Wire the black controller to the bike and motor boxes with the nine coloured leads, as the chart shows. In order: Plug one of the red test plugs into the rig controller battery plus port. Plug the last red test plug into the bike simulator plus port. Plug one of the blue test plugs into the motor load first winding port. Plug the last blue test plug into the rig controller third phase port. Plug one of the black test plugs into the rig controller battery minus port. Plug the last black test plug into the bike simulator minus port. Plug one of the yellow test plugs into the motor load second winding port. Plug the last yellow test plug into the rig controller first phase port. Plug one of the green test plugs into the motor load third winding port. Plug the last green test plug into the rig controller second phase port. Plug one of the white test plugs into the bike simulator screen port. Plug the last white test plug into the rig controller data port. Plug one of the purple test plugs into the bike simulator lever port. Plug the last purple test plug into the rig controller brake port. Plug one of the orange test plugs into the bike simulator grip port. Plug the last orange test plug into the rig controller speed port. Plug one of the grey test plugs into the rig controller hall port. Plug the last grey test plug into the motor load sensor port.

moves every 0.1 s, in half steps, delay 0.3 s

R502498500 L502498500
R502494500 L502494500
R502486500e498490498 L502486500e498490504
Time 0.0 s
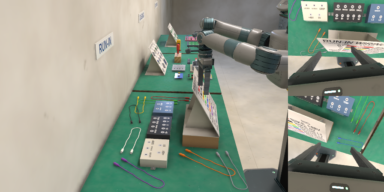C521 R597634715500600500496500600128e618580796 L575637613500600500496500600128e624580545

R502474500e498478498 L502472500e498476502
R504458500e498462498 L504458500e498462502
R504444500e498450498 L504444500e498450504
R504436500e498446498 L504436500e498446504
R502436500e498444498 L502436500e496446504
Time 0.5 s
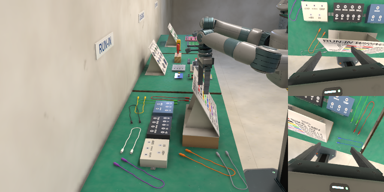C521 R597633715500600500496500600128e618579796 L575636613500600500496500600128e624579545

R502436500e498444498 L502436500e496444504
R502438500e498442498 L502438500e496444504
R502438500e498444498 L502438500e498442504
R502442500e498446498 L502442500e498446504
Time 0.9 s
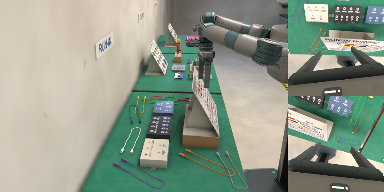C521 R598624715500600500496500600128e618571796 L575627613500600500496500600128e624571545

R502448500e498452498 L502448500e498450504
R502452500e496456498 L502452500e496456502
R502448500e496450498 L502446500e496450502
R502440500e496444498 L502440500e496444502
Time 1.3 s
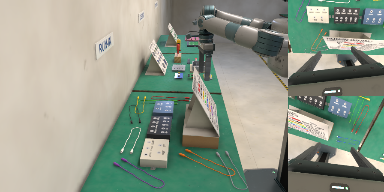C521 R597615715500600500496500600128e618561796 L575617613500600500496500600128e624562545

R504438500e498440498 L504436500e498440502
R504436500e498442498 L504438500e498440502
R504438500e498444498 L504438500e498442504
R502444500e498448498 L502444500e496448504
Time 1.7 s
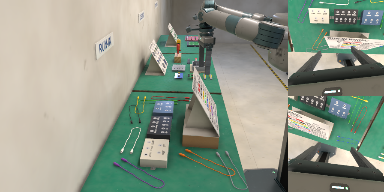C521 R597607715500600500496500600128e618553796 L575609613500600500496500600128e624554545

R502444500e498448498 L502444500e496448504
R502446500e498448498 L502446500e496450504
R502452500e498452498 L502450500e496452502
R504462500e496460500 L504462500e496460502
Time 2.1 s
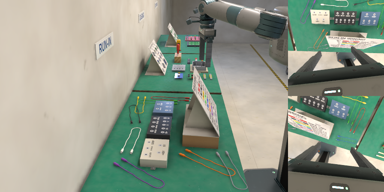C521 R598598715500600500496500600128e618544796 L575600613500600500496500600128e624544545

hold
hold
hold
L502496500
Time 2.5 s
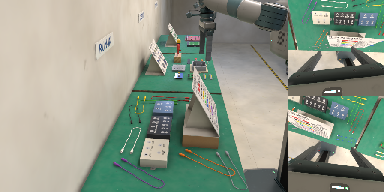C521 R597590715500600500496500600128e618536796 L575593613500600500496500600128e624537545

hold
hold
hold
hold
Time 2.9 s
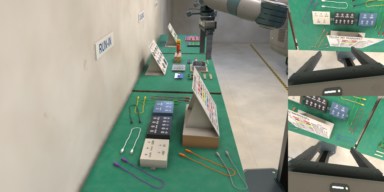C521 R597589715500600500496500600128e618535796 L575592613500600500496500600128e624535544

B503502499
B509506497
R500498498 B517510495
B524514493
B530517492
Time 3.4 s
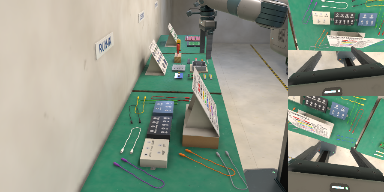C521 R598589715500600500496500600128e618535796 L575592613500600500496500600128e624535544

B536521490
B541524488
B545527486
B549528485
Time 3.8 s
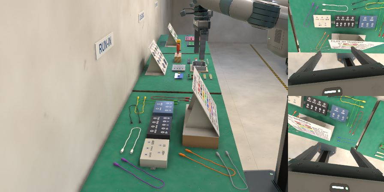C521 R589589712500600500498500600128e611535792 L565592611500600500498500600128e612535541

B552530485
B554531485
B554531484
B554531484
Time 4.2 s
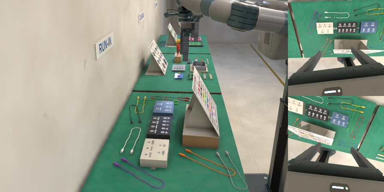C521 R573589705500600500502500600128e598535785 L545592605500600500502500600128e590535534

B553531484
B552530485
B549528486
B545527487
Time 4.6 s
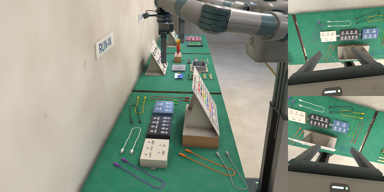C521 R555589699500600500506500600128e581535777 L523592600500600500506500600128e562535526

B541524488
B536521489
B530517491
B523514493
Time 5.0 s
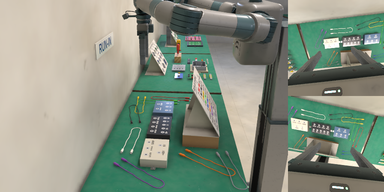C521 R534589693500600500510500599128e566535770 L497592595500600500510500599128e536535520

B517510495
B510506497
hold
hold
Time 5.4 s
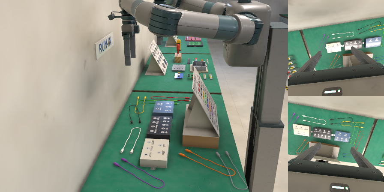C521 R522589690500600500513500599128e556535767 L483592593500600500513500599128e519535517

hold
hold
hold
hold
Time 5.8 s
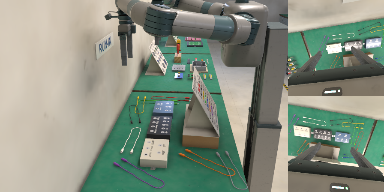C521 R520589689500600500514500599128e554535766 L479592593500600500513500599128e516535517

hold
hold
hold
R509510509500510502500 L514494480500500500500
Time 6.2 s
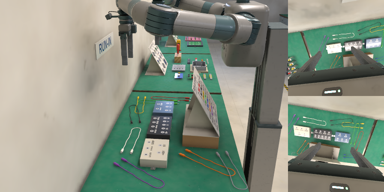C521 R520589689500600500514500599128e554535766 L479592593500600500514500599128e516535517

R512524519500520504500 L523490457500500498500
R518546536503538508500 L539484421500500496500
R526560549503552512500 L554478395499502494500
R533574560506564513500 L564476376
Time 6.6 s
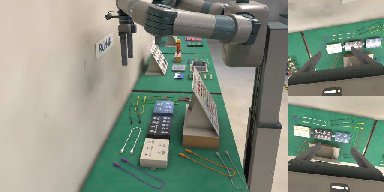C521 R520589689500600500514500599128e554535766 L480592593500600500514500599128e516535517

R538582568506572513460 L571478367499502494500
R541588572508576513460 L574480362e590510397
R539590574510576513460 L574482362e599512398
R541592574511576511460 L576486362e607514401
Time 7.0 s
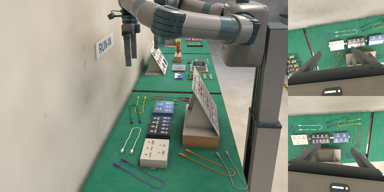C521 R523598696495600502537500593128e560539772 L486589579502600500514500599128e524536505

R543592575511576511460 L576490364e612520406
R547594575513578509479 L574494364498498502500
R549594577513578509500e539546524 L571496371500498504500
R554596578515576506500 L562500392499498506500
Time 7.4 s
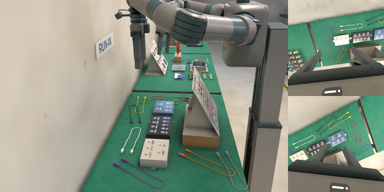C521 R528612707491599509571500571051e568547778 L497586558504600500514499599128e539538488

R554596580517576506500 L546504416501500506500
R556600580517576504500 L530504450
R556602582518576502500
R558602582518576500500 L507500491498500500500
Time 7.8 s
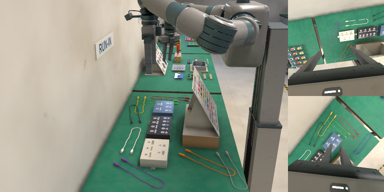C521 R534625717492598518591500541030e575554783 L507586540502600500514499599128e558542474

R560602581518576498500 L502498500
R560600579518576498500
R560600577518576496500e527536507
R559598575517576494500
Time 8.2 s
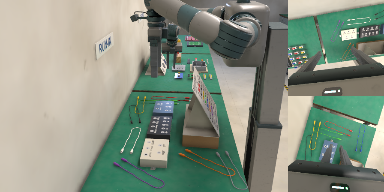C521 R543642731502595530600499496030e581562785 L511587531500600501514499599128e565544471

R559596573515576492500
R557594570515576490500
R554592566513576490500
R552590564513576488500
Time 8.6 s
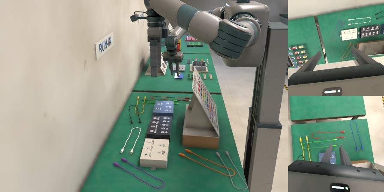C521 R551656742515593534592499461030e586569786 L511587531500600500514500599128e565544471

R550588561513576488500
R549586559510576487500
R547584557508576485500
R545584555506576485500
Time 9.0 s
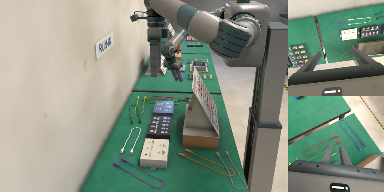C521 R560672754536588530565499424030e589574787 L511587531500600500514500599128e565544471

R545582553504576483500
R542578551502574486500
R538574548502568486500
R531560541501556488500
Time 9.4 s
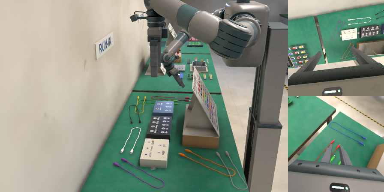C521 R568686762553583516529499404030e591580786 L511587531500600500514500599128e565544471

R524546529501542492500
R514526516500526496500
hold
R504504503
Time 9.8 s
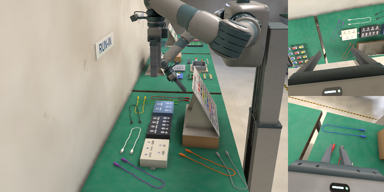C521 R573697769562578497496499400030e592586784 L511586532500600500514500599128e565544471

hold
hold
hold
R502498500
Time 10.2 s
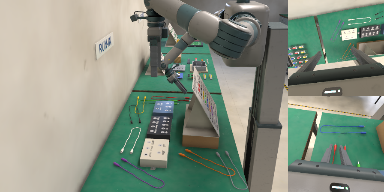C521 R575701772563576487481499402030e592589784 L511586532500600500514500599128e565544471

hold
L504498498
R504496498 L506496497
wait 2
R502498500
hold
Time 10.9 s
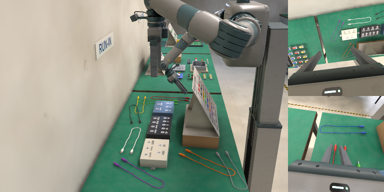C521 R575701772563576487481500402030e592589784 L511586531500600500514500599128e565544471

hold
R512514497
R522528495502502500500e495510495
R528540495
R524544495
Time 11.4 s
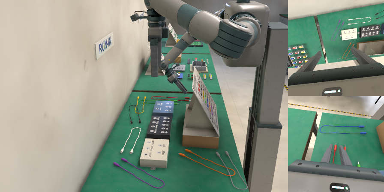C521 R575701772563576487481500402030e592588784 L512586531500600500514500599128e565544471

R516540498
R508534499
hold
R502510500
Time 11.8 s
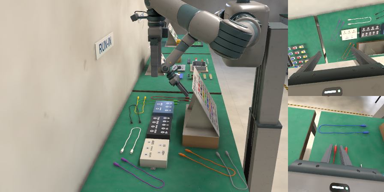C521 R579707772563576487480500402030e592590783 L512586531500600500514500599128e565544471

hold
hold
hold
R502500498
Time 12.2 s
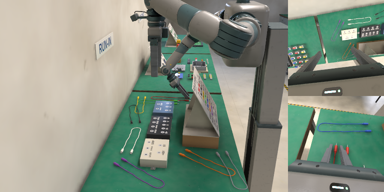C521 R579711772563576487480500402030e591593781 L512586531500600500514500599128e565544471

R502502498
hold
R502504500
hold
R500504500
R500504500
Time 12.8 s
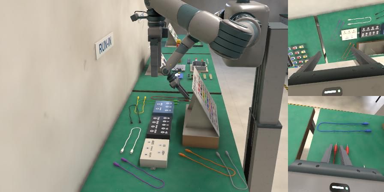C521 R579711771563576487480500402030e591594781 L512586531500600500514500599128e565544471

hold
R502504500
hold
R502498500
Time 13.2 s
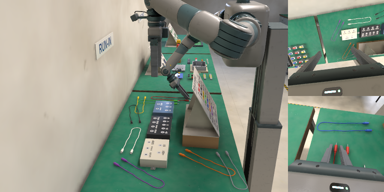C521 R579712771563576487480500402030e590594781 L512586531500600500514500599128e565544471

hold
hold
hold
hold
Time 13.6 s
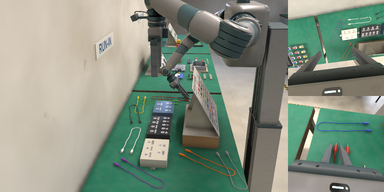C521 R579712771563576487480500402030e590594781 L512586531500600500514500599128e565544471

hold
R502500500500500500470
hold
hold
hold
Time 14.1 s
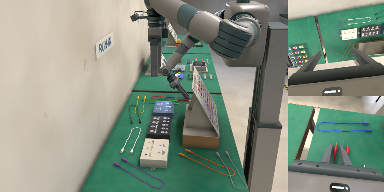C521 R579712771563576487480500402030e590594781 L512586531500600500514500599128e565544471

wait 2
R500480496500498502500
R497458488500494504500
R484440470501480512500
R473434445503466522500
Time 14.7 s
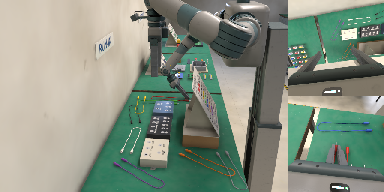C521 R579712771563576487480500402011e590594781 L512586531500600500514500599128e565544471

R460442420502452530500
R452452405500442534500
R445464396496438537500
R443470390493436539500
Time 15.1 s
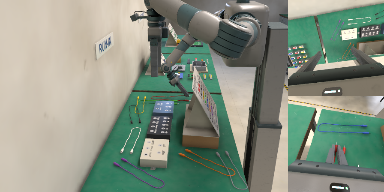C521 R578706769561578491485500401011e593588784 L512586531500600500514500599128e565544471

R442474386489434540500
R442474384484434538500e477500493
R439476380480434537500e471502489
R439476376478436537500
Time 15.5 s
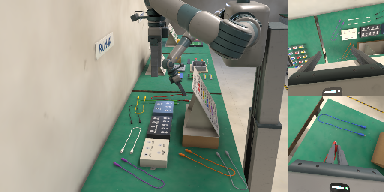C521 R570699755546588508515501401011e593584785 L512586531500600500514500599128e565544471

R436478371476436535500
R436480369474436533500
R435482365469436530500
R437482362467436526500e455514475
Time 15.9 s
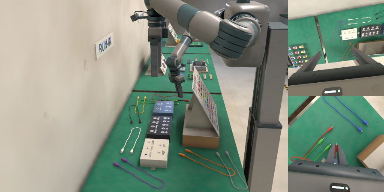C521 R560695735521597513552500415011e589585784 L512586531500600500514500599128e565544471

R437484361467438524500e451512474
R437484360464440522500e446512470
R439486360464440518500e444514466
R443486358462438517500e439512463
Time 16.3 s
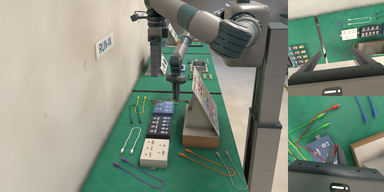C521 R551693717503600504575500434011e584587781 L512586531500600500514500599128e565544471

R446486355459436513500
R450486355459436509500
R452488355458436505500
R456488354458436503500
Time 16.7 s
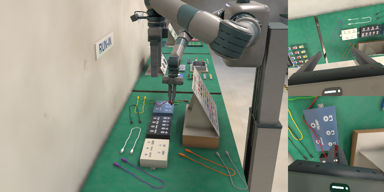C521 R540690693494598483594500466011e575589776 L512586531500600500514500599128e565544471

R460490354460434499500
R464490353459434497500
R469490355461434493500
R472490354461434491500
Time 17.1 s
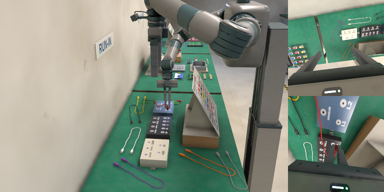C521 R532689671501592461600499500011e563591768 L512586531500600500514500599128e565544471

R476488354462434486500
R479490356464434484500
R484498365468438482500
R486510381472446483500
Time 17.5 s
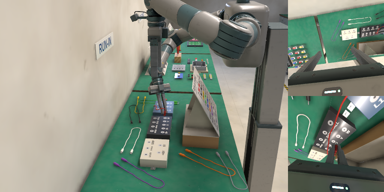C521 R527688649521582447594499535011e550597752 L511586531500600500514500599128e565544471

R492524414480460486500
R496534448487476491500
R501530476
hold
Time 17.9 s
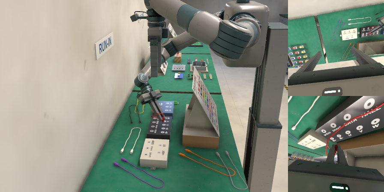C521 R523688627547569445577499564011e540607726 L511586531500600500514500599128e565544471

hold
hold
hold
hold
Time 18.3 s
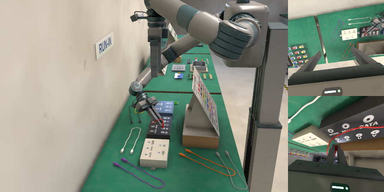C521 R523693620555564446570500572011e538613713 L512586531500600500514500599128e565544471

hold
hold
hold
hold
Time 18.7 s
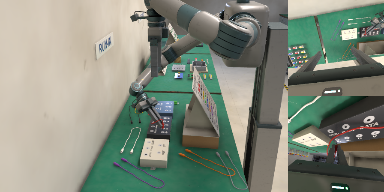C521 R522693620555564446570500572011e538613713 L512586531500600500514500599128e565544471

R502498504
R503498506
hold
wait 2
R502498502
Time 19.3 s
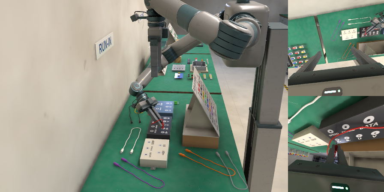C521 R522693621555564446570500572011e538613713 L512586531500600500514500599128e565544471

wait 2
R500504502
R500512502
R498522504
R500528502
R500532502
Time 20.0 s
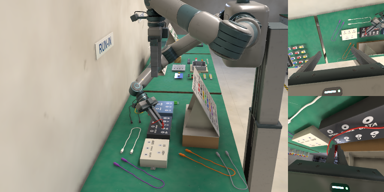C521 R522693621555564446570500572011e538613713 L512586531500600500514500599128e565544471

R502534502
R502536502
R500528502
R500520504
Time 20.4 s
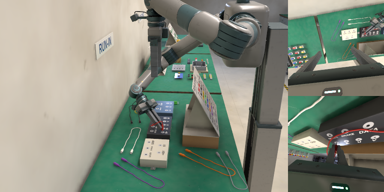C521 R522696621555564446570500572011e539615710 L512586531500600500514500599128e565544471

R500516504502500504500
R500512504
R500514504
R500516504
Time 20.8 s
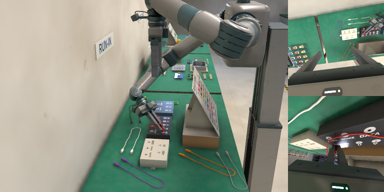C521 R522700621556562446569500572011e540617708 L512586531500600500514500599128e565544471

R500518504
hold
hold
hold
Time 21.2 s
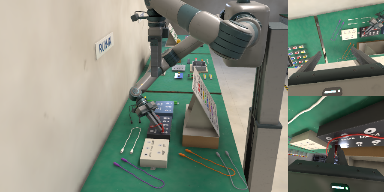C521 R522700621557562446569500572011e540617707 L512586531500600500514500599128e565544471

R500498502502500502500
R500496502502502504510
hold
R500496502502502504500
hold
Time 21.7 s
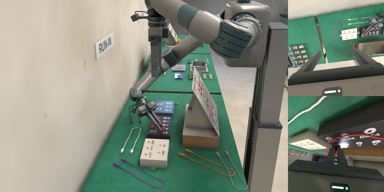C521 R522700621557562446569500572011e540617707 L512586531500600500514500599128e565544471

hold
hold
hold
hold
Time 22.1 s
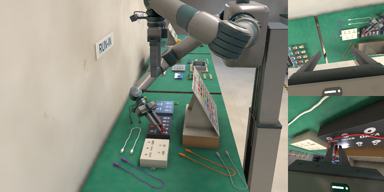C521 R522700621556563446570500572021e540617709 L511586531500600500514500599128e565544471

R502496502
R504494502
R504492502
R504492502
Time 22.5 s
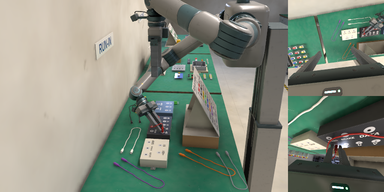C521 R522700621555564446570500572021e540616709 L512586531500600500514500599128e565544471

R504494502
hold
hold
hold
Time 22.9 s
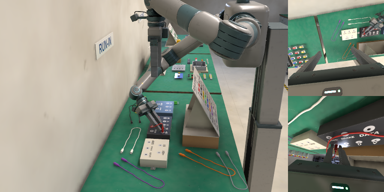C521 R522699621555564446570500572021e539616710 L512586531500600500514500599128e565544471

R502498502500500500479
hold
hold
hold
hold
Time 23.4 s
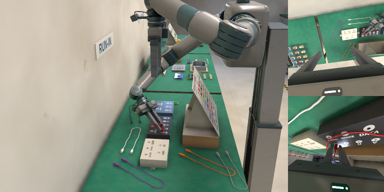C521 R522699621555564446570500572020e539616710 L511586531500600500514500599128e565544471

hold
R502502500
R502508500
R502514500
R502518502
R502520502
hold
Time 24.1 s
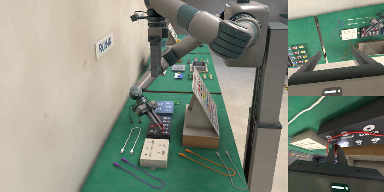C521 R522699621556564446570500572011e539616709 L512586531500600500514500599128e565544471

hold
hold
hold
hold
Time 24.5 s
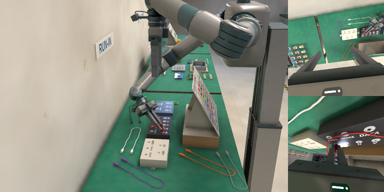C521 R522699621557562446569500572011e540617708 L512586531500600500514500599128e565544471

R504522503
hold
R504520503
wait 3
R502498502
R502496502
hold
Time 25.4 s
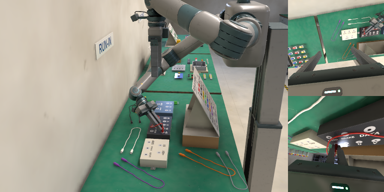C521 R522699621557562445569500572011e540617708 L512586531500600500514500599128e565544471

hold
hold
hold
R502496502500500502519
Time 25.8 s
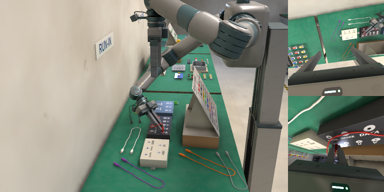C521 R522699621556563446569500572011e539616709 L511586531500600500514500599128e565544471

R502498502
R502496502
R500496504
R493482511
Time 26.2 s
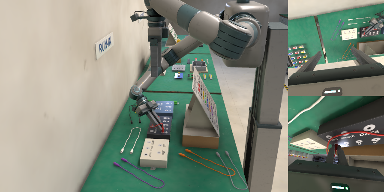C521 R522699621555564446570500572028e539616710 L512586531500600500514500599128e565544471

R481466522
R470448534
R466430538502498504500
R478406531509498511500
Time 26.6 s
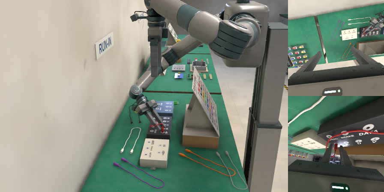C521 R522697622555564447570500572030e539615710 L512586531500600500514500599128e565544471

R489388525520500520500
R501392542532508530500
R505410572541520537500
R501442607545532539500e502376617
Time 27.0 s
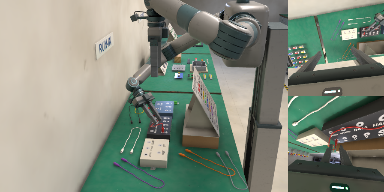C521 R517687627553567448569500572030e537609716 L511586531500600500514500599128e565544471

R496470631545540537500e515390611
R489496646544544533500e524412596
R486512651544546529500e530434583
R484522651543546525500e530450569
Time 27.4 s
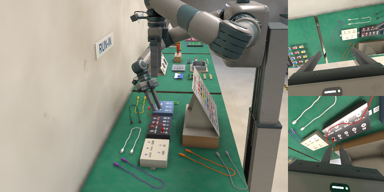C521 R516674637534586461576500565030e534591732 L512586531500600500514500599128e565544471

R482526651545546521500e527462553
R482532651547546519500e521472540
R482534651548544516500
R482540649552542514500
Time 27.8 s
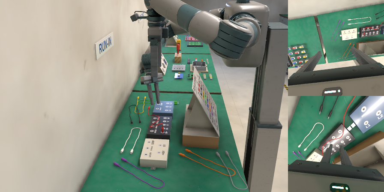C521 R514676660512597477590500544030e538579746 L512586531500600500514500599128e565544471

R482542649556540511500
R481548647559538509500
R483552645561536509500
R483558641563534507500e469530445
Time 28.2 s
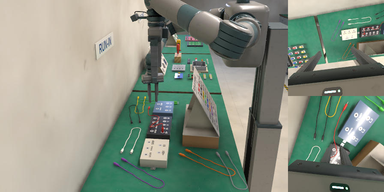C521 R511681680501600497597500525030e541575752 L512586531500600500514500599128e566544471

R482560635565530502500e463542428
R483562627564528500500
R483558613560524497500
R487548590550518498500
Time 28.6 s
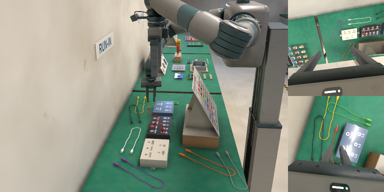C521 R507690705500595532600499502030e540578748 L512586531500600500514500599128e566544471

R492536565538512497500
R497520539
hold
hold
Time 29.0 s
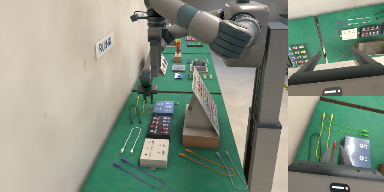C521 R504699722507581559599500489030e535586737 L511586531500600500514500599128e566544471

hold
hold
hold
hold
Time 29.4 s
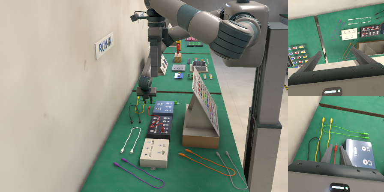C521 R504700726508576564599500488030e534590733 L512586531500600500514500599128e566544471

hold
R502502500
hold
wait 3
R505516507500504500500
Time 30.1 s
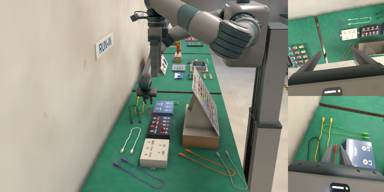C521 R504701725508576564599500488030e534590732 L512586531500600500514500599128e566544471

R508534513
R508548515500506500500
R508550513
R505544509
R505536505
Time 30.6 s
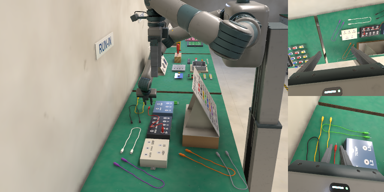C521 R504703726509576564599500487030e534591732 L512586531500600500514500599128e566544471

R502522502
hold
hold
hold
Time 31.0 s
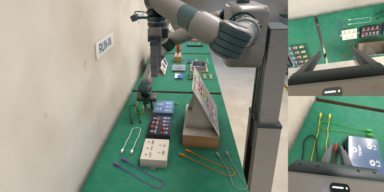C521 R505711727510576564599500485030e535597730 L511586531500600500514500599128e566544471

R500498502500500500470
hold
R502498502
hold
hold
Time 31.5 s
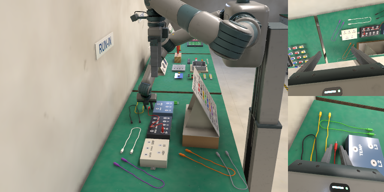C521 R505712727510576564599500485030e536598729 L512586531500600500514500599128e566544471

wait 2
R502476498498500500500
R501454492494498501500
R498426470482492504500
R500412448470486504500
R500404419456478503500
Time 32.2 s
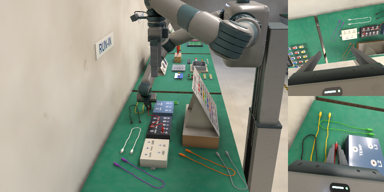C521 R505711727510576564599500485011e536598729 L512586531500600500514500599128e566544471

R500402399444472503500
R500406381438470501500
R501410373433468498500
R502418365433468496500e525448553
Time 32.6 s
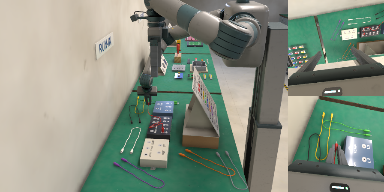C521 R504701722506582557599500490011e536587738 L511586531500600500514500599128e566544471

R503424361433468492500
R507430356434468490500
R508434352434468488500
R512442349436470488500
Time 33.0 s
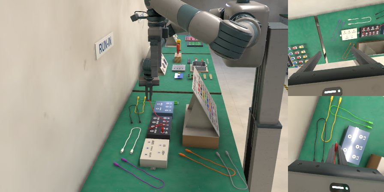C521 R504686702498597524600500508011e540576750 L512586531500600500514500599128e566544471

R514448347438472485500
R516454345442474483500
R517460343443474481500e481544460
R519462341445474478500
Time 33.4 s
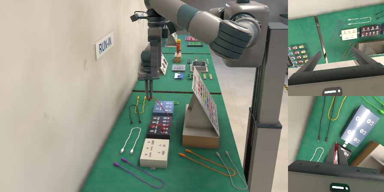C521 R505676680503600491597499525011e542573753 L512586531500600500514500599128e566544471

R521466342445474478500
R521466342447474476500
R523468342449476476500
R523472342453478475500
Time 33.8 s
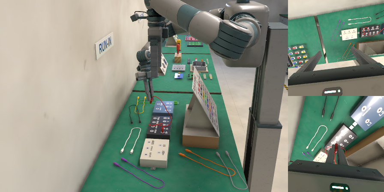C521 R507670659514593467593499537011e540579748 L512586531500600500514500599128e566545471

R523480340457482475500
R521492340463486478500
R519504341468492482500e483572371
R518520345476500487500
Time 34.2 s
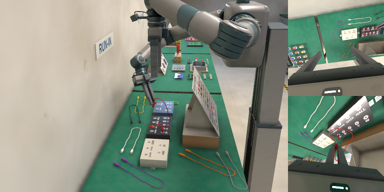C521 R510665635532578446587499550011e536591736 L511586531500600500514500599128e565545471

R516534349483506490500
R513550353491512495500
R511564360498518500500
R508576368507524505500
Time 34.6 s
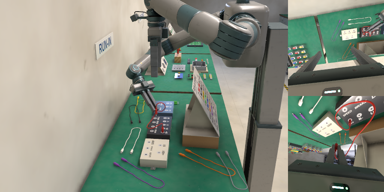C521 R513664610545562435583499556011e533602717 L511586531500600500514500599128e565545471

R506582380511526507500
R504586399513526509500
R504586419511522507500
R504578445509516507500
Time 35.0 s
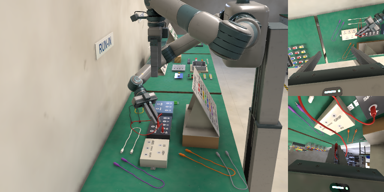C521 R515672587543557430586499552011e534610699 L512586531500600500514500599128e565544471

R502566469
R503544488504506503500
R502524498502504502500
hold
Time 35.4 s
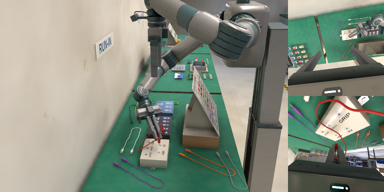C521 R515686571532562429591499541011e536615687 L512586531500600500514500599128e565544471

hold
hold
hold
hold
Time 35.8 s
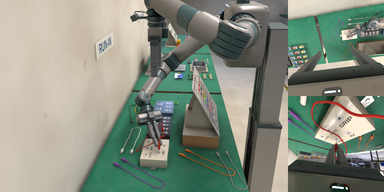C521 R515693568529564429593500537011e538617684 L511586531500600500514500599128e565544471

hold
hold
R502496502
R502494502
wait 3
R502500502
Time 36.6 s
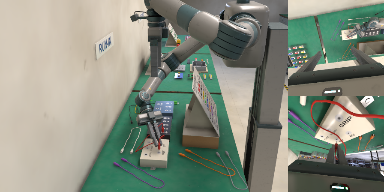C521 R515693568529564429593500537011e538617684 L512586531500600500514500599128e565544471

R500506502
R500516500
R500524500
R502530502
R502532502
R502538504
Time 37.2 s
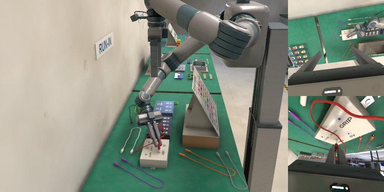C521 R515694568529564429593500537011e538618683 L512586531500600500514500599128e565544471

R500532502
R500528504
R500524504
R501522506
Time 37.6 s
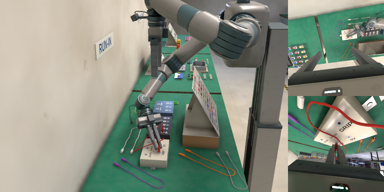C521 R515697568529563428593499538011e540620681 L512586531500600500514500599128e565544471

hold
hold
R500518504
hold
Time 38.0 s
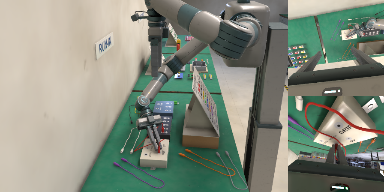C521 R515698568530562428593500537011e541621680 L512586531500600500514500599128e565545471

R500520504
hold
hold
hold
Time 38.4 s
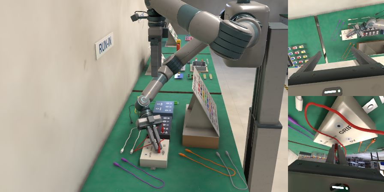C521 R515698568530562428593500538011e541621680 L512586531500600500514500599128e565544471

R500498502504500502500
R500494502
hold
R500494502504500503500
hold
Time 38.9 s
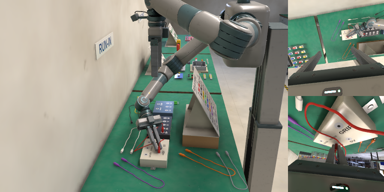C521 R515698568530562427593500538011e541622679 L512586531500600500514500599128e565544471

hold
hold
hold
R500496502498502500518
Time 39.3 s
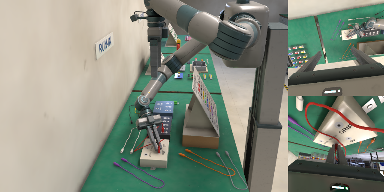C521 R515698568530564429593499538011e540620680 L511586531500600500514500599128e565544471

hold
hold
R500492504
R496480515
R489464529
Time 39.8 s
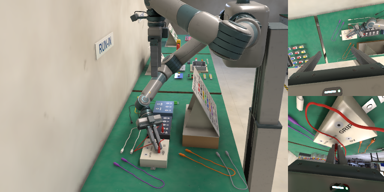C521 R515698568529564429593499537011e540620681 L512586531500600500514500599128e565544471

R485448546502502502500
R481434557506504503500
R479414561517510506500
R477402561527518509500
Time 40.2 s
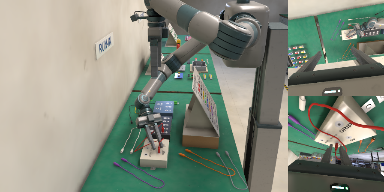C521 R514696569529564429593500537029e539619683 L511586531500600500514500599128e565544471

R479390557537526510500
R480386555544532511500
R485384556550538510500
R487382562553544508500
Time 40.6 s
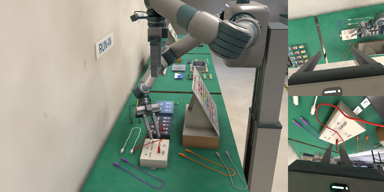C521 R511685578523570432595500533029e532609695 L511586531500600500514500599128e565544471

R492386569555550506500
R499394579557554501500e475320461
R511408589554558498500e488344463 Le500494500
R520422600552560494500e496370470
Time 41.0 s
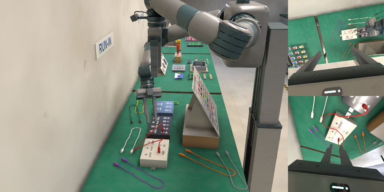C521 R507668586508585448599500515029e520579698 L511586531500600500514500599128e565544471

R533442611545564491500e502398486
R544458618541568487500
R555476626535570486500
R566492631530572484500
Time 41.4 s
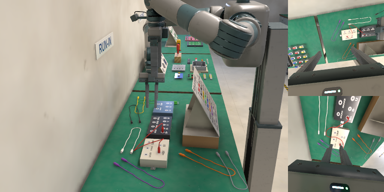C521 R508653599496596474599500486029e517552694 L512586531500600500514500599128e565544471

R573504636526572483500
R577512638522572481500e510490565
R577514636520572481500e513492573
R577516636518572480500
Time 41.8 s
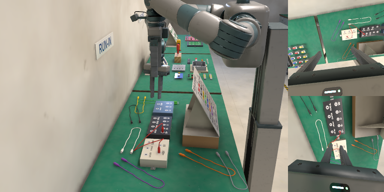C521 R514648617497600494588500452029e518541697 L512586531500600500514500599128e565544471

R576516634515572478500
R576516634513572476500
R577516636511570476500e537516621
R576516634509570477500e545516628
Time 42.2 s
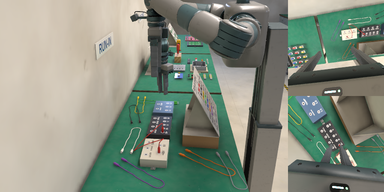C521 R525650638506600505563500422029e520539708 L512586531500600500514500599128e565544471

R576514634507570475500e559518638
R574514632505570475500e575526652
R574516632503572473500e599552671
R574516632501570474500e620558677
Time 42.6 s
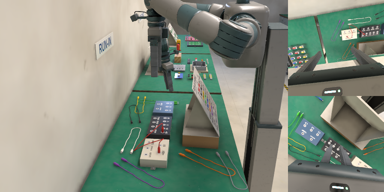C521 R536652658520598506530499405029e525541726 L511586531500600500514500599128e566544471

R578520630497572474500e646576678
R580520627495572476500e665562668
R587526621493572479500e688570657
R592530616494572481500e702560639
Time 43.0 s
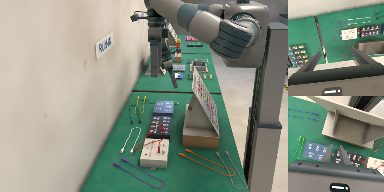C521 R547655678534594497492500400029e539547752 L512586531500600500514500599128e566544471

R599538607492572483500
R604542598490574483500e723548598
R611548589488572487500e727534578
R616552581489572489500e722522556
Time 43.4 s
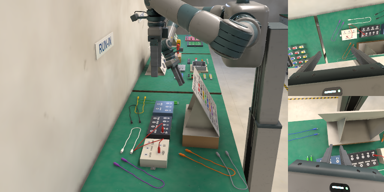C521 R559659697540589479455499411029e566557777 L512586531500600500514500599128e566544471

R619556572491570491500e712508537
R622558564491570493500e700494520
R624560558491568493500
R624560558491568495500
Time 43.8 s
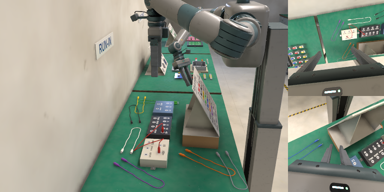C521 R576666712535584459424500435029e601563792 L512586531500600500514500599128e566544471

R621558554490564497500
R613556551492562497500e600466492
R598548545494552499500e564470494
R575538537496540498500e536476496
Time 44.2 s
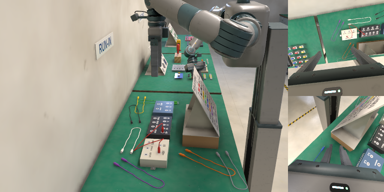C521 R594675721520580444406500467029e631562794 L512586531500600500514500599128e566544471

R550526528498526500500e516486500
R526514517
R513506507
hold
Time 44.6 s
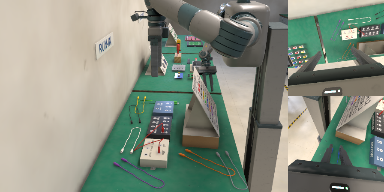C521 R610683728503577436400501496029e644557793 L512586531500600500514500599128e565544471

hold
hold
hold
hold
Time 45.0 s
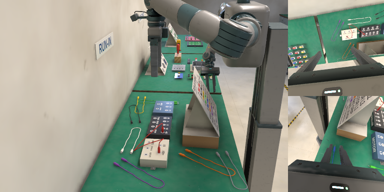C521 R613685730499577436400500502029e645556793 L511586531500600500514500599128e565544471

hold
R502500496
hold
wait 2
R502502498
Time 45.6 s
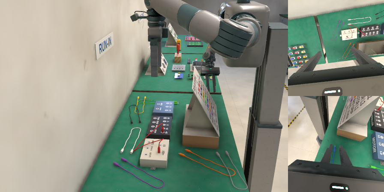C521 R613685730499577436400500502029e645556793 L512586531500600500514500599128e565544471

R501516494
R501538488
R500568480
R501592474
R503602471500502500500e423586499
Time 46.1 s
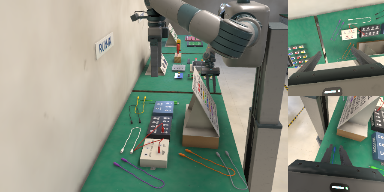C521 R613685730499577436400500502029e644557793 L512586531500600500514500599128e565544471

R503598473
R506582479
R504566485
R503548492
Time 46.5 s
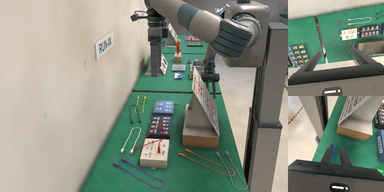C521 R613695726499576436400500502029e633567794 L512586531500600500514500599128e565544471

R502536496
hold
R502512500
hold
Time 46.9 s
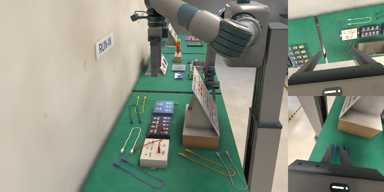C521 R613709723499576435400501503029e627577792 L512586531500600500514500599128e565544471

hold
hold
R502498500500500502470
hold
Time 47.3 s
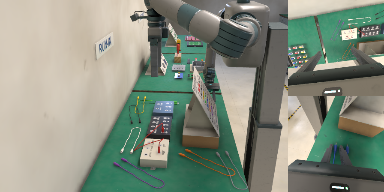C521 R613712723499577436400501503029e626580792 L512586531500600500514500599128e565544471

hold
hold
R502500500
hold
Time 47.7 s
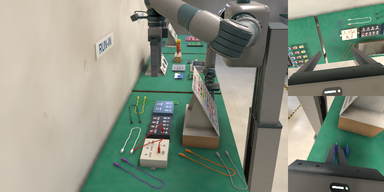C521 R613712723498577436400500503011e627580792 L512586531500600500514500599128e565544471

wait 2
R500478502502500500500
R497456508504504502500
R483440528515514508500
R471438548526524513500
R462450553528526517500
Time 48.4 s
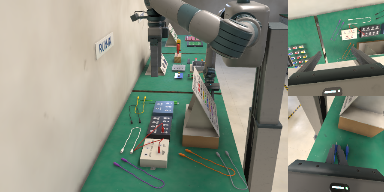C521 R613711724498577436400500503011e627580792 L512586531500600500514500599128e565544471

R459466545526524515500
R460480535522518514500
R459486531520514512500
R457488529517512510500
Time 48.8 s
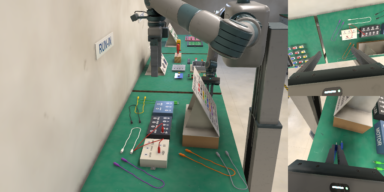C521 R609702730487583446401493513011e633568793 L512586531500600500514500599128e565544471

R453486528517512510500
R439486527520510512500
R422482525522508514500
R404482522522504515500
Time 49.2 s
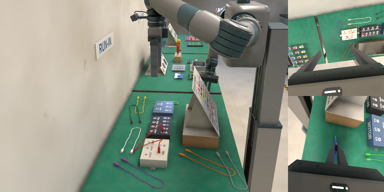C521 R603700734479587455403486519011e636564794 L512586531500600500514500599128e565544471

R383478518522500517500
R368476510520496518500
R356474505518492518500e448522502
R352474495518490516500e438524501
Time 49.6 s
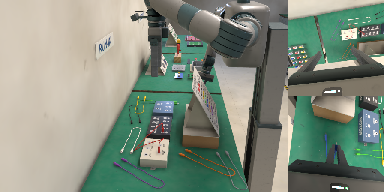C521 R590698739469589467405476521011e636563794 L512586531500600500514500599128e565544471

R349474488522490512500e417528500
R344472478527490503500e389532495
R353472465535494492500
R366472454542498479500
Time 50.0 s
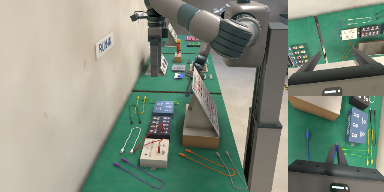C521 R569694739463589475407465515011e631566794 L512586531500600500514500599128e565544471

R388472441548506466500
R412474434551514454500
R437476431550520448500
R455478429550526446500
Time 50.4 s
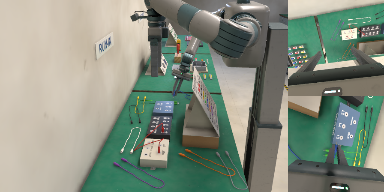C521 R548691735465593487406466507011e612571793 L512586531500600500514500599128e565544471

R467480427550532448500e269522352
R475482422551536452500e291528336
R480484416553538455500
R485486409558538463500
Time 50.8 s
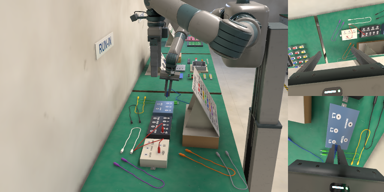C521 R535688724494598517401492511011e576577780 L511586531500600500514500599128e565544471

R494492402563536472500e358552289
R502498401566528482500e383558282
R509512406563520490500e412566285
R513524420554512494500
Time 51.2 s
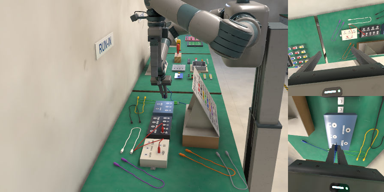C521 R532686713519590539404508528011e546582755 L511586531500600500514500599128e566544471

R512538446538506497500
R509540471
R505530489
hold
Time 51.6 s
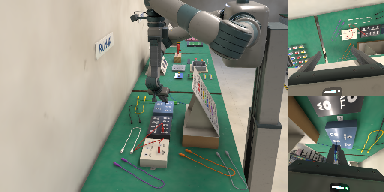C521 R532688697534568565410503544011e530591723 L511586531500600500514500599128e566544471

hold
R502502500
hold
hold
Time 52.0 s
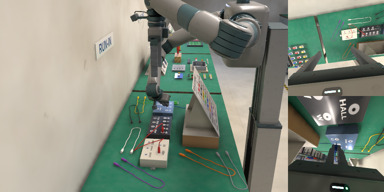C521 R533693695534564569410500544011e529597713 L512586531500600500514500599128e565544471

hold
hold
hold
hold
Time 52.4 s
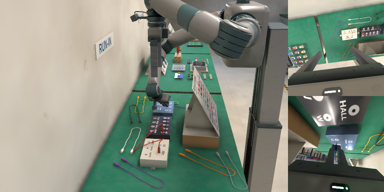C521 R533693694534564569410500544011e529598713 L512586531500600500514500599128e566544471

R502498504
hold
R503498506
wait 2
R502500502
hold
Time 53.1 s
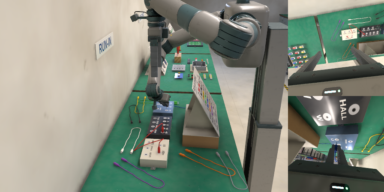C521 R533693695534564569410500544011e530597713 L512586531500600500514500599128e566544471

hold
R502502500
R502510500
R502516500
R502522502
R502524502
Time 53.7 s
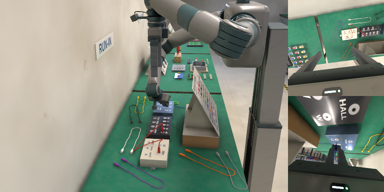C521 R533693695534564569410500544011e530598713 L512586531500600500514500599128e566544471

R502526502
R502526502
R502526502
hold
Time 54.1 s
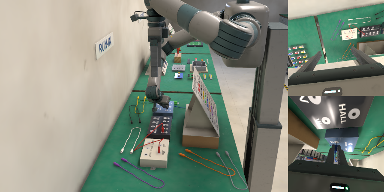C521 R533696695534564569410500544011e530600712 L512586531500600500514500599128e566544471

R502512500
hold
hold
R502512500
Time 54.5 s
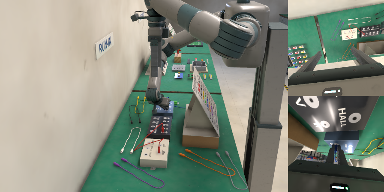C521 R533699695534563570410500544011e531602710 L512586531500600500514500599128e565544471

hold
R502514500
hold
hold
hold
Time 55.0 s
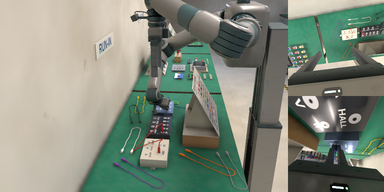C521 R533699695535562570410500544011e531602710 L512586531500600500514500599128e565544471

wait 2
R504512500
R504514500
hold
R504514500
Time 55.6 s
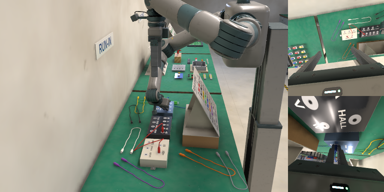C521 R533700695535563570410500544011e531603710 L512586531500600500514500599128e565544471

hold
hold
hold
R502498502498500500500
R502496500496500500500
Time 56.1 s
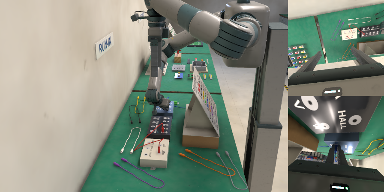C521 R533700695534563570410500544011e531603709 L512586531500600500514500599128e565544471

hold
R502496500496500502500
hold
hold
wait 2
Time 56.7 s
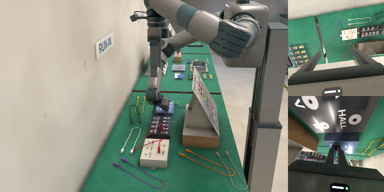C521 R533700695534564569410501544011e531603711 L511586531500600500514500599128e565544471

R502496500500500500518
R502498500
hold
R500496500
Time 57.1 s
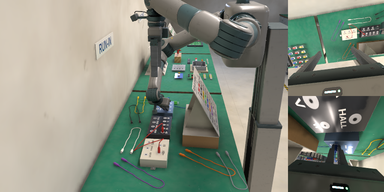C521 R533700695534564569410500544011e531602711 L512586531500600500514500599128e566544471

R495484491
R489468477
R483448462496496500500
R481434456492492503500
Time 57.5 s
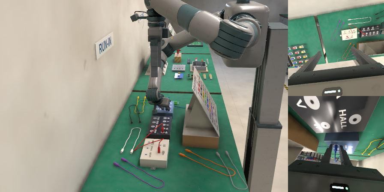C521 R533700695534564569410500544029e531602711 L512586531500600500514500599128e566544471

R483420462481478508500
R489410475469466512500
R497410492457456513500e491400594
R505414505451450512500
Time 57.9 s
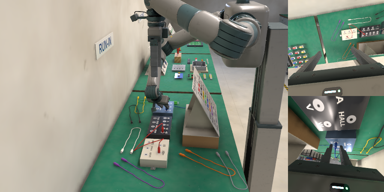C521 R530693690532565568409500542029e529599709 L511586531500600500514500599128e566544471

R514420514449446508500
R518428520448444506500
R525436523448444502500
R531444526449444498500
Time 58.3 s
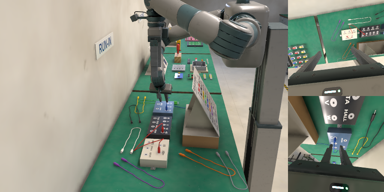C521 R529682687517577562404500527029e527585721 L511586531500600500514500599128e565544471

R538456534451442494500
R547468541454440489500
R557486552458438487500
R568504560460436487500
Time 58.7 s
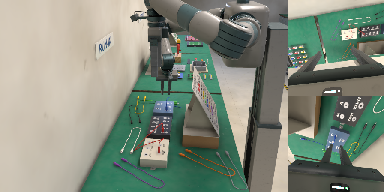C521 R531671690499592540400500497029e534572743 L512586531500600500514500599128e566544471

R583524567464434484500
R593542571466434482500e654502612
R601554570467434478500e648512593
R607562566469434474500e638526574
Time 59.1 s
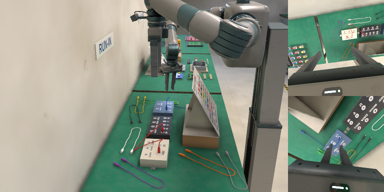C521 R538667696495599516406501465029e552566766 L512586531500600500514500599128e566544471

R612566559470436469500e611526553
R615568551470438465500e589538534
R616570545471440463500e554538516
R616572541475440459500e529550503
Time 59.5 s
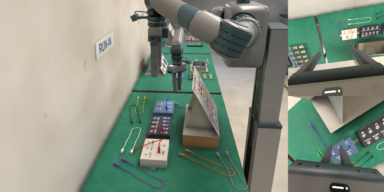C521 R553674708505600495427501432029e575567782 L512586531500600500514500599128e566544471

R617572536477440456500e501554490
R617572532480442454500e477562477
R612568527484446454500
R602562526489450457500e457572461
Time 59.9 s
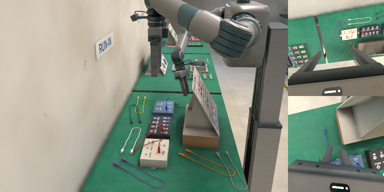C521 R569684715524596486449501414029e586572786 L512586531500600500514500599128e566544471

R583548520494460464500e470568465
R562536515495470474500e481556472
R537520510498482484500e490536483
Re493520489
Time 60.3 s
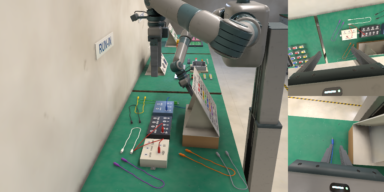C521 R588696721553584489480500402029e582582782 L512586531500600500514500599128e566544471

hold
R502500500
hold
hold
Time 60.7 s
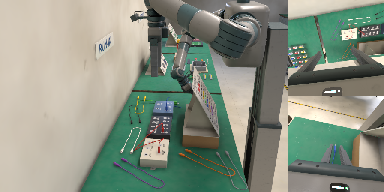C521 R595701722564577495493500400029e580589779 L512586531500600500514500599128e566544471

hold
hold
hold
R502500498
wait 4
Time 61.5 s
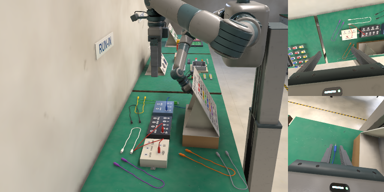C521 R596701722564577496494500400029e580589779 L512586531500600500514500599128e566544471

R508518501
R512536501
R514548500
R512550501500498500500
R506544501
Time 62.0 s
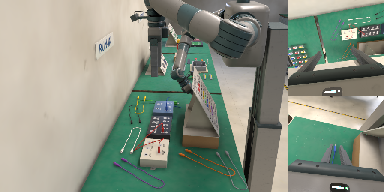C521 R596702722564577496494500400029e580590778 L512586531500600500514500599128e566544471

R504536500
R502524500
hold
hold
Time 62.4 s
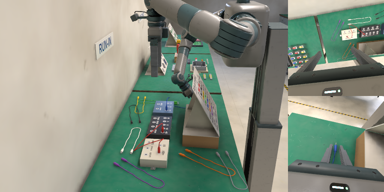C521 R597709722565576496495500400029e579594776 L512586531500600500514500599128e566544471

hold
R500498502500500500470
hold
hold
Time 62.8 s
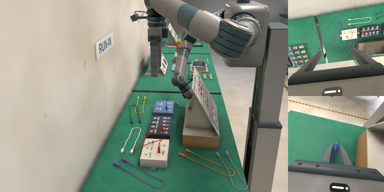C521 R597712722564576497495500400029e579596775 L512586531500600500514500599128e566544471

R502500500
hold
hold
hold
R500478500500502502500
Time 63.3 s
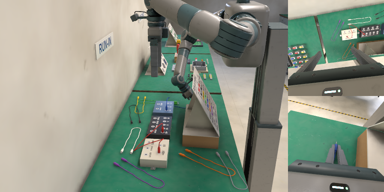C521 R597712722564576497495500400011e579596775 L512586531500600500514500599128e566544471

R494454503500506502500
R481424506500518502500e522444536
R463402510500532502500e536426546
R441390513500548504500e553414554
R425384515501562506500e567412554
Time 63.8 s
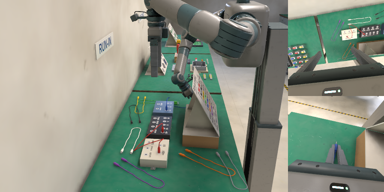C521 R597710722564577496494500400011e579595776 L511586531500600500514500599128e566544471

R413386510503570508500
R403388501503574512500
R397396482508574517500
R395404464515574520500
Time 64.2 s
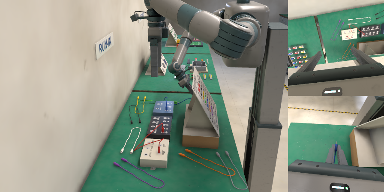C521 R588692724559579481469500405011e587583784 L512586531500600500514500599128e566544471

R394416440521570526500
R396426422527566527500
R400442403534558528500e444484487
R406454390538552528500e402498469
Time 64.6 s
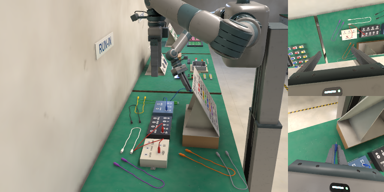C521 R572676722541585466435501424011e597572790 L512586531500600500514500599128e566544471

R411466380542544527500e357512447
R416474373544542527500e321526415
R418480373545540525500e301540385
R423484374547538523500e293550354
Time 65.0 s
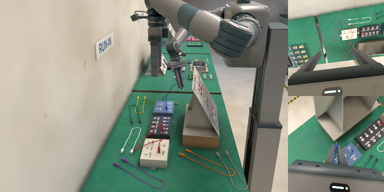C521 R557668707518595473415501447011e593569789 L512586531500600500514500599128e565544471

R427492382549538520500
R430498388552538518500
R438510399556540515500
R443520408560542513500
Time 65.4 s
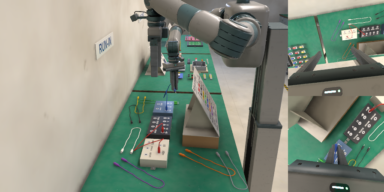C521 R544665688503600496406501466011e564574774 L511586531500600500514500599128e565544471

R455532423564542510500e379536261
R464544438567540508500e399514260
R475558457567540504500e424506269
R483570476568540500500e454520284
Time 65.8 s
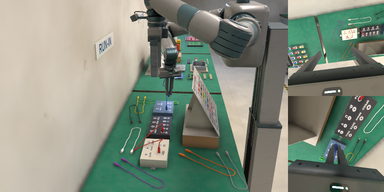C521 R534667673498597525401502487011e537581743 L511586531500600500514500599128e566544471

R491580489564538496500e484546315
R496590497556534495500
R498588500544526497500
R500578502528516497500
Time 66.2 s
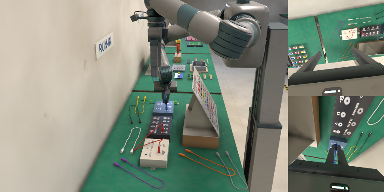C521 R530675666505584555400501506011e523584707 L511586531500600500514500599128e566544471

R502558502
hold
hold
R502504502500500502500
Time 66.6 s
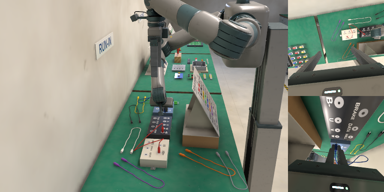C521 R529690666518565574403500523011e525596686 L511586531500600500514500599128e565544471

hold
hold
hold
hold
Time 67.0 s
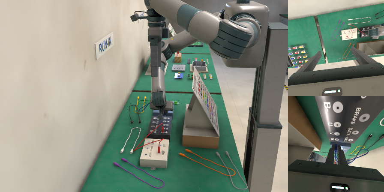C521 R529693666518564575403500524011e527599684 L512586531500600500514500599128e565544471

hold
hold
R502498504
hold
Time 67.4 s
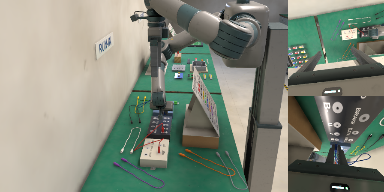C521 R529693666518564575403500524011e527600683 L512586531500600500514500599128e565544471

hold
hold
hold
hold
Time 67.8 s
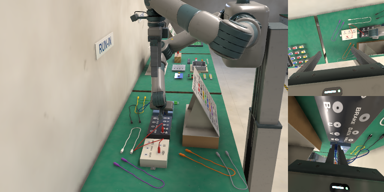C521 R529693666518564575403500524011e527600684 L512586531500600500514500599128e565544471

hold
hold
hold
hold
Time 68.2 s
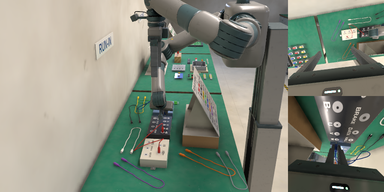C521 R529693666518564575403500524011e527600684 L512586531500600500514500599128e565544471

hold
hold
hold
hold
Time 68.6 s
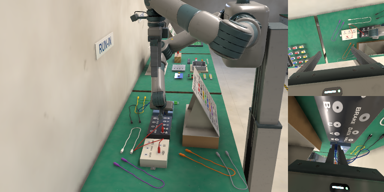C521 R529693666518564575403500524011e527600684 L512586531500600500514500599128e565544471

R502500502
R502508502
R502514504
R502520504
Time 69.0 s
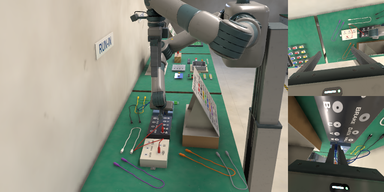C521 R529693666518564575403500524011e527600684 L512586531500600500514500599128e565544471

R502522502
R502524502
R502524502
R502524502
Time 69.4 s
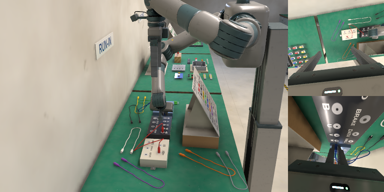C521 R529695666518564575403500524011e528601683 L512586531500600500514500599128e565544471

R502522502
R504514502
hold
R504512502
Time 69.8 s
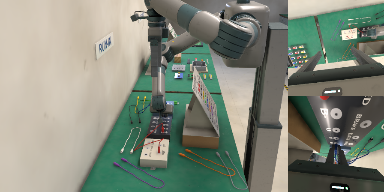C521 R529698666518563576403500524011e529603682 L512586531500600500514500599128e565544471

hold
R504514502
hold
hold
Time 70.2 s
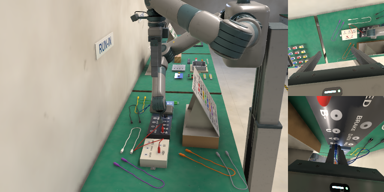C521 R529698666518562576403499524011e529604681 L512586531500600500514500599128e565544471

hold
hold
hold
hold
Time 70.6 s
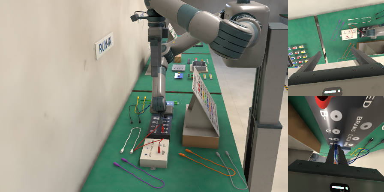C521 R529699666518562576403499524011e529604681 L512586531500600500514500599128e565544471

R504512502
R504516502
hold
R504514502
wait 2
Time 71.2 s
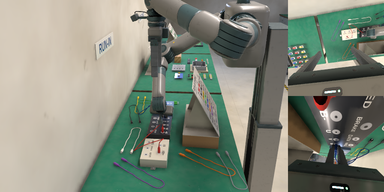C521 R529699666518562576403499524011e530604681 L512586531500600500514500599128e565544471

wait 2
R502498502498500500500
R502496502496500500500
R502496502494500501500
hold
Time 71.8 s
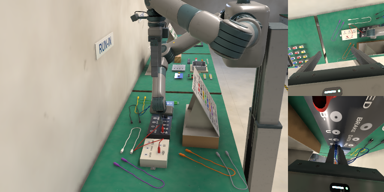C521 R529699666518562576403499524011e530605680 L512586531500600500514500599128e565544471

hold
hold
hold
hold
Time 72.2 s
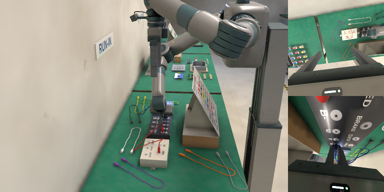C521 R529699666518564575403500524011e529604682 L511586531500600500514500599128e565544471

R502496502502500500518
R502498502
R502498502
R502496500500500500500
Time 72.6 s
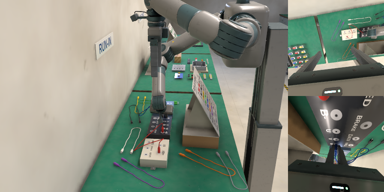C521 R529699666518564574403500524014e529604683 L511586531500600500514500599128e565544471

R499484488
R495468474
R491450459498500500500
R490434453492498501500
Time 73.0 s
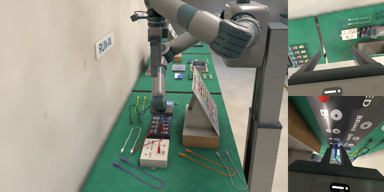C521 R529699666518564575403500524029e529604682 L512586531500600500514500599128e565544471

R492412463480490504500
R494398481464482506506e460406573
R484398504451476508500
R472410521440474507500
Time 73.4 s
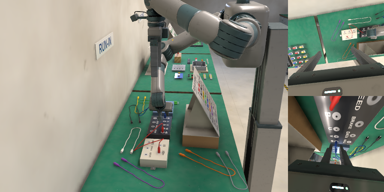C521 R527691660518565574403500523029e528601680 L511586531500600500514500599128e565544471

R451432528432476506500
R429454529428478505500
R405478528426482505500
R386498528426484503500
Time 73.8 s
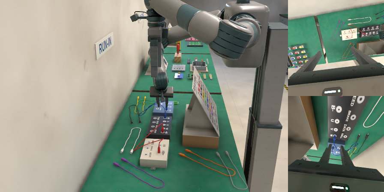C521 R524677660506582556401500511035e522586695 L512586531500600500514500599128e565544471

R374516527426488503500e563502654
R369532530426492501500e568524631
R373548531424498501500
R381562534424504503500
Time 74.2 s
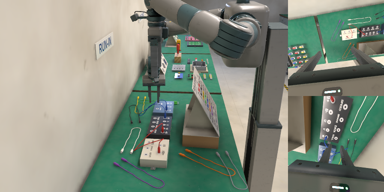C521 R510674663501598521400501501035e526577724 L512586531500600500514500599128e566544471

R396578539424510503500
R408588541424514505500
R424594541428518507500
R440594539434520508500
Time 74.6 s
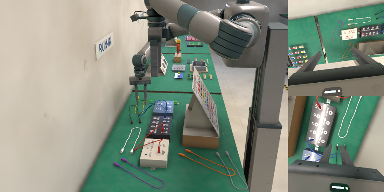C521 R491681667502598482400502498035e536582742 L511586531500600500514500599128e566544471

R460580533449520508500
R475564525463518506500
R490540513476512505500
R497522506
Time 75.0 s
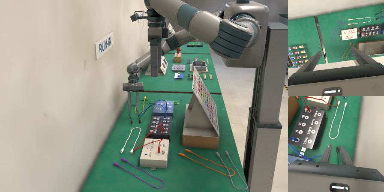C521 R479694673498585447400501506035e547600747 L512586531500600500514500599128e566544470

hold
hold
hold
hold
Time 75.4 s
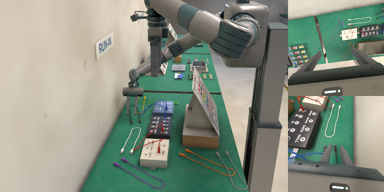C521 R476701676492577437401500512035e553610745 L512586531500600500514500599128e566544471

hold
hold
R502498500
R502498498
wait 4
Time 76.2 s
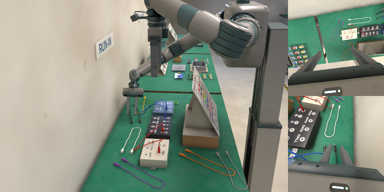C521 R476701675492577437401500512035e553611745 L512586531500600500514500599128e566544471

R503514494500496500500
R502532486500494498500
R502546482500494498500
R502548484500494500500e481524446
R503544490
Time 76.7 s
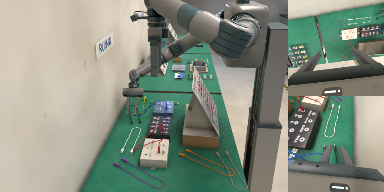C521 R476701675492577437401500512035e553611744 L512586531500600500514500599128e566544471

R503536496
hold
R502510500
hold
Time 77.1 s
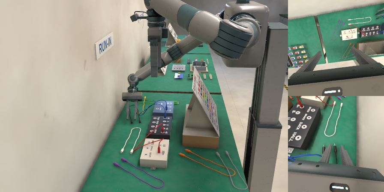C521 R476708672495577436400501508035e551615737 L511586531500600500514500599128e566544471

hold
hold
R502498502500500500464
hold
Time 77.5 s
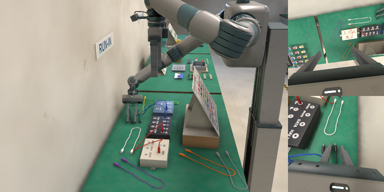C521 R476711672495577436400500508035e551616734 L512586531500600500514500599128e566544471

hold
hold
hold
hold
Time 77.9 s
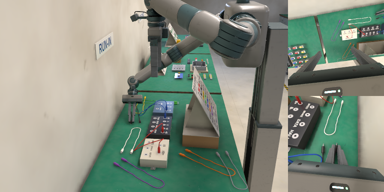C521 R476711672495577436400500508012e551616734 L512586531500600500514500599128e566544471

R502476502502502500500
R502452500506506499500
R500424496516514498500e487430560
R503406494526522497500e474398568
R505404489536530494500
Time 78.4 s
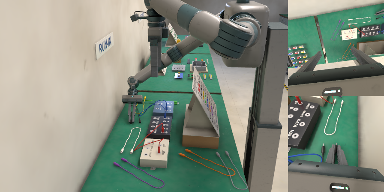C521 R476711672495577436400500508011e551616735 L511586531500600500514500599128e566544471

R507408489541534489500
R508416485543538487500
R512416482546544482500
R517414478550550480500
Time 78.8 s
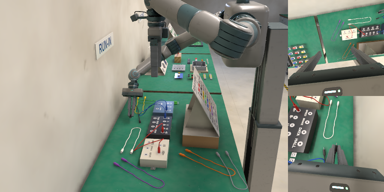C521 R475699671490584447402500518011e548603745 L512586531500600500514500599128e566544470

R527412473551554476500
R536414467549558472500e422416405
R551418458547560470500e429426396
R566422448542562467500e436440389
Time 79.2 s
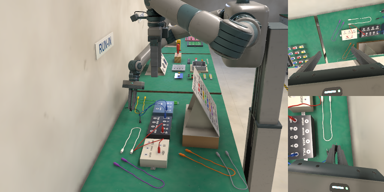C521 R477686668488595470408501538011e539586744 L511586531500600500514500599128e566544471

R585428435536564465500e447456392
R600434426530566466500e458468400
R611444418524566467500e467482409
R619454415520564467500
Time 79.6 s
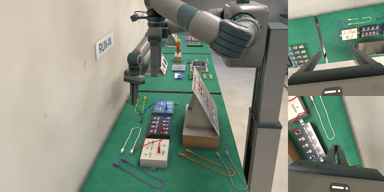C521 R483674662498600497424500565011e528573730 L511586531500600500514500599128e566544471

R621468415516564466500
R617482417514566464500
R608500427511566460500
R595518436509566457500
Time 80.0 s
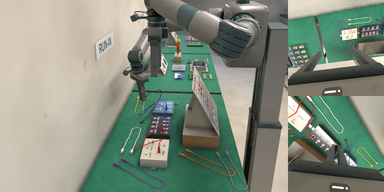C521 R496666652514599509447500585011e522569716 L511586531500600500514500599128e566544471

R578538448504564453500
R564558460500562450500e520594481
R545580472496560446500e528610481
R530596484494556446500
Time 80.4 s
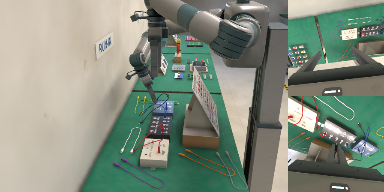C521 R515664638538592507483500599011e521574708 L512586531500600500514500599128e565544471

R517606494492550451500
R510606499491540461500
R506594501493526475500
R506574501494516487500
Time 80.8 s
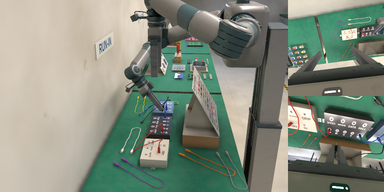C521 R523675633562578490516500599011e525590706 L512586531500600500514500599128e565544471

R506546501
hold
hold
hold
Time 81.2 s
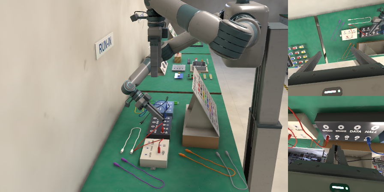C521 R524688632572565476532500595011e531606700 L511586531500600500514500599128e566544471

hold
hold
hold
R502500502
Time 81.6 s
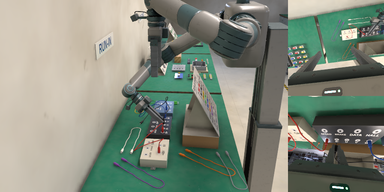C521 R524693632572564474534500594011e532608699 L512586531500600500514500599128e566544471

R500510502
R500520502
R500530502
R500534500
R500536502
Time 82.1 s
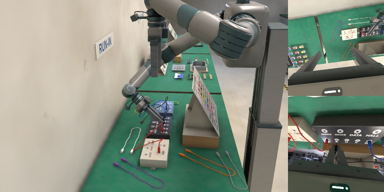C521 R524693632572564474534500594011e532608699 L512586531500600500514500599128e566544471

R502538502
R502538502
hold
R502522502
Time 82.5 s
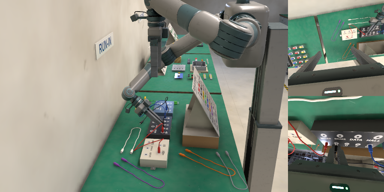C521 R524698632573563474534500594011e533611694 L512586531500600500514500599128e566544471

R502516504
hold
hold
hold
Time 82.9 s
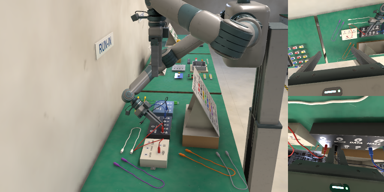C521 R524700632573563474534500594011e534613690 L512586531500600500514500599128e565544471

hold
hold
R502498502500500502500
R502498502502500504510
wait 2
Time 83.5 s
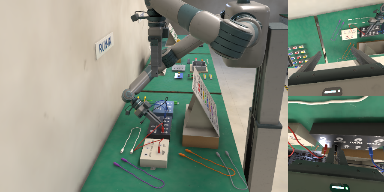C521 R524700632573563474534500594011e534613690 L512586531500600500514500599128e565544471

hold
hold
hold
hold
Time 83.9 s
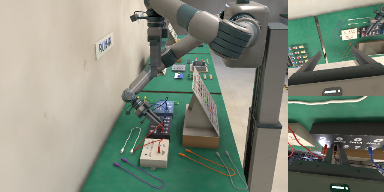C521 R524700632573564474534499594021e534612692 L511586531500600500514500599128e565544471

hold
hold
hold
R504498503
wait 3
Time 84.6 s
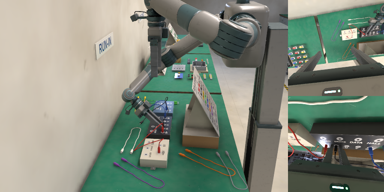C521 R524700632572564474534500594021e534612692 L511586531500600500514500599128e565544471

R504494503
R504492502
R504490502
R504490502
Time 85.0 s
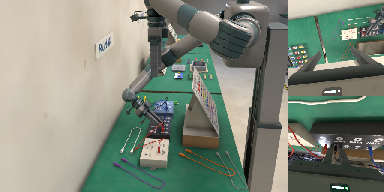C521 R524700632572564474534499594021e534612693 L512586531500600500514500599128e565544471

hold
hold
hold
hold
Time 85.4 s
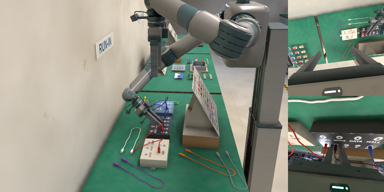C521 R524699632572564474534499594021e534612694 L512586531500600500514500599128e565544471

R502498502500500500478
hold
hold
hold
hold
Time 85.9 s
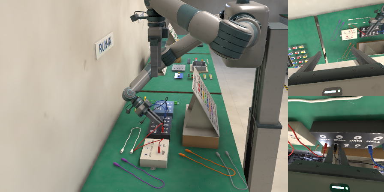C521 R524699632572564474534500594012e534611695 L512586531500600500514500599128e566544471

hold
R502500502
R502506502
R502512502
R502516502500500502500
R502518502
R504518503
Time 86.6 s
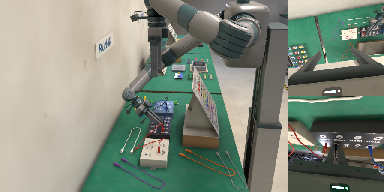C521 R524699632573564474534500594011e534612694 L512586531500600500514500599128e565544471

hold
R504518503
hold
hold
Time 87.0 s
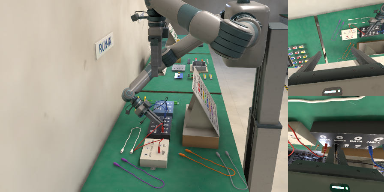C521 R524699632573563474534500594011e534612692 L512586531500600500514500599128e565544471

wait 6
R502498502500500502500
R504496503502500504500
hold
hold
R504496503500500502500
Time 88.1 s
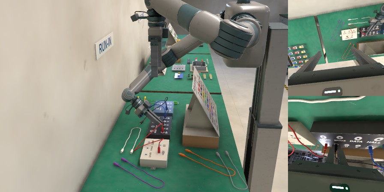C521 R524699632573563474534500594011e534612692 L512586531500600500514500599128e565544471

hold
hold
hold
R502498504500500500518
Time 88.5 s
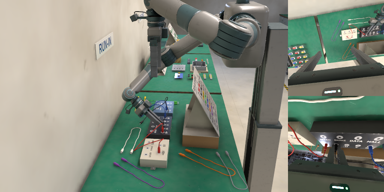C521 R524699632572564474534500594011e534612695 L511586531500600500514500599128e565544471

hold
hold
R500494502
R491482505
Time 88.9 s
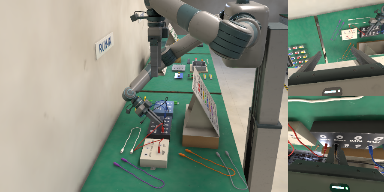C521 R524699632572564474534500594019e534612695 L511586531500600500514500599128e565544471

R475468509
R462450517502496504500
R456434519503492508500
R462422517506478519500
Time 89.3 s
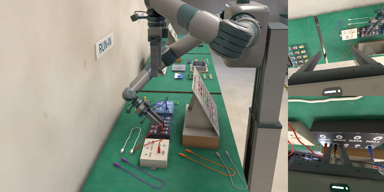C521 R524698633572564474534500594029e534611695 L512586531500600500514500599128e565544471

R475416513508466533500e457414527
R491418507509454543500e458400533
R501424506508448549500
R505432507504446550500
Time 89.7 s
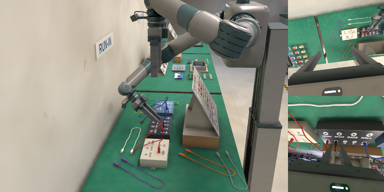C521 R517690635570567477531500595029e530605696 L511586531500600500514500599128e566544471

R502438516500444550500
R495444525496442549500
R488450534494442547500
R479456547489440546500
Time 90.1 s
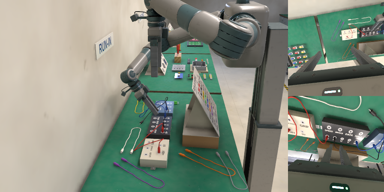C521 R516678636555583497505500600029e524590703 L512586531500600500514500599128e566544471

R472462556487440542500e502434566
R462468569483438540500
R455474580480436537500
R445484593478436535500
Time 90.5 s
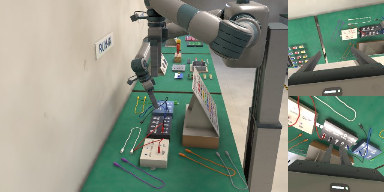C521 R514670640531595508475500597029e522578710 L512586531500600500514500599128e565544471

R440494602476436533500
R440510602472438532500
R443526597468440532500
R450552589460446533500e593536634
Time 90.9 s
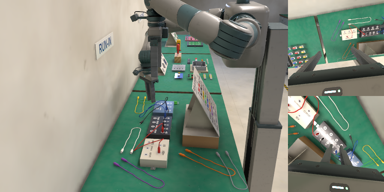C521 R507666651508600505444500583029e525570725 L512586531500600500514500599128e565544471

R459574575454452536500
R467598560448460534500
R479616545446468535500
R487622530447478530500
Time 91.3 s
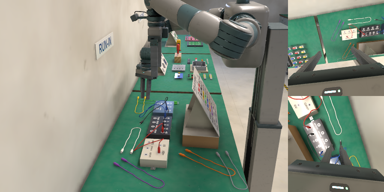C521 R498670666492599488421501561029e536571746 L512586531500600500514500599128e566544471

R494618519453486528500
R497600510460492523500
R501578506470496518500
R500550502
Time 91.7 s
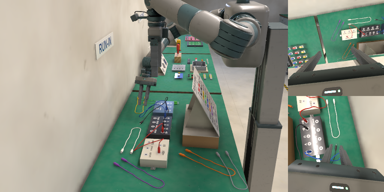C521 R493686673482589459410502543029e551584760 L512586531500600500514500599128e566544470

hold
R500510500
hold
R502500500498500500500
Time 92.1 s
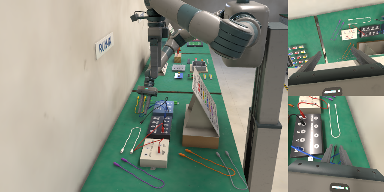C521 R493700675476578442408500539029e560598762 L512586531500600500514500599128e566544470

hold
hold
hold
hold
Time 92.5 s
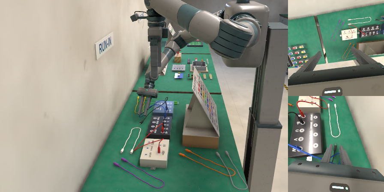C521 R493701675475577441408500539029e561600761 L512586531500600500514500599128e566544471

hold
hold
hold
R502498498
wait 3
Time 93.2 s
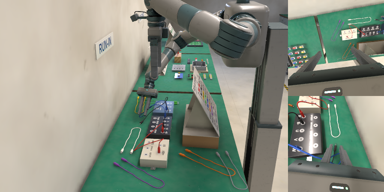C521 R493701675475577441408500539029e561600761 L512586531500600500514500599128e566544471

hold
R500480502502506500500e484474502
R498462502504514500500e479454509
R495438505506522497500e488452518
R494424503505526495500e513472527
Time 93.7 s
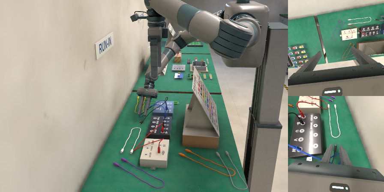C521 R493701674475577441408500540029e561600761 L512586531500600500514500599128e566544471

R493412505505532495500e532496528
R489392509507538495500e536500528
R483374512509546495506e525488525
R480358515509552493500
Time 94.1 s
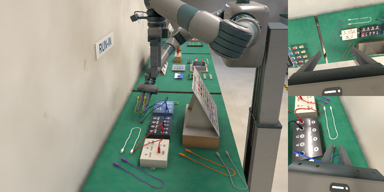C521 R492692674470579446413500549029e560594764 L511586531500600500514500599128e566544471

R478352515509556493500
R479350513509560491500
R479350509509564489500
R482358504509568487500e438454469
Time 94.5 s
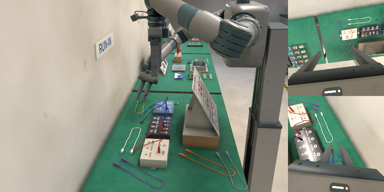C521 R489674676462582458427500568035e565593768 L512586531500600500514500599128e566544471

R486368500507572487500e426452456
R489386495505574487500
R493406489505576489500
R496430482503576490500
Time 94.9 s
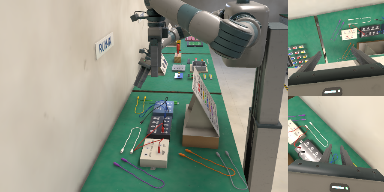C521 R486652677455586476453500588035e560587767 L512586531500600500514500599128e566544471

R497452476501576490500
R499474474501578492500
R503496473499578494500
R507518477500578498500e444526404
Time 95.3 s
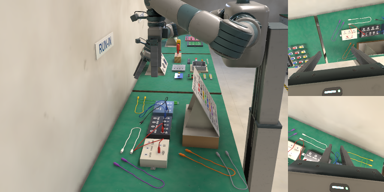C521 R484637675455589496491500600035e548581758 L512586531500600500514500599128e566544471

R508536481500576502500e453522413
R510556485502576504500e456512417
R511572489505576505500e456500419
R511590493507576507500e456492417
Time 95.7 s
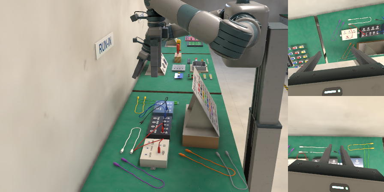C521 R484637671460591513532500595035e538584744 L511586531500600500514500599128e566544471

R514604496509576509500e459496412
R514618500511576511500e471526409
R514626502513576510500e487560407
R517634504513574510500e498586398
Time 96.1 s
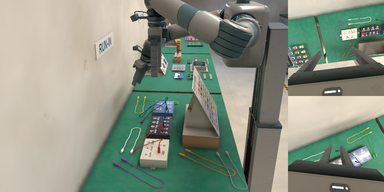C521 R485646669466590528563499578035e531585732 L512586531500600500514500599128e566544471

R518638502515574510500e509598394
R518640502517574508500e517598387
R518640502517572506500e522596379
R516632500517568504500e527586376
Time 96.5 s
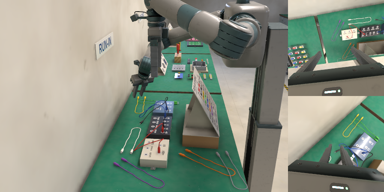C521 R487668669479585548591499542035e528591717 L511586531500600500514500599128e566544471

R516620500514562502500e527572376
R516596500510550501500
R512570501508538501500
R510540501
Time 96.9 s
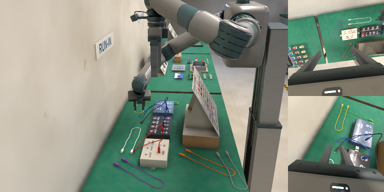C521 R489690669498579561600499504035e531606700 L511586531500600500514500599128e566544471

R506520501
hold
hold
hold
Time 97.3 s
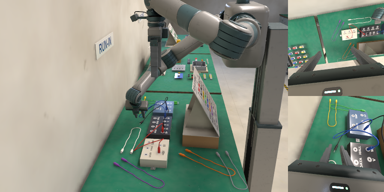C521 R491701669511576564599499483035e534613685 L511586531500600500514500599128e565544471

hold
R500488502498490500500
R498476502496476500500
R496458502494458501500
R496444502494442501500
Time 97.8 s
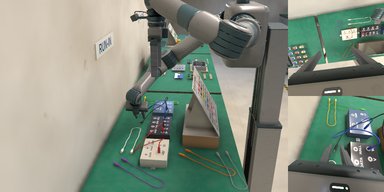C521 R491701669511576563599500483035e535614684 L512586531500600500514500599128e565544471

R498436502492432499500e483456591
R498432502492426499494e481446593
R498432502494424497500e483440591
R500436502494424497500e486440588
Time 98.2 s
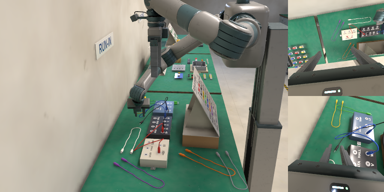C521 R490698669502578563600500496035e534612693 L511586531500600500514500599128e565544471

R500440504496424497500e490440586
R503444506496424497500e494438587
R503450510498424496500e498436587
R505456511498424496500e504436588
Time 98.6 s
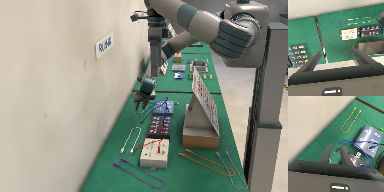C521 R489687669476580554592500540035e531603708 L512586531500600500514500599128e566544471

R506464515500424498500e511438589
R506470517500424500500e517438593
R509480521500422502500e525444594
R511490523500422502500e534448597
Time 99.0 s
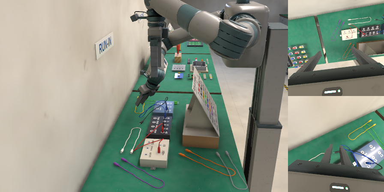C521 R489679670458582539568500573029e530593722 L512586531500600500514500599128e566544471

R511500523500422502500e541458594
R511510521500424504500e543460590
R512520515500424504500e544466581
R512530513498422504500
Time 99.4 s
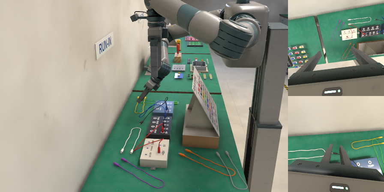C521 R489675672446582522538500593029e534584736 L512586531500600500514500599128e566544471

R511538509498422504500e555492574
R509544507498422504500e554500566
R509550505498422504500e542500549
R508554501497422504500e526494531
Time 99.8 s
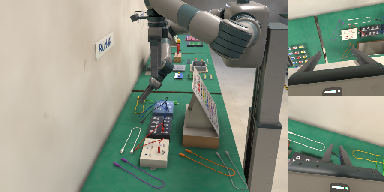C521 R491678675441580496493500600029e540579749 L512586531500600500514500599128e566544471

R510560499497422504500
R510564499496422502500
R510566499496424502500
R510564499496426500500
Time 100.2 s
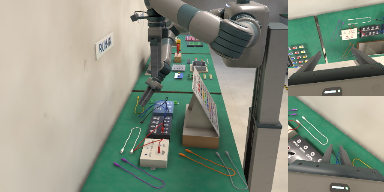C521 R492685675446579471453500588029e547579758 L512586531500600500514500599128e566544471

R510554499498438500500
R508540501498452500500
R508524499498470500500
hold
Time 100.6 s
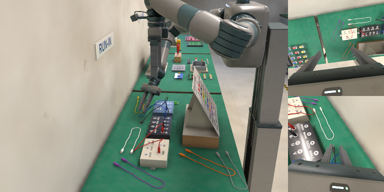C521 R492696675461577451422500562029e547580757 L511586531500600500514500599128e566544471

hold
hold
hold
hold
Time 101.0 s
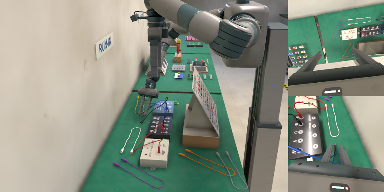C521 R493701675472577443411501545029e545582754 L511586531500600500514500599128e566544471

R497516494
R494532487500498502500
R494546483
R496550484
R499544490
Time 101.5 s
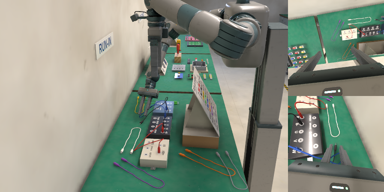C521 R493701675472577442410501544029e545582754 L512586531500600500514500599128e566544471

R499534494
R502522500
hold
R502504502
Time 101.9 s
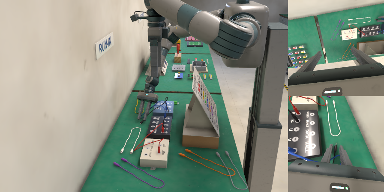C521 R492709672473577442410500543029e545589750 L511586531500600500514500599128e566544471

hold
hold
R502498502500500500490
R502498502500500500490
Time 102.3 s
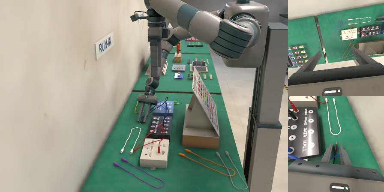C521 R492712672473577442410500543029e545592749 L512586531500600500514500599128e566544471

R502498502500500500490
R502498502500500502490
R502498502500500502492
R502498502500500500494
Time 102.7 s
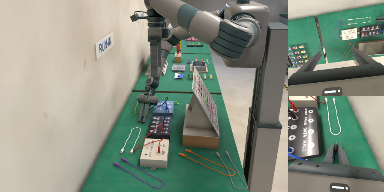C521 R492712672473577442410500543015e545592749 L512586531500600500514500599128e566544471

R502498502500500500494
R500498502500500500494
hold
hold
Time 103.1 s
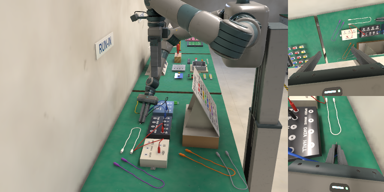C521 R492712672472577442410500543011e545592749 L512586531500600500514500599128e566544471

hold
R502478500
R502452498500504500500
R497420494500516500500
R495396489500528500500
R492376481502544498500e480402515
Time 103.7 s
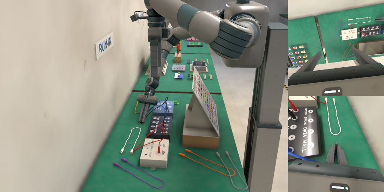C521 R492711672472577442410500543011e545592749 L512586531500600500514500599128e566544471

R489364473502556498500e474400503
R490364463505566493500e468412488
R494370450509572489500e469440478
R505384437512572482500e458464453
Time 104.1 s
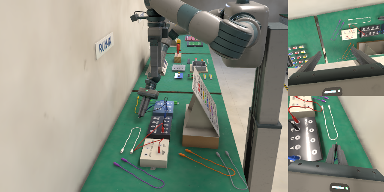C521 R491698670465577446415499553011e544581753 L511586531500600500514500599128e566544471

R515400426517570474500e440472419
R526418412518566466500e419460377
R534434399519562459500e412454349
R543452386519556453500e413450327
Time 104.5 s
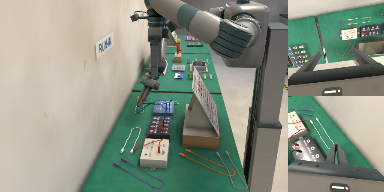C521 R489678663452580464440500580011e539569751 L512586531500600500514500599128e566544471

R548466375516552448500
R553478369511550442500
R558482366507548439500
R560486364503548437500
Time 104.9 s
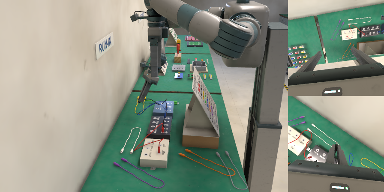C521 R492666649461591487471501596011e527563731 L511586531500600500514500599128e566544471

R562486362499546438500
R562488360493546438500e491552374
R560490362489546439500
R557498370485548441500
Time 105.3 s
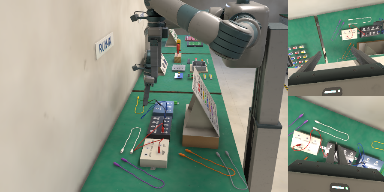C521 R500664628489599500497500600011e519562706 L511586531500600500514500599128e565544471

R554506381483550444500
R548518394479552446500
R541530406476554449500
R535544423474556453500
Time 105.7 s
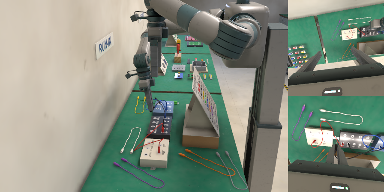C521 R508663607521598495522500598011e518571688 L512586531500600500514500599128e565544471

R529558440471558457500
R521574459471560461500e547616537
R515588476470562465500e554622550
R509598489473556473500e558616549
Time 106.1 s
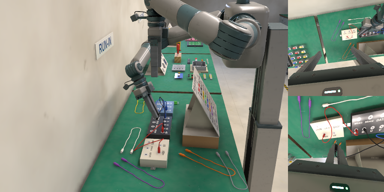C521 R515667591544586476548500588011e522586682 L512586531500600500514500599128e565544471

R506602497475548479500e561608539
R504590500482534488500e550586516
R502572502
R504546500496510498500
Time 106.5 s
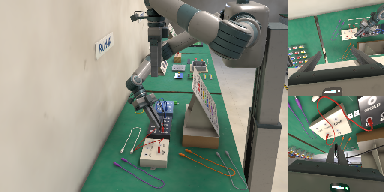C521 R517677586548573452571500571011e529604689 L511586531500600500514500599128e565544471

hold
R502508502
hold
hold
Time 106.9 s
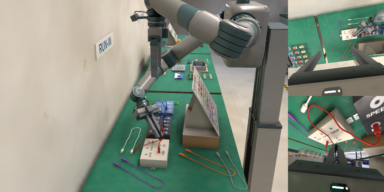C521 R518691586544564437582500557011e536615691 L512586531500600500514500599128e566544471

hold
hold
hold
R502502502
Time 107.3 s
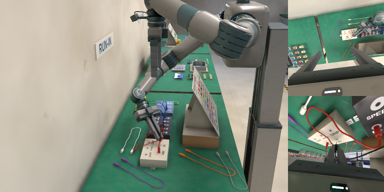C521 R518693586543564436583501556011e536616691 L512586531500600500514500599128e565544471

R502510502
R502520502
R502528502
R502530502
R504532503
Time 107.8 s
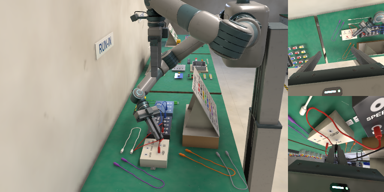C521 R518694586543564436583501556011e537616691 L512586531500600500514500599128e565544471

R502534502
R502534502
R502532504
R502522504
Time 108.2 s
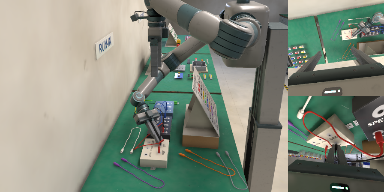C521 R518698586543564436583500556011e538618688 L512586531500600500514500599128e565544471

R503520506
hold
hold
R503522506
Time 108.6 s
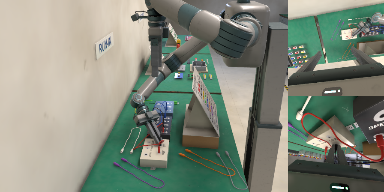C521 R518699586544563435583501556011e539620686 L512586531500600500514500599128e565544471

hold
hold
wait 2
R502498502
R502496504
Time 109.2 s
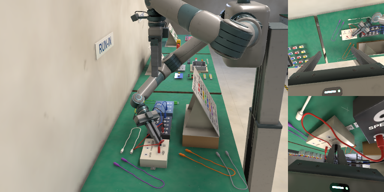C521 R518699586544562435583501556011e539620686 L512586531500600500514500599128e565544471

R502494504
hold
hold
hold
hold
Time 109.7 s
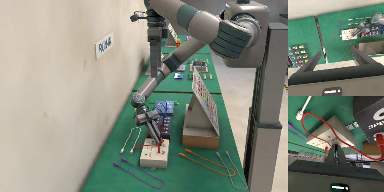C521 R518699585543564436583500556011e539620687 L511587531500600500514500599128e565544471

hold
R502496504500500500518
hold
hold
R500494504
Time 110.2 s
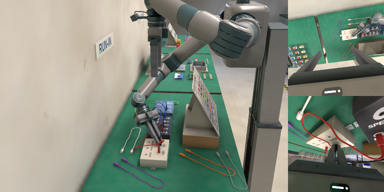C521 R518699585542564436583501556011e539619688 L511586531500600500514500599128e565544471

R493482513
R485466526
R476446539502498502500
R473428547506496503500
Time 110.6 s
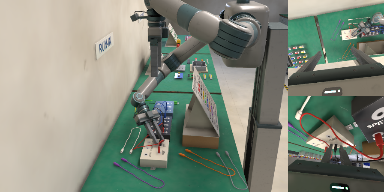C521 R518699586542564436583501556029e539619688 L512586531500600500514500599128e565544471

R480404539520492512500e448412540
R490386533533486522500e432374534
R498382547544484533500e423342533
R501394574551486540500
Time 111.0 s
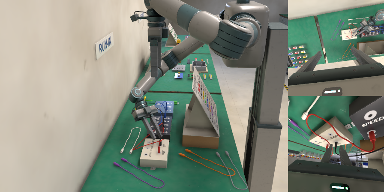C521 R514693590542565437583501556029e536616693 L511586531500600500514500599128e565544471

R497420609551494540500
R494446636547500537500
R488472654542506529500e487392574
R487488659535508526500e497412573
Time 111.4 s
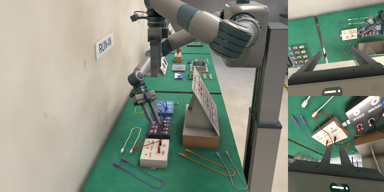C521 R513676597535582454578501562029e526594700 L511586531500600500514500599128e566544471

R485500659531510522500
R485506659529512521500
R485508659528514519500
R485510659528514517500e521462574
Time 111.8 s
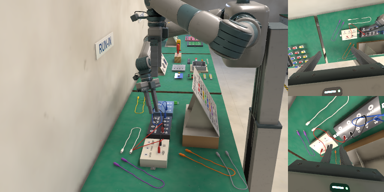C521 R511669618519595475579501561029e522575711 L512586531500600500514500599128e565544471

R485510659528514517500e522466568
R485510659528512517500e524468566
R485510659530512517500e523470558
R483510659530514517500e525472557
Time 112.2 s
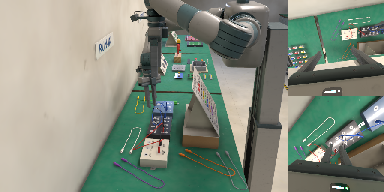C521 R508671642507599489583501556029e525568724 L512586531500600500514500599128e566544471

R485512657530514515500e527482555
R485510657530514515500e533502560
R485512657530512515500e538516562
R485512659530514515500e542520565
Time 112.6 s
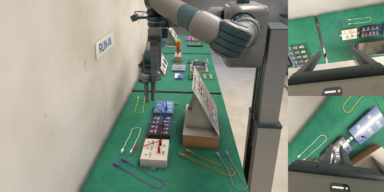C521 R505673666498600503587500550029e529563735 L512586531500600500514500599128e566544471

R483512659530514515500e546534563
R483510659530516513500
R481512657530518513500
R478512656529520511500e542532547
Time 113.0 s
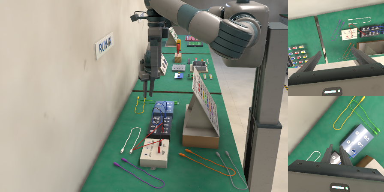C521 R502675690491598519590500543029e534563745 L512586531500600500514500599128e566544471

R476514656529522511500e537534538
R472516656527524509500e530532529
R470518655527528507500e520524518
R468520653525530507500e511522507
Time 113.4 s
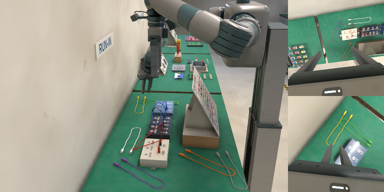C521 R499677714487593535594500535029e541567754 L512586531500600500514500599128e566544471

R466520651525532505500e502524496
R463520649525534505500e494526487
R461520644523536503500e487534475
R462520635520536502500e482538468
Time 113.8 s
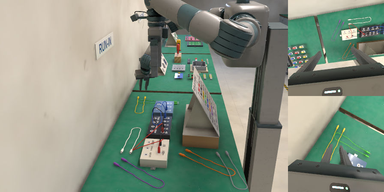C521 R494680738490587549598499522029e545571758 L512586531500600500514500599128e566544470

R465516611516530502500
R476512583512524501500
R484506550
hold
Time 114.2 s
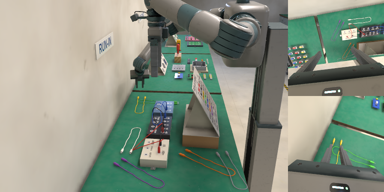C521 R488683760499580560600499503029e545576756 L512586531500600500514500599128e566544470

hold
hold
hold
hold
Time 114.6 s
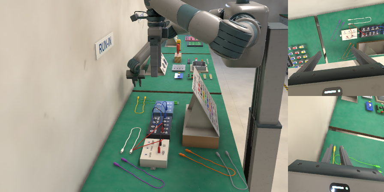C521 R484685771505577564600499492029e543580752 L511586531500600500514500599128e566544471

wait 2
R503516506
R503538512
R504570520
R503592526500498502500e497570460
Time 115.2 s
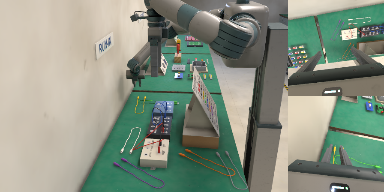C521 R484685771505576564600500492029e543580752 L511586531500600500514500599128e566544471

R505602526e499578454
R505596524e500576452
R504580518e500568454
R503562512498498502500
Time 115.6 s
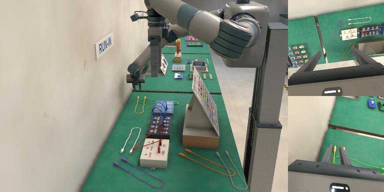C521 R484696774505576564600500492029e543586749 L512586531500600500514500599128e566544471

R503546506
R502532504
R502522502
hold
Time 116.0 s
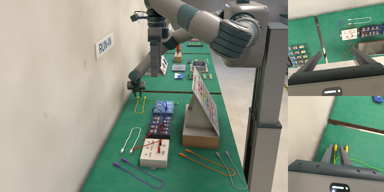C521 R484708777504577564600500493029e543596743 L511586531500600500514500599128e566544471

hold
hold
hold
R504498502500500500470
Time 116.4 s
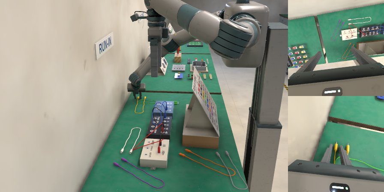C521 R484712777504577564600500493029e543600740 L512586531500600500514500599128e566544471

hold
hold
hold
hold
hold
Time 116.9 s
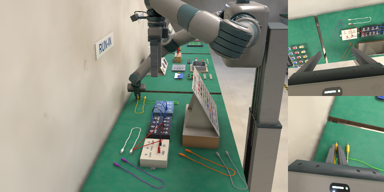C521 R484712777504577564600500494011e543600740 L512586531500600500514500599128e566544471

R504478500498500500500
R505456495496500500500
R512428486486498500500
R523408473472496501500e530400599
R535396460456494501500e551384621
R546390446444494503500
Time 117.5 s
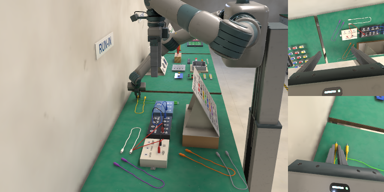C521 R485709776504577563600500494011e543598742 L511586531500600500514500599128e566544471

R555388435436492502500
R560388426430492500500
R563392418427492499500
R566398412427494499500
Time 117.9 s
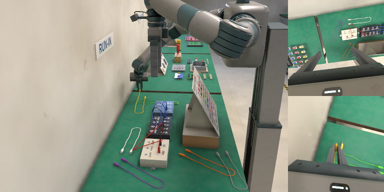C521 R489694771501589546600501497011e550582760 L512586531500600500514500599128e566544470

R571408405428498501500e601462569
R577416400430502500500e598468559
R582428394434504500500e594482549
R585440389437508499500e590492542
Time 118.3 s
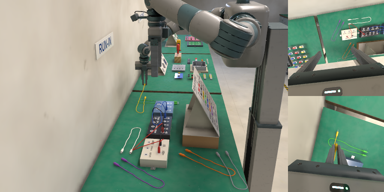C521 R499678758500599511600500501011e567570776 L512586531500600500514500599128e566544471

R591454384442510501500
R593466384446514502500
R595480382448518504500
R595496382448522504500
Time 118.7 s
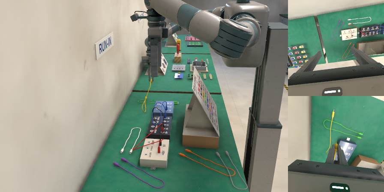C521 R511667743499597477600500498011e582566785 L512586531500600500514500599128e566544471

R591520384444530507500
R584544391445536509500
R564572416449542510500
R544594444455544511500e538560495
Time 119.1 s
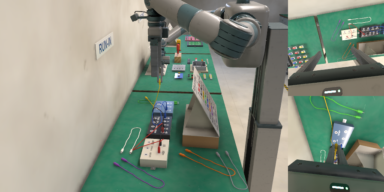C521 R525665725494588453599501489011e596567790 L512586531500600500514500599128e566544471

R523608473465540510500e523570489
R511614491477534509500
R504602500487524508500
R502584504495516505500
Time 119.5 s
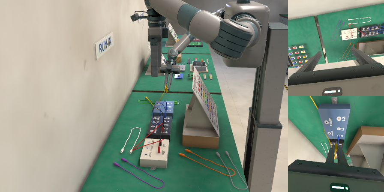C521 R534673712481573435596500472011e607574791 L512586531500600500514500599128e566544471

R502556502
hold
R502512500
hold
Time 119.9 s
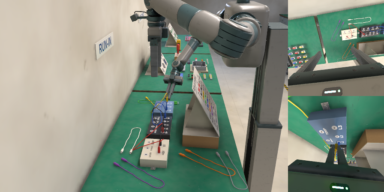C521 R535689711468565431591500458011e609586789 L511586531500600500514500599128e565544471

hold
hold
hold
R502500500
R502508498
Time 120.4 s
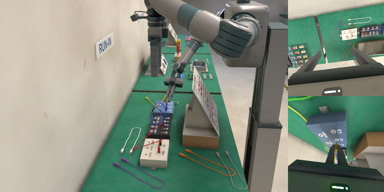C521 R535693711467565431590500456011e609589788 L512586531500600500514500599128e566544471

R502518498
R502526498
R502530500
R502532500
R502534500
R502534500500500500500
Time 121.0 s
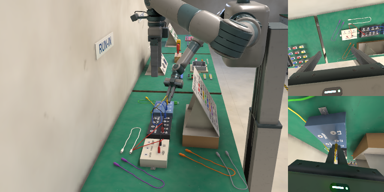C521 R535695711467565431590500457011e609590787 L512586531500600500514500599128e566544471

hold
R504522502
R504520503
hold
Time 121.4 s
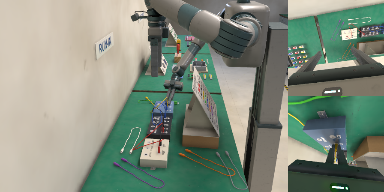C521 R535699711467564430590500457011e609594786 L512586531500600500514500599128e565544471

hold
hold
hold
hold
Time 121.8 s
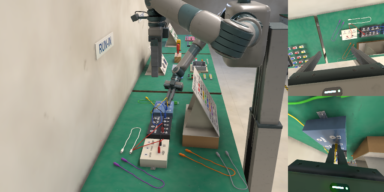C521 R535699711466562429590500457011e610595785 L512586531500600500514500599128e565544471

R502498502502500498500
R502498500504502498500
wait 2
R502498500502500500500
hold
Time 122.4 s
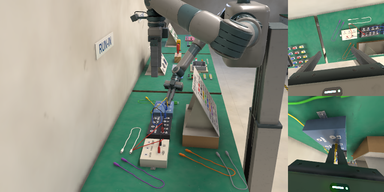C521 R535699711466563430590500457011e610595786 L511586531500600500514500599128e565544471

R502498502502500500500
hold
hold
R502498500500500500519e504506498
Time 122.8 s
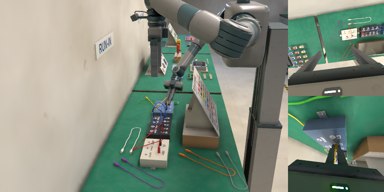C521 R535699711466564431590500456011e609594786 L512586531500600500514500599128e565544471

R502500500e506508497
Re508508497
R504496502
R508484513
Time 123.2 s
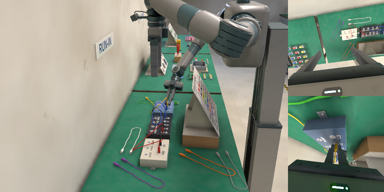C521 R535699711467564431590500456015e609594786 L511586531500600500514500599128e566544471

R515468526
R521448540502498500500
R523432544504492498500
R518416534511480495500e515432524
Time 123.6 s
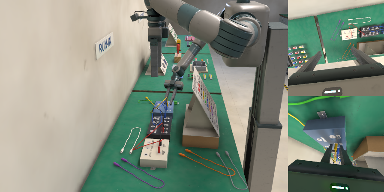C521 R536698711467564431590500456030e610594786 L512586531500600500514500599128e566544471

R513408521519466492500e494434519
R501406512531454490500e473440513
R488410514541448489500
R474424531551450490500
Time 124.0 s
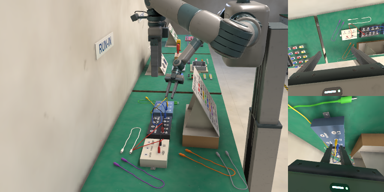C521 R539687717471567431592500461030e614586789 L512586531500600500514500599128e566544471

R464438553559454491500
R452456584566460494500
R444472605568466498500
R436492624570474500500
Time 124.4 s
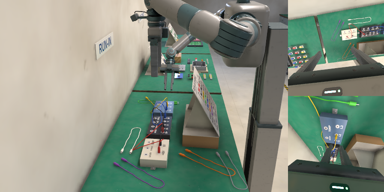C521 R537674720492581442599500487030e609577791 L511586531500600500514500599128e565544471

R435508631571478502500
R433526631571480506500
R433542627571480508500e424514473
R431558617572478510500e417524466
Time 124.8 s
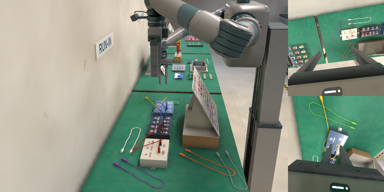C521 R529670733501595468600500503030e599574790 L512586531500600500514500599128e566544471

R432570605574476511500
R435584592574474515500
R437594580573472518500
R442598567567472518500
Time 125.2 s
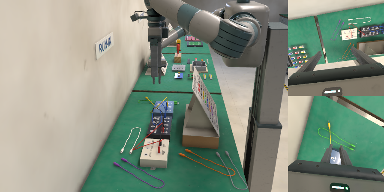C521 R518677755499600510599500515030e589575786 L512586531500600500514500599128e566544471

R448598555561474519500
R458584539548478516500e451574443
R471566526536482514500
R484542514523486509500
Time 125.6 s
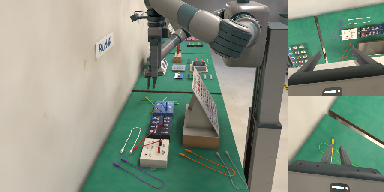C521 R508689766489590541596500527030e577584779 L511586531500600500514500599128e566544471

R495524507513492505500
hold
hold
hold
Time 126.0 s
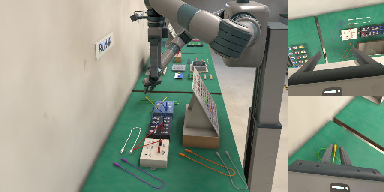C521 R502700772477577559593500537030e571594772 L511586531500600500514500599128e566544471

hold
hold
hold
R501518508
R498536516498500500500
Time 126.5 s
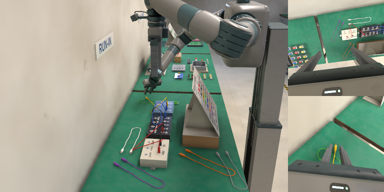C521 R502701772476576560593500538030e571595771 L512586531500600500514500599128e566544471

R496548521
R496550519
R497544510
R501536506
R500522502
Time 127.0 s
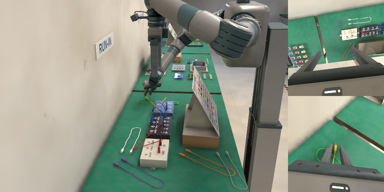C521 R502705774476577560593500538030e571597770 L512586531500600500514500599128e566544471

hold
hold
hold
R504500500500502500470
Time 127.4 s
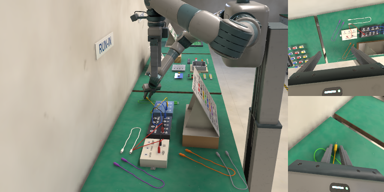C521 R501711775476577560593500538030e570601767 L511586531500600500514500599128e566544471

Re492496497
hold
R502500502
hold
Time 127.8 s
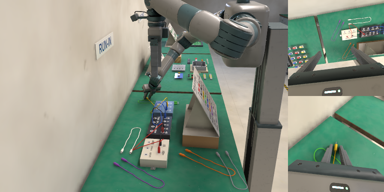C521 R501712775476577560593500538029e570601767 L512586531500600500514500599128e566544471

hold
R502478500498498500500
R503454494498496498500
R507422475494492497500
R512404452487488493500e519436542
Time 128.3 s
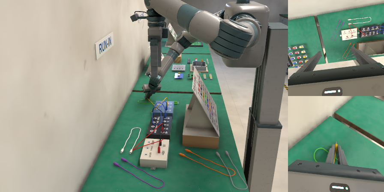C521 R501712775476577560593500537011e569601767 L512586531500600500514500599128e566544471

R519396427481482492500e524428546
R521394409476476489500e523426544
R525398392474472485500e518432536
R526404382472470483500e511440527
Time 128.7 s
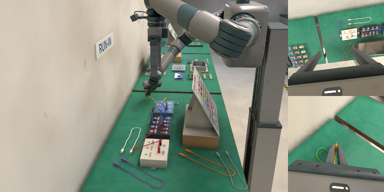C521 R502703772475579557592500540011e572595772 L511586531500600500514500599128e566544471

R527410374469470479500e502446518
R528418368469472478500e491452509
R528426362469472476500e478460499
R529434358469474476500e469466492
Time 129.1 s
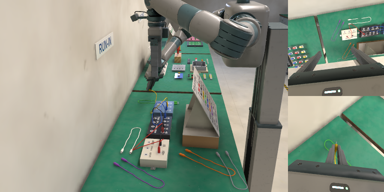C521 R505687757474587543585500552011e575584778 L512586531500600500514500599128e566544471

R527444352469474474500
R526452350468474472500
R528460348470476469500
R528466346470476469500e430498454
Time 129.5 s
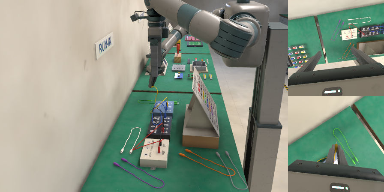C521 R509676737480595525577500564011e574577779 L512586531500600500514500599128e566544471

R530470343470478467500e425502447
R530472343472478467500e422506439
R528472344472478467500e419508431
R528474346474478467500
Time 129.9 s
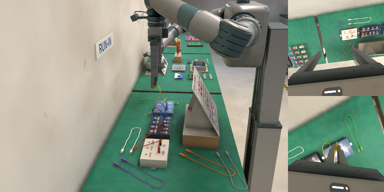C521 R513669714492599508568500574011e565576774 L512586531500600500514500599128e566544471

R530476345474478465500
R530478345475478463500
R530486343475478461500
R530496345475476457500
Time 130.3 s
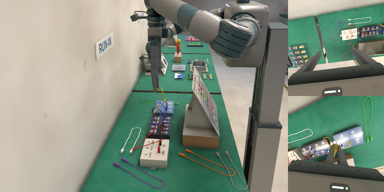C521 R517665690510599493558500581011e553576764 L511586531500600500514500599128e566544471

R530520349472476451500
R530546359471478445500
R525580390473480445500
R519606421475484447500
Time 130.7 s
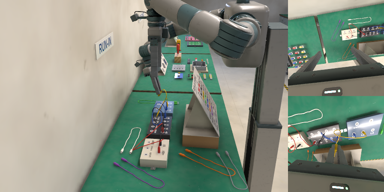C521 R521663666531593483548499588011e541582749 L512586531500600500514500599128e566544471

R513618456481488456500e496602369
R508618479484494466500e504588383
R505600493491496479500
R506582501
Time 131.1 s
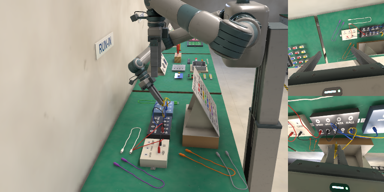C521 R525673647560577477537499593011e534597728 L511586531500600500514500599128e566544471

R504554503
R502528504500500500500
hold
R500502504
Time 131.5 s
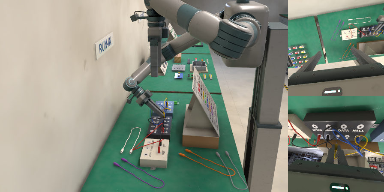C521 R525689643572564474534500594011e535609712 L511586531500600500514500599128e566544471

hold
hold
hold
hold
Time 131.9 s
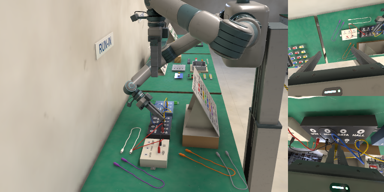C521 R525693644572564474534500594011e536611710 L512586531500600500514500599128e566544471

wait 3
R502502504
R504510502
R504520502
R504528502
R504532502
R504532502
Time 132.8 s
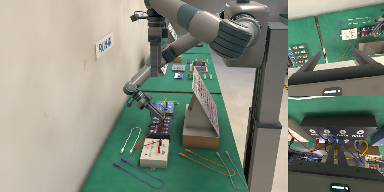C521 R525694644572564474534500594011e536611709 L512586531500600500514500599128e566544471

R502534504
R502530504
hold
R502518504
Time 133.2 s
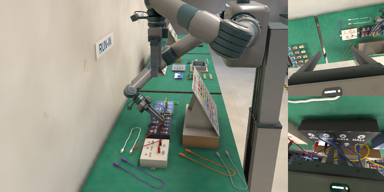C521 R526698644573563473534500594011e537614706 L512586531500600500514500599128e566544471

R505516505
hold
R505518505
hold
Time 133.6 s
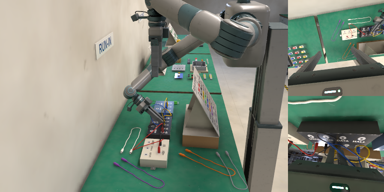C521 R525699644573562473534500594011e537615703 L512586531500600500514500599128e565544471

hold
hold
hold
R502498502500500502500
R502496504502500504500
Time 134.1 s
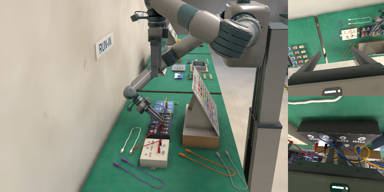C521 R525699644573562473534501594011e537615704 L512586531500600500514500599128e565544471

R504494503
hold
hold
R502494504500500502500
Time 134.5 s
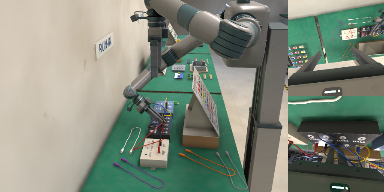C521 R525699644573563473534500594011e537615704 L511586531500600500514500599128e565544471

hold
hold
hold
R502496504500498500518
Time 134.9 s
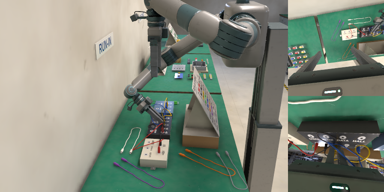C521 R526699644572564473534500594011e537614706 L511586531500600500514500599128e566544471

R502498504
R502498504
R500496502
R489482507
R473466511
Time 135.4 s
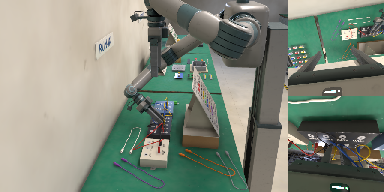C521 R526699644572564474534501594030e537614707 L511586531500600500514500599128e566544471

R460444517502498502500
R456428519503492506500
R470410518506476517500
R490396513508460529500e462414537
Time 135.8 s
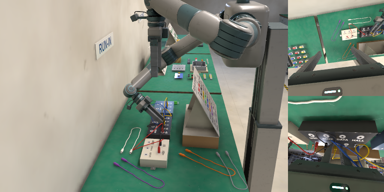C521 R524697644572564474534500594029e537613706 L512586531500600500514500599128e566544471

R512392513507448539500e461404547
R526398517505440544500
R534410528501436542500
R537420540499434540500
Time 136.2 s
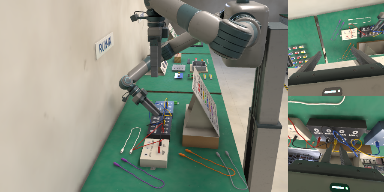C521 R518685647569570482525500597029e532605710 L511586531500600500514500599128e566544471

R537434556495432539500
R537446572492430535500
R537458590488428534500
R537470604487428530500e532452601
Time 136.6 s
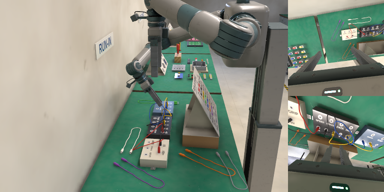C521 R522670650553585504492500600029e528590718 L512586531500600500514500599128e566544471

R537482622485428526500e548456617
R538492632485426522500e564460627
R539498642484426518500
R540502646482426516500
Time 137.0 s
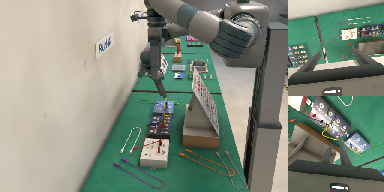C521 R527663662532594515456500590029e530581731 L511586531500600500514500599128e566544471

R540504650480426515500
R540504650478426515500
R540504650477426513500
R540504650477424511500e681454633
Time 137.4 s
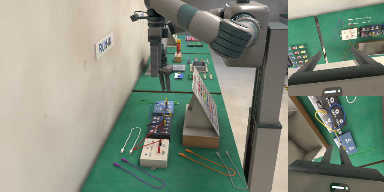C521 R532663683514598516425500566029e542575753 L512586531500600500514500599128e566544471

R540506648477424507500
R537508645474424505500
R536514633472426501500
R533520621472426499500
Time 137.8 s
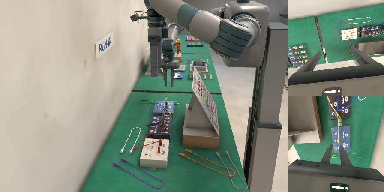C521 R537663703504600508407500537029e567570776 L512586531500600500514500599128e566544470

R531528605471426497500
R527536589471426495500
R523544574471426491500
R520550562471426489500
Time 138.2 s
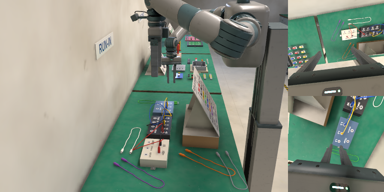C521 R543666727502600493400501493029e595564790 L512586531500600500514500599128e566544471

R516556548470426485500
R514562537472426483500e431526480
R511568525473426479500e406538469
R508572517477428477500
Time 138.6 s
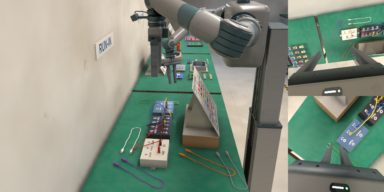C521 R547672740511597480411501455029e603564792 L512586531500600500514500599128e566544471

R507576511479428474500
R507578507481428472500
R507578505484428470500
R504574503488432471500
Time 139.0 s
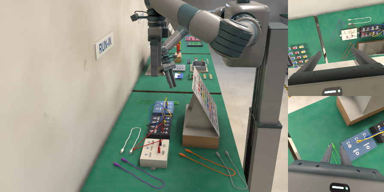C521 R549681745528592474431500428029e591569788 L512586531500600500514500599128e566544471

R504562502491442475500
R502546502496456480500
R504528502499472488500
R504514502499486494500e471514473
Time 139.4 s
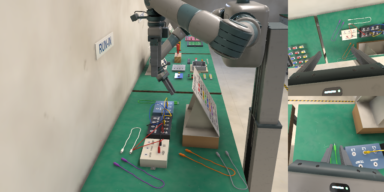C521 R549695746553582481467500406029e573581778 L511586531500600500514500599128e566544471

R502504502
hold
hold
hold
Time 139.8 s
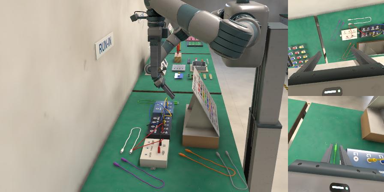C521 R550701747563577491486500401029e565588770 L511586531500600500514500599128e566544471

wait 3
R502500500
hold
hold
R502498498500500500494
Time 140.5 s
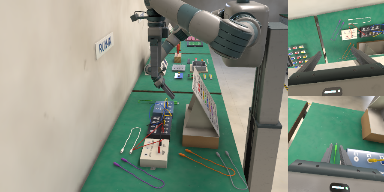C521 R550701747563577491486500401029e564587769 L512586531500600500514500599128e566544471

hold
R502498500
hold
R506508499
R515526494500502500500
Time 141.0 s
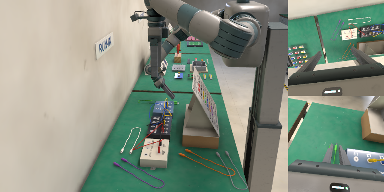C521 R550701746563577491486500401023e564588769 L512586531500600500514500599128e566544471

R521542491
R523550493
R520548496500502500500
R512542499
R506530499
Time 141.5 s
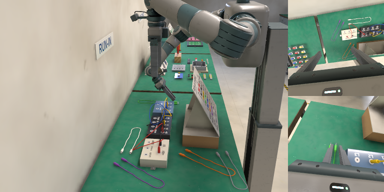C521 R551705746564577490485500401023e564590769 L512586531500600500514500599128e566544471

R504518500
R504512503502500500477
hold
hold
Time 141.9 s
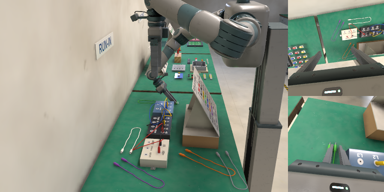C521 R553710745564576490485499401023e564594766 L512586531500600500514500599128e566544471

hold
hold
hold
hold
R502480500500500502500
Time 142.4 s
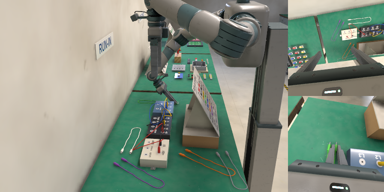C521 R553712745564576490485500401011e564595766 L512586531500600500514500599128e566544471

R502456500501500506500e509460527
R502424502502496518500e529424555
R502400500504494530500
R504384500503490546500
R503378496505488558500
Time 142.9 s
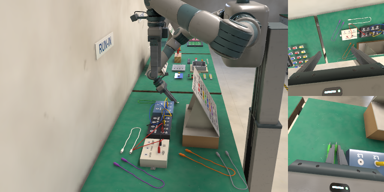C521 R553709745563577491485501401011e564594767 L511586531500600500514500599128e566544471

R499378492504486566500
R494380483502484570500
R485384472501484572500
R475388459501484574500
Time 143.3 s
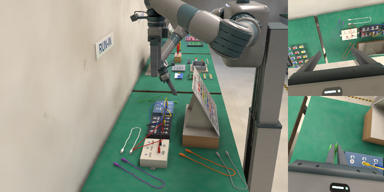C521 R553694746547588496489501401011e576577780 L511586531500600500514500599128e566544471

R461396440501486574500
R449408428499486573500
R442436422497486573500
R445468426495484573500
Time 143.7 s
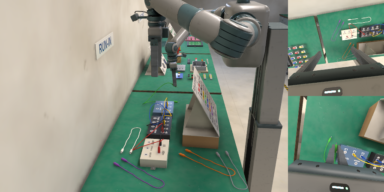C521 R551676743510599500498500400011e599565791 L512586531500600500514500599128e566544471

R455504441494482569500
R467532456491480563500
R480552468491478558500
R490566481492478551500
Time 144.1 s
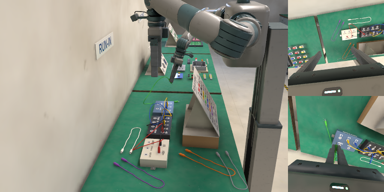C521 R543665732472596499505501400011e609565793 L512586531500600500514500599128e565544471

R497574488491478545500
R501580494493480541500e509554491
R504588498492482537500e503562488
R505592495494484531500e492570483
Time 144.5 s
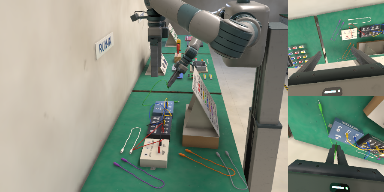C521 R537671726444582491515500401011e614571793 L512586531500600500514500599128e565544471

R506584497495488523500e488564483
R505566495
R504540498499496506500
hold
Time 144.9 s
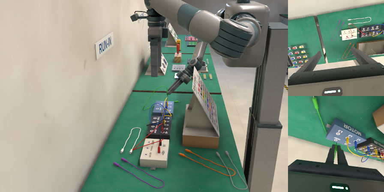C521 R537686726428567481525500403011e615580791 L512586531500600500514500599128e565544471

hold
hold
hold
hold
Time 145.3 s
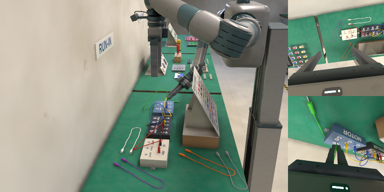C521 R537693725426564479528500404011e614586789 L512586531500600500514500599128e565544471

hold
R502500500
R502508500
R502518502
R502526502
R502532500
R502534500
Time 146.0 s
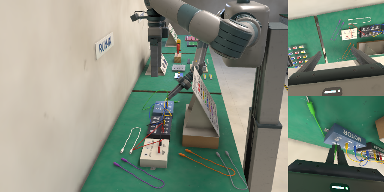C521 R537693725426564479528500404011e613586789 L512586531500600500514500599128e565544471

R502534500
R502532502
R502530502
R502522502
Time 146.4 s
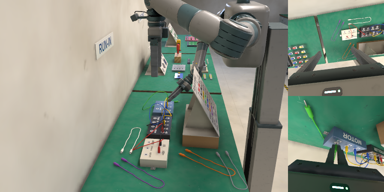C521 R537698725426564478528500404011e612589788 L512586531500600500514500599128e565544471

R504518503
hold
hold
R504520502
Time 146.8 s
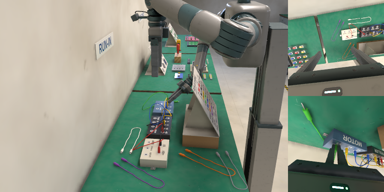C521 R537700725425562478528500404011e612592787 L512586531500600500514500599128e565544471

hold
hold
hold
hold
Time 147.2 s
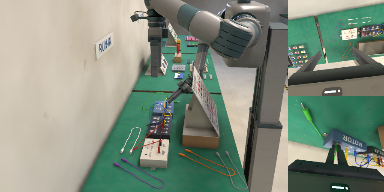C521 R537700725425562478528500404011e612592787 L512586531500600500514500599128e565544471

R502498502500500498500
R502496500501500494500
hold
hold
hold
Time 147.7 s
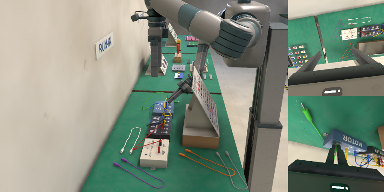C521 R537700725424562478528500404011e612592787 L512586531500600500514500599128e565544471

hold
hold
hold
R502498500500500500519
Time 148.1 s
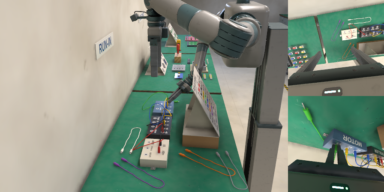C521 R537700725426564478528500404011e612591788 L511586531500600500514500599128e565544471

hold
hold
R506496501
R517484504
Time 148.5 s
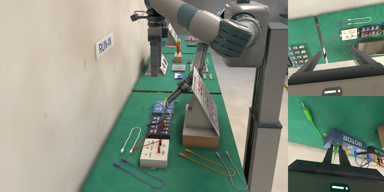C521 R537700725426564479528500404030e612591788 L512586531500600500514500599128e565544471

R529468509
R544450513498496500500
R550438514496490497500
R542428511491476489500
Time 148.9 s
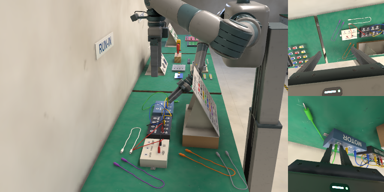C521 R538699726426564479528500404030e612590788 L512586531500600500514500599128e565544471

R527424507485460480500
R511428505481452472500
R500432502480450468500
R495436505482456466500
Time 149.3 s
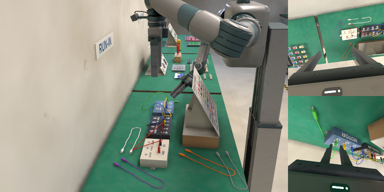C521 R545690728430566472534497406030e620581791 L512586531500600500514500599128e565544471

R495440511488464463500
R500446518491474461500e482466504
R507450525497482458500
R515450539507496455500
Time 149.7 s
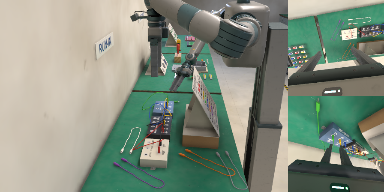C521 R545679728451571450554480418030e625569794 L512586531500600500514500599128e565544471

R520452552516506452500
R522460564526510445500
R517468573533508440500
R511480573537500437500
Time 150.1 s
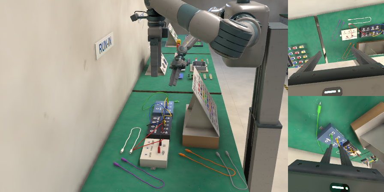C521 R545671732472579446555467424030e624564794 L511586531500600500514500599128e565544471

R504488570539490435500
R501500560541488437500
R502510550543490436500
R503524538547496440500e338510463
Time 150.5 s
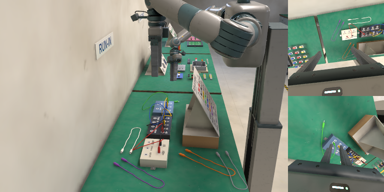C521 R548667743497592460542465416030e620562794 L512586531500600500514500599128e565544471

R505536528551502441500
R508548519554506445500
R510558513554508445500
R511564507550510448500
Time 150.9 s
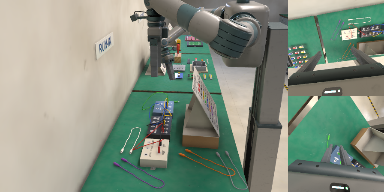C521 R548668750526594478536470412030e600563791 L511586531500600500514500599128e565544471

R510564503546510450500
R508556501537510457500
R508544499528508466500
R506528499518504480500
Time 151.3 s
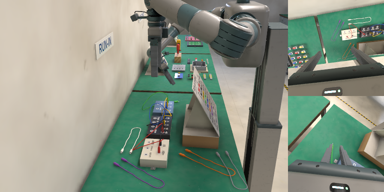C521 R549678753556583504525488404030e575568781 L512586531500600500514500599128e566544471

hold
hold
hold
hold
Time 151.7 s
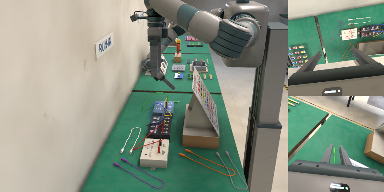C521 R549685753570570513519499402030e560578770 L511586531500600500514500599128e566544471

hold
R506516501500498500500
R510536503500494500500
R519568506500488500500
R525592507502484500500
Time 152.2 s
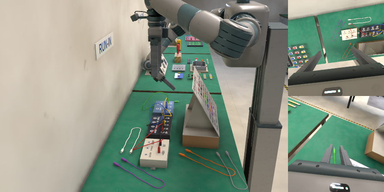C521 R550685753570570514520500402030e559579769 L512586531500600500514500599128e566544471

R527602507502484500500
R525598507502486500500
R519580504500490502500
R514562502500492502500
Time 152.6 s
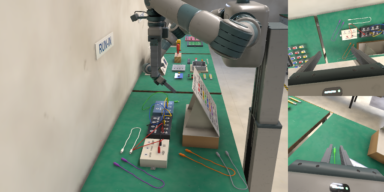C521 R551693753570569517524500403030e558584766 L512586531500600500514500599128e566544471

R508546501
R506534501
R502522502
hold
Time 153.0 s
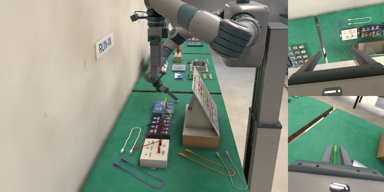C521 R555707754569569522530500405030e557593761 L511586531500600500514500599128e566544471

hold
hold
R502498500500500500470
hold
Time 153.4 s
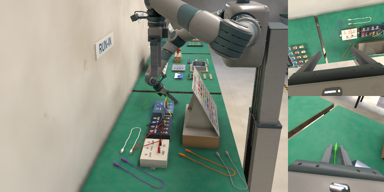C521 R555711754568569523531500405030e557597759 L512586531500600500514500599128e566544471

hold
hold
hold
hold
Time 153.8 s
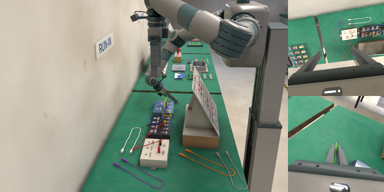C521 R555711754568569523531501405012e557597759 L512586531500600500514500599128e566544471

R502478502498498502500e495478509
R502452502498494504500e499454524
R502418502495482511500e514424551
R502394502492468517500e543416573
R502382504487454524500e563406585
R500380500483442528500
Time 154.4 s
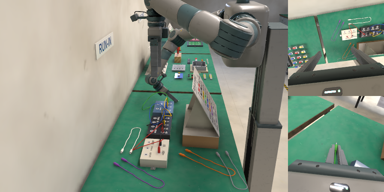C521 R555710754568570523532501405011e557594760 L512586531500600500514500599128e566544471

R497384492479436529500
R494392481475432529500
R490402465471432528500
R484412450469432526500
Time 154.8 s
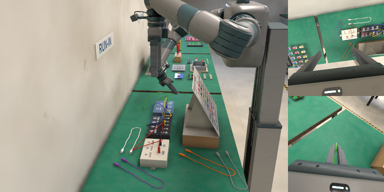C521 R555693755553578532551500414011e565580773 L512586531500600500514500599128e566544471

R480424430466432522500
R473434413466432520500
R469446391464432516500e509474505
R465456373463434512500e485480496
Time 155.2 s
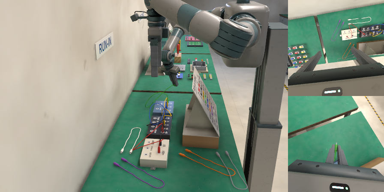C521 R553677751528589535578500438011e577567782 L512586531500600500514500599128e566544471

R463468359463436508500e460484483
R460478352463440506500e444494472
R460484350462442503500e435500465
R460486348462442501500e429502458
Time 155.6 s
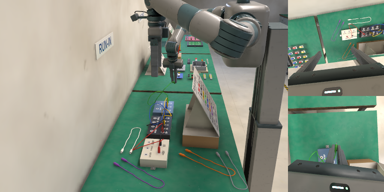C521 R548668736508597524595500470011e580563785 L512586531500600500514500599128e566544471

R460486348464442498500e422504451
R461486345463444496500e417502445
R459486346463444494500e412502436
R461488345465444490500
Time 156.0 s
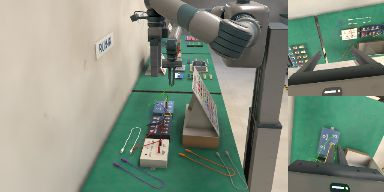C521 R542665713501600506600499502011e571562780 L511586531500600500514500599128e565544471

R459490346464440486500
R462496349464438484500
R465510359463436480500
R471524373463436476500
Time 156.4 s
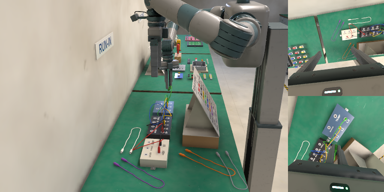C521 R536664692504599490596499528011e558562771 L512586531500600500514500599128e566544471

R475540394462436472500
R480556416464436468500
R487576443467438464500
R494592464471438463500
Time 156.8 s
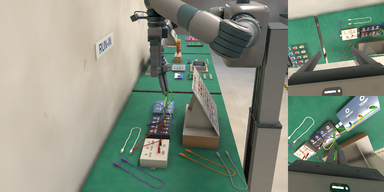C521 R530664667522594475579498562011e544567757 L511586531500600500514500599128e566544471

R500602482476446465500
R505604493480454470500
R506592499487470479500
R506576503493482489500
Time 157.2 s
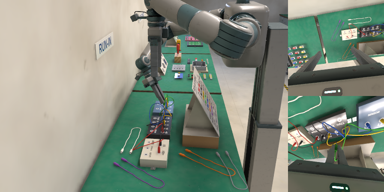C521 R526675656548583471554498584011e536583741 L511586531500600500514500599128e566544471

R504550503
hold
R502510504500498500500
hold
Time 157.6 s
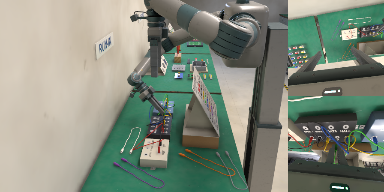C521 R527690655565572476536500593011e534598725 L511586531500600500514500599128e566544471

hold
R502498502
hold
hold
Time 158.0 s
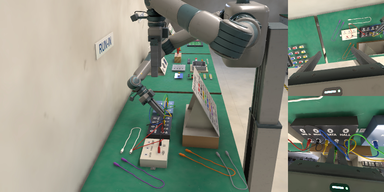C521 R527693655566572476534500594011e534601723 L512586531500600500514500599128e566544471

hold
hold
R502498504
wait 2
R502502502
R502512502
R502520502
R502528502
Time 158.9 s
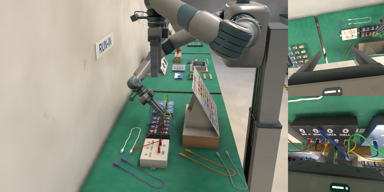C521 R527693655566571477534500594011e534600723 L512586531500600500514500599128e566544471

R502532500
R502534500
R502532504
hold
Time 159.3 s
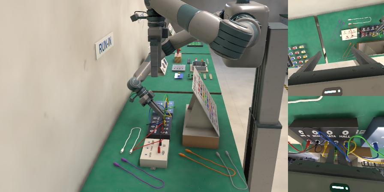C521 R527695656566571476534500594011e535602722 L512586531500600500514500599128e566544471

hold
hold
R505516505
R505516505
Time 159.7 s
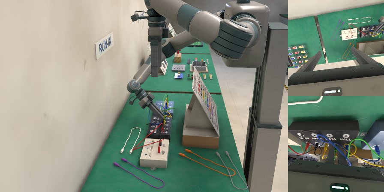C521 R527698655567570476534500594011e535605719 L512586531500600500514500599128e566544471

R505516505
R505516505
hold
hold
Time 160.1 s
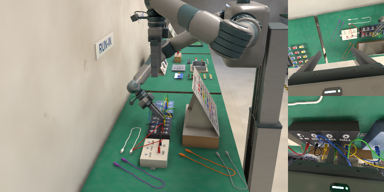C521 R527699655567570476534500594011e535605719 L512586531500600500514500599128e565544471

hold
R502514504
R502516504
R505518505
hold
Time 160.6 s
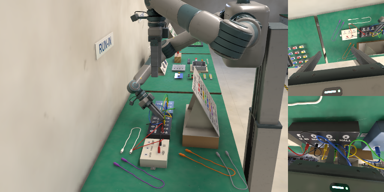C521 R527699655567570476534500594011e535605719 L512586531500600500514500599128e565544471

hold
hold
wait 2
R502498502500500502500
R502498504502500504500
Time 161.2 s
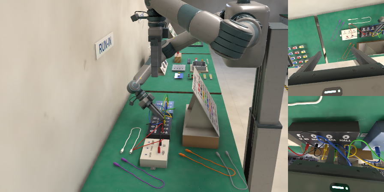C521 R527699655567570476534500594011e535605718 L512586531500600500514500599128e565544471

hold
hold
R502496504
hold
R502496504500500502500
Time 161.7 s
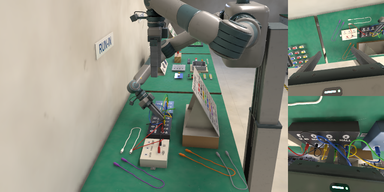C521 R527699655567571476534500594011e535605719 L511586531500600500514500599128e565544471

hold
hold
hold
R502498504500500500518
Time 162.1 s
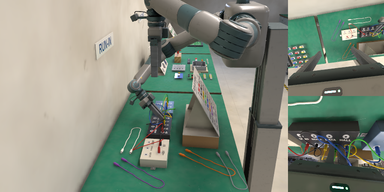C521 R527699655566572476534500594011e535605720 L511586531500600500514500599128e566544471

hold
hold
R500496502 L502500504
R489484505 L499512512500492504500
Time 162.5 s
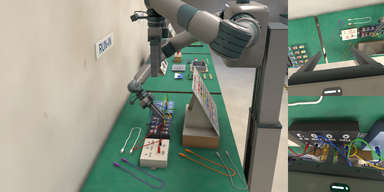C521 R527699655566572476534500594027e535604720 L511586531500600500514500599128e566544471

R473468511 L495530527501484508500
R462446521 L489556546500472514500
R457430527 L482580567500462518500
R466410536 L473598580501456522500
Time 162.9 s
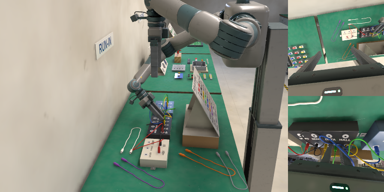C521 R527699655566572476534500594029e535604720 L511587531500600500513500599128e566544471

R479396543500498500500 L468610588499454524460
R496380551 L465614591499454522460e420518542
R509370557500498498500 L461616593499456522460
R517362560500498498500e508414580 L459616592498460520460
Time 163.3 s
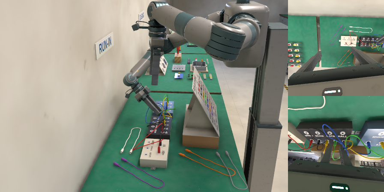C521 R520688660565572476534500594029e533599723 L508599541490599498492501600128e562546472

R524358562500496498500e513412579 L457616592496462519460
R525358561e517412575 L452616590496464517482
R528358565500496496500e525416574 L450616591496466515500
R526360567e528420569 L448618589496468515500
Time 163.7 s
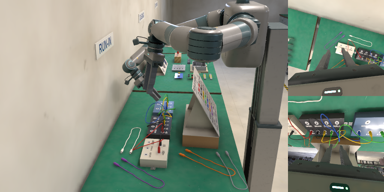C521 R520671667566572477533500594029e534587734 L502615553481598494472501596048e549549479

R529362573500496496500e532422567 L450618589493468513500
R530366579e536426564 L450620585491466513500
R530370585500494498500e542430563 L451622580492462515500
R529376593500494496500e548434563 L456628574490460517500
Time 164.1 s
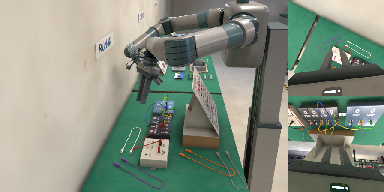C521 R524647678566571478531500595029e537573747 L493636568475596486452501588030e531557494

R530386603500494496500e549440559 L462632567488456518500
R532400615500492496500 L466636556484452518500
R533414625 L472640550482446518500
R532426633500496500500e570452562 L480646539478440519500
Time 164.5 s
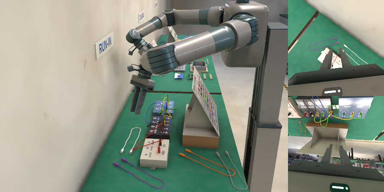C521 R527629689567571479529500596029e544561758 L486653579473594477438501578030e518569513

R532430635503504506500e582438565 L487648528474438519500
R534428635506512513500e603438572 L494642517472438517500
R536424631508520519500e620446574 L501630506473440513500
R537418626511530527500e638458576 L504602500477450511500
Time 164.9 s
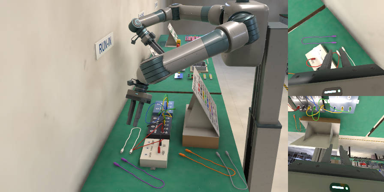C521 R532614710568571481527500596029e554553769 L481677588474587459417501555030e511585534

R537414622514538531500e643468569 L506574497483462508500
R536414615516542532500e646474561 L505544495489476505500
R532418603518542532500
R528432579517536526500
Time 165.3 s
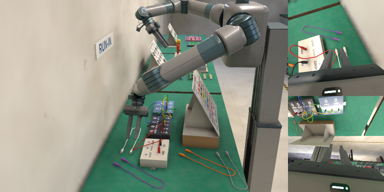C521 R537603731558578477537500593029e572544781 L480697590484579441404501527030e513603556

R521448556515528520500
R512466533509518511500
R506482515
hold
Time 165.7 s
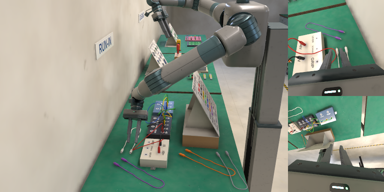C521 R541591747538589473557500582029e595541789 L481701590487576436402500520030e515607563

hold
hold
hold
hold
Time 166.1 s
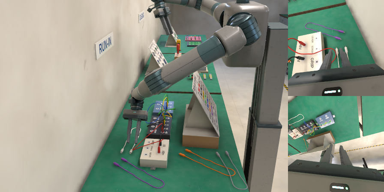C521 R542588750534590474561500579029e600541791 L480701590487576437402500520030e515607563

hold
R501498494
R501498492 L500498496
hold
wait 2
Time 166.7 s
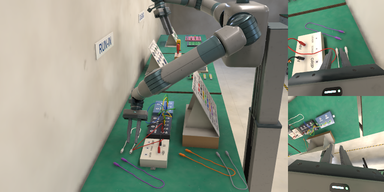C521 R542588750534590474561500579029e601541791 L481701590487576437402500520030e515607563

hold
R503498496 L504508516502500500489
L506520534
L508534549
L508540553
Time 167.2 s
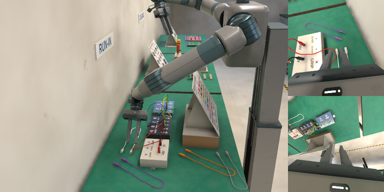C521 R542588749534590474561500579029e600541791 L480701589487576437402500520030e515607562

L504542534
L501538508
L498530480
L496522468
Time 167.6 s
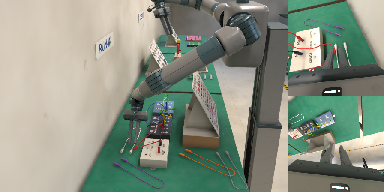C521 R542588749534590474561500579029e600541791 L481705595488577437402500520019e516610569

L495512460
L495506460
L493502461
L493500461
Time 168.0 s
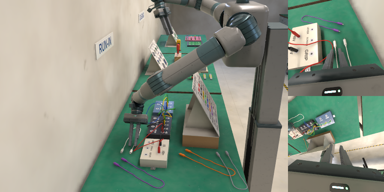C521 R542588749534590474561500579029e600541791 L481711595487577437402500520019e518613572

L494498463
L496498464
L497498472
hold
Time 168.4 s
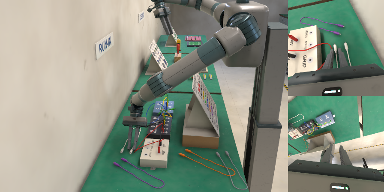C521 R542588749534590474561500579029e600541791 L479712590487577437402500520019e518612567

hold
hold
hold
L502498498500498500481
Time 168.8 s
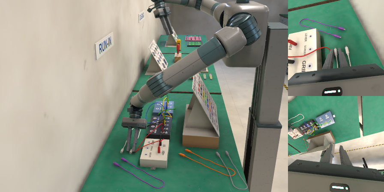C521 R542588749534590474561500579029e600541791 L479712585487577437402500520019e517612564

hold
hold
L502498498500500500500
hold
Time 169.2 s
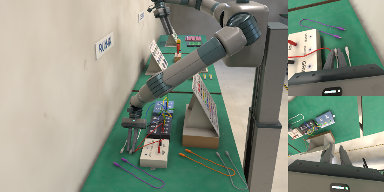C521 R542588749534590474561500579029e600541791 L479712585487577437402500520012e517612564

hold
L502476498502500500500
L502450498506500499500
L502416498518502496500
L502392498531504492500
L504374498549504488500
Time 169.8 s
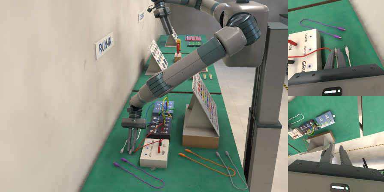C521 R542588749534590474561500579029e600541791 L479711585488577437402500519011e517612564

L506364497563506484500
L512362497573506483500
L521364493578508481500
L539376487578510481500
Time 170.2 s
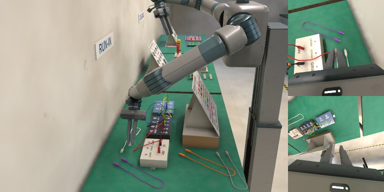C521 R542588749534590474561500579029e600541791 L479697585489585448402500521011e514602549

L558390481578514479500
L581420472578514477500
L600454464578514477500
L597498466578508475500
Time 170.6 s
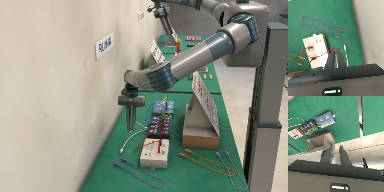C521 R542588749534590474561500579029e600541791 L481677584496599484403500525011e518589520

L581532472580502474500
L554564483580494474500
L529584490578488477500
L512598497568484482500
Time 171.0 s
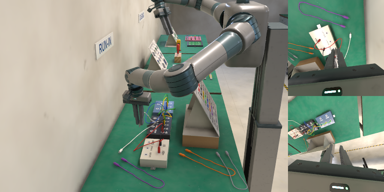C521 R542588749534590474561500579029e600541791 L494668580508597523405500532011e536585495

L502602500559484487500
L502594500541488493500
L502576500524492497500
L502550500
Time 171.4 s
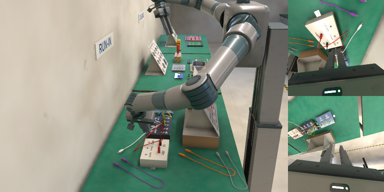C521 R542588749534590474561500579029e600541791 L501680578519577560404501529011e549594488

L502524502504498500500
hold
R502498500
hold
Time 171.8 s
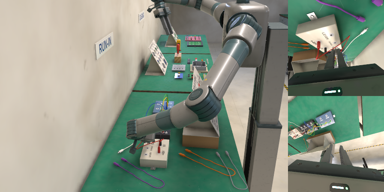C521 R542588749534590474561500579029e600541791 L501693578518564574403499524011e553606492

hold
hold
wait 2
L502498502
hold
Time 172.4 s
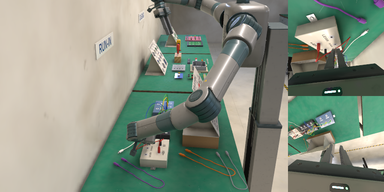C521 R542588749534590474561500579029e600541791 L501694578518564575403500524011e553607493

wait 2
L502500500
L500508498
L500518496
L500526496
L500530498
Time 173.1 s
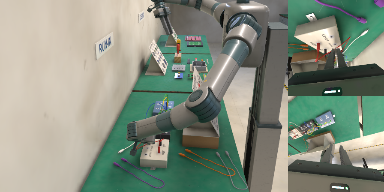C521 R542588749534590474561500579029e600541791 L501694579518564575403500524011e553607493

L502532500
L502534500
L500534500
L500532500
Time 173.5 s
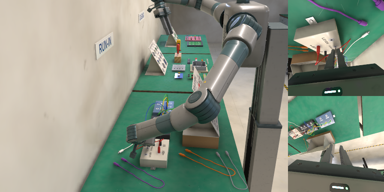C521 R542588749534590474561500579029e600541791 L501697578518564575403500524011e552609495

L502524500
L502518498
hold
hold
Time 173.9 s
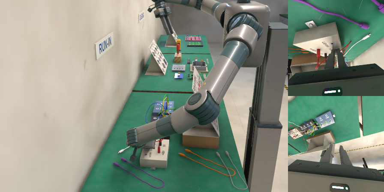C521 R543588749534591474561500579029e600541791 L501700578519563576403500524011e552611497

hold
L500498500498500500500
L500496502496500502510
hold
L498496502
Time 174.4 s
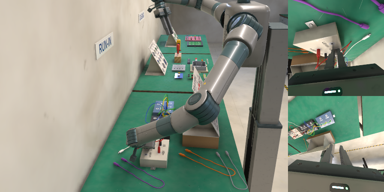C521 R543588749534590474561500579029e600541791 L501700578519563576403500524011e552611497

hold
hold
hold
hold
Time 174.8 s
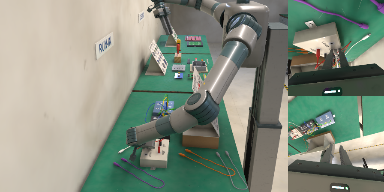C521 R542588749534590474561500579029e600541791 L501700578519564575403500524021e552611496

hold
hold
hold
L502496500
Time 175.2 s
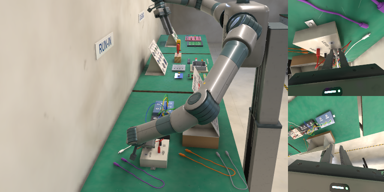C521 R542588749534591474561500579029e600541791 L501700579518564575403499524021e552610496

L502494500
L502492500
L500492500
hold
hold
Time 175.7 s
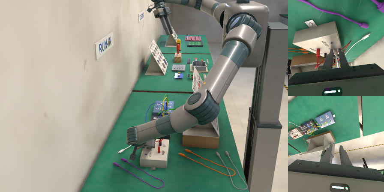C521 R542588749534590474561500579029e600541791 L501700579518564575403499524021e552610495

hold
L502498500500500500478
hold
hold
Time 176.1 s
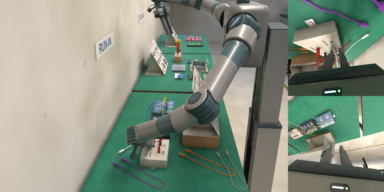C521 R542588749534590474561500579029e600541791 L501699579518564575403499524021e552610495

hold
hold
hold
L500502500
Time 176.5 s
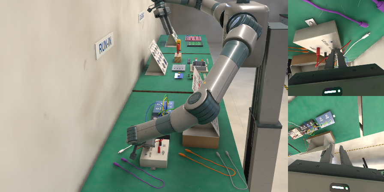C521 R542588749534590474561500579029e600541791 L501699579518564575403500524012e552610495

L500508500
L500514500
L500518500
hold
L500520500
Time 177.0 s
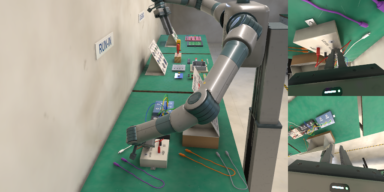C521 R542588749534591474561500579029e600541791 L501699579519564575403500525012e552610495

hold
hold
L502520500
L502520498
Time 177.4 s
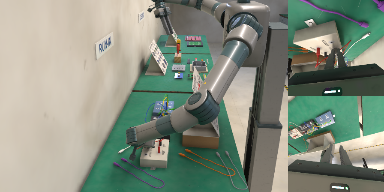C521 R543588749534591474561500579029e600541791 L501699578519563576403500525012e552611496

hold
hold
L502522498
hold
hold
L500498500
L500496500
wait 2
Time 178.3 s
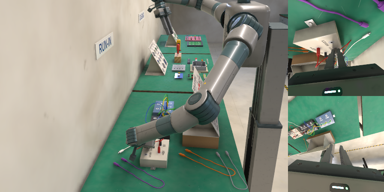C521 R543588749534591474561500579029e600541791 L501699578519562576403500525011e552611497

hold
L500496500
hold
hold
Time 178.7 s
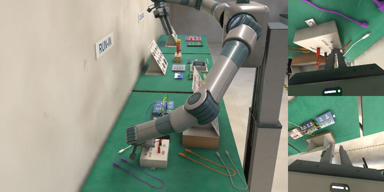C521 R542588749534590474561500579029e600541791 L501699579519564575403500525011e552610495

L500496500500498500518
L500498500
hold
L503496496
L500484484
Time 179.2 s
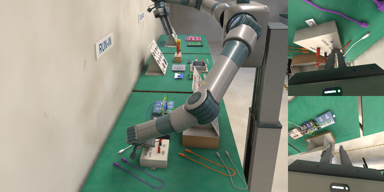C521 R542588749534590474561500579029e600541791 L501699579519564574403500524016e552610495

L494468470
L491450457498502502500
L488432451492504503500
L491416461477508507500
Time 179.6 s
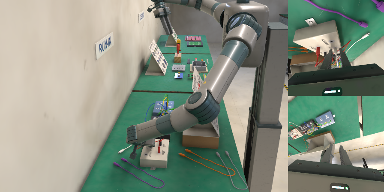C521 R542588749534590474561500579029e600541791 L501698578518564574403500524029e553609495

L493402475461514511500
L492398497446518517500
L486402514438520522500
L471416530432520524500
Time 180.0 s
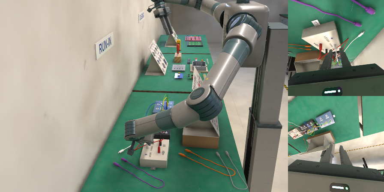C521 R542588749534590474561500579029e600541791 L499691572518566573403499525029e553602490

L450428538431518528500
L423446549431516530500
L400462554431514530500
L388488558433512532500e369488651
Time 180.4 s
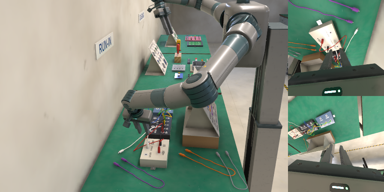C521 R542588749534590474561500579029e600541791 L497675573517587546406499535029e546589488

L388514558434514534500
L403546550434516536500
L422572540436520538500
L445598527436522540500
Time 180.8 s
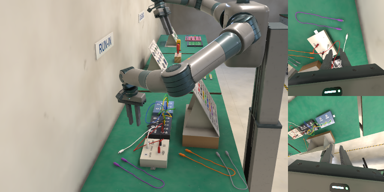C521 R542588749534590474561500579029e600541791 L484668580505599511410500543029e528585504

L464616518440526541500
L479622511444526539500
L491618505452524536500
L498598502461520529500
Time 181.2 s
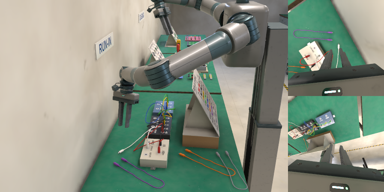C521 R542588749534590474561500579029e600541791 L470677587486596477414500551029e515588528

L504576498472516521500
L506548497484510514500
hold
hold
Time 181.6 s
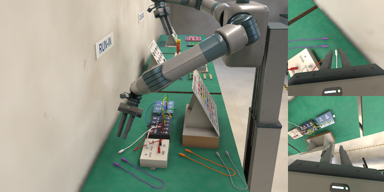C521 R542588749534590474561500579029e600541791 L467695589465582456421499562029e513600547

hold
hold
hold
hold
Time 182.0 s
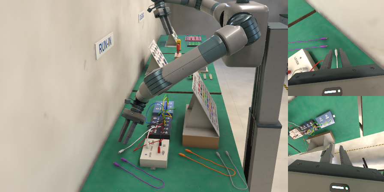C521 R542588749534590474561500579029e600541791 L467701589458577451424499565029e515604552

hold
L502500496
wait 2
L497514488
L492530483500498498500
L492542481
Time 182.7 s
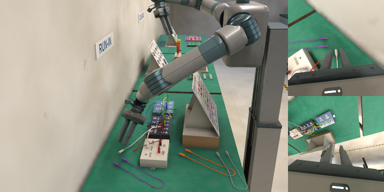C521 R542588749534590474561500579029e600541791 L467701589458576451424499565029e515605552

L492544485
L497540490
L499532492
L502520496
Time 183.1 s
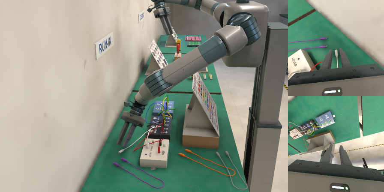C521 R542588749534590474561500579029e600541791 L466704587459577451424500564029e515606552

hold
L502504498
hold
hold
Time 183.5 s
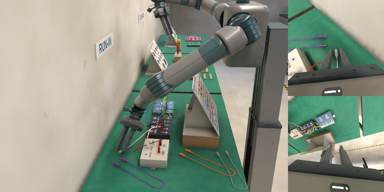C521 R542588749534590474561500579029e600541791 L465710586459577451423500564029e517609554

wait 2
L502500498
hold
L502502498
L502504498
hold
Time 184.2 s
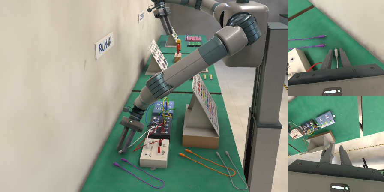C521 R542588749534590474561500579029e600541791 L465711586459577451423500564029e517609554

L502504500
L502502500
L502504500
hold
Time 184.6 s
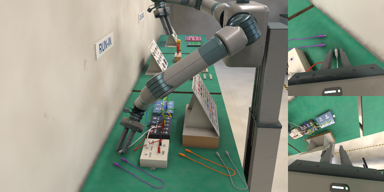C521 R542588749534590474561500579029e600541791 L465712586459577451423500564029e517610554

L502498498
hold
hold
hold
hold
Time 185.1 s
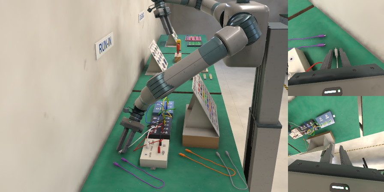C521 R542588749534590474561500579029e600541791 L465712586459576451423500564029e517610555

hold
L502498500500500500470
hold
hold
hold
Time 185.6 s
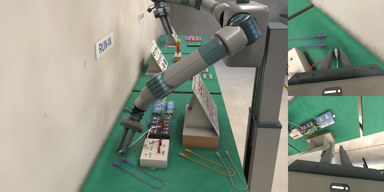C521 R542588749534590474561500579029e600541791 L465712586459577451423500564029e517610554

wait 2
L502476498502502500500
L502452498502504500500
L502418498507512495500
L502394498513522488500
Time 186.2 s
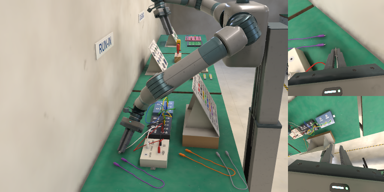C521 R542588749534590474561500579029e600541791 L465712586459577451423500564011e517610555

L502374502520536480500
L507362509525546471500
L519362528528550462500
L534368548531550454500
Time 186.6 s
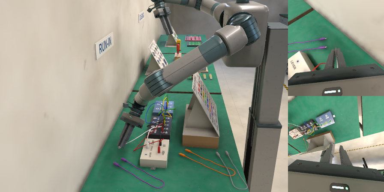C521 R542588749534590474561500579029e600541791 L465702586458579455427500568011e515603548

L551386574532542448500
L564404593532534446500
L576426610530524444500
L581444619526514447500
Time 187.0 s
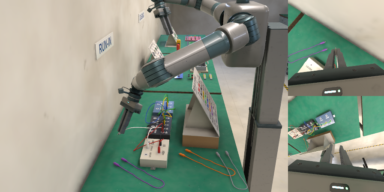C521 R542588749534590474561500579029e600541791 L467682590464590476446500584011e513586531

L588460626524508447500
L590470628524502449500
L590476628522500449500
L592482628522498449500
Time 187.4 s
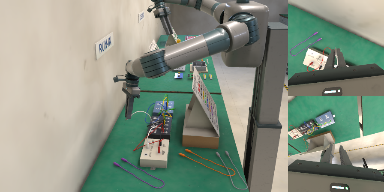C521 R542588749534590474561500579029e600541791 L477670605489599495459500591011e510578531

L592488628524498449500
L592498626526496447500
L591518624527494442500
L586540615529494438500
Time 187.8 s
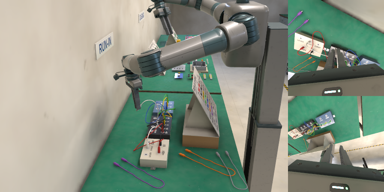C521 R542588749534590474561500579029e600541791 L490666625516598506460501592011e508581542

L571576590531492438500
L554604562529490442500
L534618534525488453500
L520614516518490468500
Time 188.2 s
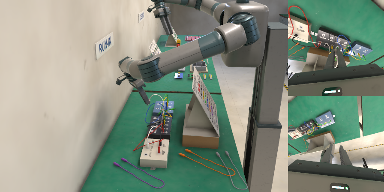C521 R542588749534590474561500579029e600541791 L504667644544588520458501591011e508592554

L510598503512494480500
L506576499
L504548498
hold
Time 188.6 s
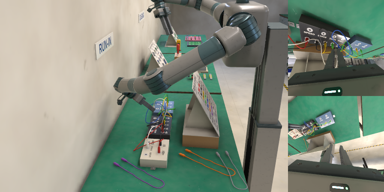C521 R542588749534590474561500579029e600541791 L511684652565568533454501589011e516609566

L502508496
hold
hold
hold
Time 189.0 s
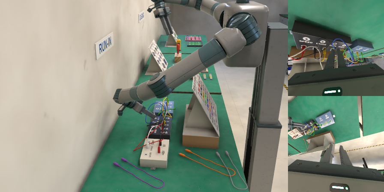C521 R542588749534590474561500579029e600541791 L511694653568564536453500588011e519615572

hold
L502502498
L502506496
L502512496
L502514496
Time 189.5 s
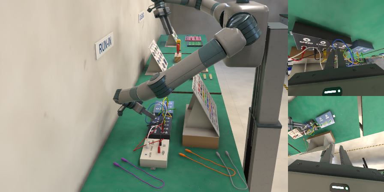C521 R542588749534590474561500579029e600541791 L511694652567565536453500588011e519615572

L502516498
L502516498
L504516498
L504512498
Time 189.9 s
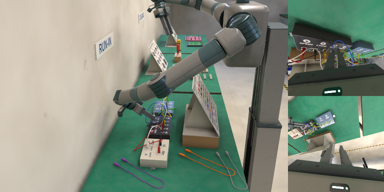C521 R542588749534590474561500579029e600541791 L511696652568564536453500588011e520615573

L504508498
hold
hold
hold
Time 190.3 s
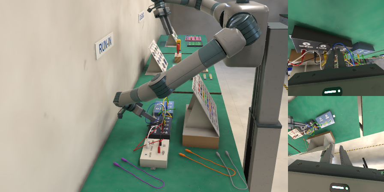C521 R542588749534590474561500579029e600541791 L511698652568564536453500588012e521616575

L502500498
L502498498500500500510
L502498498500500500505
hold
hold
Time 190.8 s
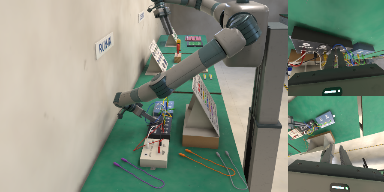C521 R542588749534590474561500579029e600541791 L511699652568564536453500588011e521617575

L504496498
L504490498
L504486498
hold
hold
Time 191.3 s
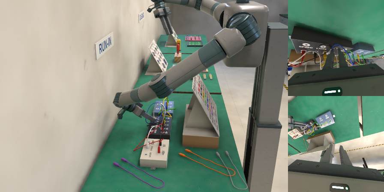C521 R542588749534590474561500579029e600541791 L511699652568564536453500588016e521617576

hold
L502496498
L502496498500500500483
hold
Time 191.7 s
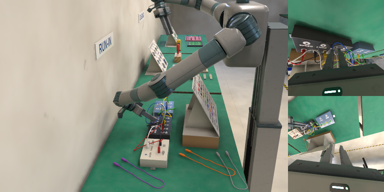C521 R542588749534590474561500579029e600541791 L511697652568564536453500588016e520616574

hold
hold
hold
hold
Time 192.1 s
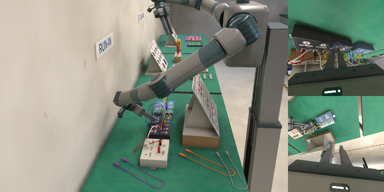C521 R542588749534590474561500579029e600541791 L511697652568564536453500588011e520616574

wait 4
L502498498
L502504498
L502510498
L502516498
L502520498
hold
hold
L502512498
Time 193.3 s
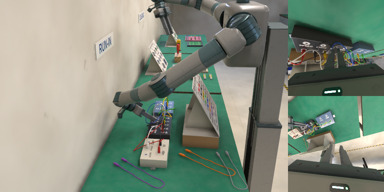C521 R542588749534591474561500579029e600541791 L511698652568564536453500588011e521616576

L503514496
L503516496
L503518496
L503518496498498504500
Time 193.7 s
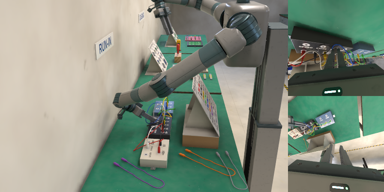C521 R542588749534590474561500579029e600541791 L511699652569563536453501588011e521617577

hold
hold
hold
hold
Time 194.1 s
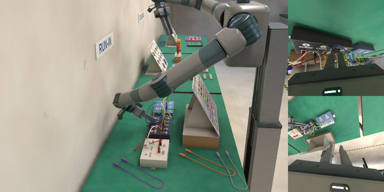C521 R542588749534591474561500579029e600541791 L511699652569563536453500588011e521617578

L502498498498500502500
L502496498
L504496498498500504500
hold
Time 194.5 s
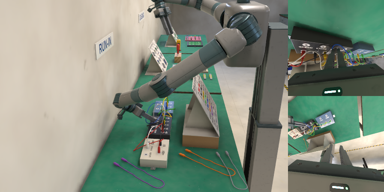C521 R542588749534591474561500579029e600541791 L511699652569563537453500588011e521617577

hold
hold
hold
hold
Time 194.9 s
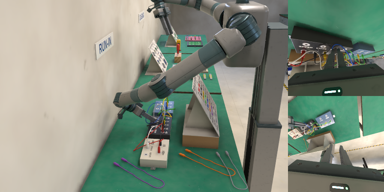C521 R542588749534590474561500579029e600541791 L511699652568564536453500588011e521617575

L502496498500500500518
L502498498
hold
L500496496
L491482491
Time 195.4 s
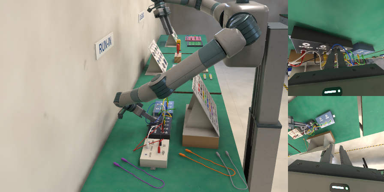C521 R542588749534590474561500579029e600541791 L511699652567565536453500588016e521617574

L476466483
L467446474500500502500
L464430470499500506500
L480418468495500513500
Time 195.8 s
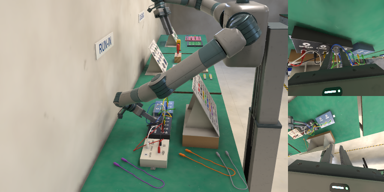C521 R542588749534590474561500579029e600541791 L511698652567565536453500588029e521616575

L500410470494500519500
L521404471491502525500
L539400469492502531500
L549394468490504537500
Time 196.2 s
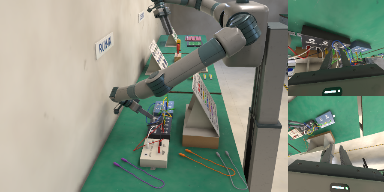C521 R542588749534590474561500579029e600541791 L505689648565567536453500588029e517611568

L553390453489508544500
L549386436488516552500
L527400410488524554500
L503422387488532554500
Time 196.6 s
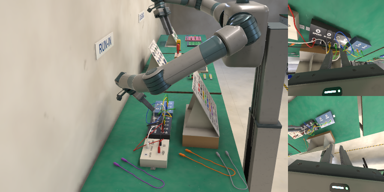C521 R542588749534590474561500579029e600541791 L509675644554578531454497589029e513602551

L473456372489536546500
L450484365488538538500e513442422
L435504365490538531500e519454425
L428516368491538527500
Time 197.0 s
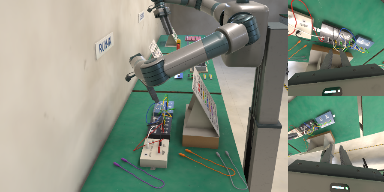C521 R542588749534590474561500579029e600541791 L514660635535591523462491592029e511587536

L422518370493536525500
L422520370493534525500
L418516371493530527500
L418514371493530529500
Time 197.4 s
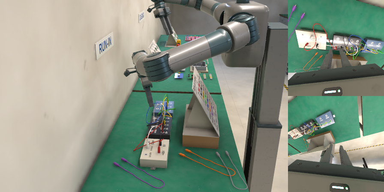C521 R542588749534590474561500579029e600541791 L505658613517598512486491599029e514579523

L416510371496526531500
L414508373496526533500
L417518379498528536500
L420536387501534540500
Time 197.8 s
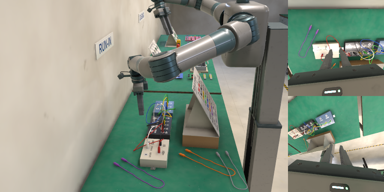C521 R542588749534590474561500579029e600541791 L494661596507599507502493600029e520576511

L434568403505542544500e566516432
L449596424509550545500
L468622449513556545500
L485634472517558544500
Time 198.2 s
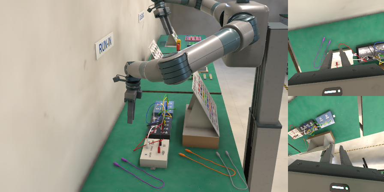C521 R542588749534590474561500579029e600541791 L481663577491599506518496598029e529575499

L499636490519556538500
L506628499520552534500
L508606503517542526500
L509580505514532518500
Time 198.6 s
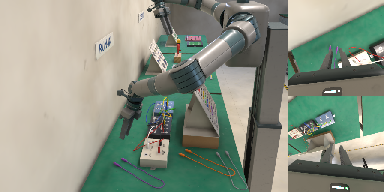C521 R542588749534590474561500579029e600541791 L472680565469594518546498589029e539580491

L507548505
L504524503505510505500
hold
hold
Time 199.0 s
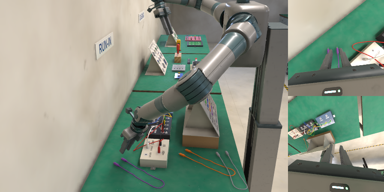C521 R542588749534590474561500579029e600541791 L473698565462586535567500574029e543589490

hold
hold
hold
hold
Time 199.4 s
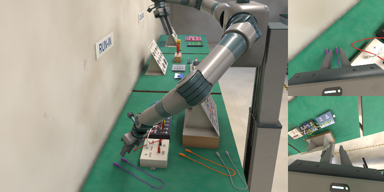C521 R542588749534590474561500579029e600541791 L473701565462584538570500571029e543590491

L502500502
hold
L502500502
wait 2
L497516506500496502500
L493534513500494502500
L492548517502494502500
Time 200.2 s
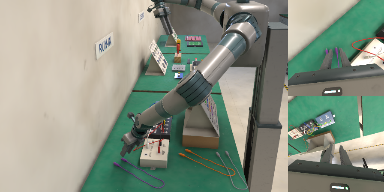C521 R542588749534590474561500579029e600541791 L473701565462584538570500571029e543590491

L492548515502494502500
L495542509
L498534504
L500522500
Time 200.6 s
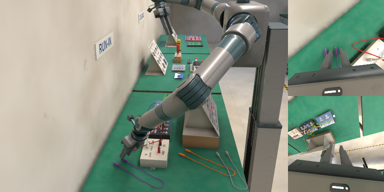C521 R542588749534590474561500579029e600541791 L472706567460584537568500573029e543594493

hold
hold
hold
hold
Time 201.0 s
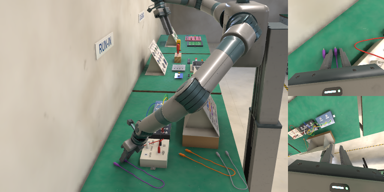C521 R542588749534590474561500579029e600541791 L471712568460584537568500574029e543599496

L502500500500500500470
hold
hold
hold
hold
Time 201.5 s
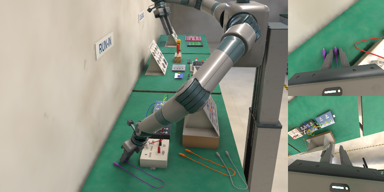C521 R542588749534590474561500579029e600541791 L471712568459584537567500574012e543600496

hold
L502478502498498498500
L502454500496494497500
L498418498491484489500e484452486
L498396496483472478500
L500388498478458466500
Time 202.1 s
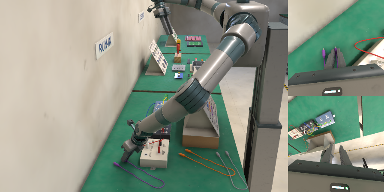C521 R542588749534590474561500579029e600541791 L471711568460584537567500574011e543599496

L502388496473450459500
L505392495474446453500
L509396495476444449500
L517400494479444446500
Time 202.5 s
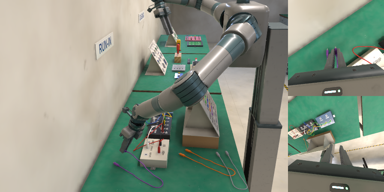C521 R542588749534591474561500579029e600541791 L470697568465590524555499584011e540592494

L525404493483444444500
L539410491487444441500
L551414492491444441500
L573426491495446438500
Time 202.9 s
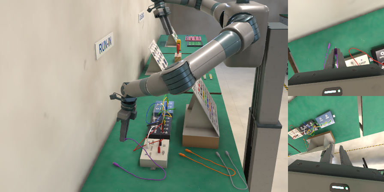C521 R542588749534590474561500579029e600541791 L471681567485599505528499596011e531583500

L592438491501448437500
L600460490505448439500
L595484489509448441500
L581508490513446442500
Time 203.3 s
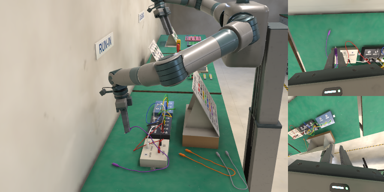C521 R542588749534590474561500579029e600541791 L479669565516599500498500600011e525578505

L566530492518444446500
L548546494522442449500
L534560498525440453500
L522570499527440456500
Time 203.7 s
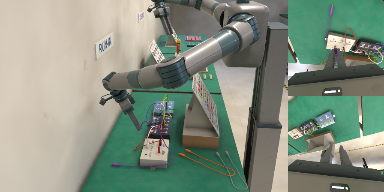C521 R542588749534590474561500579029e600541791 L492666564541591511474500597011e526579504

L514578500529440460500
L508586501530442464500
L506592499527448471500
L504586500520462481500
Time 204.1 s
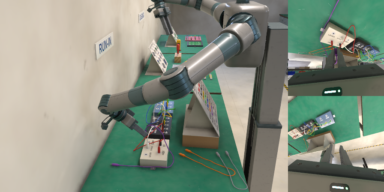C521 R542588749534590474561500579029e600541791 L498676564557572540442500582011e530589504

L504572500513476490500
L502548502
hold
hold
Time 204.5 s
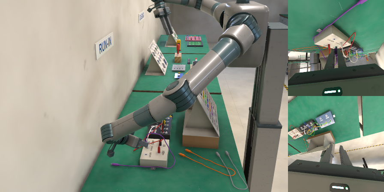C521 R542588749534591474561500579029e600541791 L499689564553556564423500564011e533603509

hold
hold
hold
hold
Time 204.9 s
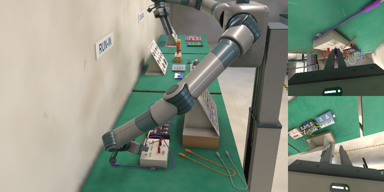C521 R542588749534590474561500579029e600541791 L499694564551554567421500561011e534608513

L502502498
L502510496
L503520496
L504526498
L504528500
L502530500
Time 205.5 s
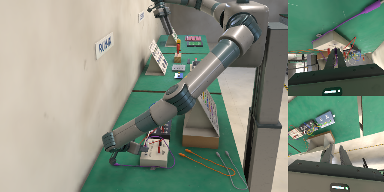C521 R542588749534590474561500579029e600541791 L499695564551554567421500561011e534609513

L502532500498500500500
L502530500
L502524500
L504516498
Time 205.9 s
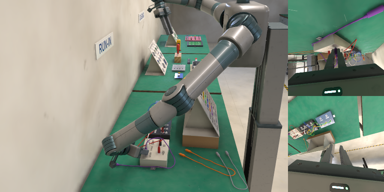C521 R542588749534591474561500579029e600541791 L499698564552553567421500562011e533611517

hold
L504518498
hold
hold
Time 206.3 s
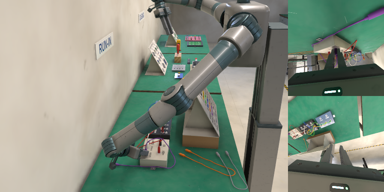C521 R543588749534590474561500579029e600541791 L499699564553552567421500562011e532613522

hold
L502498498498500502500
L502496500496500502500
hold
hold
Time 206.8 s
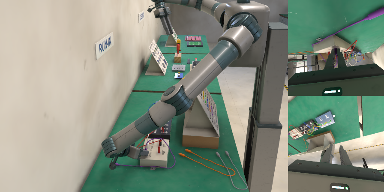C521 R543588749534590474561500579029e600541791 L499699564552552567421500562011e532613522

hold
hold
hold
hold
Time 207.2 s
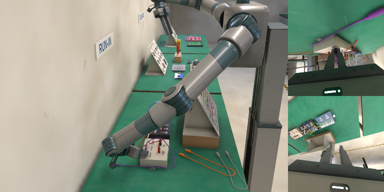C521 R542588749534590474561500579029e600541791 L499699564552554566421500562011e533612519

L502498500500500500519
hold
hold
L502496498
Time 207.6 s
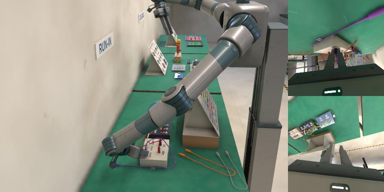C521 R542588749534590474561500579029e600541791 L499699564552554566421500562011e533612518

L494482487
L485466476
L475444463496504502500
L471430459493510507500
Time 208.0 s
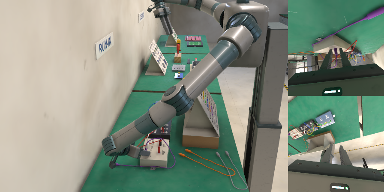C521 R542588749534590474561500579029e600541791 L499699564552554566421500562030e533612518

L476418467486522514500
L488414481479532523500
L497414494472544532500
L500416504468550538500
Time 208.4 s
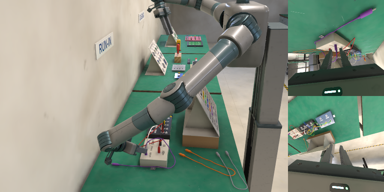C521 R542588749534590474561500579029e600541791 L495691559553556564423500564030e531608516

L495424509469554544500
L485434510469556548500
L471446508474556549500
L458458505478556551500
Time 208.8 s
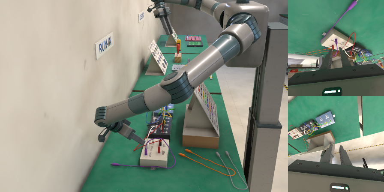C521 R542588749534590474561500579029e600541791 L494680557555570545436500577030e530594506

L443470499482554552500e482452502
L429482494485554556500
L418498492489554558500
L410512491491552561500
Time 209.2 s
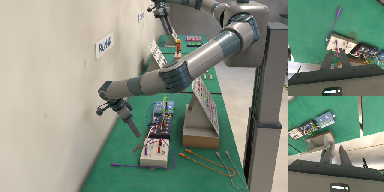C521 R542588749534590474561500579029e600541791 L489671559541590515465500594030e528583503

L412534490495548563500
L420554491500544566500
L435578494504538570500
L449598496507532574500
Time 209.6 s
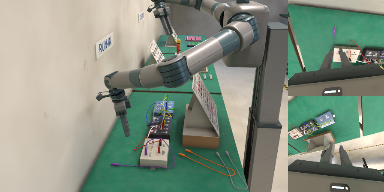C521 R542588749534590474561500579029e600541791 L476671558514599501493500600030e527578502

L468614498511524573500
L484620502512518569500
L498606502513512557500
L504586503511508543500
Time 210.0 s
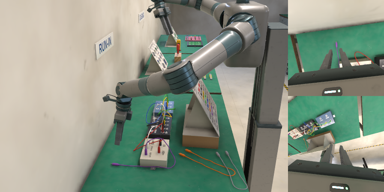C521 R542588749534590474561500579029e600541791 L465683556478597502513501599030e533582497

L508556501508504529500
hold
hold
hold
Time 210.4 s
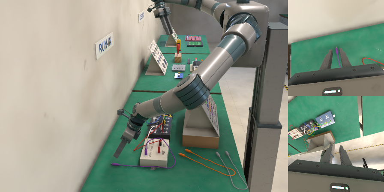C521 R542588749534590474561500579029e600541791 L464698557451587510520500598030e542594494

L502500500
hold
hold
L496512500500498500500
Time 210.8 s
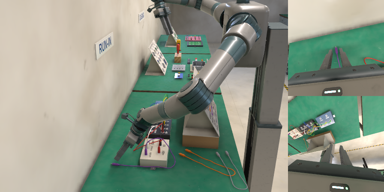C521 R542588749534590474561500579029e600541791 L464701557447584511521500598030e545599493

L488530501500496500500
L484544504
L484550504500496500500
L490546503
L496538500
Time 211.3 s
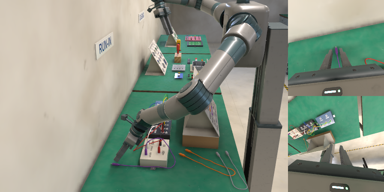C521 R542588749534590474561500579029e600541791 L463704557446584511520500598030e545600494

L500526500500498500500
hold
hold
hold
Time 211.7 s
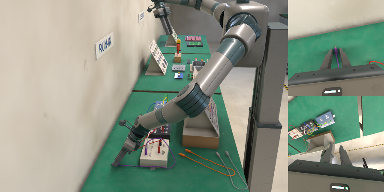C521 R542588749534590474561500579029e600541791 L461711558447584510518500598030e544604499

L502500500500500500470
hold
hold
hold
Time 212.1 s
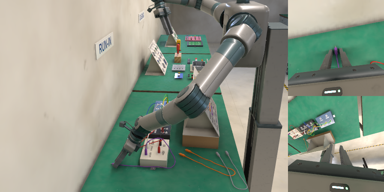C521 R542588749534590474561500579029e600541791 L461712558447584510518500598030e544606499

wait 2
L502478500500500498500
L502454500500500496500
L498420498498502486500
L500398498495502472500
L500380498491502457500
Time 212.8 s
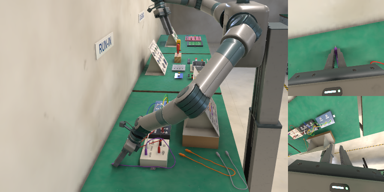C521 R542588749534590474561500579029e600541791 L462712558447584510518500598011e544606499

L504374503489504445500e433406516
L512370517488502435500e424416539
L524368533489500429500
L539372560489494427500
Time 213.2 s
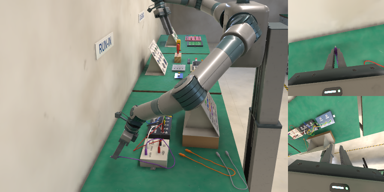C521 R542588749534590474561500579029e600541791 L461699557456589508518500598011e539595497

L552382580490488431500
L562402601493484438500
L570422613494478448500
L575444620497474456500
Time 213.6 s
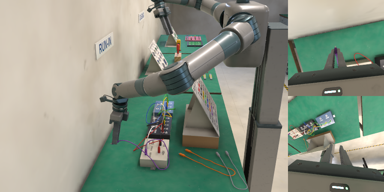C521 R542588749534590474561500579029e600541791 L463680561488599502518500598011e528583503

L579462623498472464500
L579474625498472470500
L580482627501470474500
L580484629501470476500
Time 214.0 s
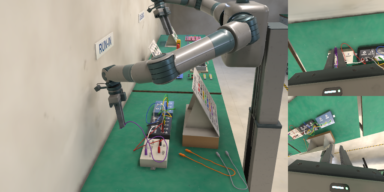C521 R542588749534590474561500579029e600541791 L473667577518598499507499600011e517579517

L580486629503470477500
L580490629505468477500
L580494629505468475500e488530564
L580502629509464471500e491540563
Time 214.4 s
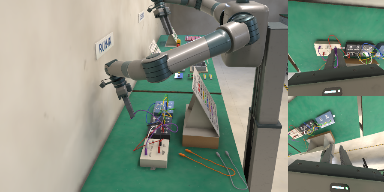C521 R542588749534590474561500579029e600541791 L484664597532595503491500600011e513582528

L580512627510462467500
L575532618515458460500
L567554607521454455500
L552580582527452453500
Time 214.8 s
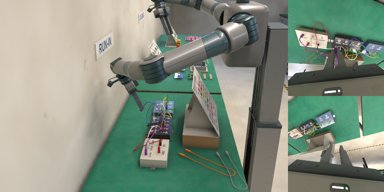C521 R542588749534590474561500579029e600541791 L496663617543590511475500597011e510586538

L537600556530454450500
L522610530529460456500
L512612513526468465500
L506598503519478478500
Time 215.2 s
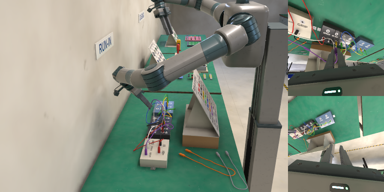C521 R542588749534590474561500579029e600541791 L507670635557576530453500589011e513599544

L504580500510486487500
L504552500
hold
hold
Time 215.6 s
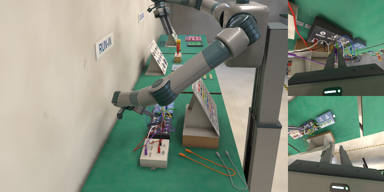C521 R542588749534591474561500579029e600541791 L509687639564557551438500578011e522615549

hold
hold
hold
hold
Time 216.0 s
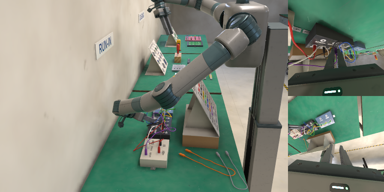C521 R542588749534590474561500579029e600541791 L509693639564554554435500576011e524619552

hold
hold
L502498496
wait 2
L502500496
L502508496
L501518494
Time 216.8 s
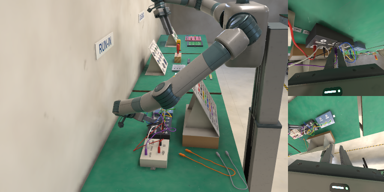C521 R542588749534590474561500579029e600541791 L509693639564555554435500576011e524619552

L503526496
L502530496
L502530498
L502532498
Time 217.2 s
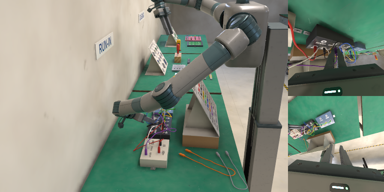C521 R542588749534590474561500579029e600541791 L509694638564554554435500576011e524620552

L502532498
L502526498
L503516496
hold
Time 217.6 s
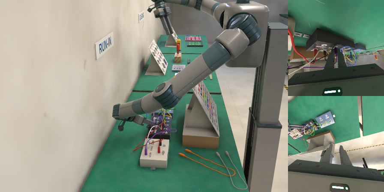C521 R542588749534591474561500579029e600541791 L509697638565553554436500576011e525621556

hold
L503518496
hold
hold
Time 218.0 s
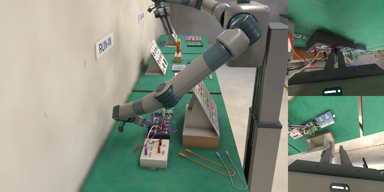C521 R543588749534591474561500579029e600541791 L509699638565552555436500577011e525622557

hold
hold
L502496498
L502494498
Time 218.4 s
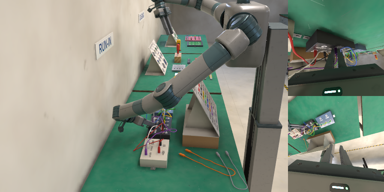C521 R543588749534591474561500579029e600541791 L509699638565552555436500577011e525622557

hold
hold
L502492496
hold
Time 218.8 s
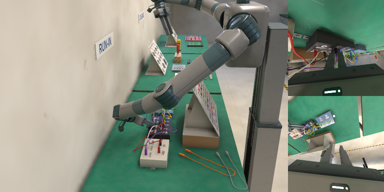C521 R542588749534590474561500579029e600541791 L509699638564554554435500576011e525622556

hold
hold
L502494496502500500518
hold
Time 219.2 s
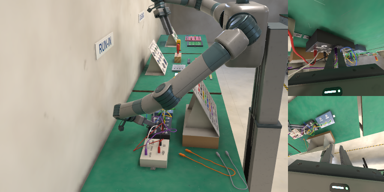C521 R542588749534590474561500579029e600541791 L509699638564555554435500576011e525621554

hold
L502496498
L491484491
L480466480
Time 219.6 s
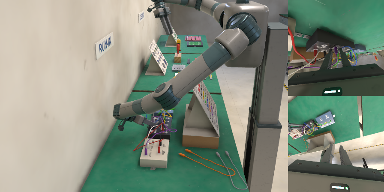C521 R542588749534590474561500579029e600541791 L509698638564555554435500576029e525621554

L468448468498498498500
L463434462496492497500
L474426465489480493500
L487422471482468488500
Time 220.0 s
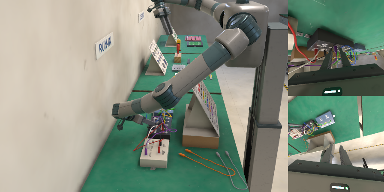C521 R542588749534590474561500579029e600541791 L508696637564555554435500576029e525620553

L506422481478454481500
L519422488475446473500
L531426490476440465500
L537430488479436462500
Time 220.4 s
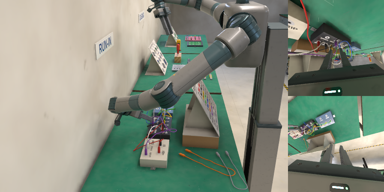C521 R542588749534590474561500579029e600541791 L503685632560556557428507569029e523615544

L544438477481434460500
L552446466483434460500e558470376
L563454450485432459500e569464371
L573466437485432461500e581458367
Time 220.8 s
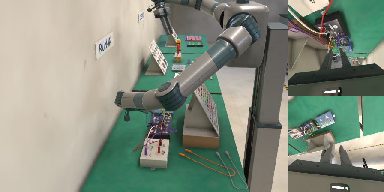C521 R542588749534590474561500579029e600541791 L507674631549555567413528541029e527611526

L583478422485432461500e593452366
L590486409485434461500
L591494402483434460500
L591498401483436458500
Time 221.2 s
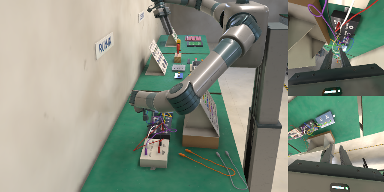C521 R542588749534590474561500579029e600541791 L515668625536553577412546510029e537605506

L583500405483436456500
L576500410485438456500
L567498417486440453500
L559498424490440451500
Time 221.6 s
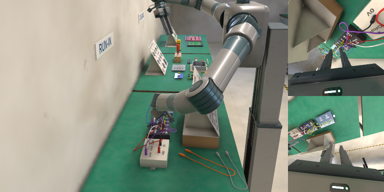C521 R542588749534590474561500579029e600541791 L530667609517556581429564471029e552596487

L552498431494442448500
L545498438496442446500
L538496443498442446500
L534496448502444445500
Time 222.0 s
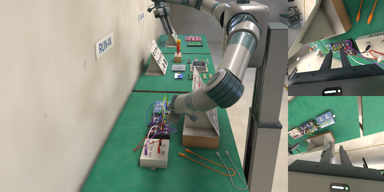C521 R542588749534590474561500579029e600541791 L540667596504559581460575447029e565585475

L528498450504442447500
L525500455506442447500
L521504457506440451500
L518508462506438453500
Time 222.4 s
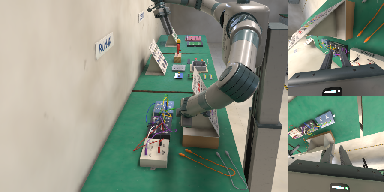C521 R542588749534590474561500579029e600541791 L545667587496560580500580440029e574578470

L514514464505436455500
L512520468505436457500
L509526473503434459500
L507532477501434460500
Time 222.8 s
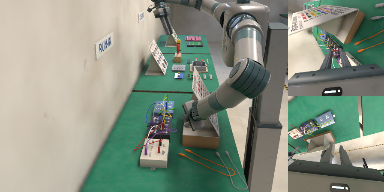C521 R542588749534590474561500579029e600541791 L548667581486559579539577450029e581574467

L506538481497432460500
L502546484495432460500
L501552488495432460500
L499556490495434458500e464550522
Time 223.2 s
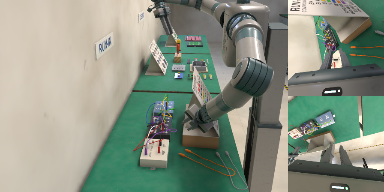C521 R542588749534590474561500579029e600541791 L549671577472562573570566471029e583573466

L497558494499434458500e463556525
L498560496501434458500e463558527
L498560496507434459500e471558528
L498560496511434460500
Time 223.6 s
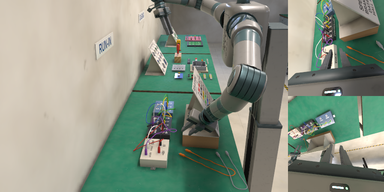C521 R542588749534590474561500579029e600541791 L549679575462570560588548499029e580578468

L497560494518434464500
L495560495520434465500
L497558494524438469500
L497554494525442475500
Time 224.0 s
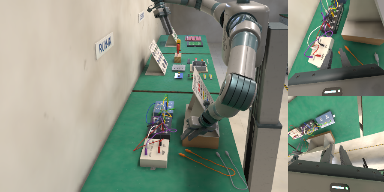C521 R542588749534590474561500579029e600541791 L548688575460577549591527532029e575587472

L498542496522454481500
L500530496517466488500
L500518496
L502508498506490497500
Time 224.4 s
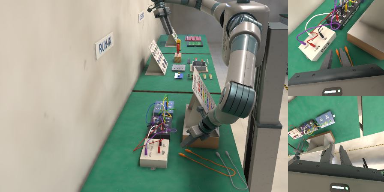C521 R542588749534590474561500579029e600541791 L547697574457578545578507562029e576595474

hold
hold
hold
hold
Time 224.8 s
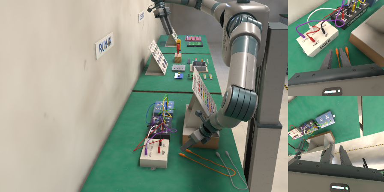C521 R542588749534590474561500579029e600541791 L547700574455577545570500571029e578598475

hold
hold
L502500502
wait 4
L497518506500496500500
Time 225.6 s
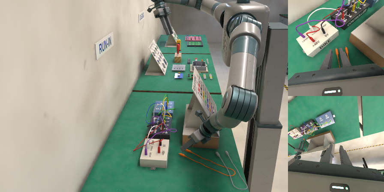C521 R542588749534590474561500579029e600541791 L547701574455577545570500571029e578599475

L491536513500494502500
L490550515500494502500e487548528
L491550513500494502500
L495544509
L497536504
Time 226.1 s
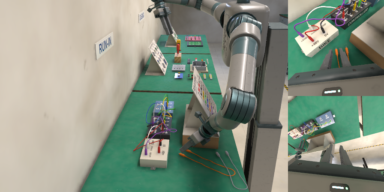C521 R542588749534590474561500579029e600541791 L546704575454577544569500573029e578601477

L500524500
hold
hold
hold
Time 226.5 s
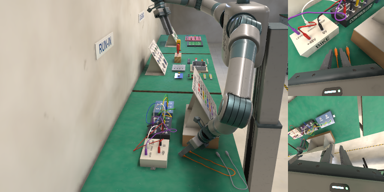C521 R542588749534590474561500579029e600541791 L545711577452576543567500574029e577607480

L502500500500500500470
hold
hold
hold
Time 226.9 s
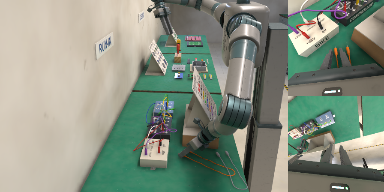C521 R542588749534590474561500579029e600541791 L545712577452576543567500574027e577608481

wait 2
L502478500500502498500
L502454500498506498500
L502422500495518495500
L502400500491530491500
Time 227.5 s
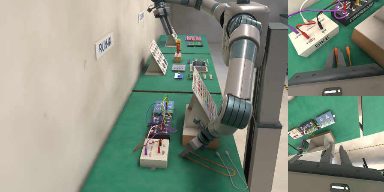C521 R542588749534590474561500579029e600541791 L545712577452576543567500574011e577608481

L502392500487544490500
L504392500484552488500e466398472
L502398502480556486500e467408478
L498400504478556486500e464422488
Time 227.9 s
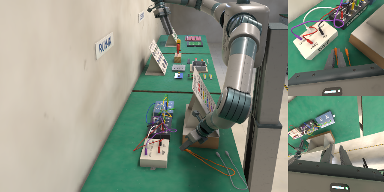C521 R542588749534590474561500579029e600541791 L545701577459579545574501567011e575601478

L491402509472556487500e450442502
L479402513464556484500e422460523
L464406518454552483500
L441416525444542483500
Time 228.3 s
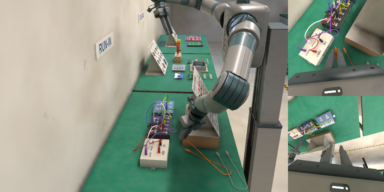C521 R542588749534590474561500579029e600541791 L544685577477586545590501544011e570586474

L417430530433528482500
L393450533428512484500
L379466537426498485500e299492703
L374482539424486487500e318484717
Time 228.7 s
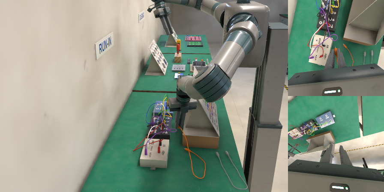C521 R542588749534591474561500579029e600541791 L538672580494596527598501520011e555582479

L374490541424482487500e342476728
L380498541424482487500
L390502539426486485500e399490736
L408506537426494485500e422488743
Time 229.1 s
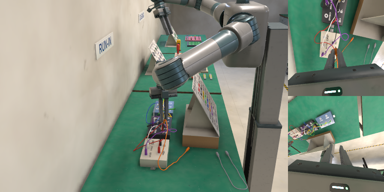C521 R542588749534590474561500579029e600541791 L522667584502600494598499518011e525581506

L425512533426502485500e445484744
L447522527428512486500e470502739
L464542520436518489500e497536712
L484574514455516495500e519568659
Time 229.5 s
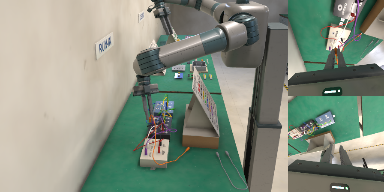C521 R542588749534590474561500579029e600541791 L505668590513589457596498526011e507579540

L499602506474512499500e531586607
L512614499e534588566
L521610493
L531584492
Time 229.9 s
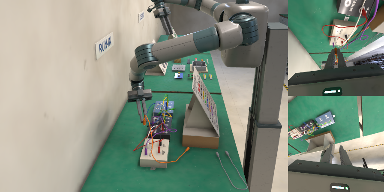C521 R542588750534590474561500579029e600541791 L497675595515566426598499520011e504581573

L535558492
L528530495
L518514498502500500500
L508504497
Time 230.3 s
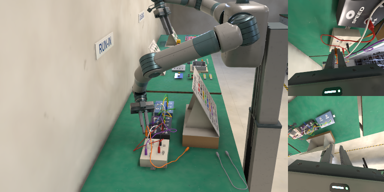C521 R542588749534591474561500579029e600541791 L500690594514563424598500518011e509594581

hold
hold
hold
hold
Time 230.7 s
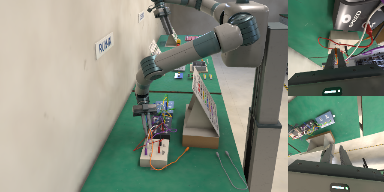C521 R542588749534590474561500579029e600541791 L503694594513564424598501518011e510596581

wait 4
L502500498
L502508498
L502516498
L502526498
L502530498
L504532498
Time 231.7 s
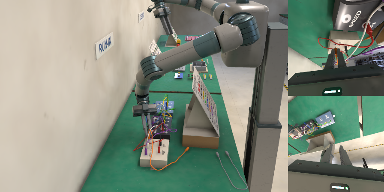C521 R542588749534590474561500579029e600541791 L503694594513564424598500518011e510597581

L502530498
L502532498
hold
L502520498
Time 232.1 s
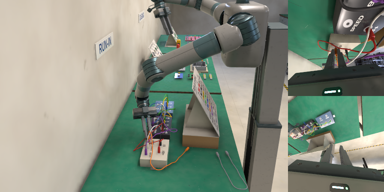C521 R542588749534590474561500579029e600541791 L503698594514564424598500518011e512600582

L504518500
hold
hold
hold
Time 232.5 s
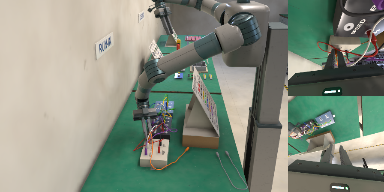C521 R543588749534591474561500579029e600541791 L503699594514562423598500518011e513602585

hold
hold
hold
L502498498502500500500
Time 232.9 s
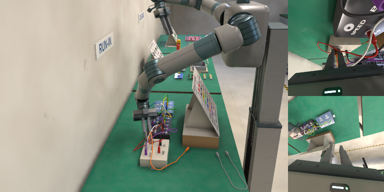C521 R542588749534590474561500579029e600541791 L503700594514562423598500518011e513602584

L502498500504500502510
L502496500506500501500
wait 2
L502498498
L502498498500500500500
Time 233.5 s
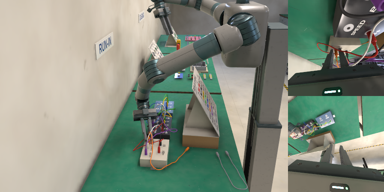C521 R542588749534590474561500579029e600541791 L503700594514563423598500518021e513602584

hold
L502500498
hold
hold
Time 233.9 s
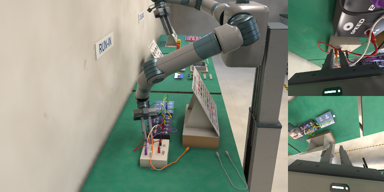C521 R542588749534590474561500579029e600541791 L503700594513564424598500518021e512601583

hold
L502496498
L502492498
L502490498
L502490496
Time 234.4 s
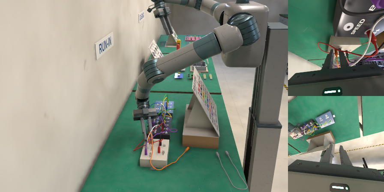C521 R542588749534590474561500579029e600541791 L503700594513564424598500518021e512601583

hold
hold
hold
L502498500500500500479
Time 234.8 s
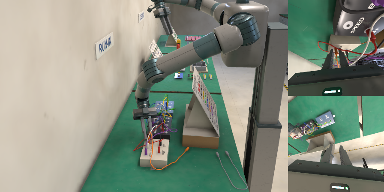C521 R542588749534590474561500579029e600541791 L503699594513564424598500518021e512601582

hold
hold
hold
hold
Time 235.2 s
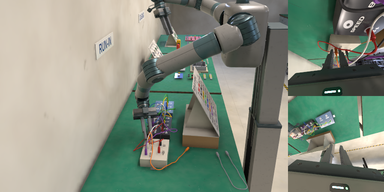C521 R542588749534590474561500579029e600541791 L503698594513564424598500518012e512600582

hold
L502502498
L502508498
L502512498
L502518498
L502520498
L502520498
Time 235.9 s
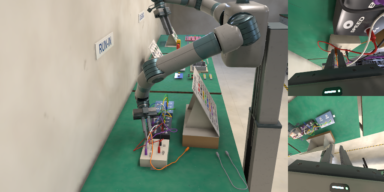C521 R542588749534590474561500579029e600541791 L503698594513563424598500518011e512601582

hold
L502518498
hold
L504518500
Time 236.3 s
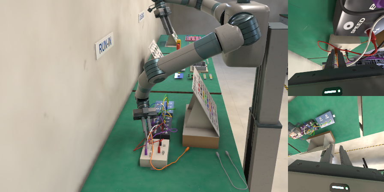C521 R543588749534591474561500579029e600541791 L503698594514562422598500518011e513602584

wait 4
L502506498
L502496498
L502494498
hold
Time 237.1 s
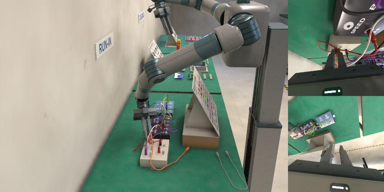C521 R542588749534590474561500579029e600541791 L503699594514561422598500518011e513602584

hold
hold
L502496500500500500519
hold
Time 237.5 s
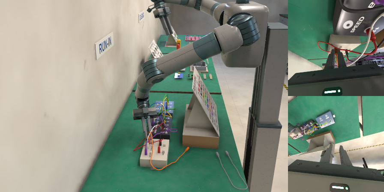C521 R542588749534590474561500579029e600541791 L503699594514564424598500518011e512601582

hold
L502496500
L499484510
L497470525
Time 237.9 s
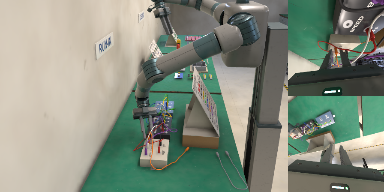C521 R542588749534590474561500579029e600541791 L503698594514564424598500518030e512600582

L495450539504502502500
L495436545508506503500
L496420533521514504500
L502412514533522504500e459408426
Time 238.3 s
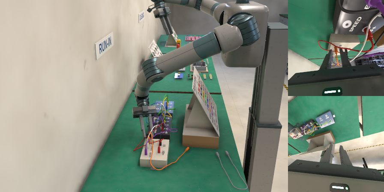C521 R542588749534590474561500579029e600541791 L503696596514564424598500518030e512600582

L507408493545530503500
L515408478555536502500
L528414468560538497500
L538420465564538494500
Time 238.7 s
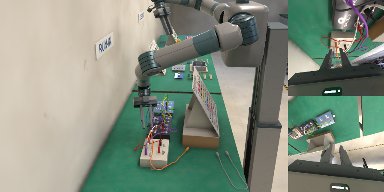C521 R542588750534590474561500579029e600541791 L502684602506572431600501510030e508591579

L552430466563538490500
L563440470565536488500
L579452470565536486500
L593460473564534482500
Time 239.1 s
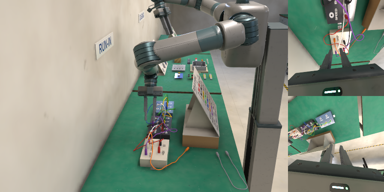C521 R542588749534590474561500579029e600541791 L505671597495590457599500490030e504575554

L612474475564532480500e595492317
L626486479564530476500
L635506480563528474500
L639526481563526472500
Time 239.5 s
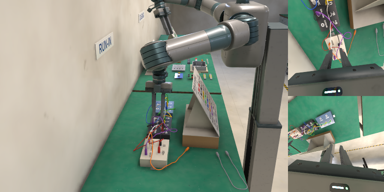C521 R542588749534590474561500579029e600541791 L517664593497599490596500470030e512569523

L629552483561522471500
L613578486557520471500
L587602488549516474500
L563620490542512477500e542556481
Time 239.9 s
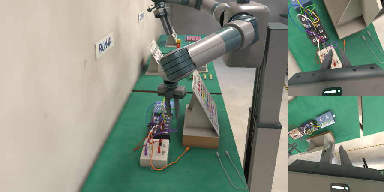C521 R542588749534590474561500579029e600541791 L537665590511597523590500456030e529571498

L539630493534506480500e519566506
L522632495528504485500e505572522
L510616497521500489500e503570524
L503592496515500494500e503560522
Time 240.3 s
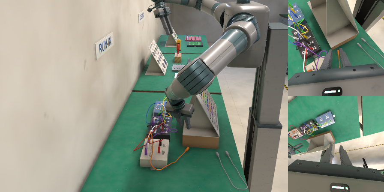C521 R542588749534591474561500579029e600541791 L551680589528585545586499448030e543578486

L502558498
hold
L500510500502500500500
L500502500
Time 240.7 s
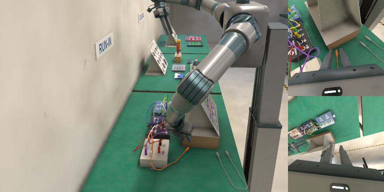C521 R542588749534590474561500579029e600541791 L552698588534577554585500448030e544589489

hold
hold
L507518505
L509536511
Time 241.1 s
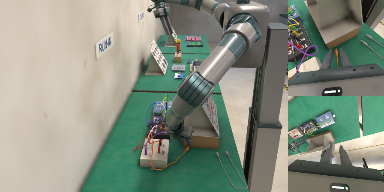C521 R542588749534590474561500579029e600541791 L552700588534576555585500448030e544591490

L512550515498500500500
L510552513
L505546509
L504536503
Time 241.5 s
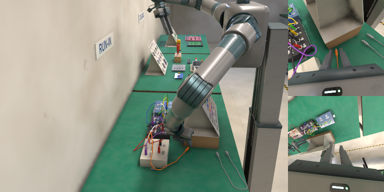C521 R542588749534590474561500579029e600541791 L553704589534576555585500447030e544593491

L502522502
L502512500
hold
hold
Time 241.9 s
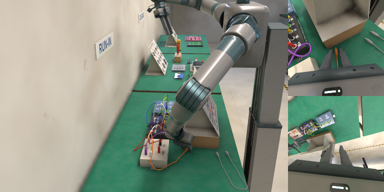C521 R542588749534590474561500579029e600541791 L553710591534577555585500448030e543598495

hold
L502498498500500500470
hold
hold
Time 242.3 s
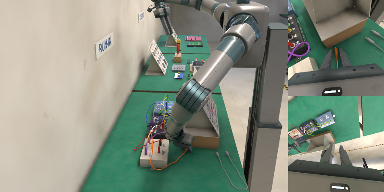C521 R542588749534590474561500579029e600541791 L554712591534577554585500448030e543600496

hold
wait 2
L500476500500498502500
L498452500498498502500e492464487
L490418497495494505500e487436477
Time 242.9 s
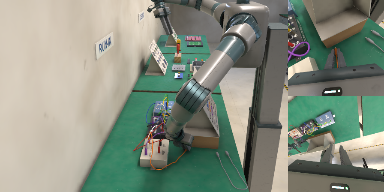C521 R542588749534590474561500579029e600541791 L554712591534577554585500448011e543600495

L483394496491492505500e488420471
L475374495487486508500e494408464
L467362496483482508500e503412461
L458358501477474511500
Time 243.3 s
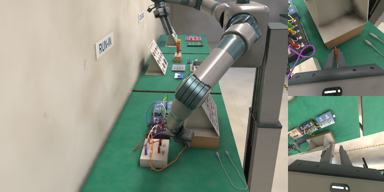C521 R542588749534590474561500579029e600541791 L553704591532578554586500449011e543595494

L451358508471466512500
L440368517465456512500
L433382526461446513500
L430404537459438511500
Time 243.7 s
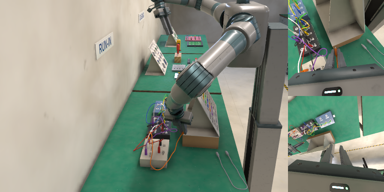C521 R542588749534590474561500579029e600541791 L547684590523584549591500458011e543582488

L429426545459432509500
L432450552460430505500
L434468554460428501500e387504636
L438482556461428497500e393502648
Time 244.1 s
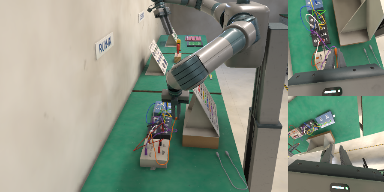C521 R542588749534591474561500579029e600541791 L537666594506594534599499484011e538575490

L440490557463428492500
L443496559465428490500
L445498559466428488500
L446498557468430484500
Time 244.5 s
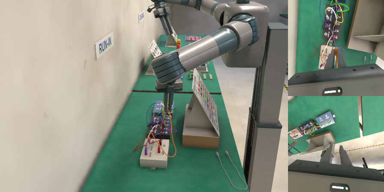C521 R542588749534590474561500579029e600541791 L527661603497599514598500522011e522576508

L448500555470430481500
L452504550471430477500
L455508548475430475500
L461514543477430473500
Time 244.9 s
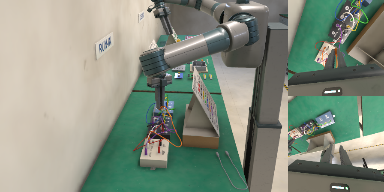C521 R542588749534590474561500579029e600541791 L518661612503600495582500557011e510577530

L466520538480430470500
L472526532482430468500e497532559
L477532527486430465500e502536548
L482538520490430465500e506546537
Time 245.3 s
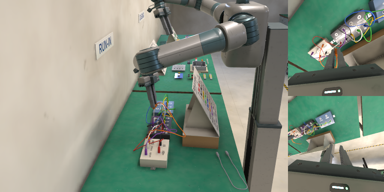C521 R542588749534590474561500579029e600541791 L510663619521597485556500583011e506579545

L488544516492430463500
L493552511495430462500
L499556506499432462500
L504564502503432461500
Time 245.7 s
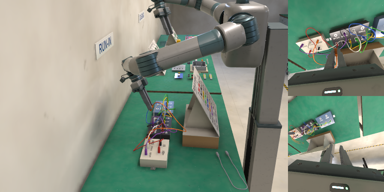C521 R542588749534590474561500579029e600541791 L506668624544589490522501598011e506584553

L508568497508432463500
L510578497510434465500
L509582495510440469500
L507580495509456477500
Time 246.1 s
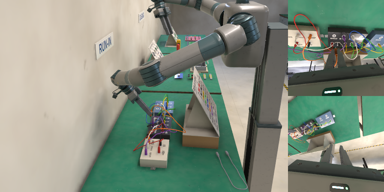C521 R542588749534590474561500579029e600541791 L506675625560580506490501599011e510595553

L506568497506472485500
L504546500
hold
L502508498
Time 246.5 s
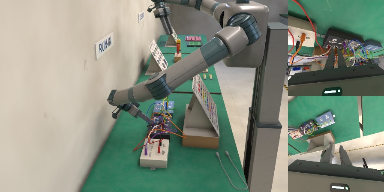C521 R542588749534591474561500579029e600541791 L507689625568566532457501590011e517607549

hold
hold
hold
hold
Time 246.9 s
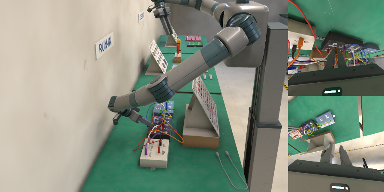C521 R542588749534590474561500579029e600541791 L507694625568564535453501588011e519612551

hold
L502500498
L502506498
L502516496
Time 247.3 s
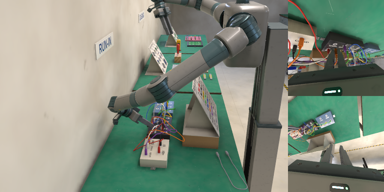C521 R542588749534590474561500579029e600541791 L507694625568564535453501588011e519612551

L502524498
L502530498
L502532500
L502532498
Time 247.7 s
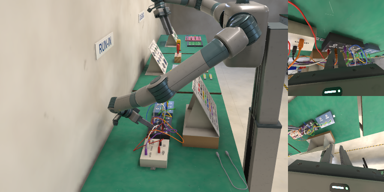C521 R542588749534590474561500579029e600541791 L507695625568564535453501588011e519612551

L502534498
hold
L502518498
hold
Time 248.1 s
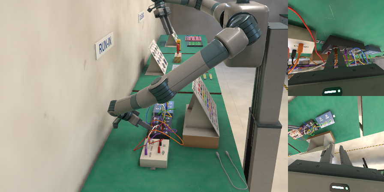C521 R542588749534591474561500579029e600541791 L507699625569563535454501589011e520614555

L503518496
hold
hold
hold
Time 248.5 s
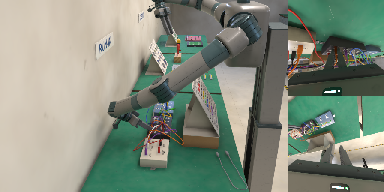C521 R543588749534591474561500579029e600541791 L507700625569563536454501589011e520615557

hold
L502496498498500502500
L502494498498498504500
hold
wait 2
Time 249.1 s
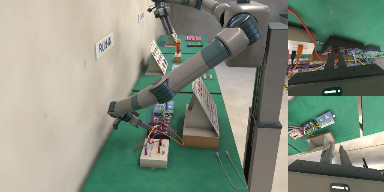C521 R543588749534591474561500579029e600541791 L507700625569563536454500589011e520615557

hold
L502494498
hold
L502494498500500500518
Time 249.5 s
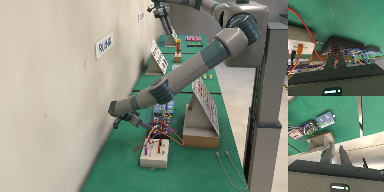C521 R542588749534590474561500579029e600541791 L507700625568564536453501588011e520615554

hold
L502496498
hold
L500498496
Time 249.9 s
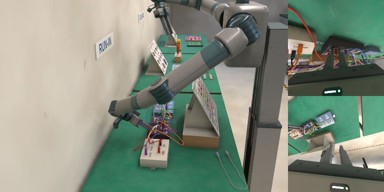C521 R542588749534590474561500579029e600541791 L507699625568564536453500588029e520615554

L489484491
L476468483
L464450472498500504500
L459438461497500508500
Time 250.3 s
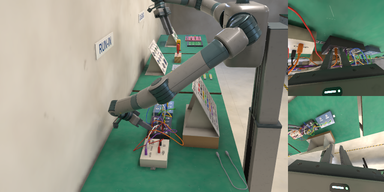C521 R542588749534590474561500579029e600541791 L507699624568564536453501588029e520615554

L463432446494500521500
L474430435492500533500
L487432423491500545500e505424356
L500434417490500554500e518416345
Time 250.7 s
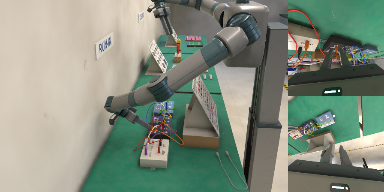C521 R542588749534590474561500579029e600541791 L502693621567566535453500588029e518611551

L508434414491500559500
L513432410491502563500
L515428406494504569500
L519428403494508571500
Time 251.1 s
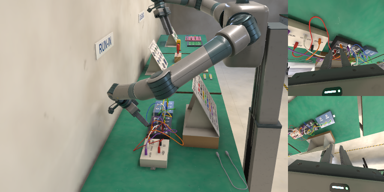C521 R542588749534590474561500579029e600541791 L499682609548582531454494588029e519600531

L521428407499512575500
L528434414503516572500
L533440422507522572500
L540448431510528569500
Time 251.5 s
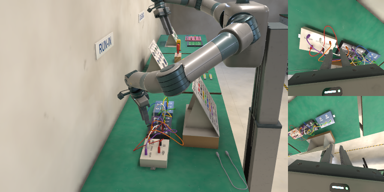C521 R542588749534590474561500579029e600541791 L500672595515595526460482590029e527587507

L547456442512534567500
L555466453516540563500
L562474464519546558500
L570484476522552552500
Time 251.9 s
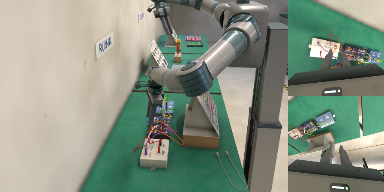C521 R542588749534590474561500579029e600541791 L505663582482594529480468593029e543580487

L577492487524558546500
L584500496525560541500
L589506501527564537500
L593510505524564533500
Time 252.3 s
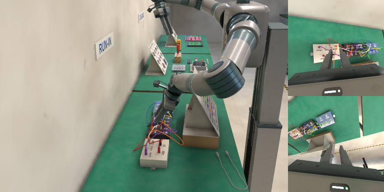C521 R542588749534590474561500579029e600541791 L513660577464583542510459591029e564576473

L600512508522564532500
L610514511518564534500
L617516514514562535500
L613516515508554533500
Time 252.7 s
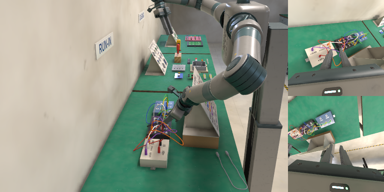C521 R542588749534590474561500579029e600541791 L527661577467568566551454572029e578571467

L600516514504542530500
L590514513501532526500
L582514514501526524500
L572512512500520520500
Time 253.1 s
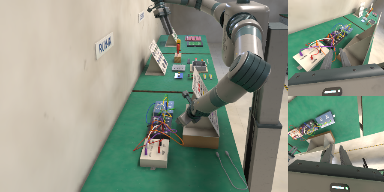C521 R542588749534590474561500579029e600541791 L542663579478558578576460551029e580568466

L558510509500514518500e520518498
L547508508500510514500e520514498
L541508507500508514500
L541508507499508512500
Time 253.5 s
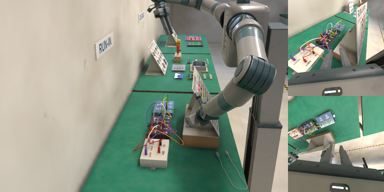C521 R542588749534590474561500579029e600541791 L555665581483555581588471538029e584571465

L541508505499506512500
L539506505497506512500
L541506505497506512500
L551514506498508514500
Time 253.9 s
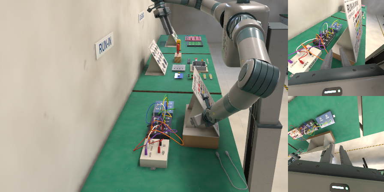C521 R542588749534590474561500579029e600541791 L562667582483554582592478533029e587573465

L565524504496510517500
L577532503496512517500
L579536501494512517500
L572538497491512513500
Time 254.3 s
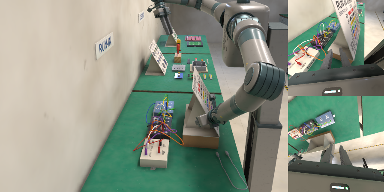C521 R542588749534590474561500579029e600541791 L568668583483554582594484530029e592576465

L562538497491512509500
L556538493489512507500e569530504
L554540494489512505500e586532508
L563554488485514506500e619540514
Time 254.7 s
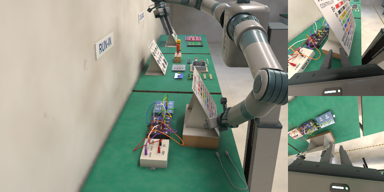C521 R542588749534590474561500579029e600541791 L579674583483555582597493524029e599580465

L576574479478518505500e636546524
L583592472470520504500e641552533
L585602466466522502500e632554541
L570596465466520500500e608550542
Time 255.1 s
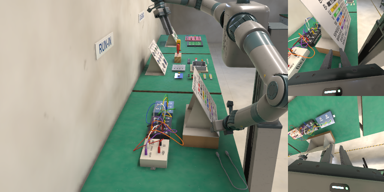C521 R542588749534590474561500579029e600541791 L588681582487560579598497518029e611585466

L555578471470516500500e581542537
L534552480478510499500e551528526
Le530518517
L509512495
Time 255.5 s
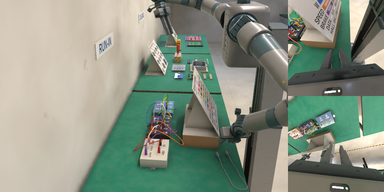C521 R542588749534591474561500579029e600541791 L599694578494570571600500508029e631593471

L506504497
hold
hold
hold
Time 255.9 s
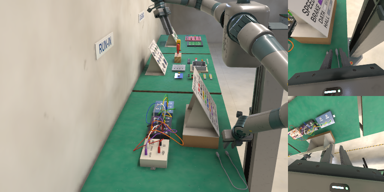C521 R542588749534590474561500579029e600541791 L603700576498577564600500503029e637597474

hold
hold
L500500502
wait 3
L502502500
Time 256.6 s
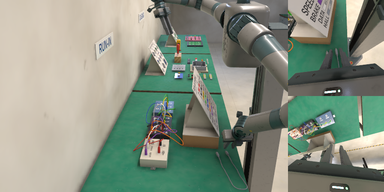C521 R542588749534590474561500579029e600541791 L603701576498577564600500503029e638597474

L501516508500496500500
L500534514502494500500
L500548518502492500500
L500552516500492500500
L499546510
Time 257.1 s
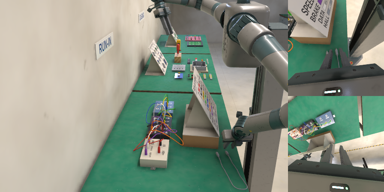C521 R542588749534590474561500579029e600541791 L603701576497577564600500504029e638598475

L498538504
L500524500
hold
hold
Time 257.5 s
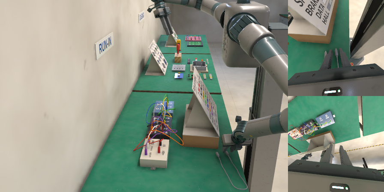C521 R542588749534590474561500579029e600541791 L603708579495576564600500508029e641604479

hold
L502500500500500500470
hold
hold
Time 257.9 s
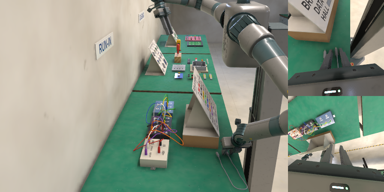C521 R542588749534590474561500579029e600541791 L603712579495577564600500508029e641606480

hold
hold
hold
L496478500500502500500e502492496
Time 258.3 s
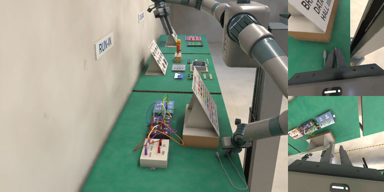C521 R542588749534590474561500579029e600541791 L603712579495577564600500508011e641606480

L488456501500506500500e497484490
L466432506498514500500e472484481
L441420511496524500500e435494478
L414420518494534501500e397514478
L394424523494540501500e372532487
L386430524494544501500e366550504
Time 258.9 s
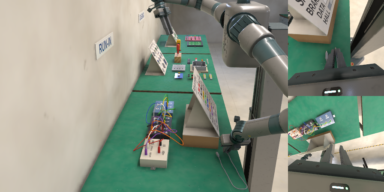C521 R542588749534590474561500579029e600541791 L601707580496577564600500506011e640605479

L384432522494546501500e363556516
L384432524494548501500e361562531
L384434524492548503500e354564542
L382434524492548503500e347562552
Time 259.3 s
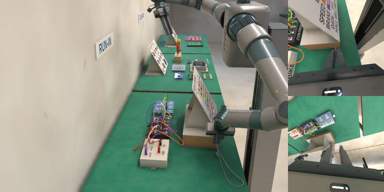C521 R542588749534590474561500579029e599541791 L589696582506579561599500490011e624608477

L378434523492548503500e340558561
L374434525493550505500e334552574
L373432531491552507500e325544589
L374432541487556512500e318538608
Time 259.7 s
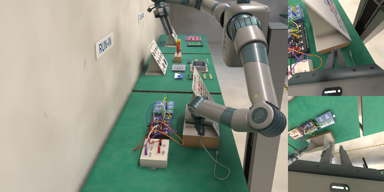C521 R542588749534591474561500579029e600541791 L571687586520581555594500466011e602618482

L377434553482560516500
L385438564477562523500
L396444577474562531500
L410450587474562539500e326470642
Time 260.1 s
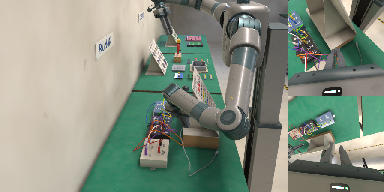C521 R542588749534591474561500579029e600541791 L549676591533584543579500439011e577626494

L427460595475560545500e332440629
L443468599476558549500e341414620
L456476602478554553500e353402618
L466480605483552556500e367394621
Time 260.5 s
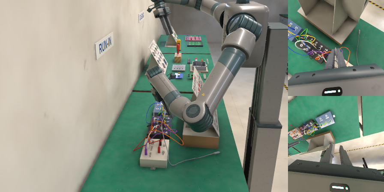C521 R542588749534590474561500579029e600541791 L532667602531593521555500417011e549627516

L470484606487552558500e382388625
L475486608491552559500e403398629
L475486608495552559500e431426627
L475486608499552561500e456454620
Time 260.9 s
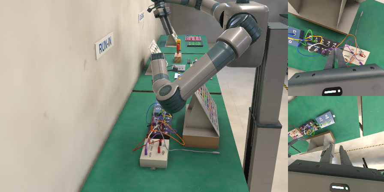C521 R542588749534590474561500579029e600541791 L524663616512599503531499405011e525614535

L475486610503552560500
L475486608509554557500
L476488604513556555500
L479494595516560548500
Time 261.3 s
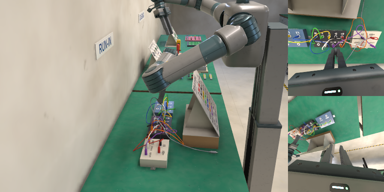C521 R542588749534590474561500579029e600541791 L519661636477597499500499400011e512601554

L482498585517564544500e497496504
L484504572519568538500e499496474
L487510560518570530500e500494448
L490514550517572524500e496480430
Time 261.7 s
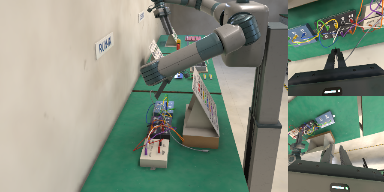C521 R542588749534590474561500579029e600541791 L515660652451586514472500404011e510598567

L493518539516576518500
L495522529516578512500
L498526518513580509500
L501530508508580503500
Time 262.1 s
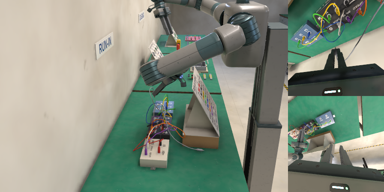C521 R542588749534590474561500579029e600541791 L512661663446574540440499420011e510597562

L502532500506580501500
L503534496504580500500
L503534494502580500500
L503534494502580498500
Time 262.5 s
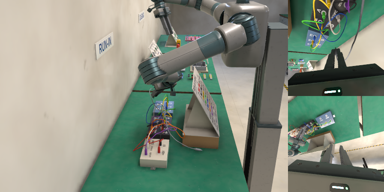C521 R542588749534590474561500579029e600541791 L511666668464567564413499452011e509590550

L501534494502578498500
L501534492502578498500
L503532492500580500500
L505532493500580500500
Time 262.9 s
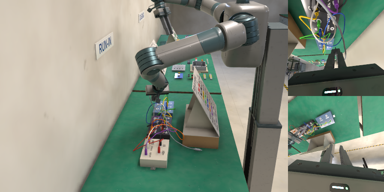C521 R542588749534590474561500579029e600541791 L512671668490566574401499487011e505578548

L507532495500580500500e498516597
L507534495500580500500e507552592
L507536493500580498500e518582586
L507542491500578498500e529604593
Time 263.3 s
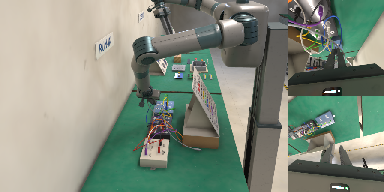C521 R542588749534590474561500579029e600541791 L512677667525565572406499534011e502571560

L505552491500576498500e544614614
L505558491500564500500e550614617
L505560493500546500500e555602602
L505550495
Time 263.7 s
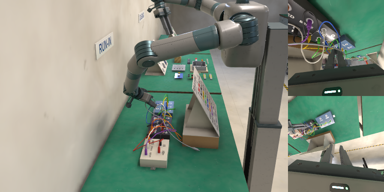C521 R542588749534590474561500579029e600541791 L512683667553565555428499570011e504580574

L505532495500512500500
hold
hold
hold
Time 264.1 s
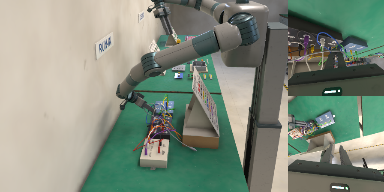C521 R542588750534590474561500579029e600541791 L512692667567564538451500587011e511596589

hold
hold
hold
hold
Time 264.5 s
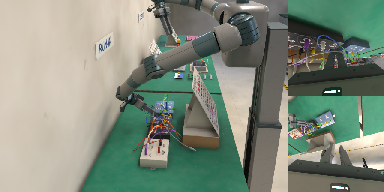C521 R542588749534590474561500579029e600541791 L513694666567564536453500588011e513598591

hold
hold
hold
L503496496
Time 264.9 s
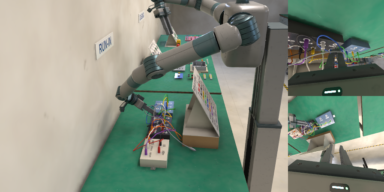C521 R542588749534590474561500579029e600541791 L513694666567564536453500588011e513598591

hold
hold
hold
hold
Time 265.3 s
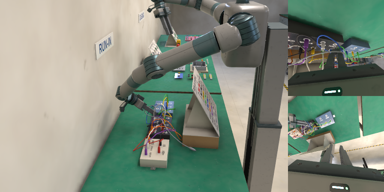C521 R542588749534590474561500579029e600541791 L513694666567564536453500588011e513598591

hold
hold
hold
L504506498
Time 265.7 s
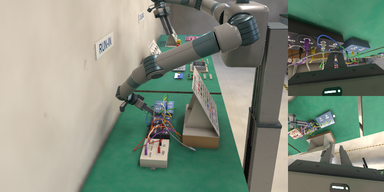C521 R542588749534590474561500579029e600541791 L513694666567564536453500588011e512598591

L504516498
L504526498
L504530498
L504534498
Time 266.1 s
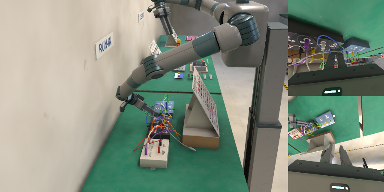C521 R542588749534590474561500579029e600541791 L513694666567564536453500588011e513598591

L504534498
L504534498
L504530498
L504522498
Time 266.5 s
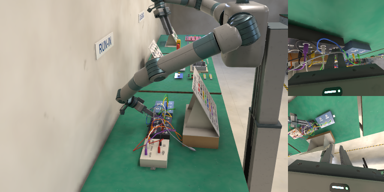C521 R542588749534590474561500579029e600541791 L513699666568564536453500588011e515603594

L505520495
L505518495
hold
hold
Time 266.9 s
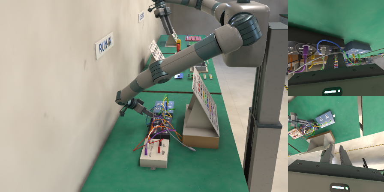C521 R543588749534591474561500579029e600541791 L513700666569562537453499588011e519607598

hold
hold
L504496498498500502500
L504494498497500504500
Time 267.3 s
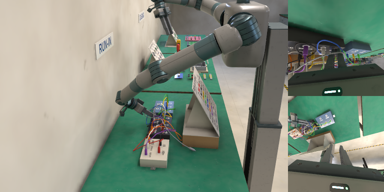C521 R542588749534590474561500579029e600541791 L513700666569562537453499588011e518606597

hold
hold
hold
hold
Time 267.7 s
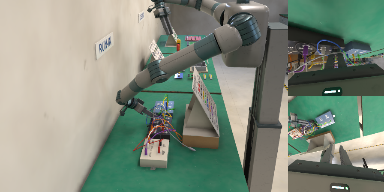C521 R542588749534590474561500579029e600541791 L513700666568563537453500588011e517605596

hold
hold
L504496498500500500519
hold
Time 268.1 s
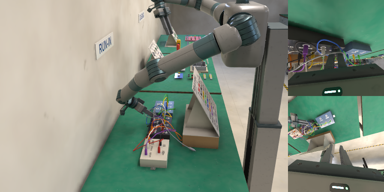C521 R542588749534590474561500579029e600541791 L513700666567565536453500588011e516604594

hold
L501494494
L489482489
L476466483
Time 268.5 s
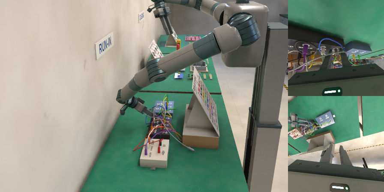C521 R542588749534590474561500579029e600541791 L513699666567565536453500588030e516603594

L463444474498498502500
L458426471493496507500
L469414474486494514500
L483408478476490519500
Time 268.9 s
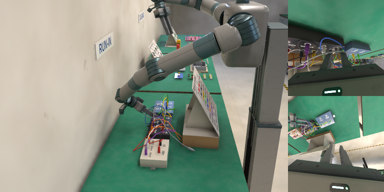C521 R542588749534590474561500579029e600541791 L512698665567565536453500588030e515602593

L494404481471486524500
L508394483459482529500e458332469
L522382483449476532500e469326490
L536376484441474531500e484324518
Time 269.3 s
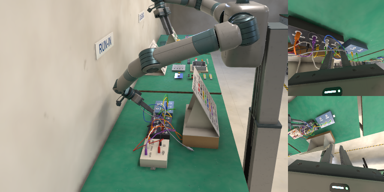C521 R542588749534590474561500579029e600541791 L507685661562572532450504587030e508589585

L540374483435470528500e502334546
L540378483432468524500e515354571
L538384481430468522500e524380586
L532396480428472525500e536396600
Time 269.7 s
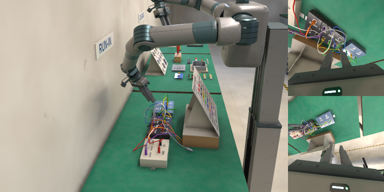C521 R542588749534590474561500579029e600541791 L509668659546587517439517577030e502562582

L525416475433480528500e536430602
L512470466450500536500e527470577
L500526454471520540500e511510541
L507558427481524541500e497530504
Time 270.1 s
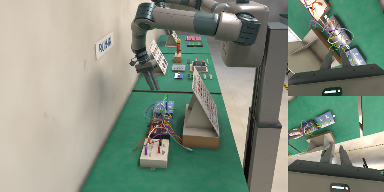C521 R542588749534590474561500579029e600541791 L515651657533594490425533557030e505540593

L526560398482512536500e487536479
L550542377476490531500e489526479
L568524365469472524500e487534471
L580508362462458519500e489532477
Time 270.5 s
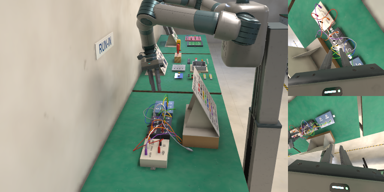C521 R542588750534590474561500579029e600541791 L516652651516595472422529555030e507537601

L586498361457450513500e489532475
L588494361457442509500e485544457
L590498362459438507500e483556446
L589510367464432504500e477578410
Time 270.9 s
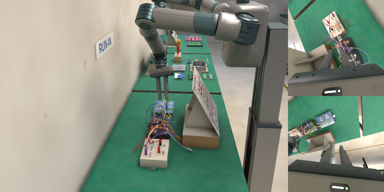C521 R542588749534590474561500579029e600541791 L526657630505590457412525540030e505541597

L584522375470428504500e478594382
Re496496498 L577540390480424504500e485602357
L569556405489422505500e495606339
L558570427497420510500e509604336
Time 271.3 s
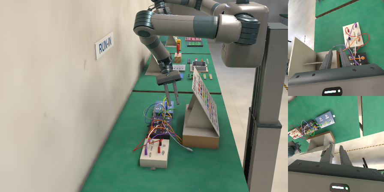C521 R542588749534590474561500579029e600541791 L539658609519580443404526504030e503548589

L550584444504422516500e517588343
L540594461509424523500e529588354
L531600474510426529500e538586363
L526602485510426533500
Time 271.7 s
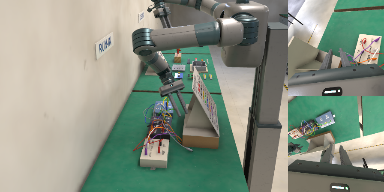C521 R542588749534590474561500579029e600540791 L549667595539577450410522463030e501564566

L523602487508426533500
L521600489504430534500
L519594492500434532500e546574430
L515578494497444529500e547574440
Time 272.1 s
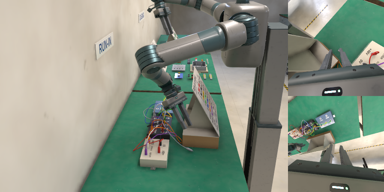C521 R542588749534590474561500579029e600541791 L554682591543585471429512431030e506577544

L511558495497456523500e541562453
L507536495498472514500e529542470
hold
hold
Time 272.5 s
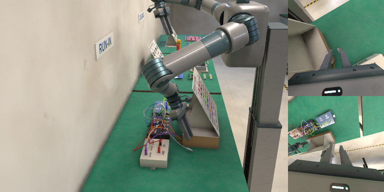C521 R542588749534590474561500579029e600541791 L556696590536592484455502411030e513588532

hold
hold
L500504496503490506500
L499512492503478510500
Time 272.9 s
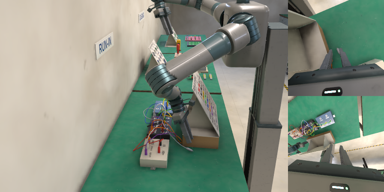C521 R542588749534590474561500579029e600540791 L557700590533593486463500407030e517593528

L496522486506462517500
L494532485507454521500
L494538485507456521500
L495540489504464518500
L497538492503478512500e524524481
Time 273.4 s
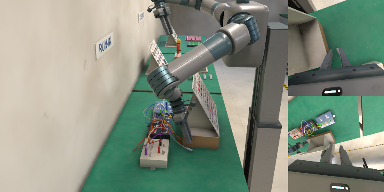C521 R542588749534590474561500579029e600540791 L557701589531594489469499405030e519595524

L500532496e512518497
L500522498
L502512500500498502470
hold
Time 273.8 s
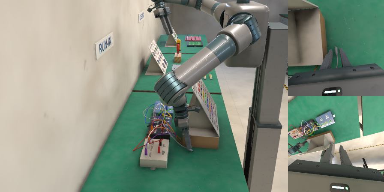C521 R542588749534591474561500579029e600540791 L556707587522597498492500400030e526599517

hold
hold
hold
hold
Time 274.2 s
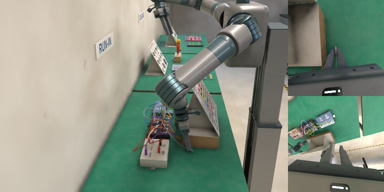C521 R542588749534590474561500579029e600541791 L555710587521598499494500400014e526601517

hold
hold
L502502498
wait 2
L500480498
L498454498502504502500
L492420497507512505500e489448475
L485394496513520509500e491428461
L477376495520530512500e496408446
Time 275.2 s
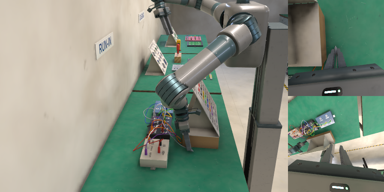C521 R542588749534590474561500579029e600541791 L555710587521598499494500400011e526601517

L469364496526540515500e504396435
L460360503532550516500e512388430
L451360512536558514500e514382434
L441372531538564512500e505384457
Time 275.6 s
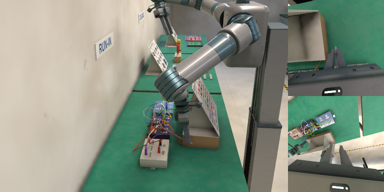C521 R542588749534590474561500579029e600541791 L553696587517599502485505401011e525592511

L432390550535566508500
L423420578531566506500
L415452599527566503500
L415484617520560502500
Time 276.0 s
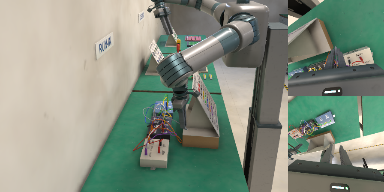C521 R542588749534590474561500579029e600541791 L546675588512598516458519412011e527574501

L419506629514554502500e419492629
L430516635512548503500e422504642
L438518638511544505500
L449512643511542505500
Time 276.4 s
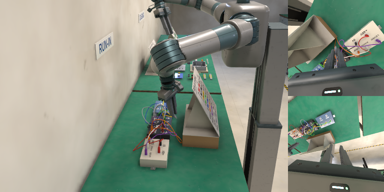C521 R542588749534591474561500579029e600540791 L534665601517595525430530435011e520564508

L459506646509540505500
L469496649509536505500
L478490652509534505500
L486484653511532505500e477516644
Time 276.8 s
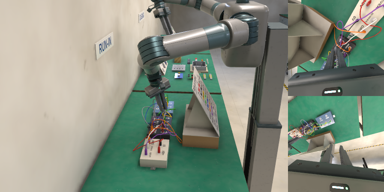C521 R542588749534590474561500579029e600540791 L523668623523594525416532456011e509565530

L492480652511530505500
L498474651511528505500
L502472651513528505500
L506474652515528506500
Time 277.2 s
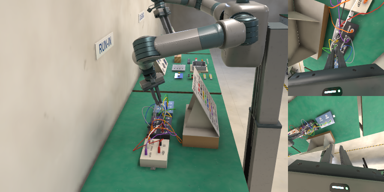C521 R542588749534590474561500579029e600540791 L518668643526594524409532472011e503569552

L506482652519532508500
L508498650528536513500
L505516646538540516500
L505540626551540518500
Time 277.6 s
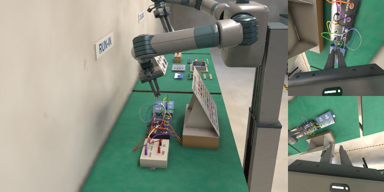C521 R542588749534590474561500579029e600541791 L517664667528593525406531489011e502570573

L502564600559540519500
L502586566566536516500
L499600538570532514500
L498608518565524508500
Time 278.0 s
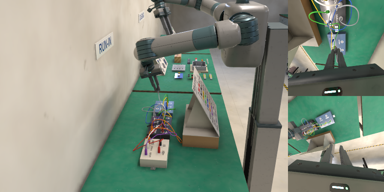C521 R542588749534590474561500579029e600540791 L518664690528590532404526512011e505578588

L499608506557518505500
L500598498539510503500
L502580496524504501500
L502552496
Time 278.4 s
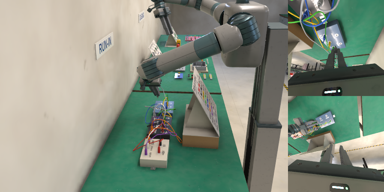C521 R542588749534590474561500579029e600540791 L518679702531575558408508539011e513601583

L502528496504500502500
hold
hold
hold
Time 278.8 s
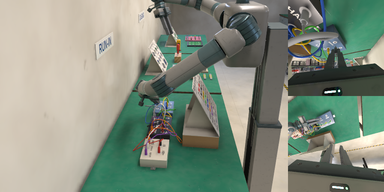C521 R542588749534590474561500579029e600540791 L518692702534564569410501544011e523618581

hold
hold
hold
hold
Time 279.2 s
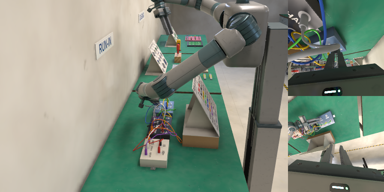C521 R542588749534590474561500579029e600540791 L518694702533564569410500544011e523619581

L502494498
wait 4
L504502500
L504510500
L504518500
L504526500
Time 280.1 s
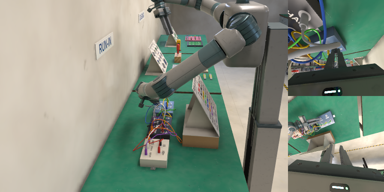C521 R542588749534590474561500579029e600540791 L518694702533564569410500544011e523619581

L502528498
L502530498
L502532498
L502532496
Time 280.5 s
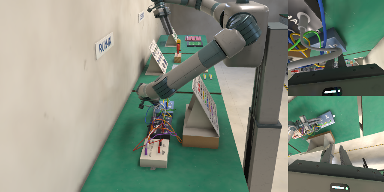C521 R542588749534590474561500579029e600540791 L518696703533564569410500544012e524621582

L502528496
L501524492
hold
hold
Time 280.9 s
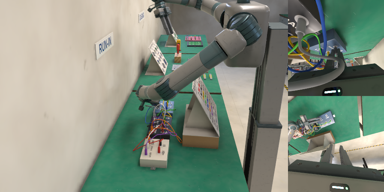C521 R543588749534591474561500579029e600540791 L518697703534562570410500544012e526623583

L501524492
hold
hold
hold
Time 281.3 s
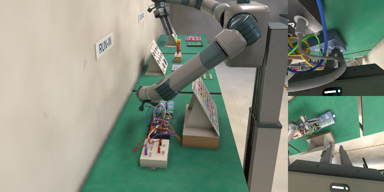C521 R542588749534590474561500579029e600541791 L518697703534562571410500544011e527623583

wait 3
L501528492
L501534490
L501536490
hold
hold
L501526494
hold
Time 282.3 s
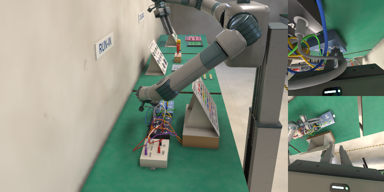C521 R543588749534591474561500579029e600540791 L518698703534561571410500544012e527624584

hold
hold
hold
L502510496
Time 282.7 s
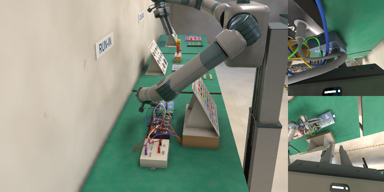C521 R542588749534590474561500579029e600540791 L518699703534562571410500544011e527624584

L502498496
L502496498
hold
hold
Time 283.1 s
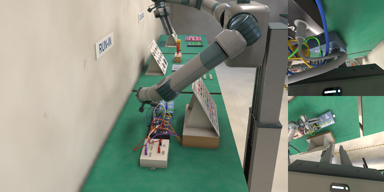C521 R542588749534591474561500579029e600540791 L518699703534562571410500544011e527624584

hold
hold
hold
L502496498500500500518
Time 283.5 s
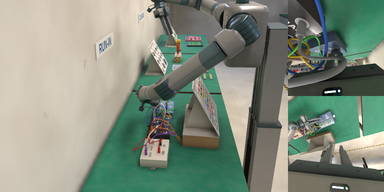C521 R542588749534590474561500579029e600541791 L518699703534564569410500544011e526623583

hold
hold
L501496494
L496484484
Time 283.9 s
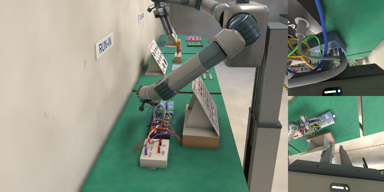C521 R542588749534590474561500579029e600540791 L518699703533564569410500544030e526622583

L491470473
L483452460498500500500
L480438454496500502500
L481418456492500503500
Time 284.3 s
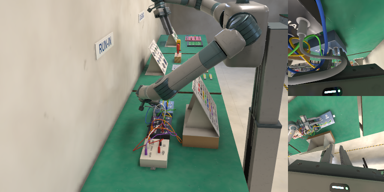C521 R542588749534590474561500579029e600540791 L518698702533564569410500544029e526622583

L485402461489502505520
L490386471483502508500
L496374480477502511500
L499370488473500513500
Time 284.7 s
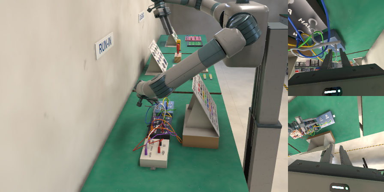C521 R542588749534590474561500579029e600540791 L515688696532566568410500543029e520616575

L501372492473500513500
L501392494477500511500
L501418494483500508500
L503450496
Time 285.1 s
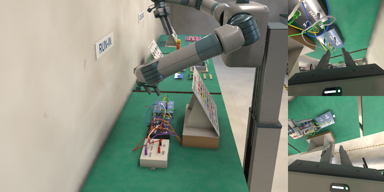C521 R542588749534590474561500579029e600540791 L513670693528575559410500544049e510599572

hold
hold
L502494498498500500500
hold
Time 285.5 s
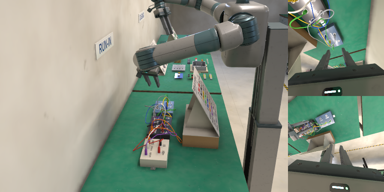C521 R542588749534590474561500579029e600540791 L513657693525582552410500543049e505584574

hold
hold
hold
hold
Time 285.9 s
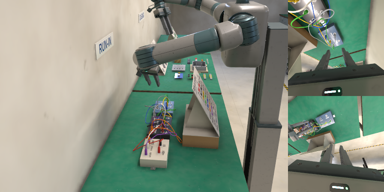C521 R542588749534590474561500579029e600540791 L513657693525582551410500543049e505582575

hold
hold
hold
hold
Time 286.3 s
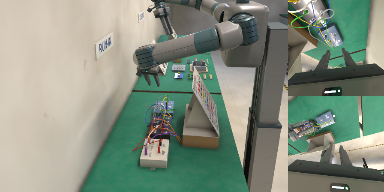C521 R542588749534590474561500579029e600540791 L513657693525582551410500543049e505582575

hold
hold
hold
hold
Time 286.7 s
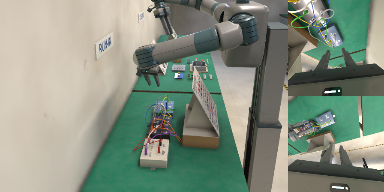C521 R542588749534590474561500579029e600540791 L513657693525582551410500543049e505582575

done
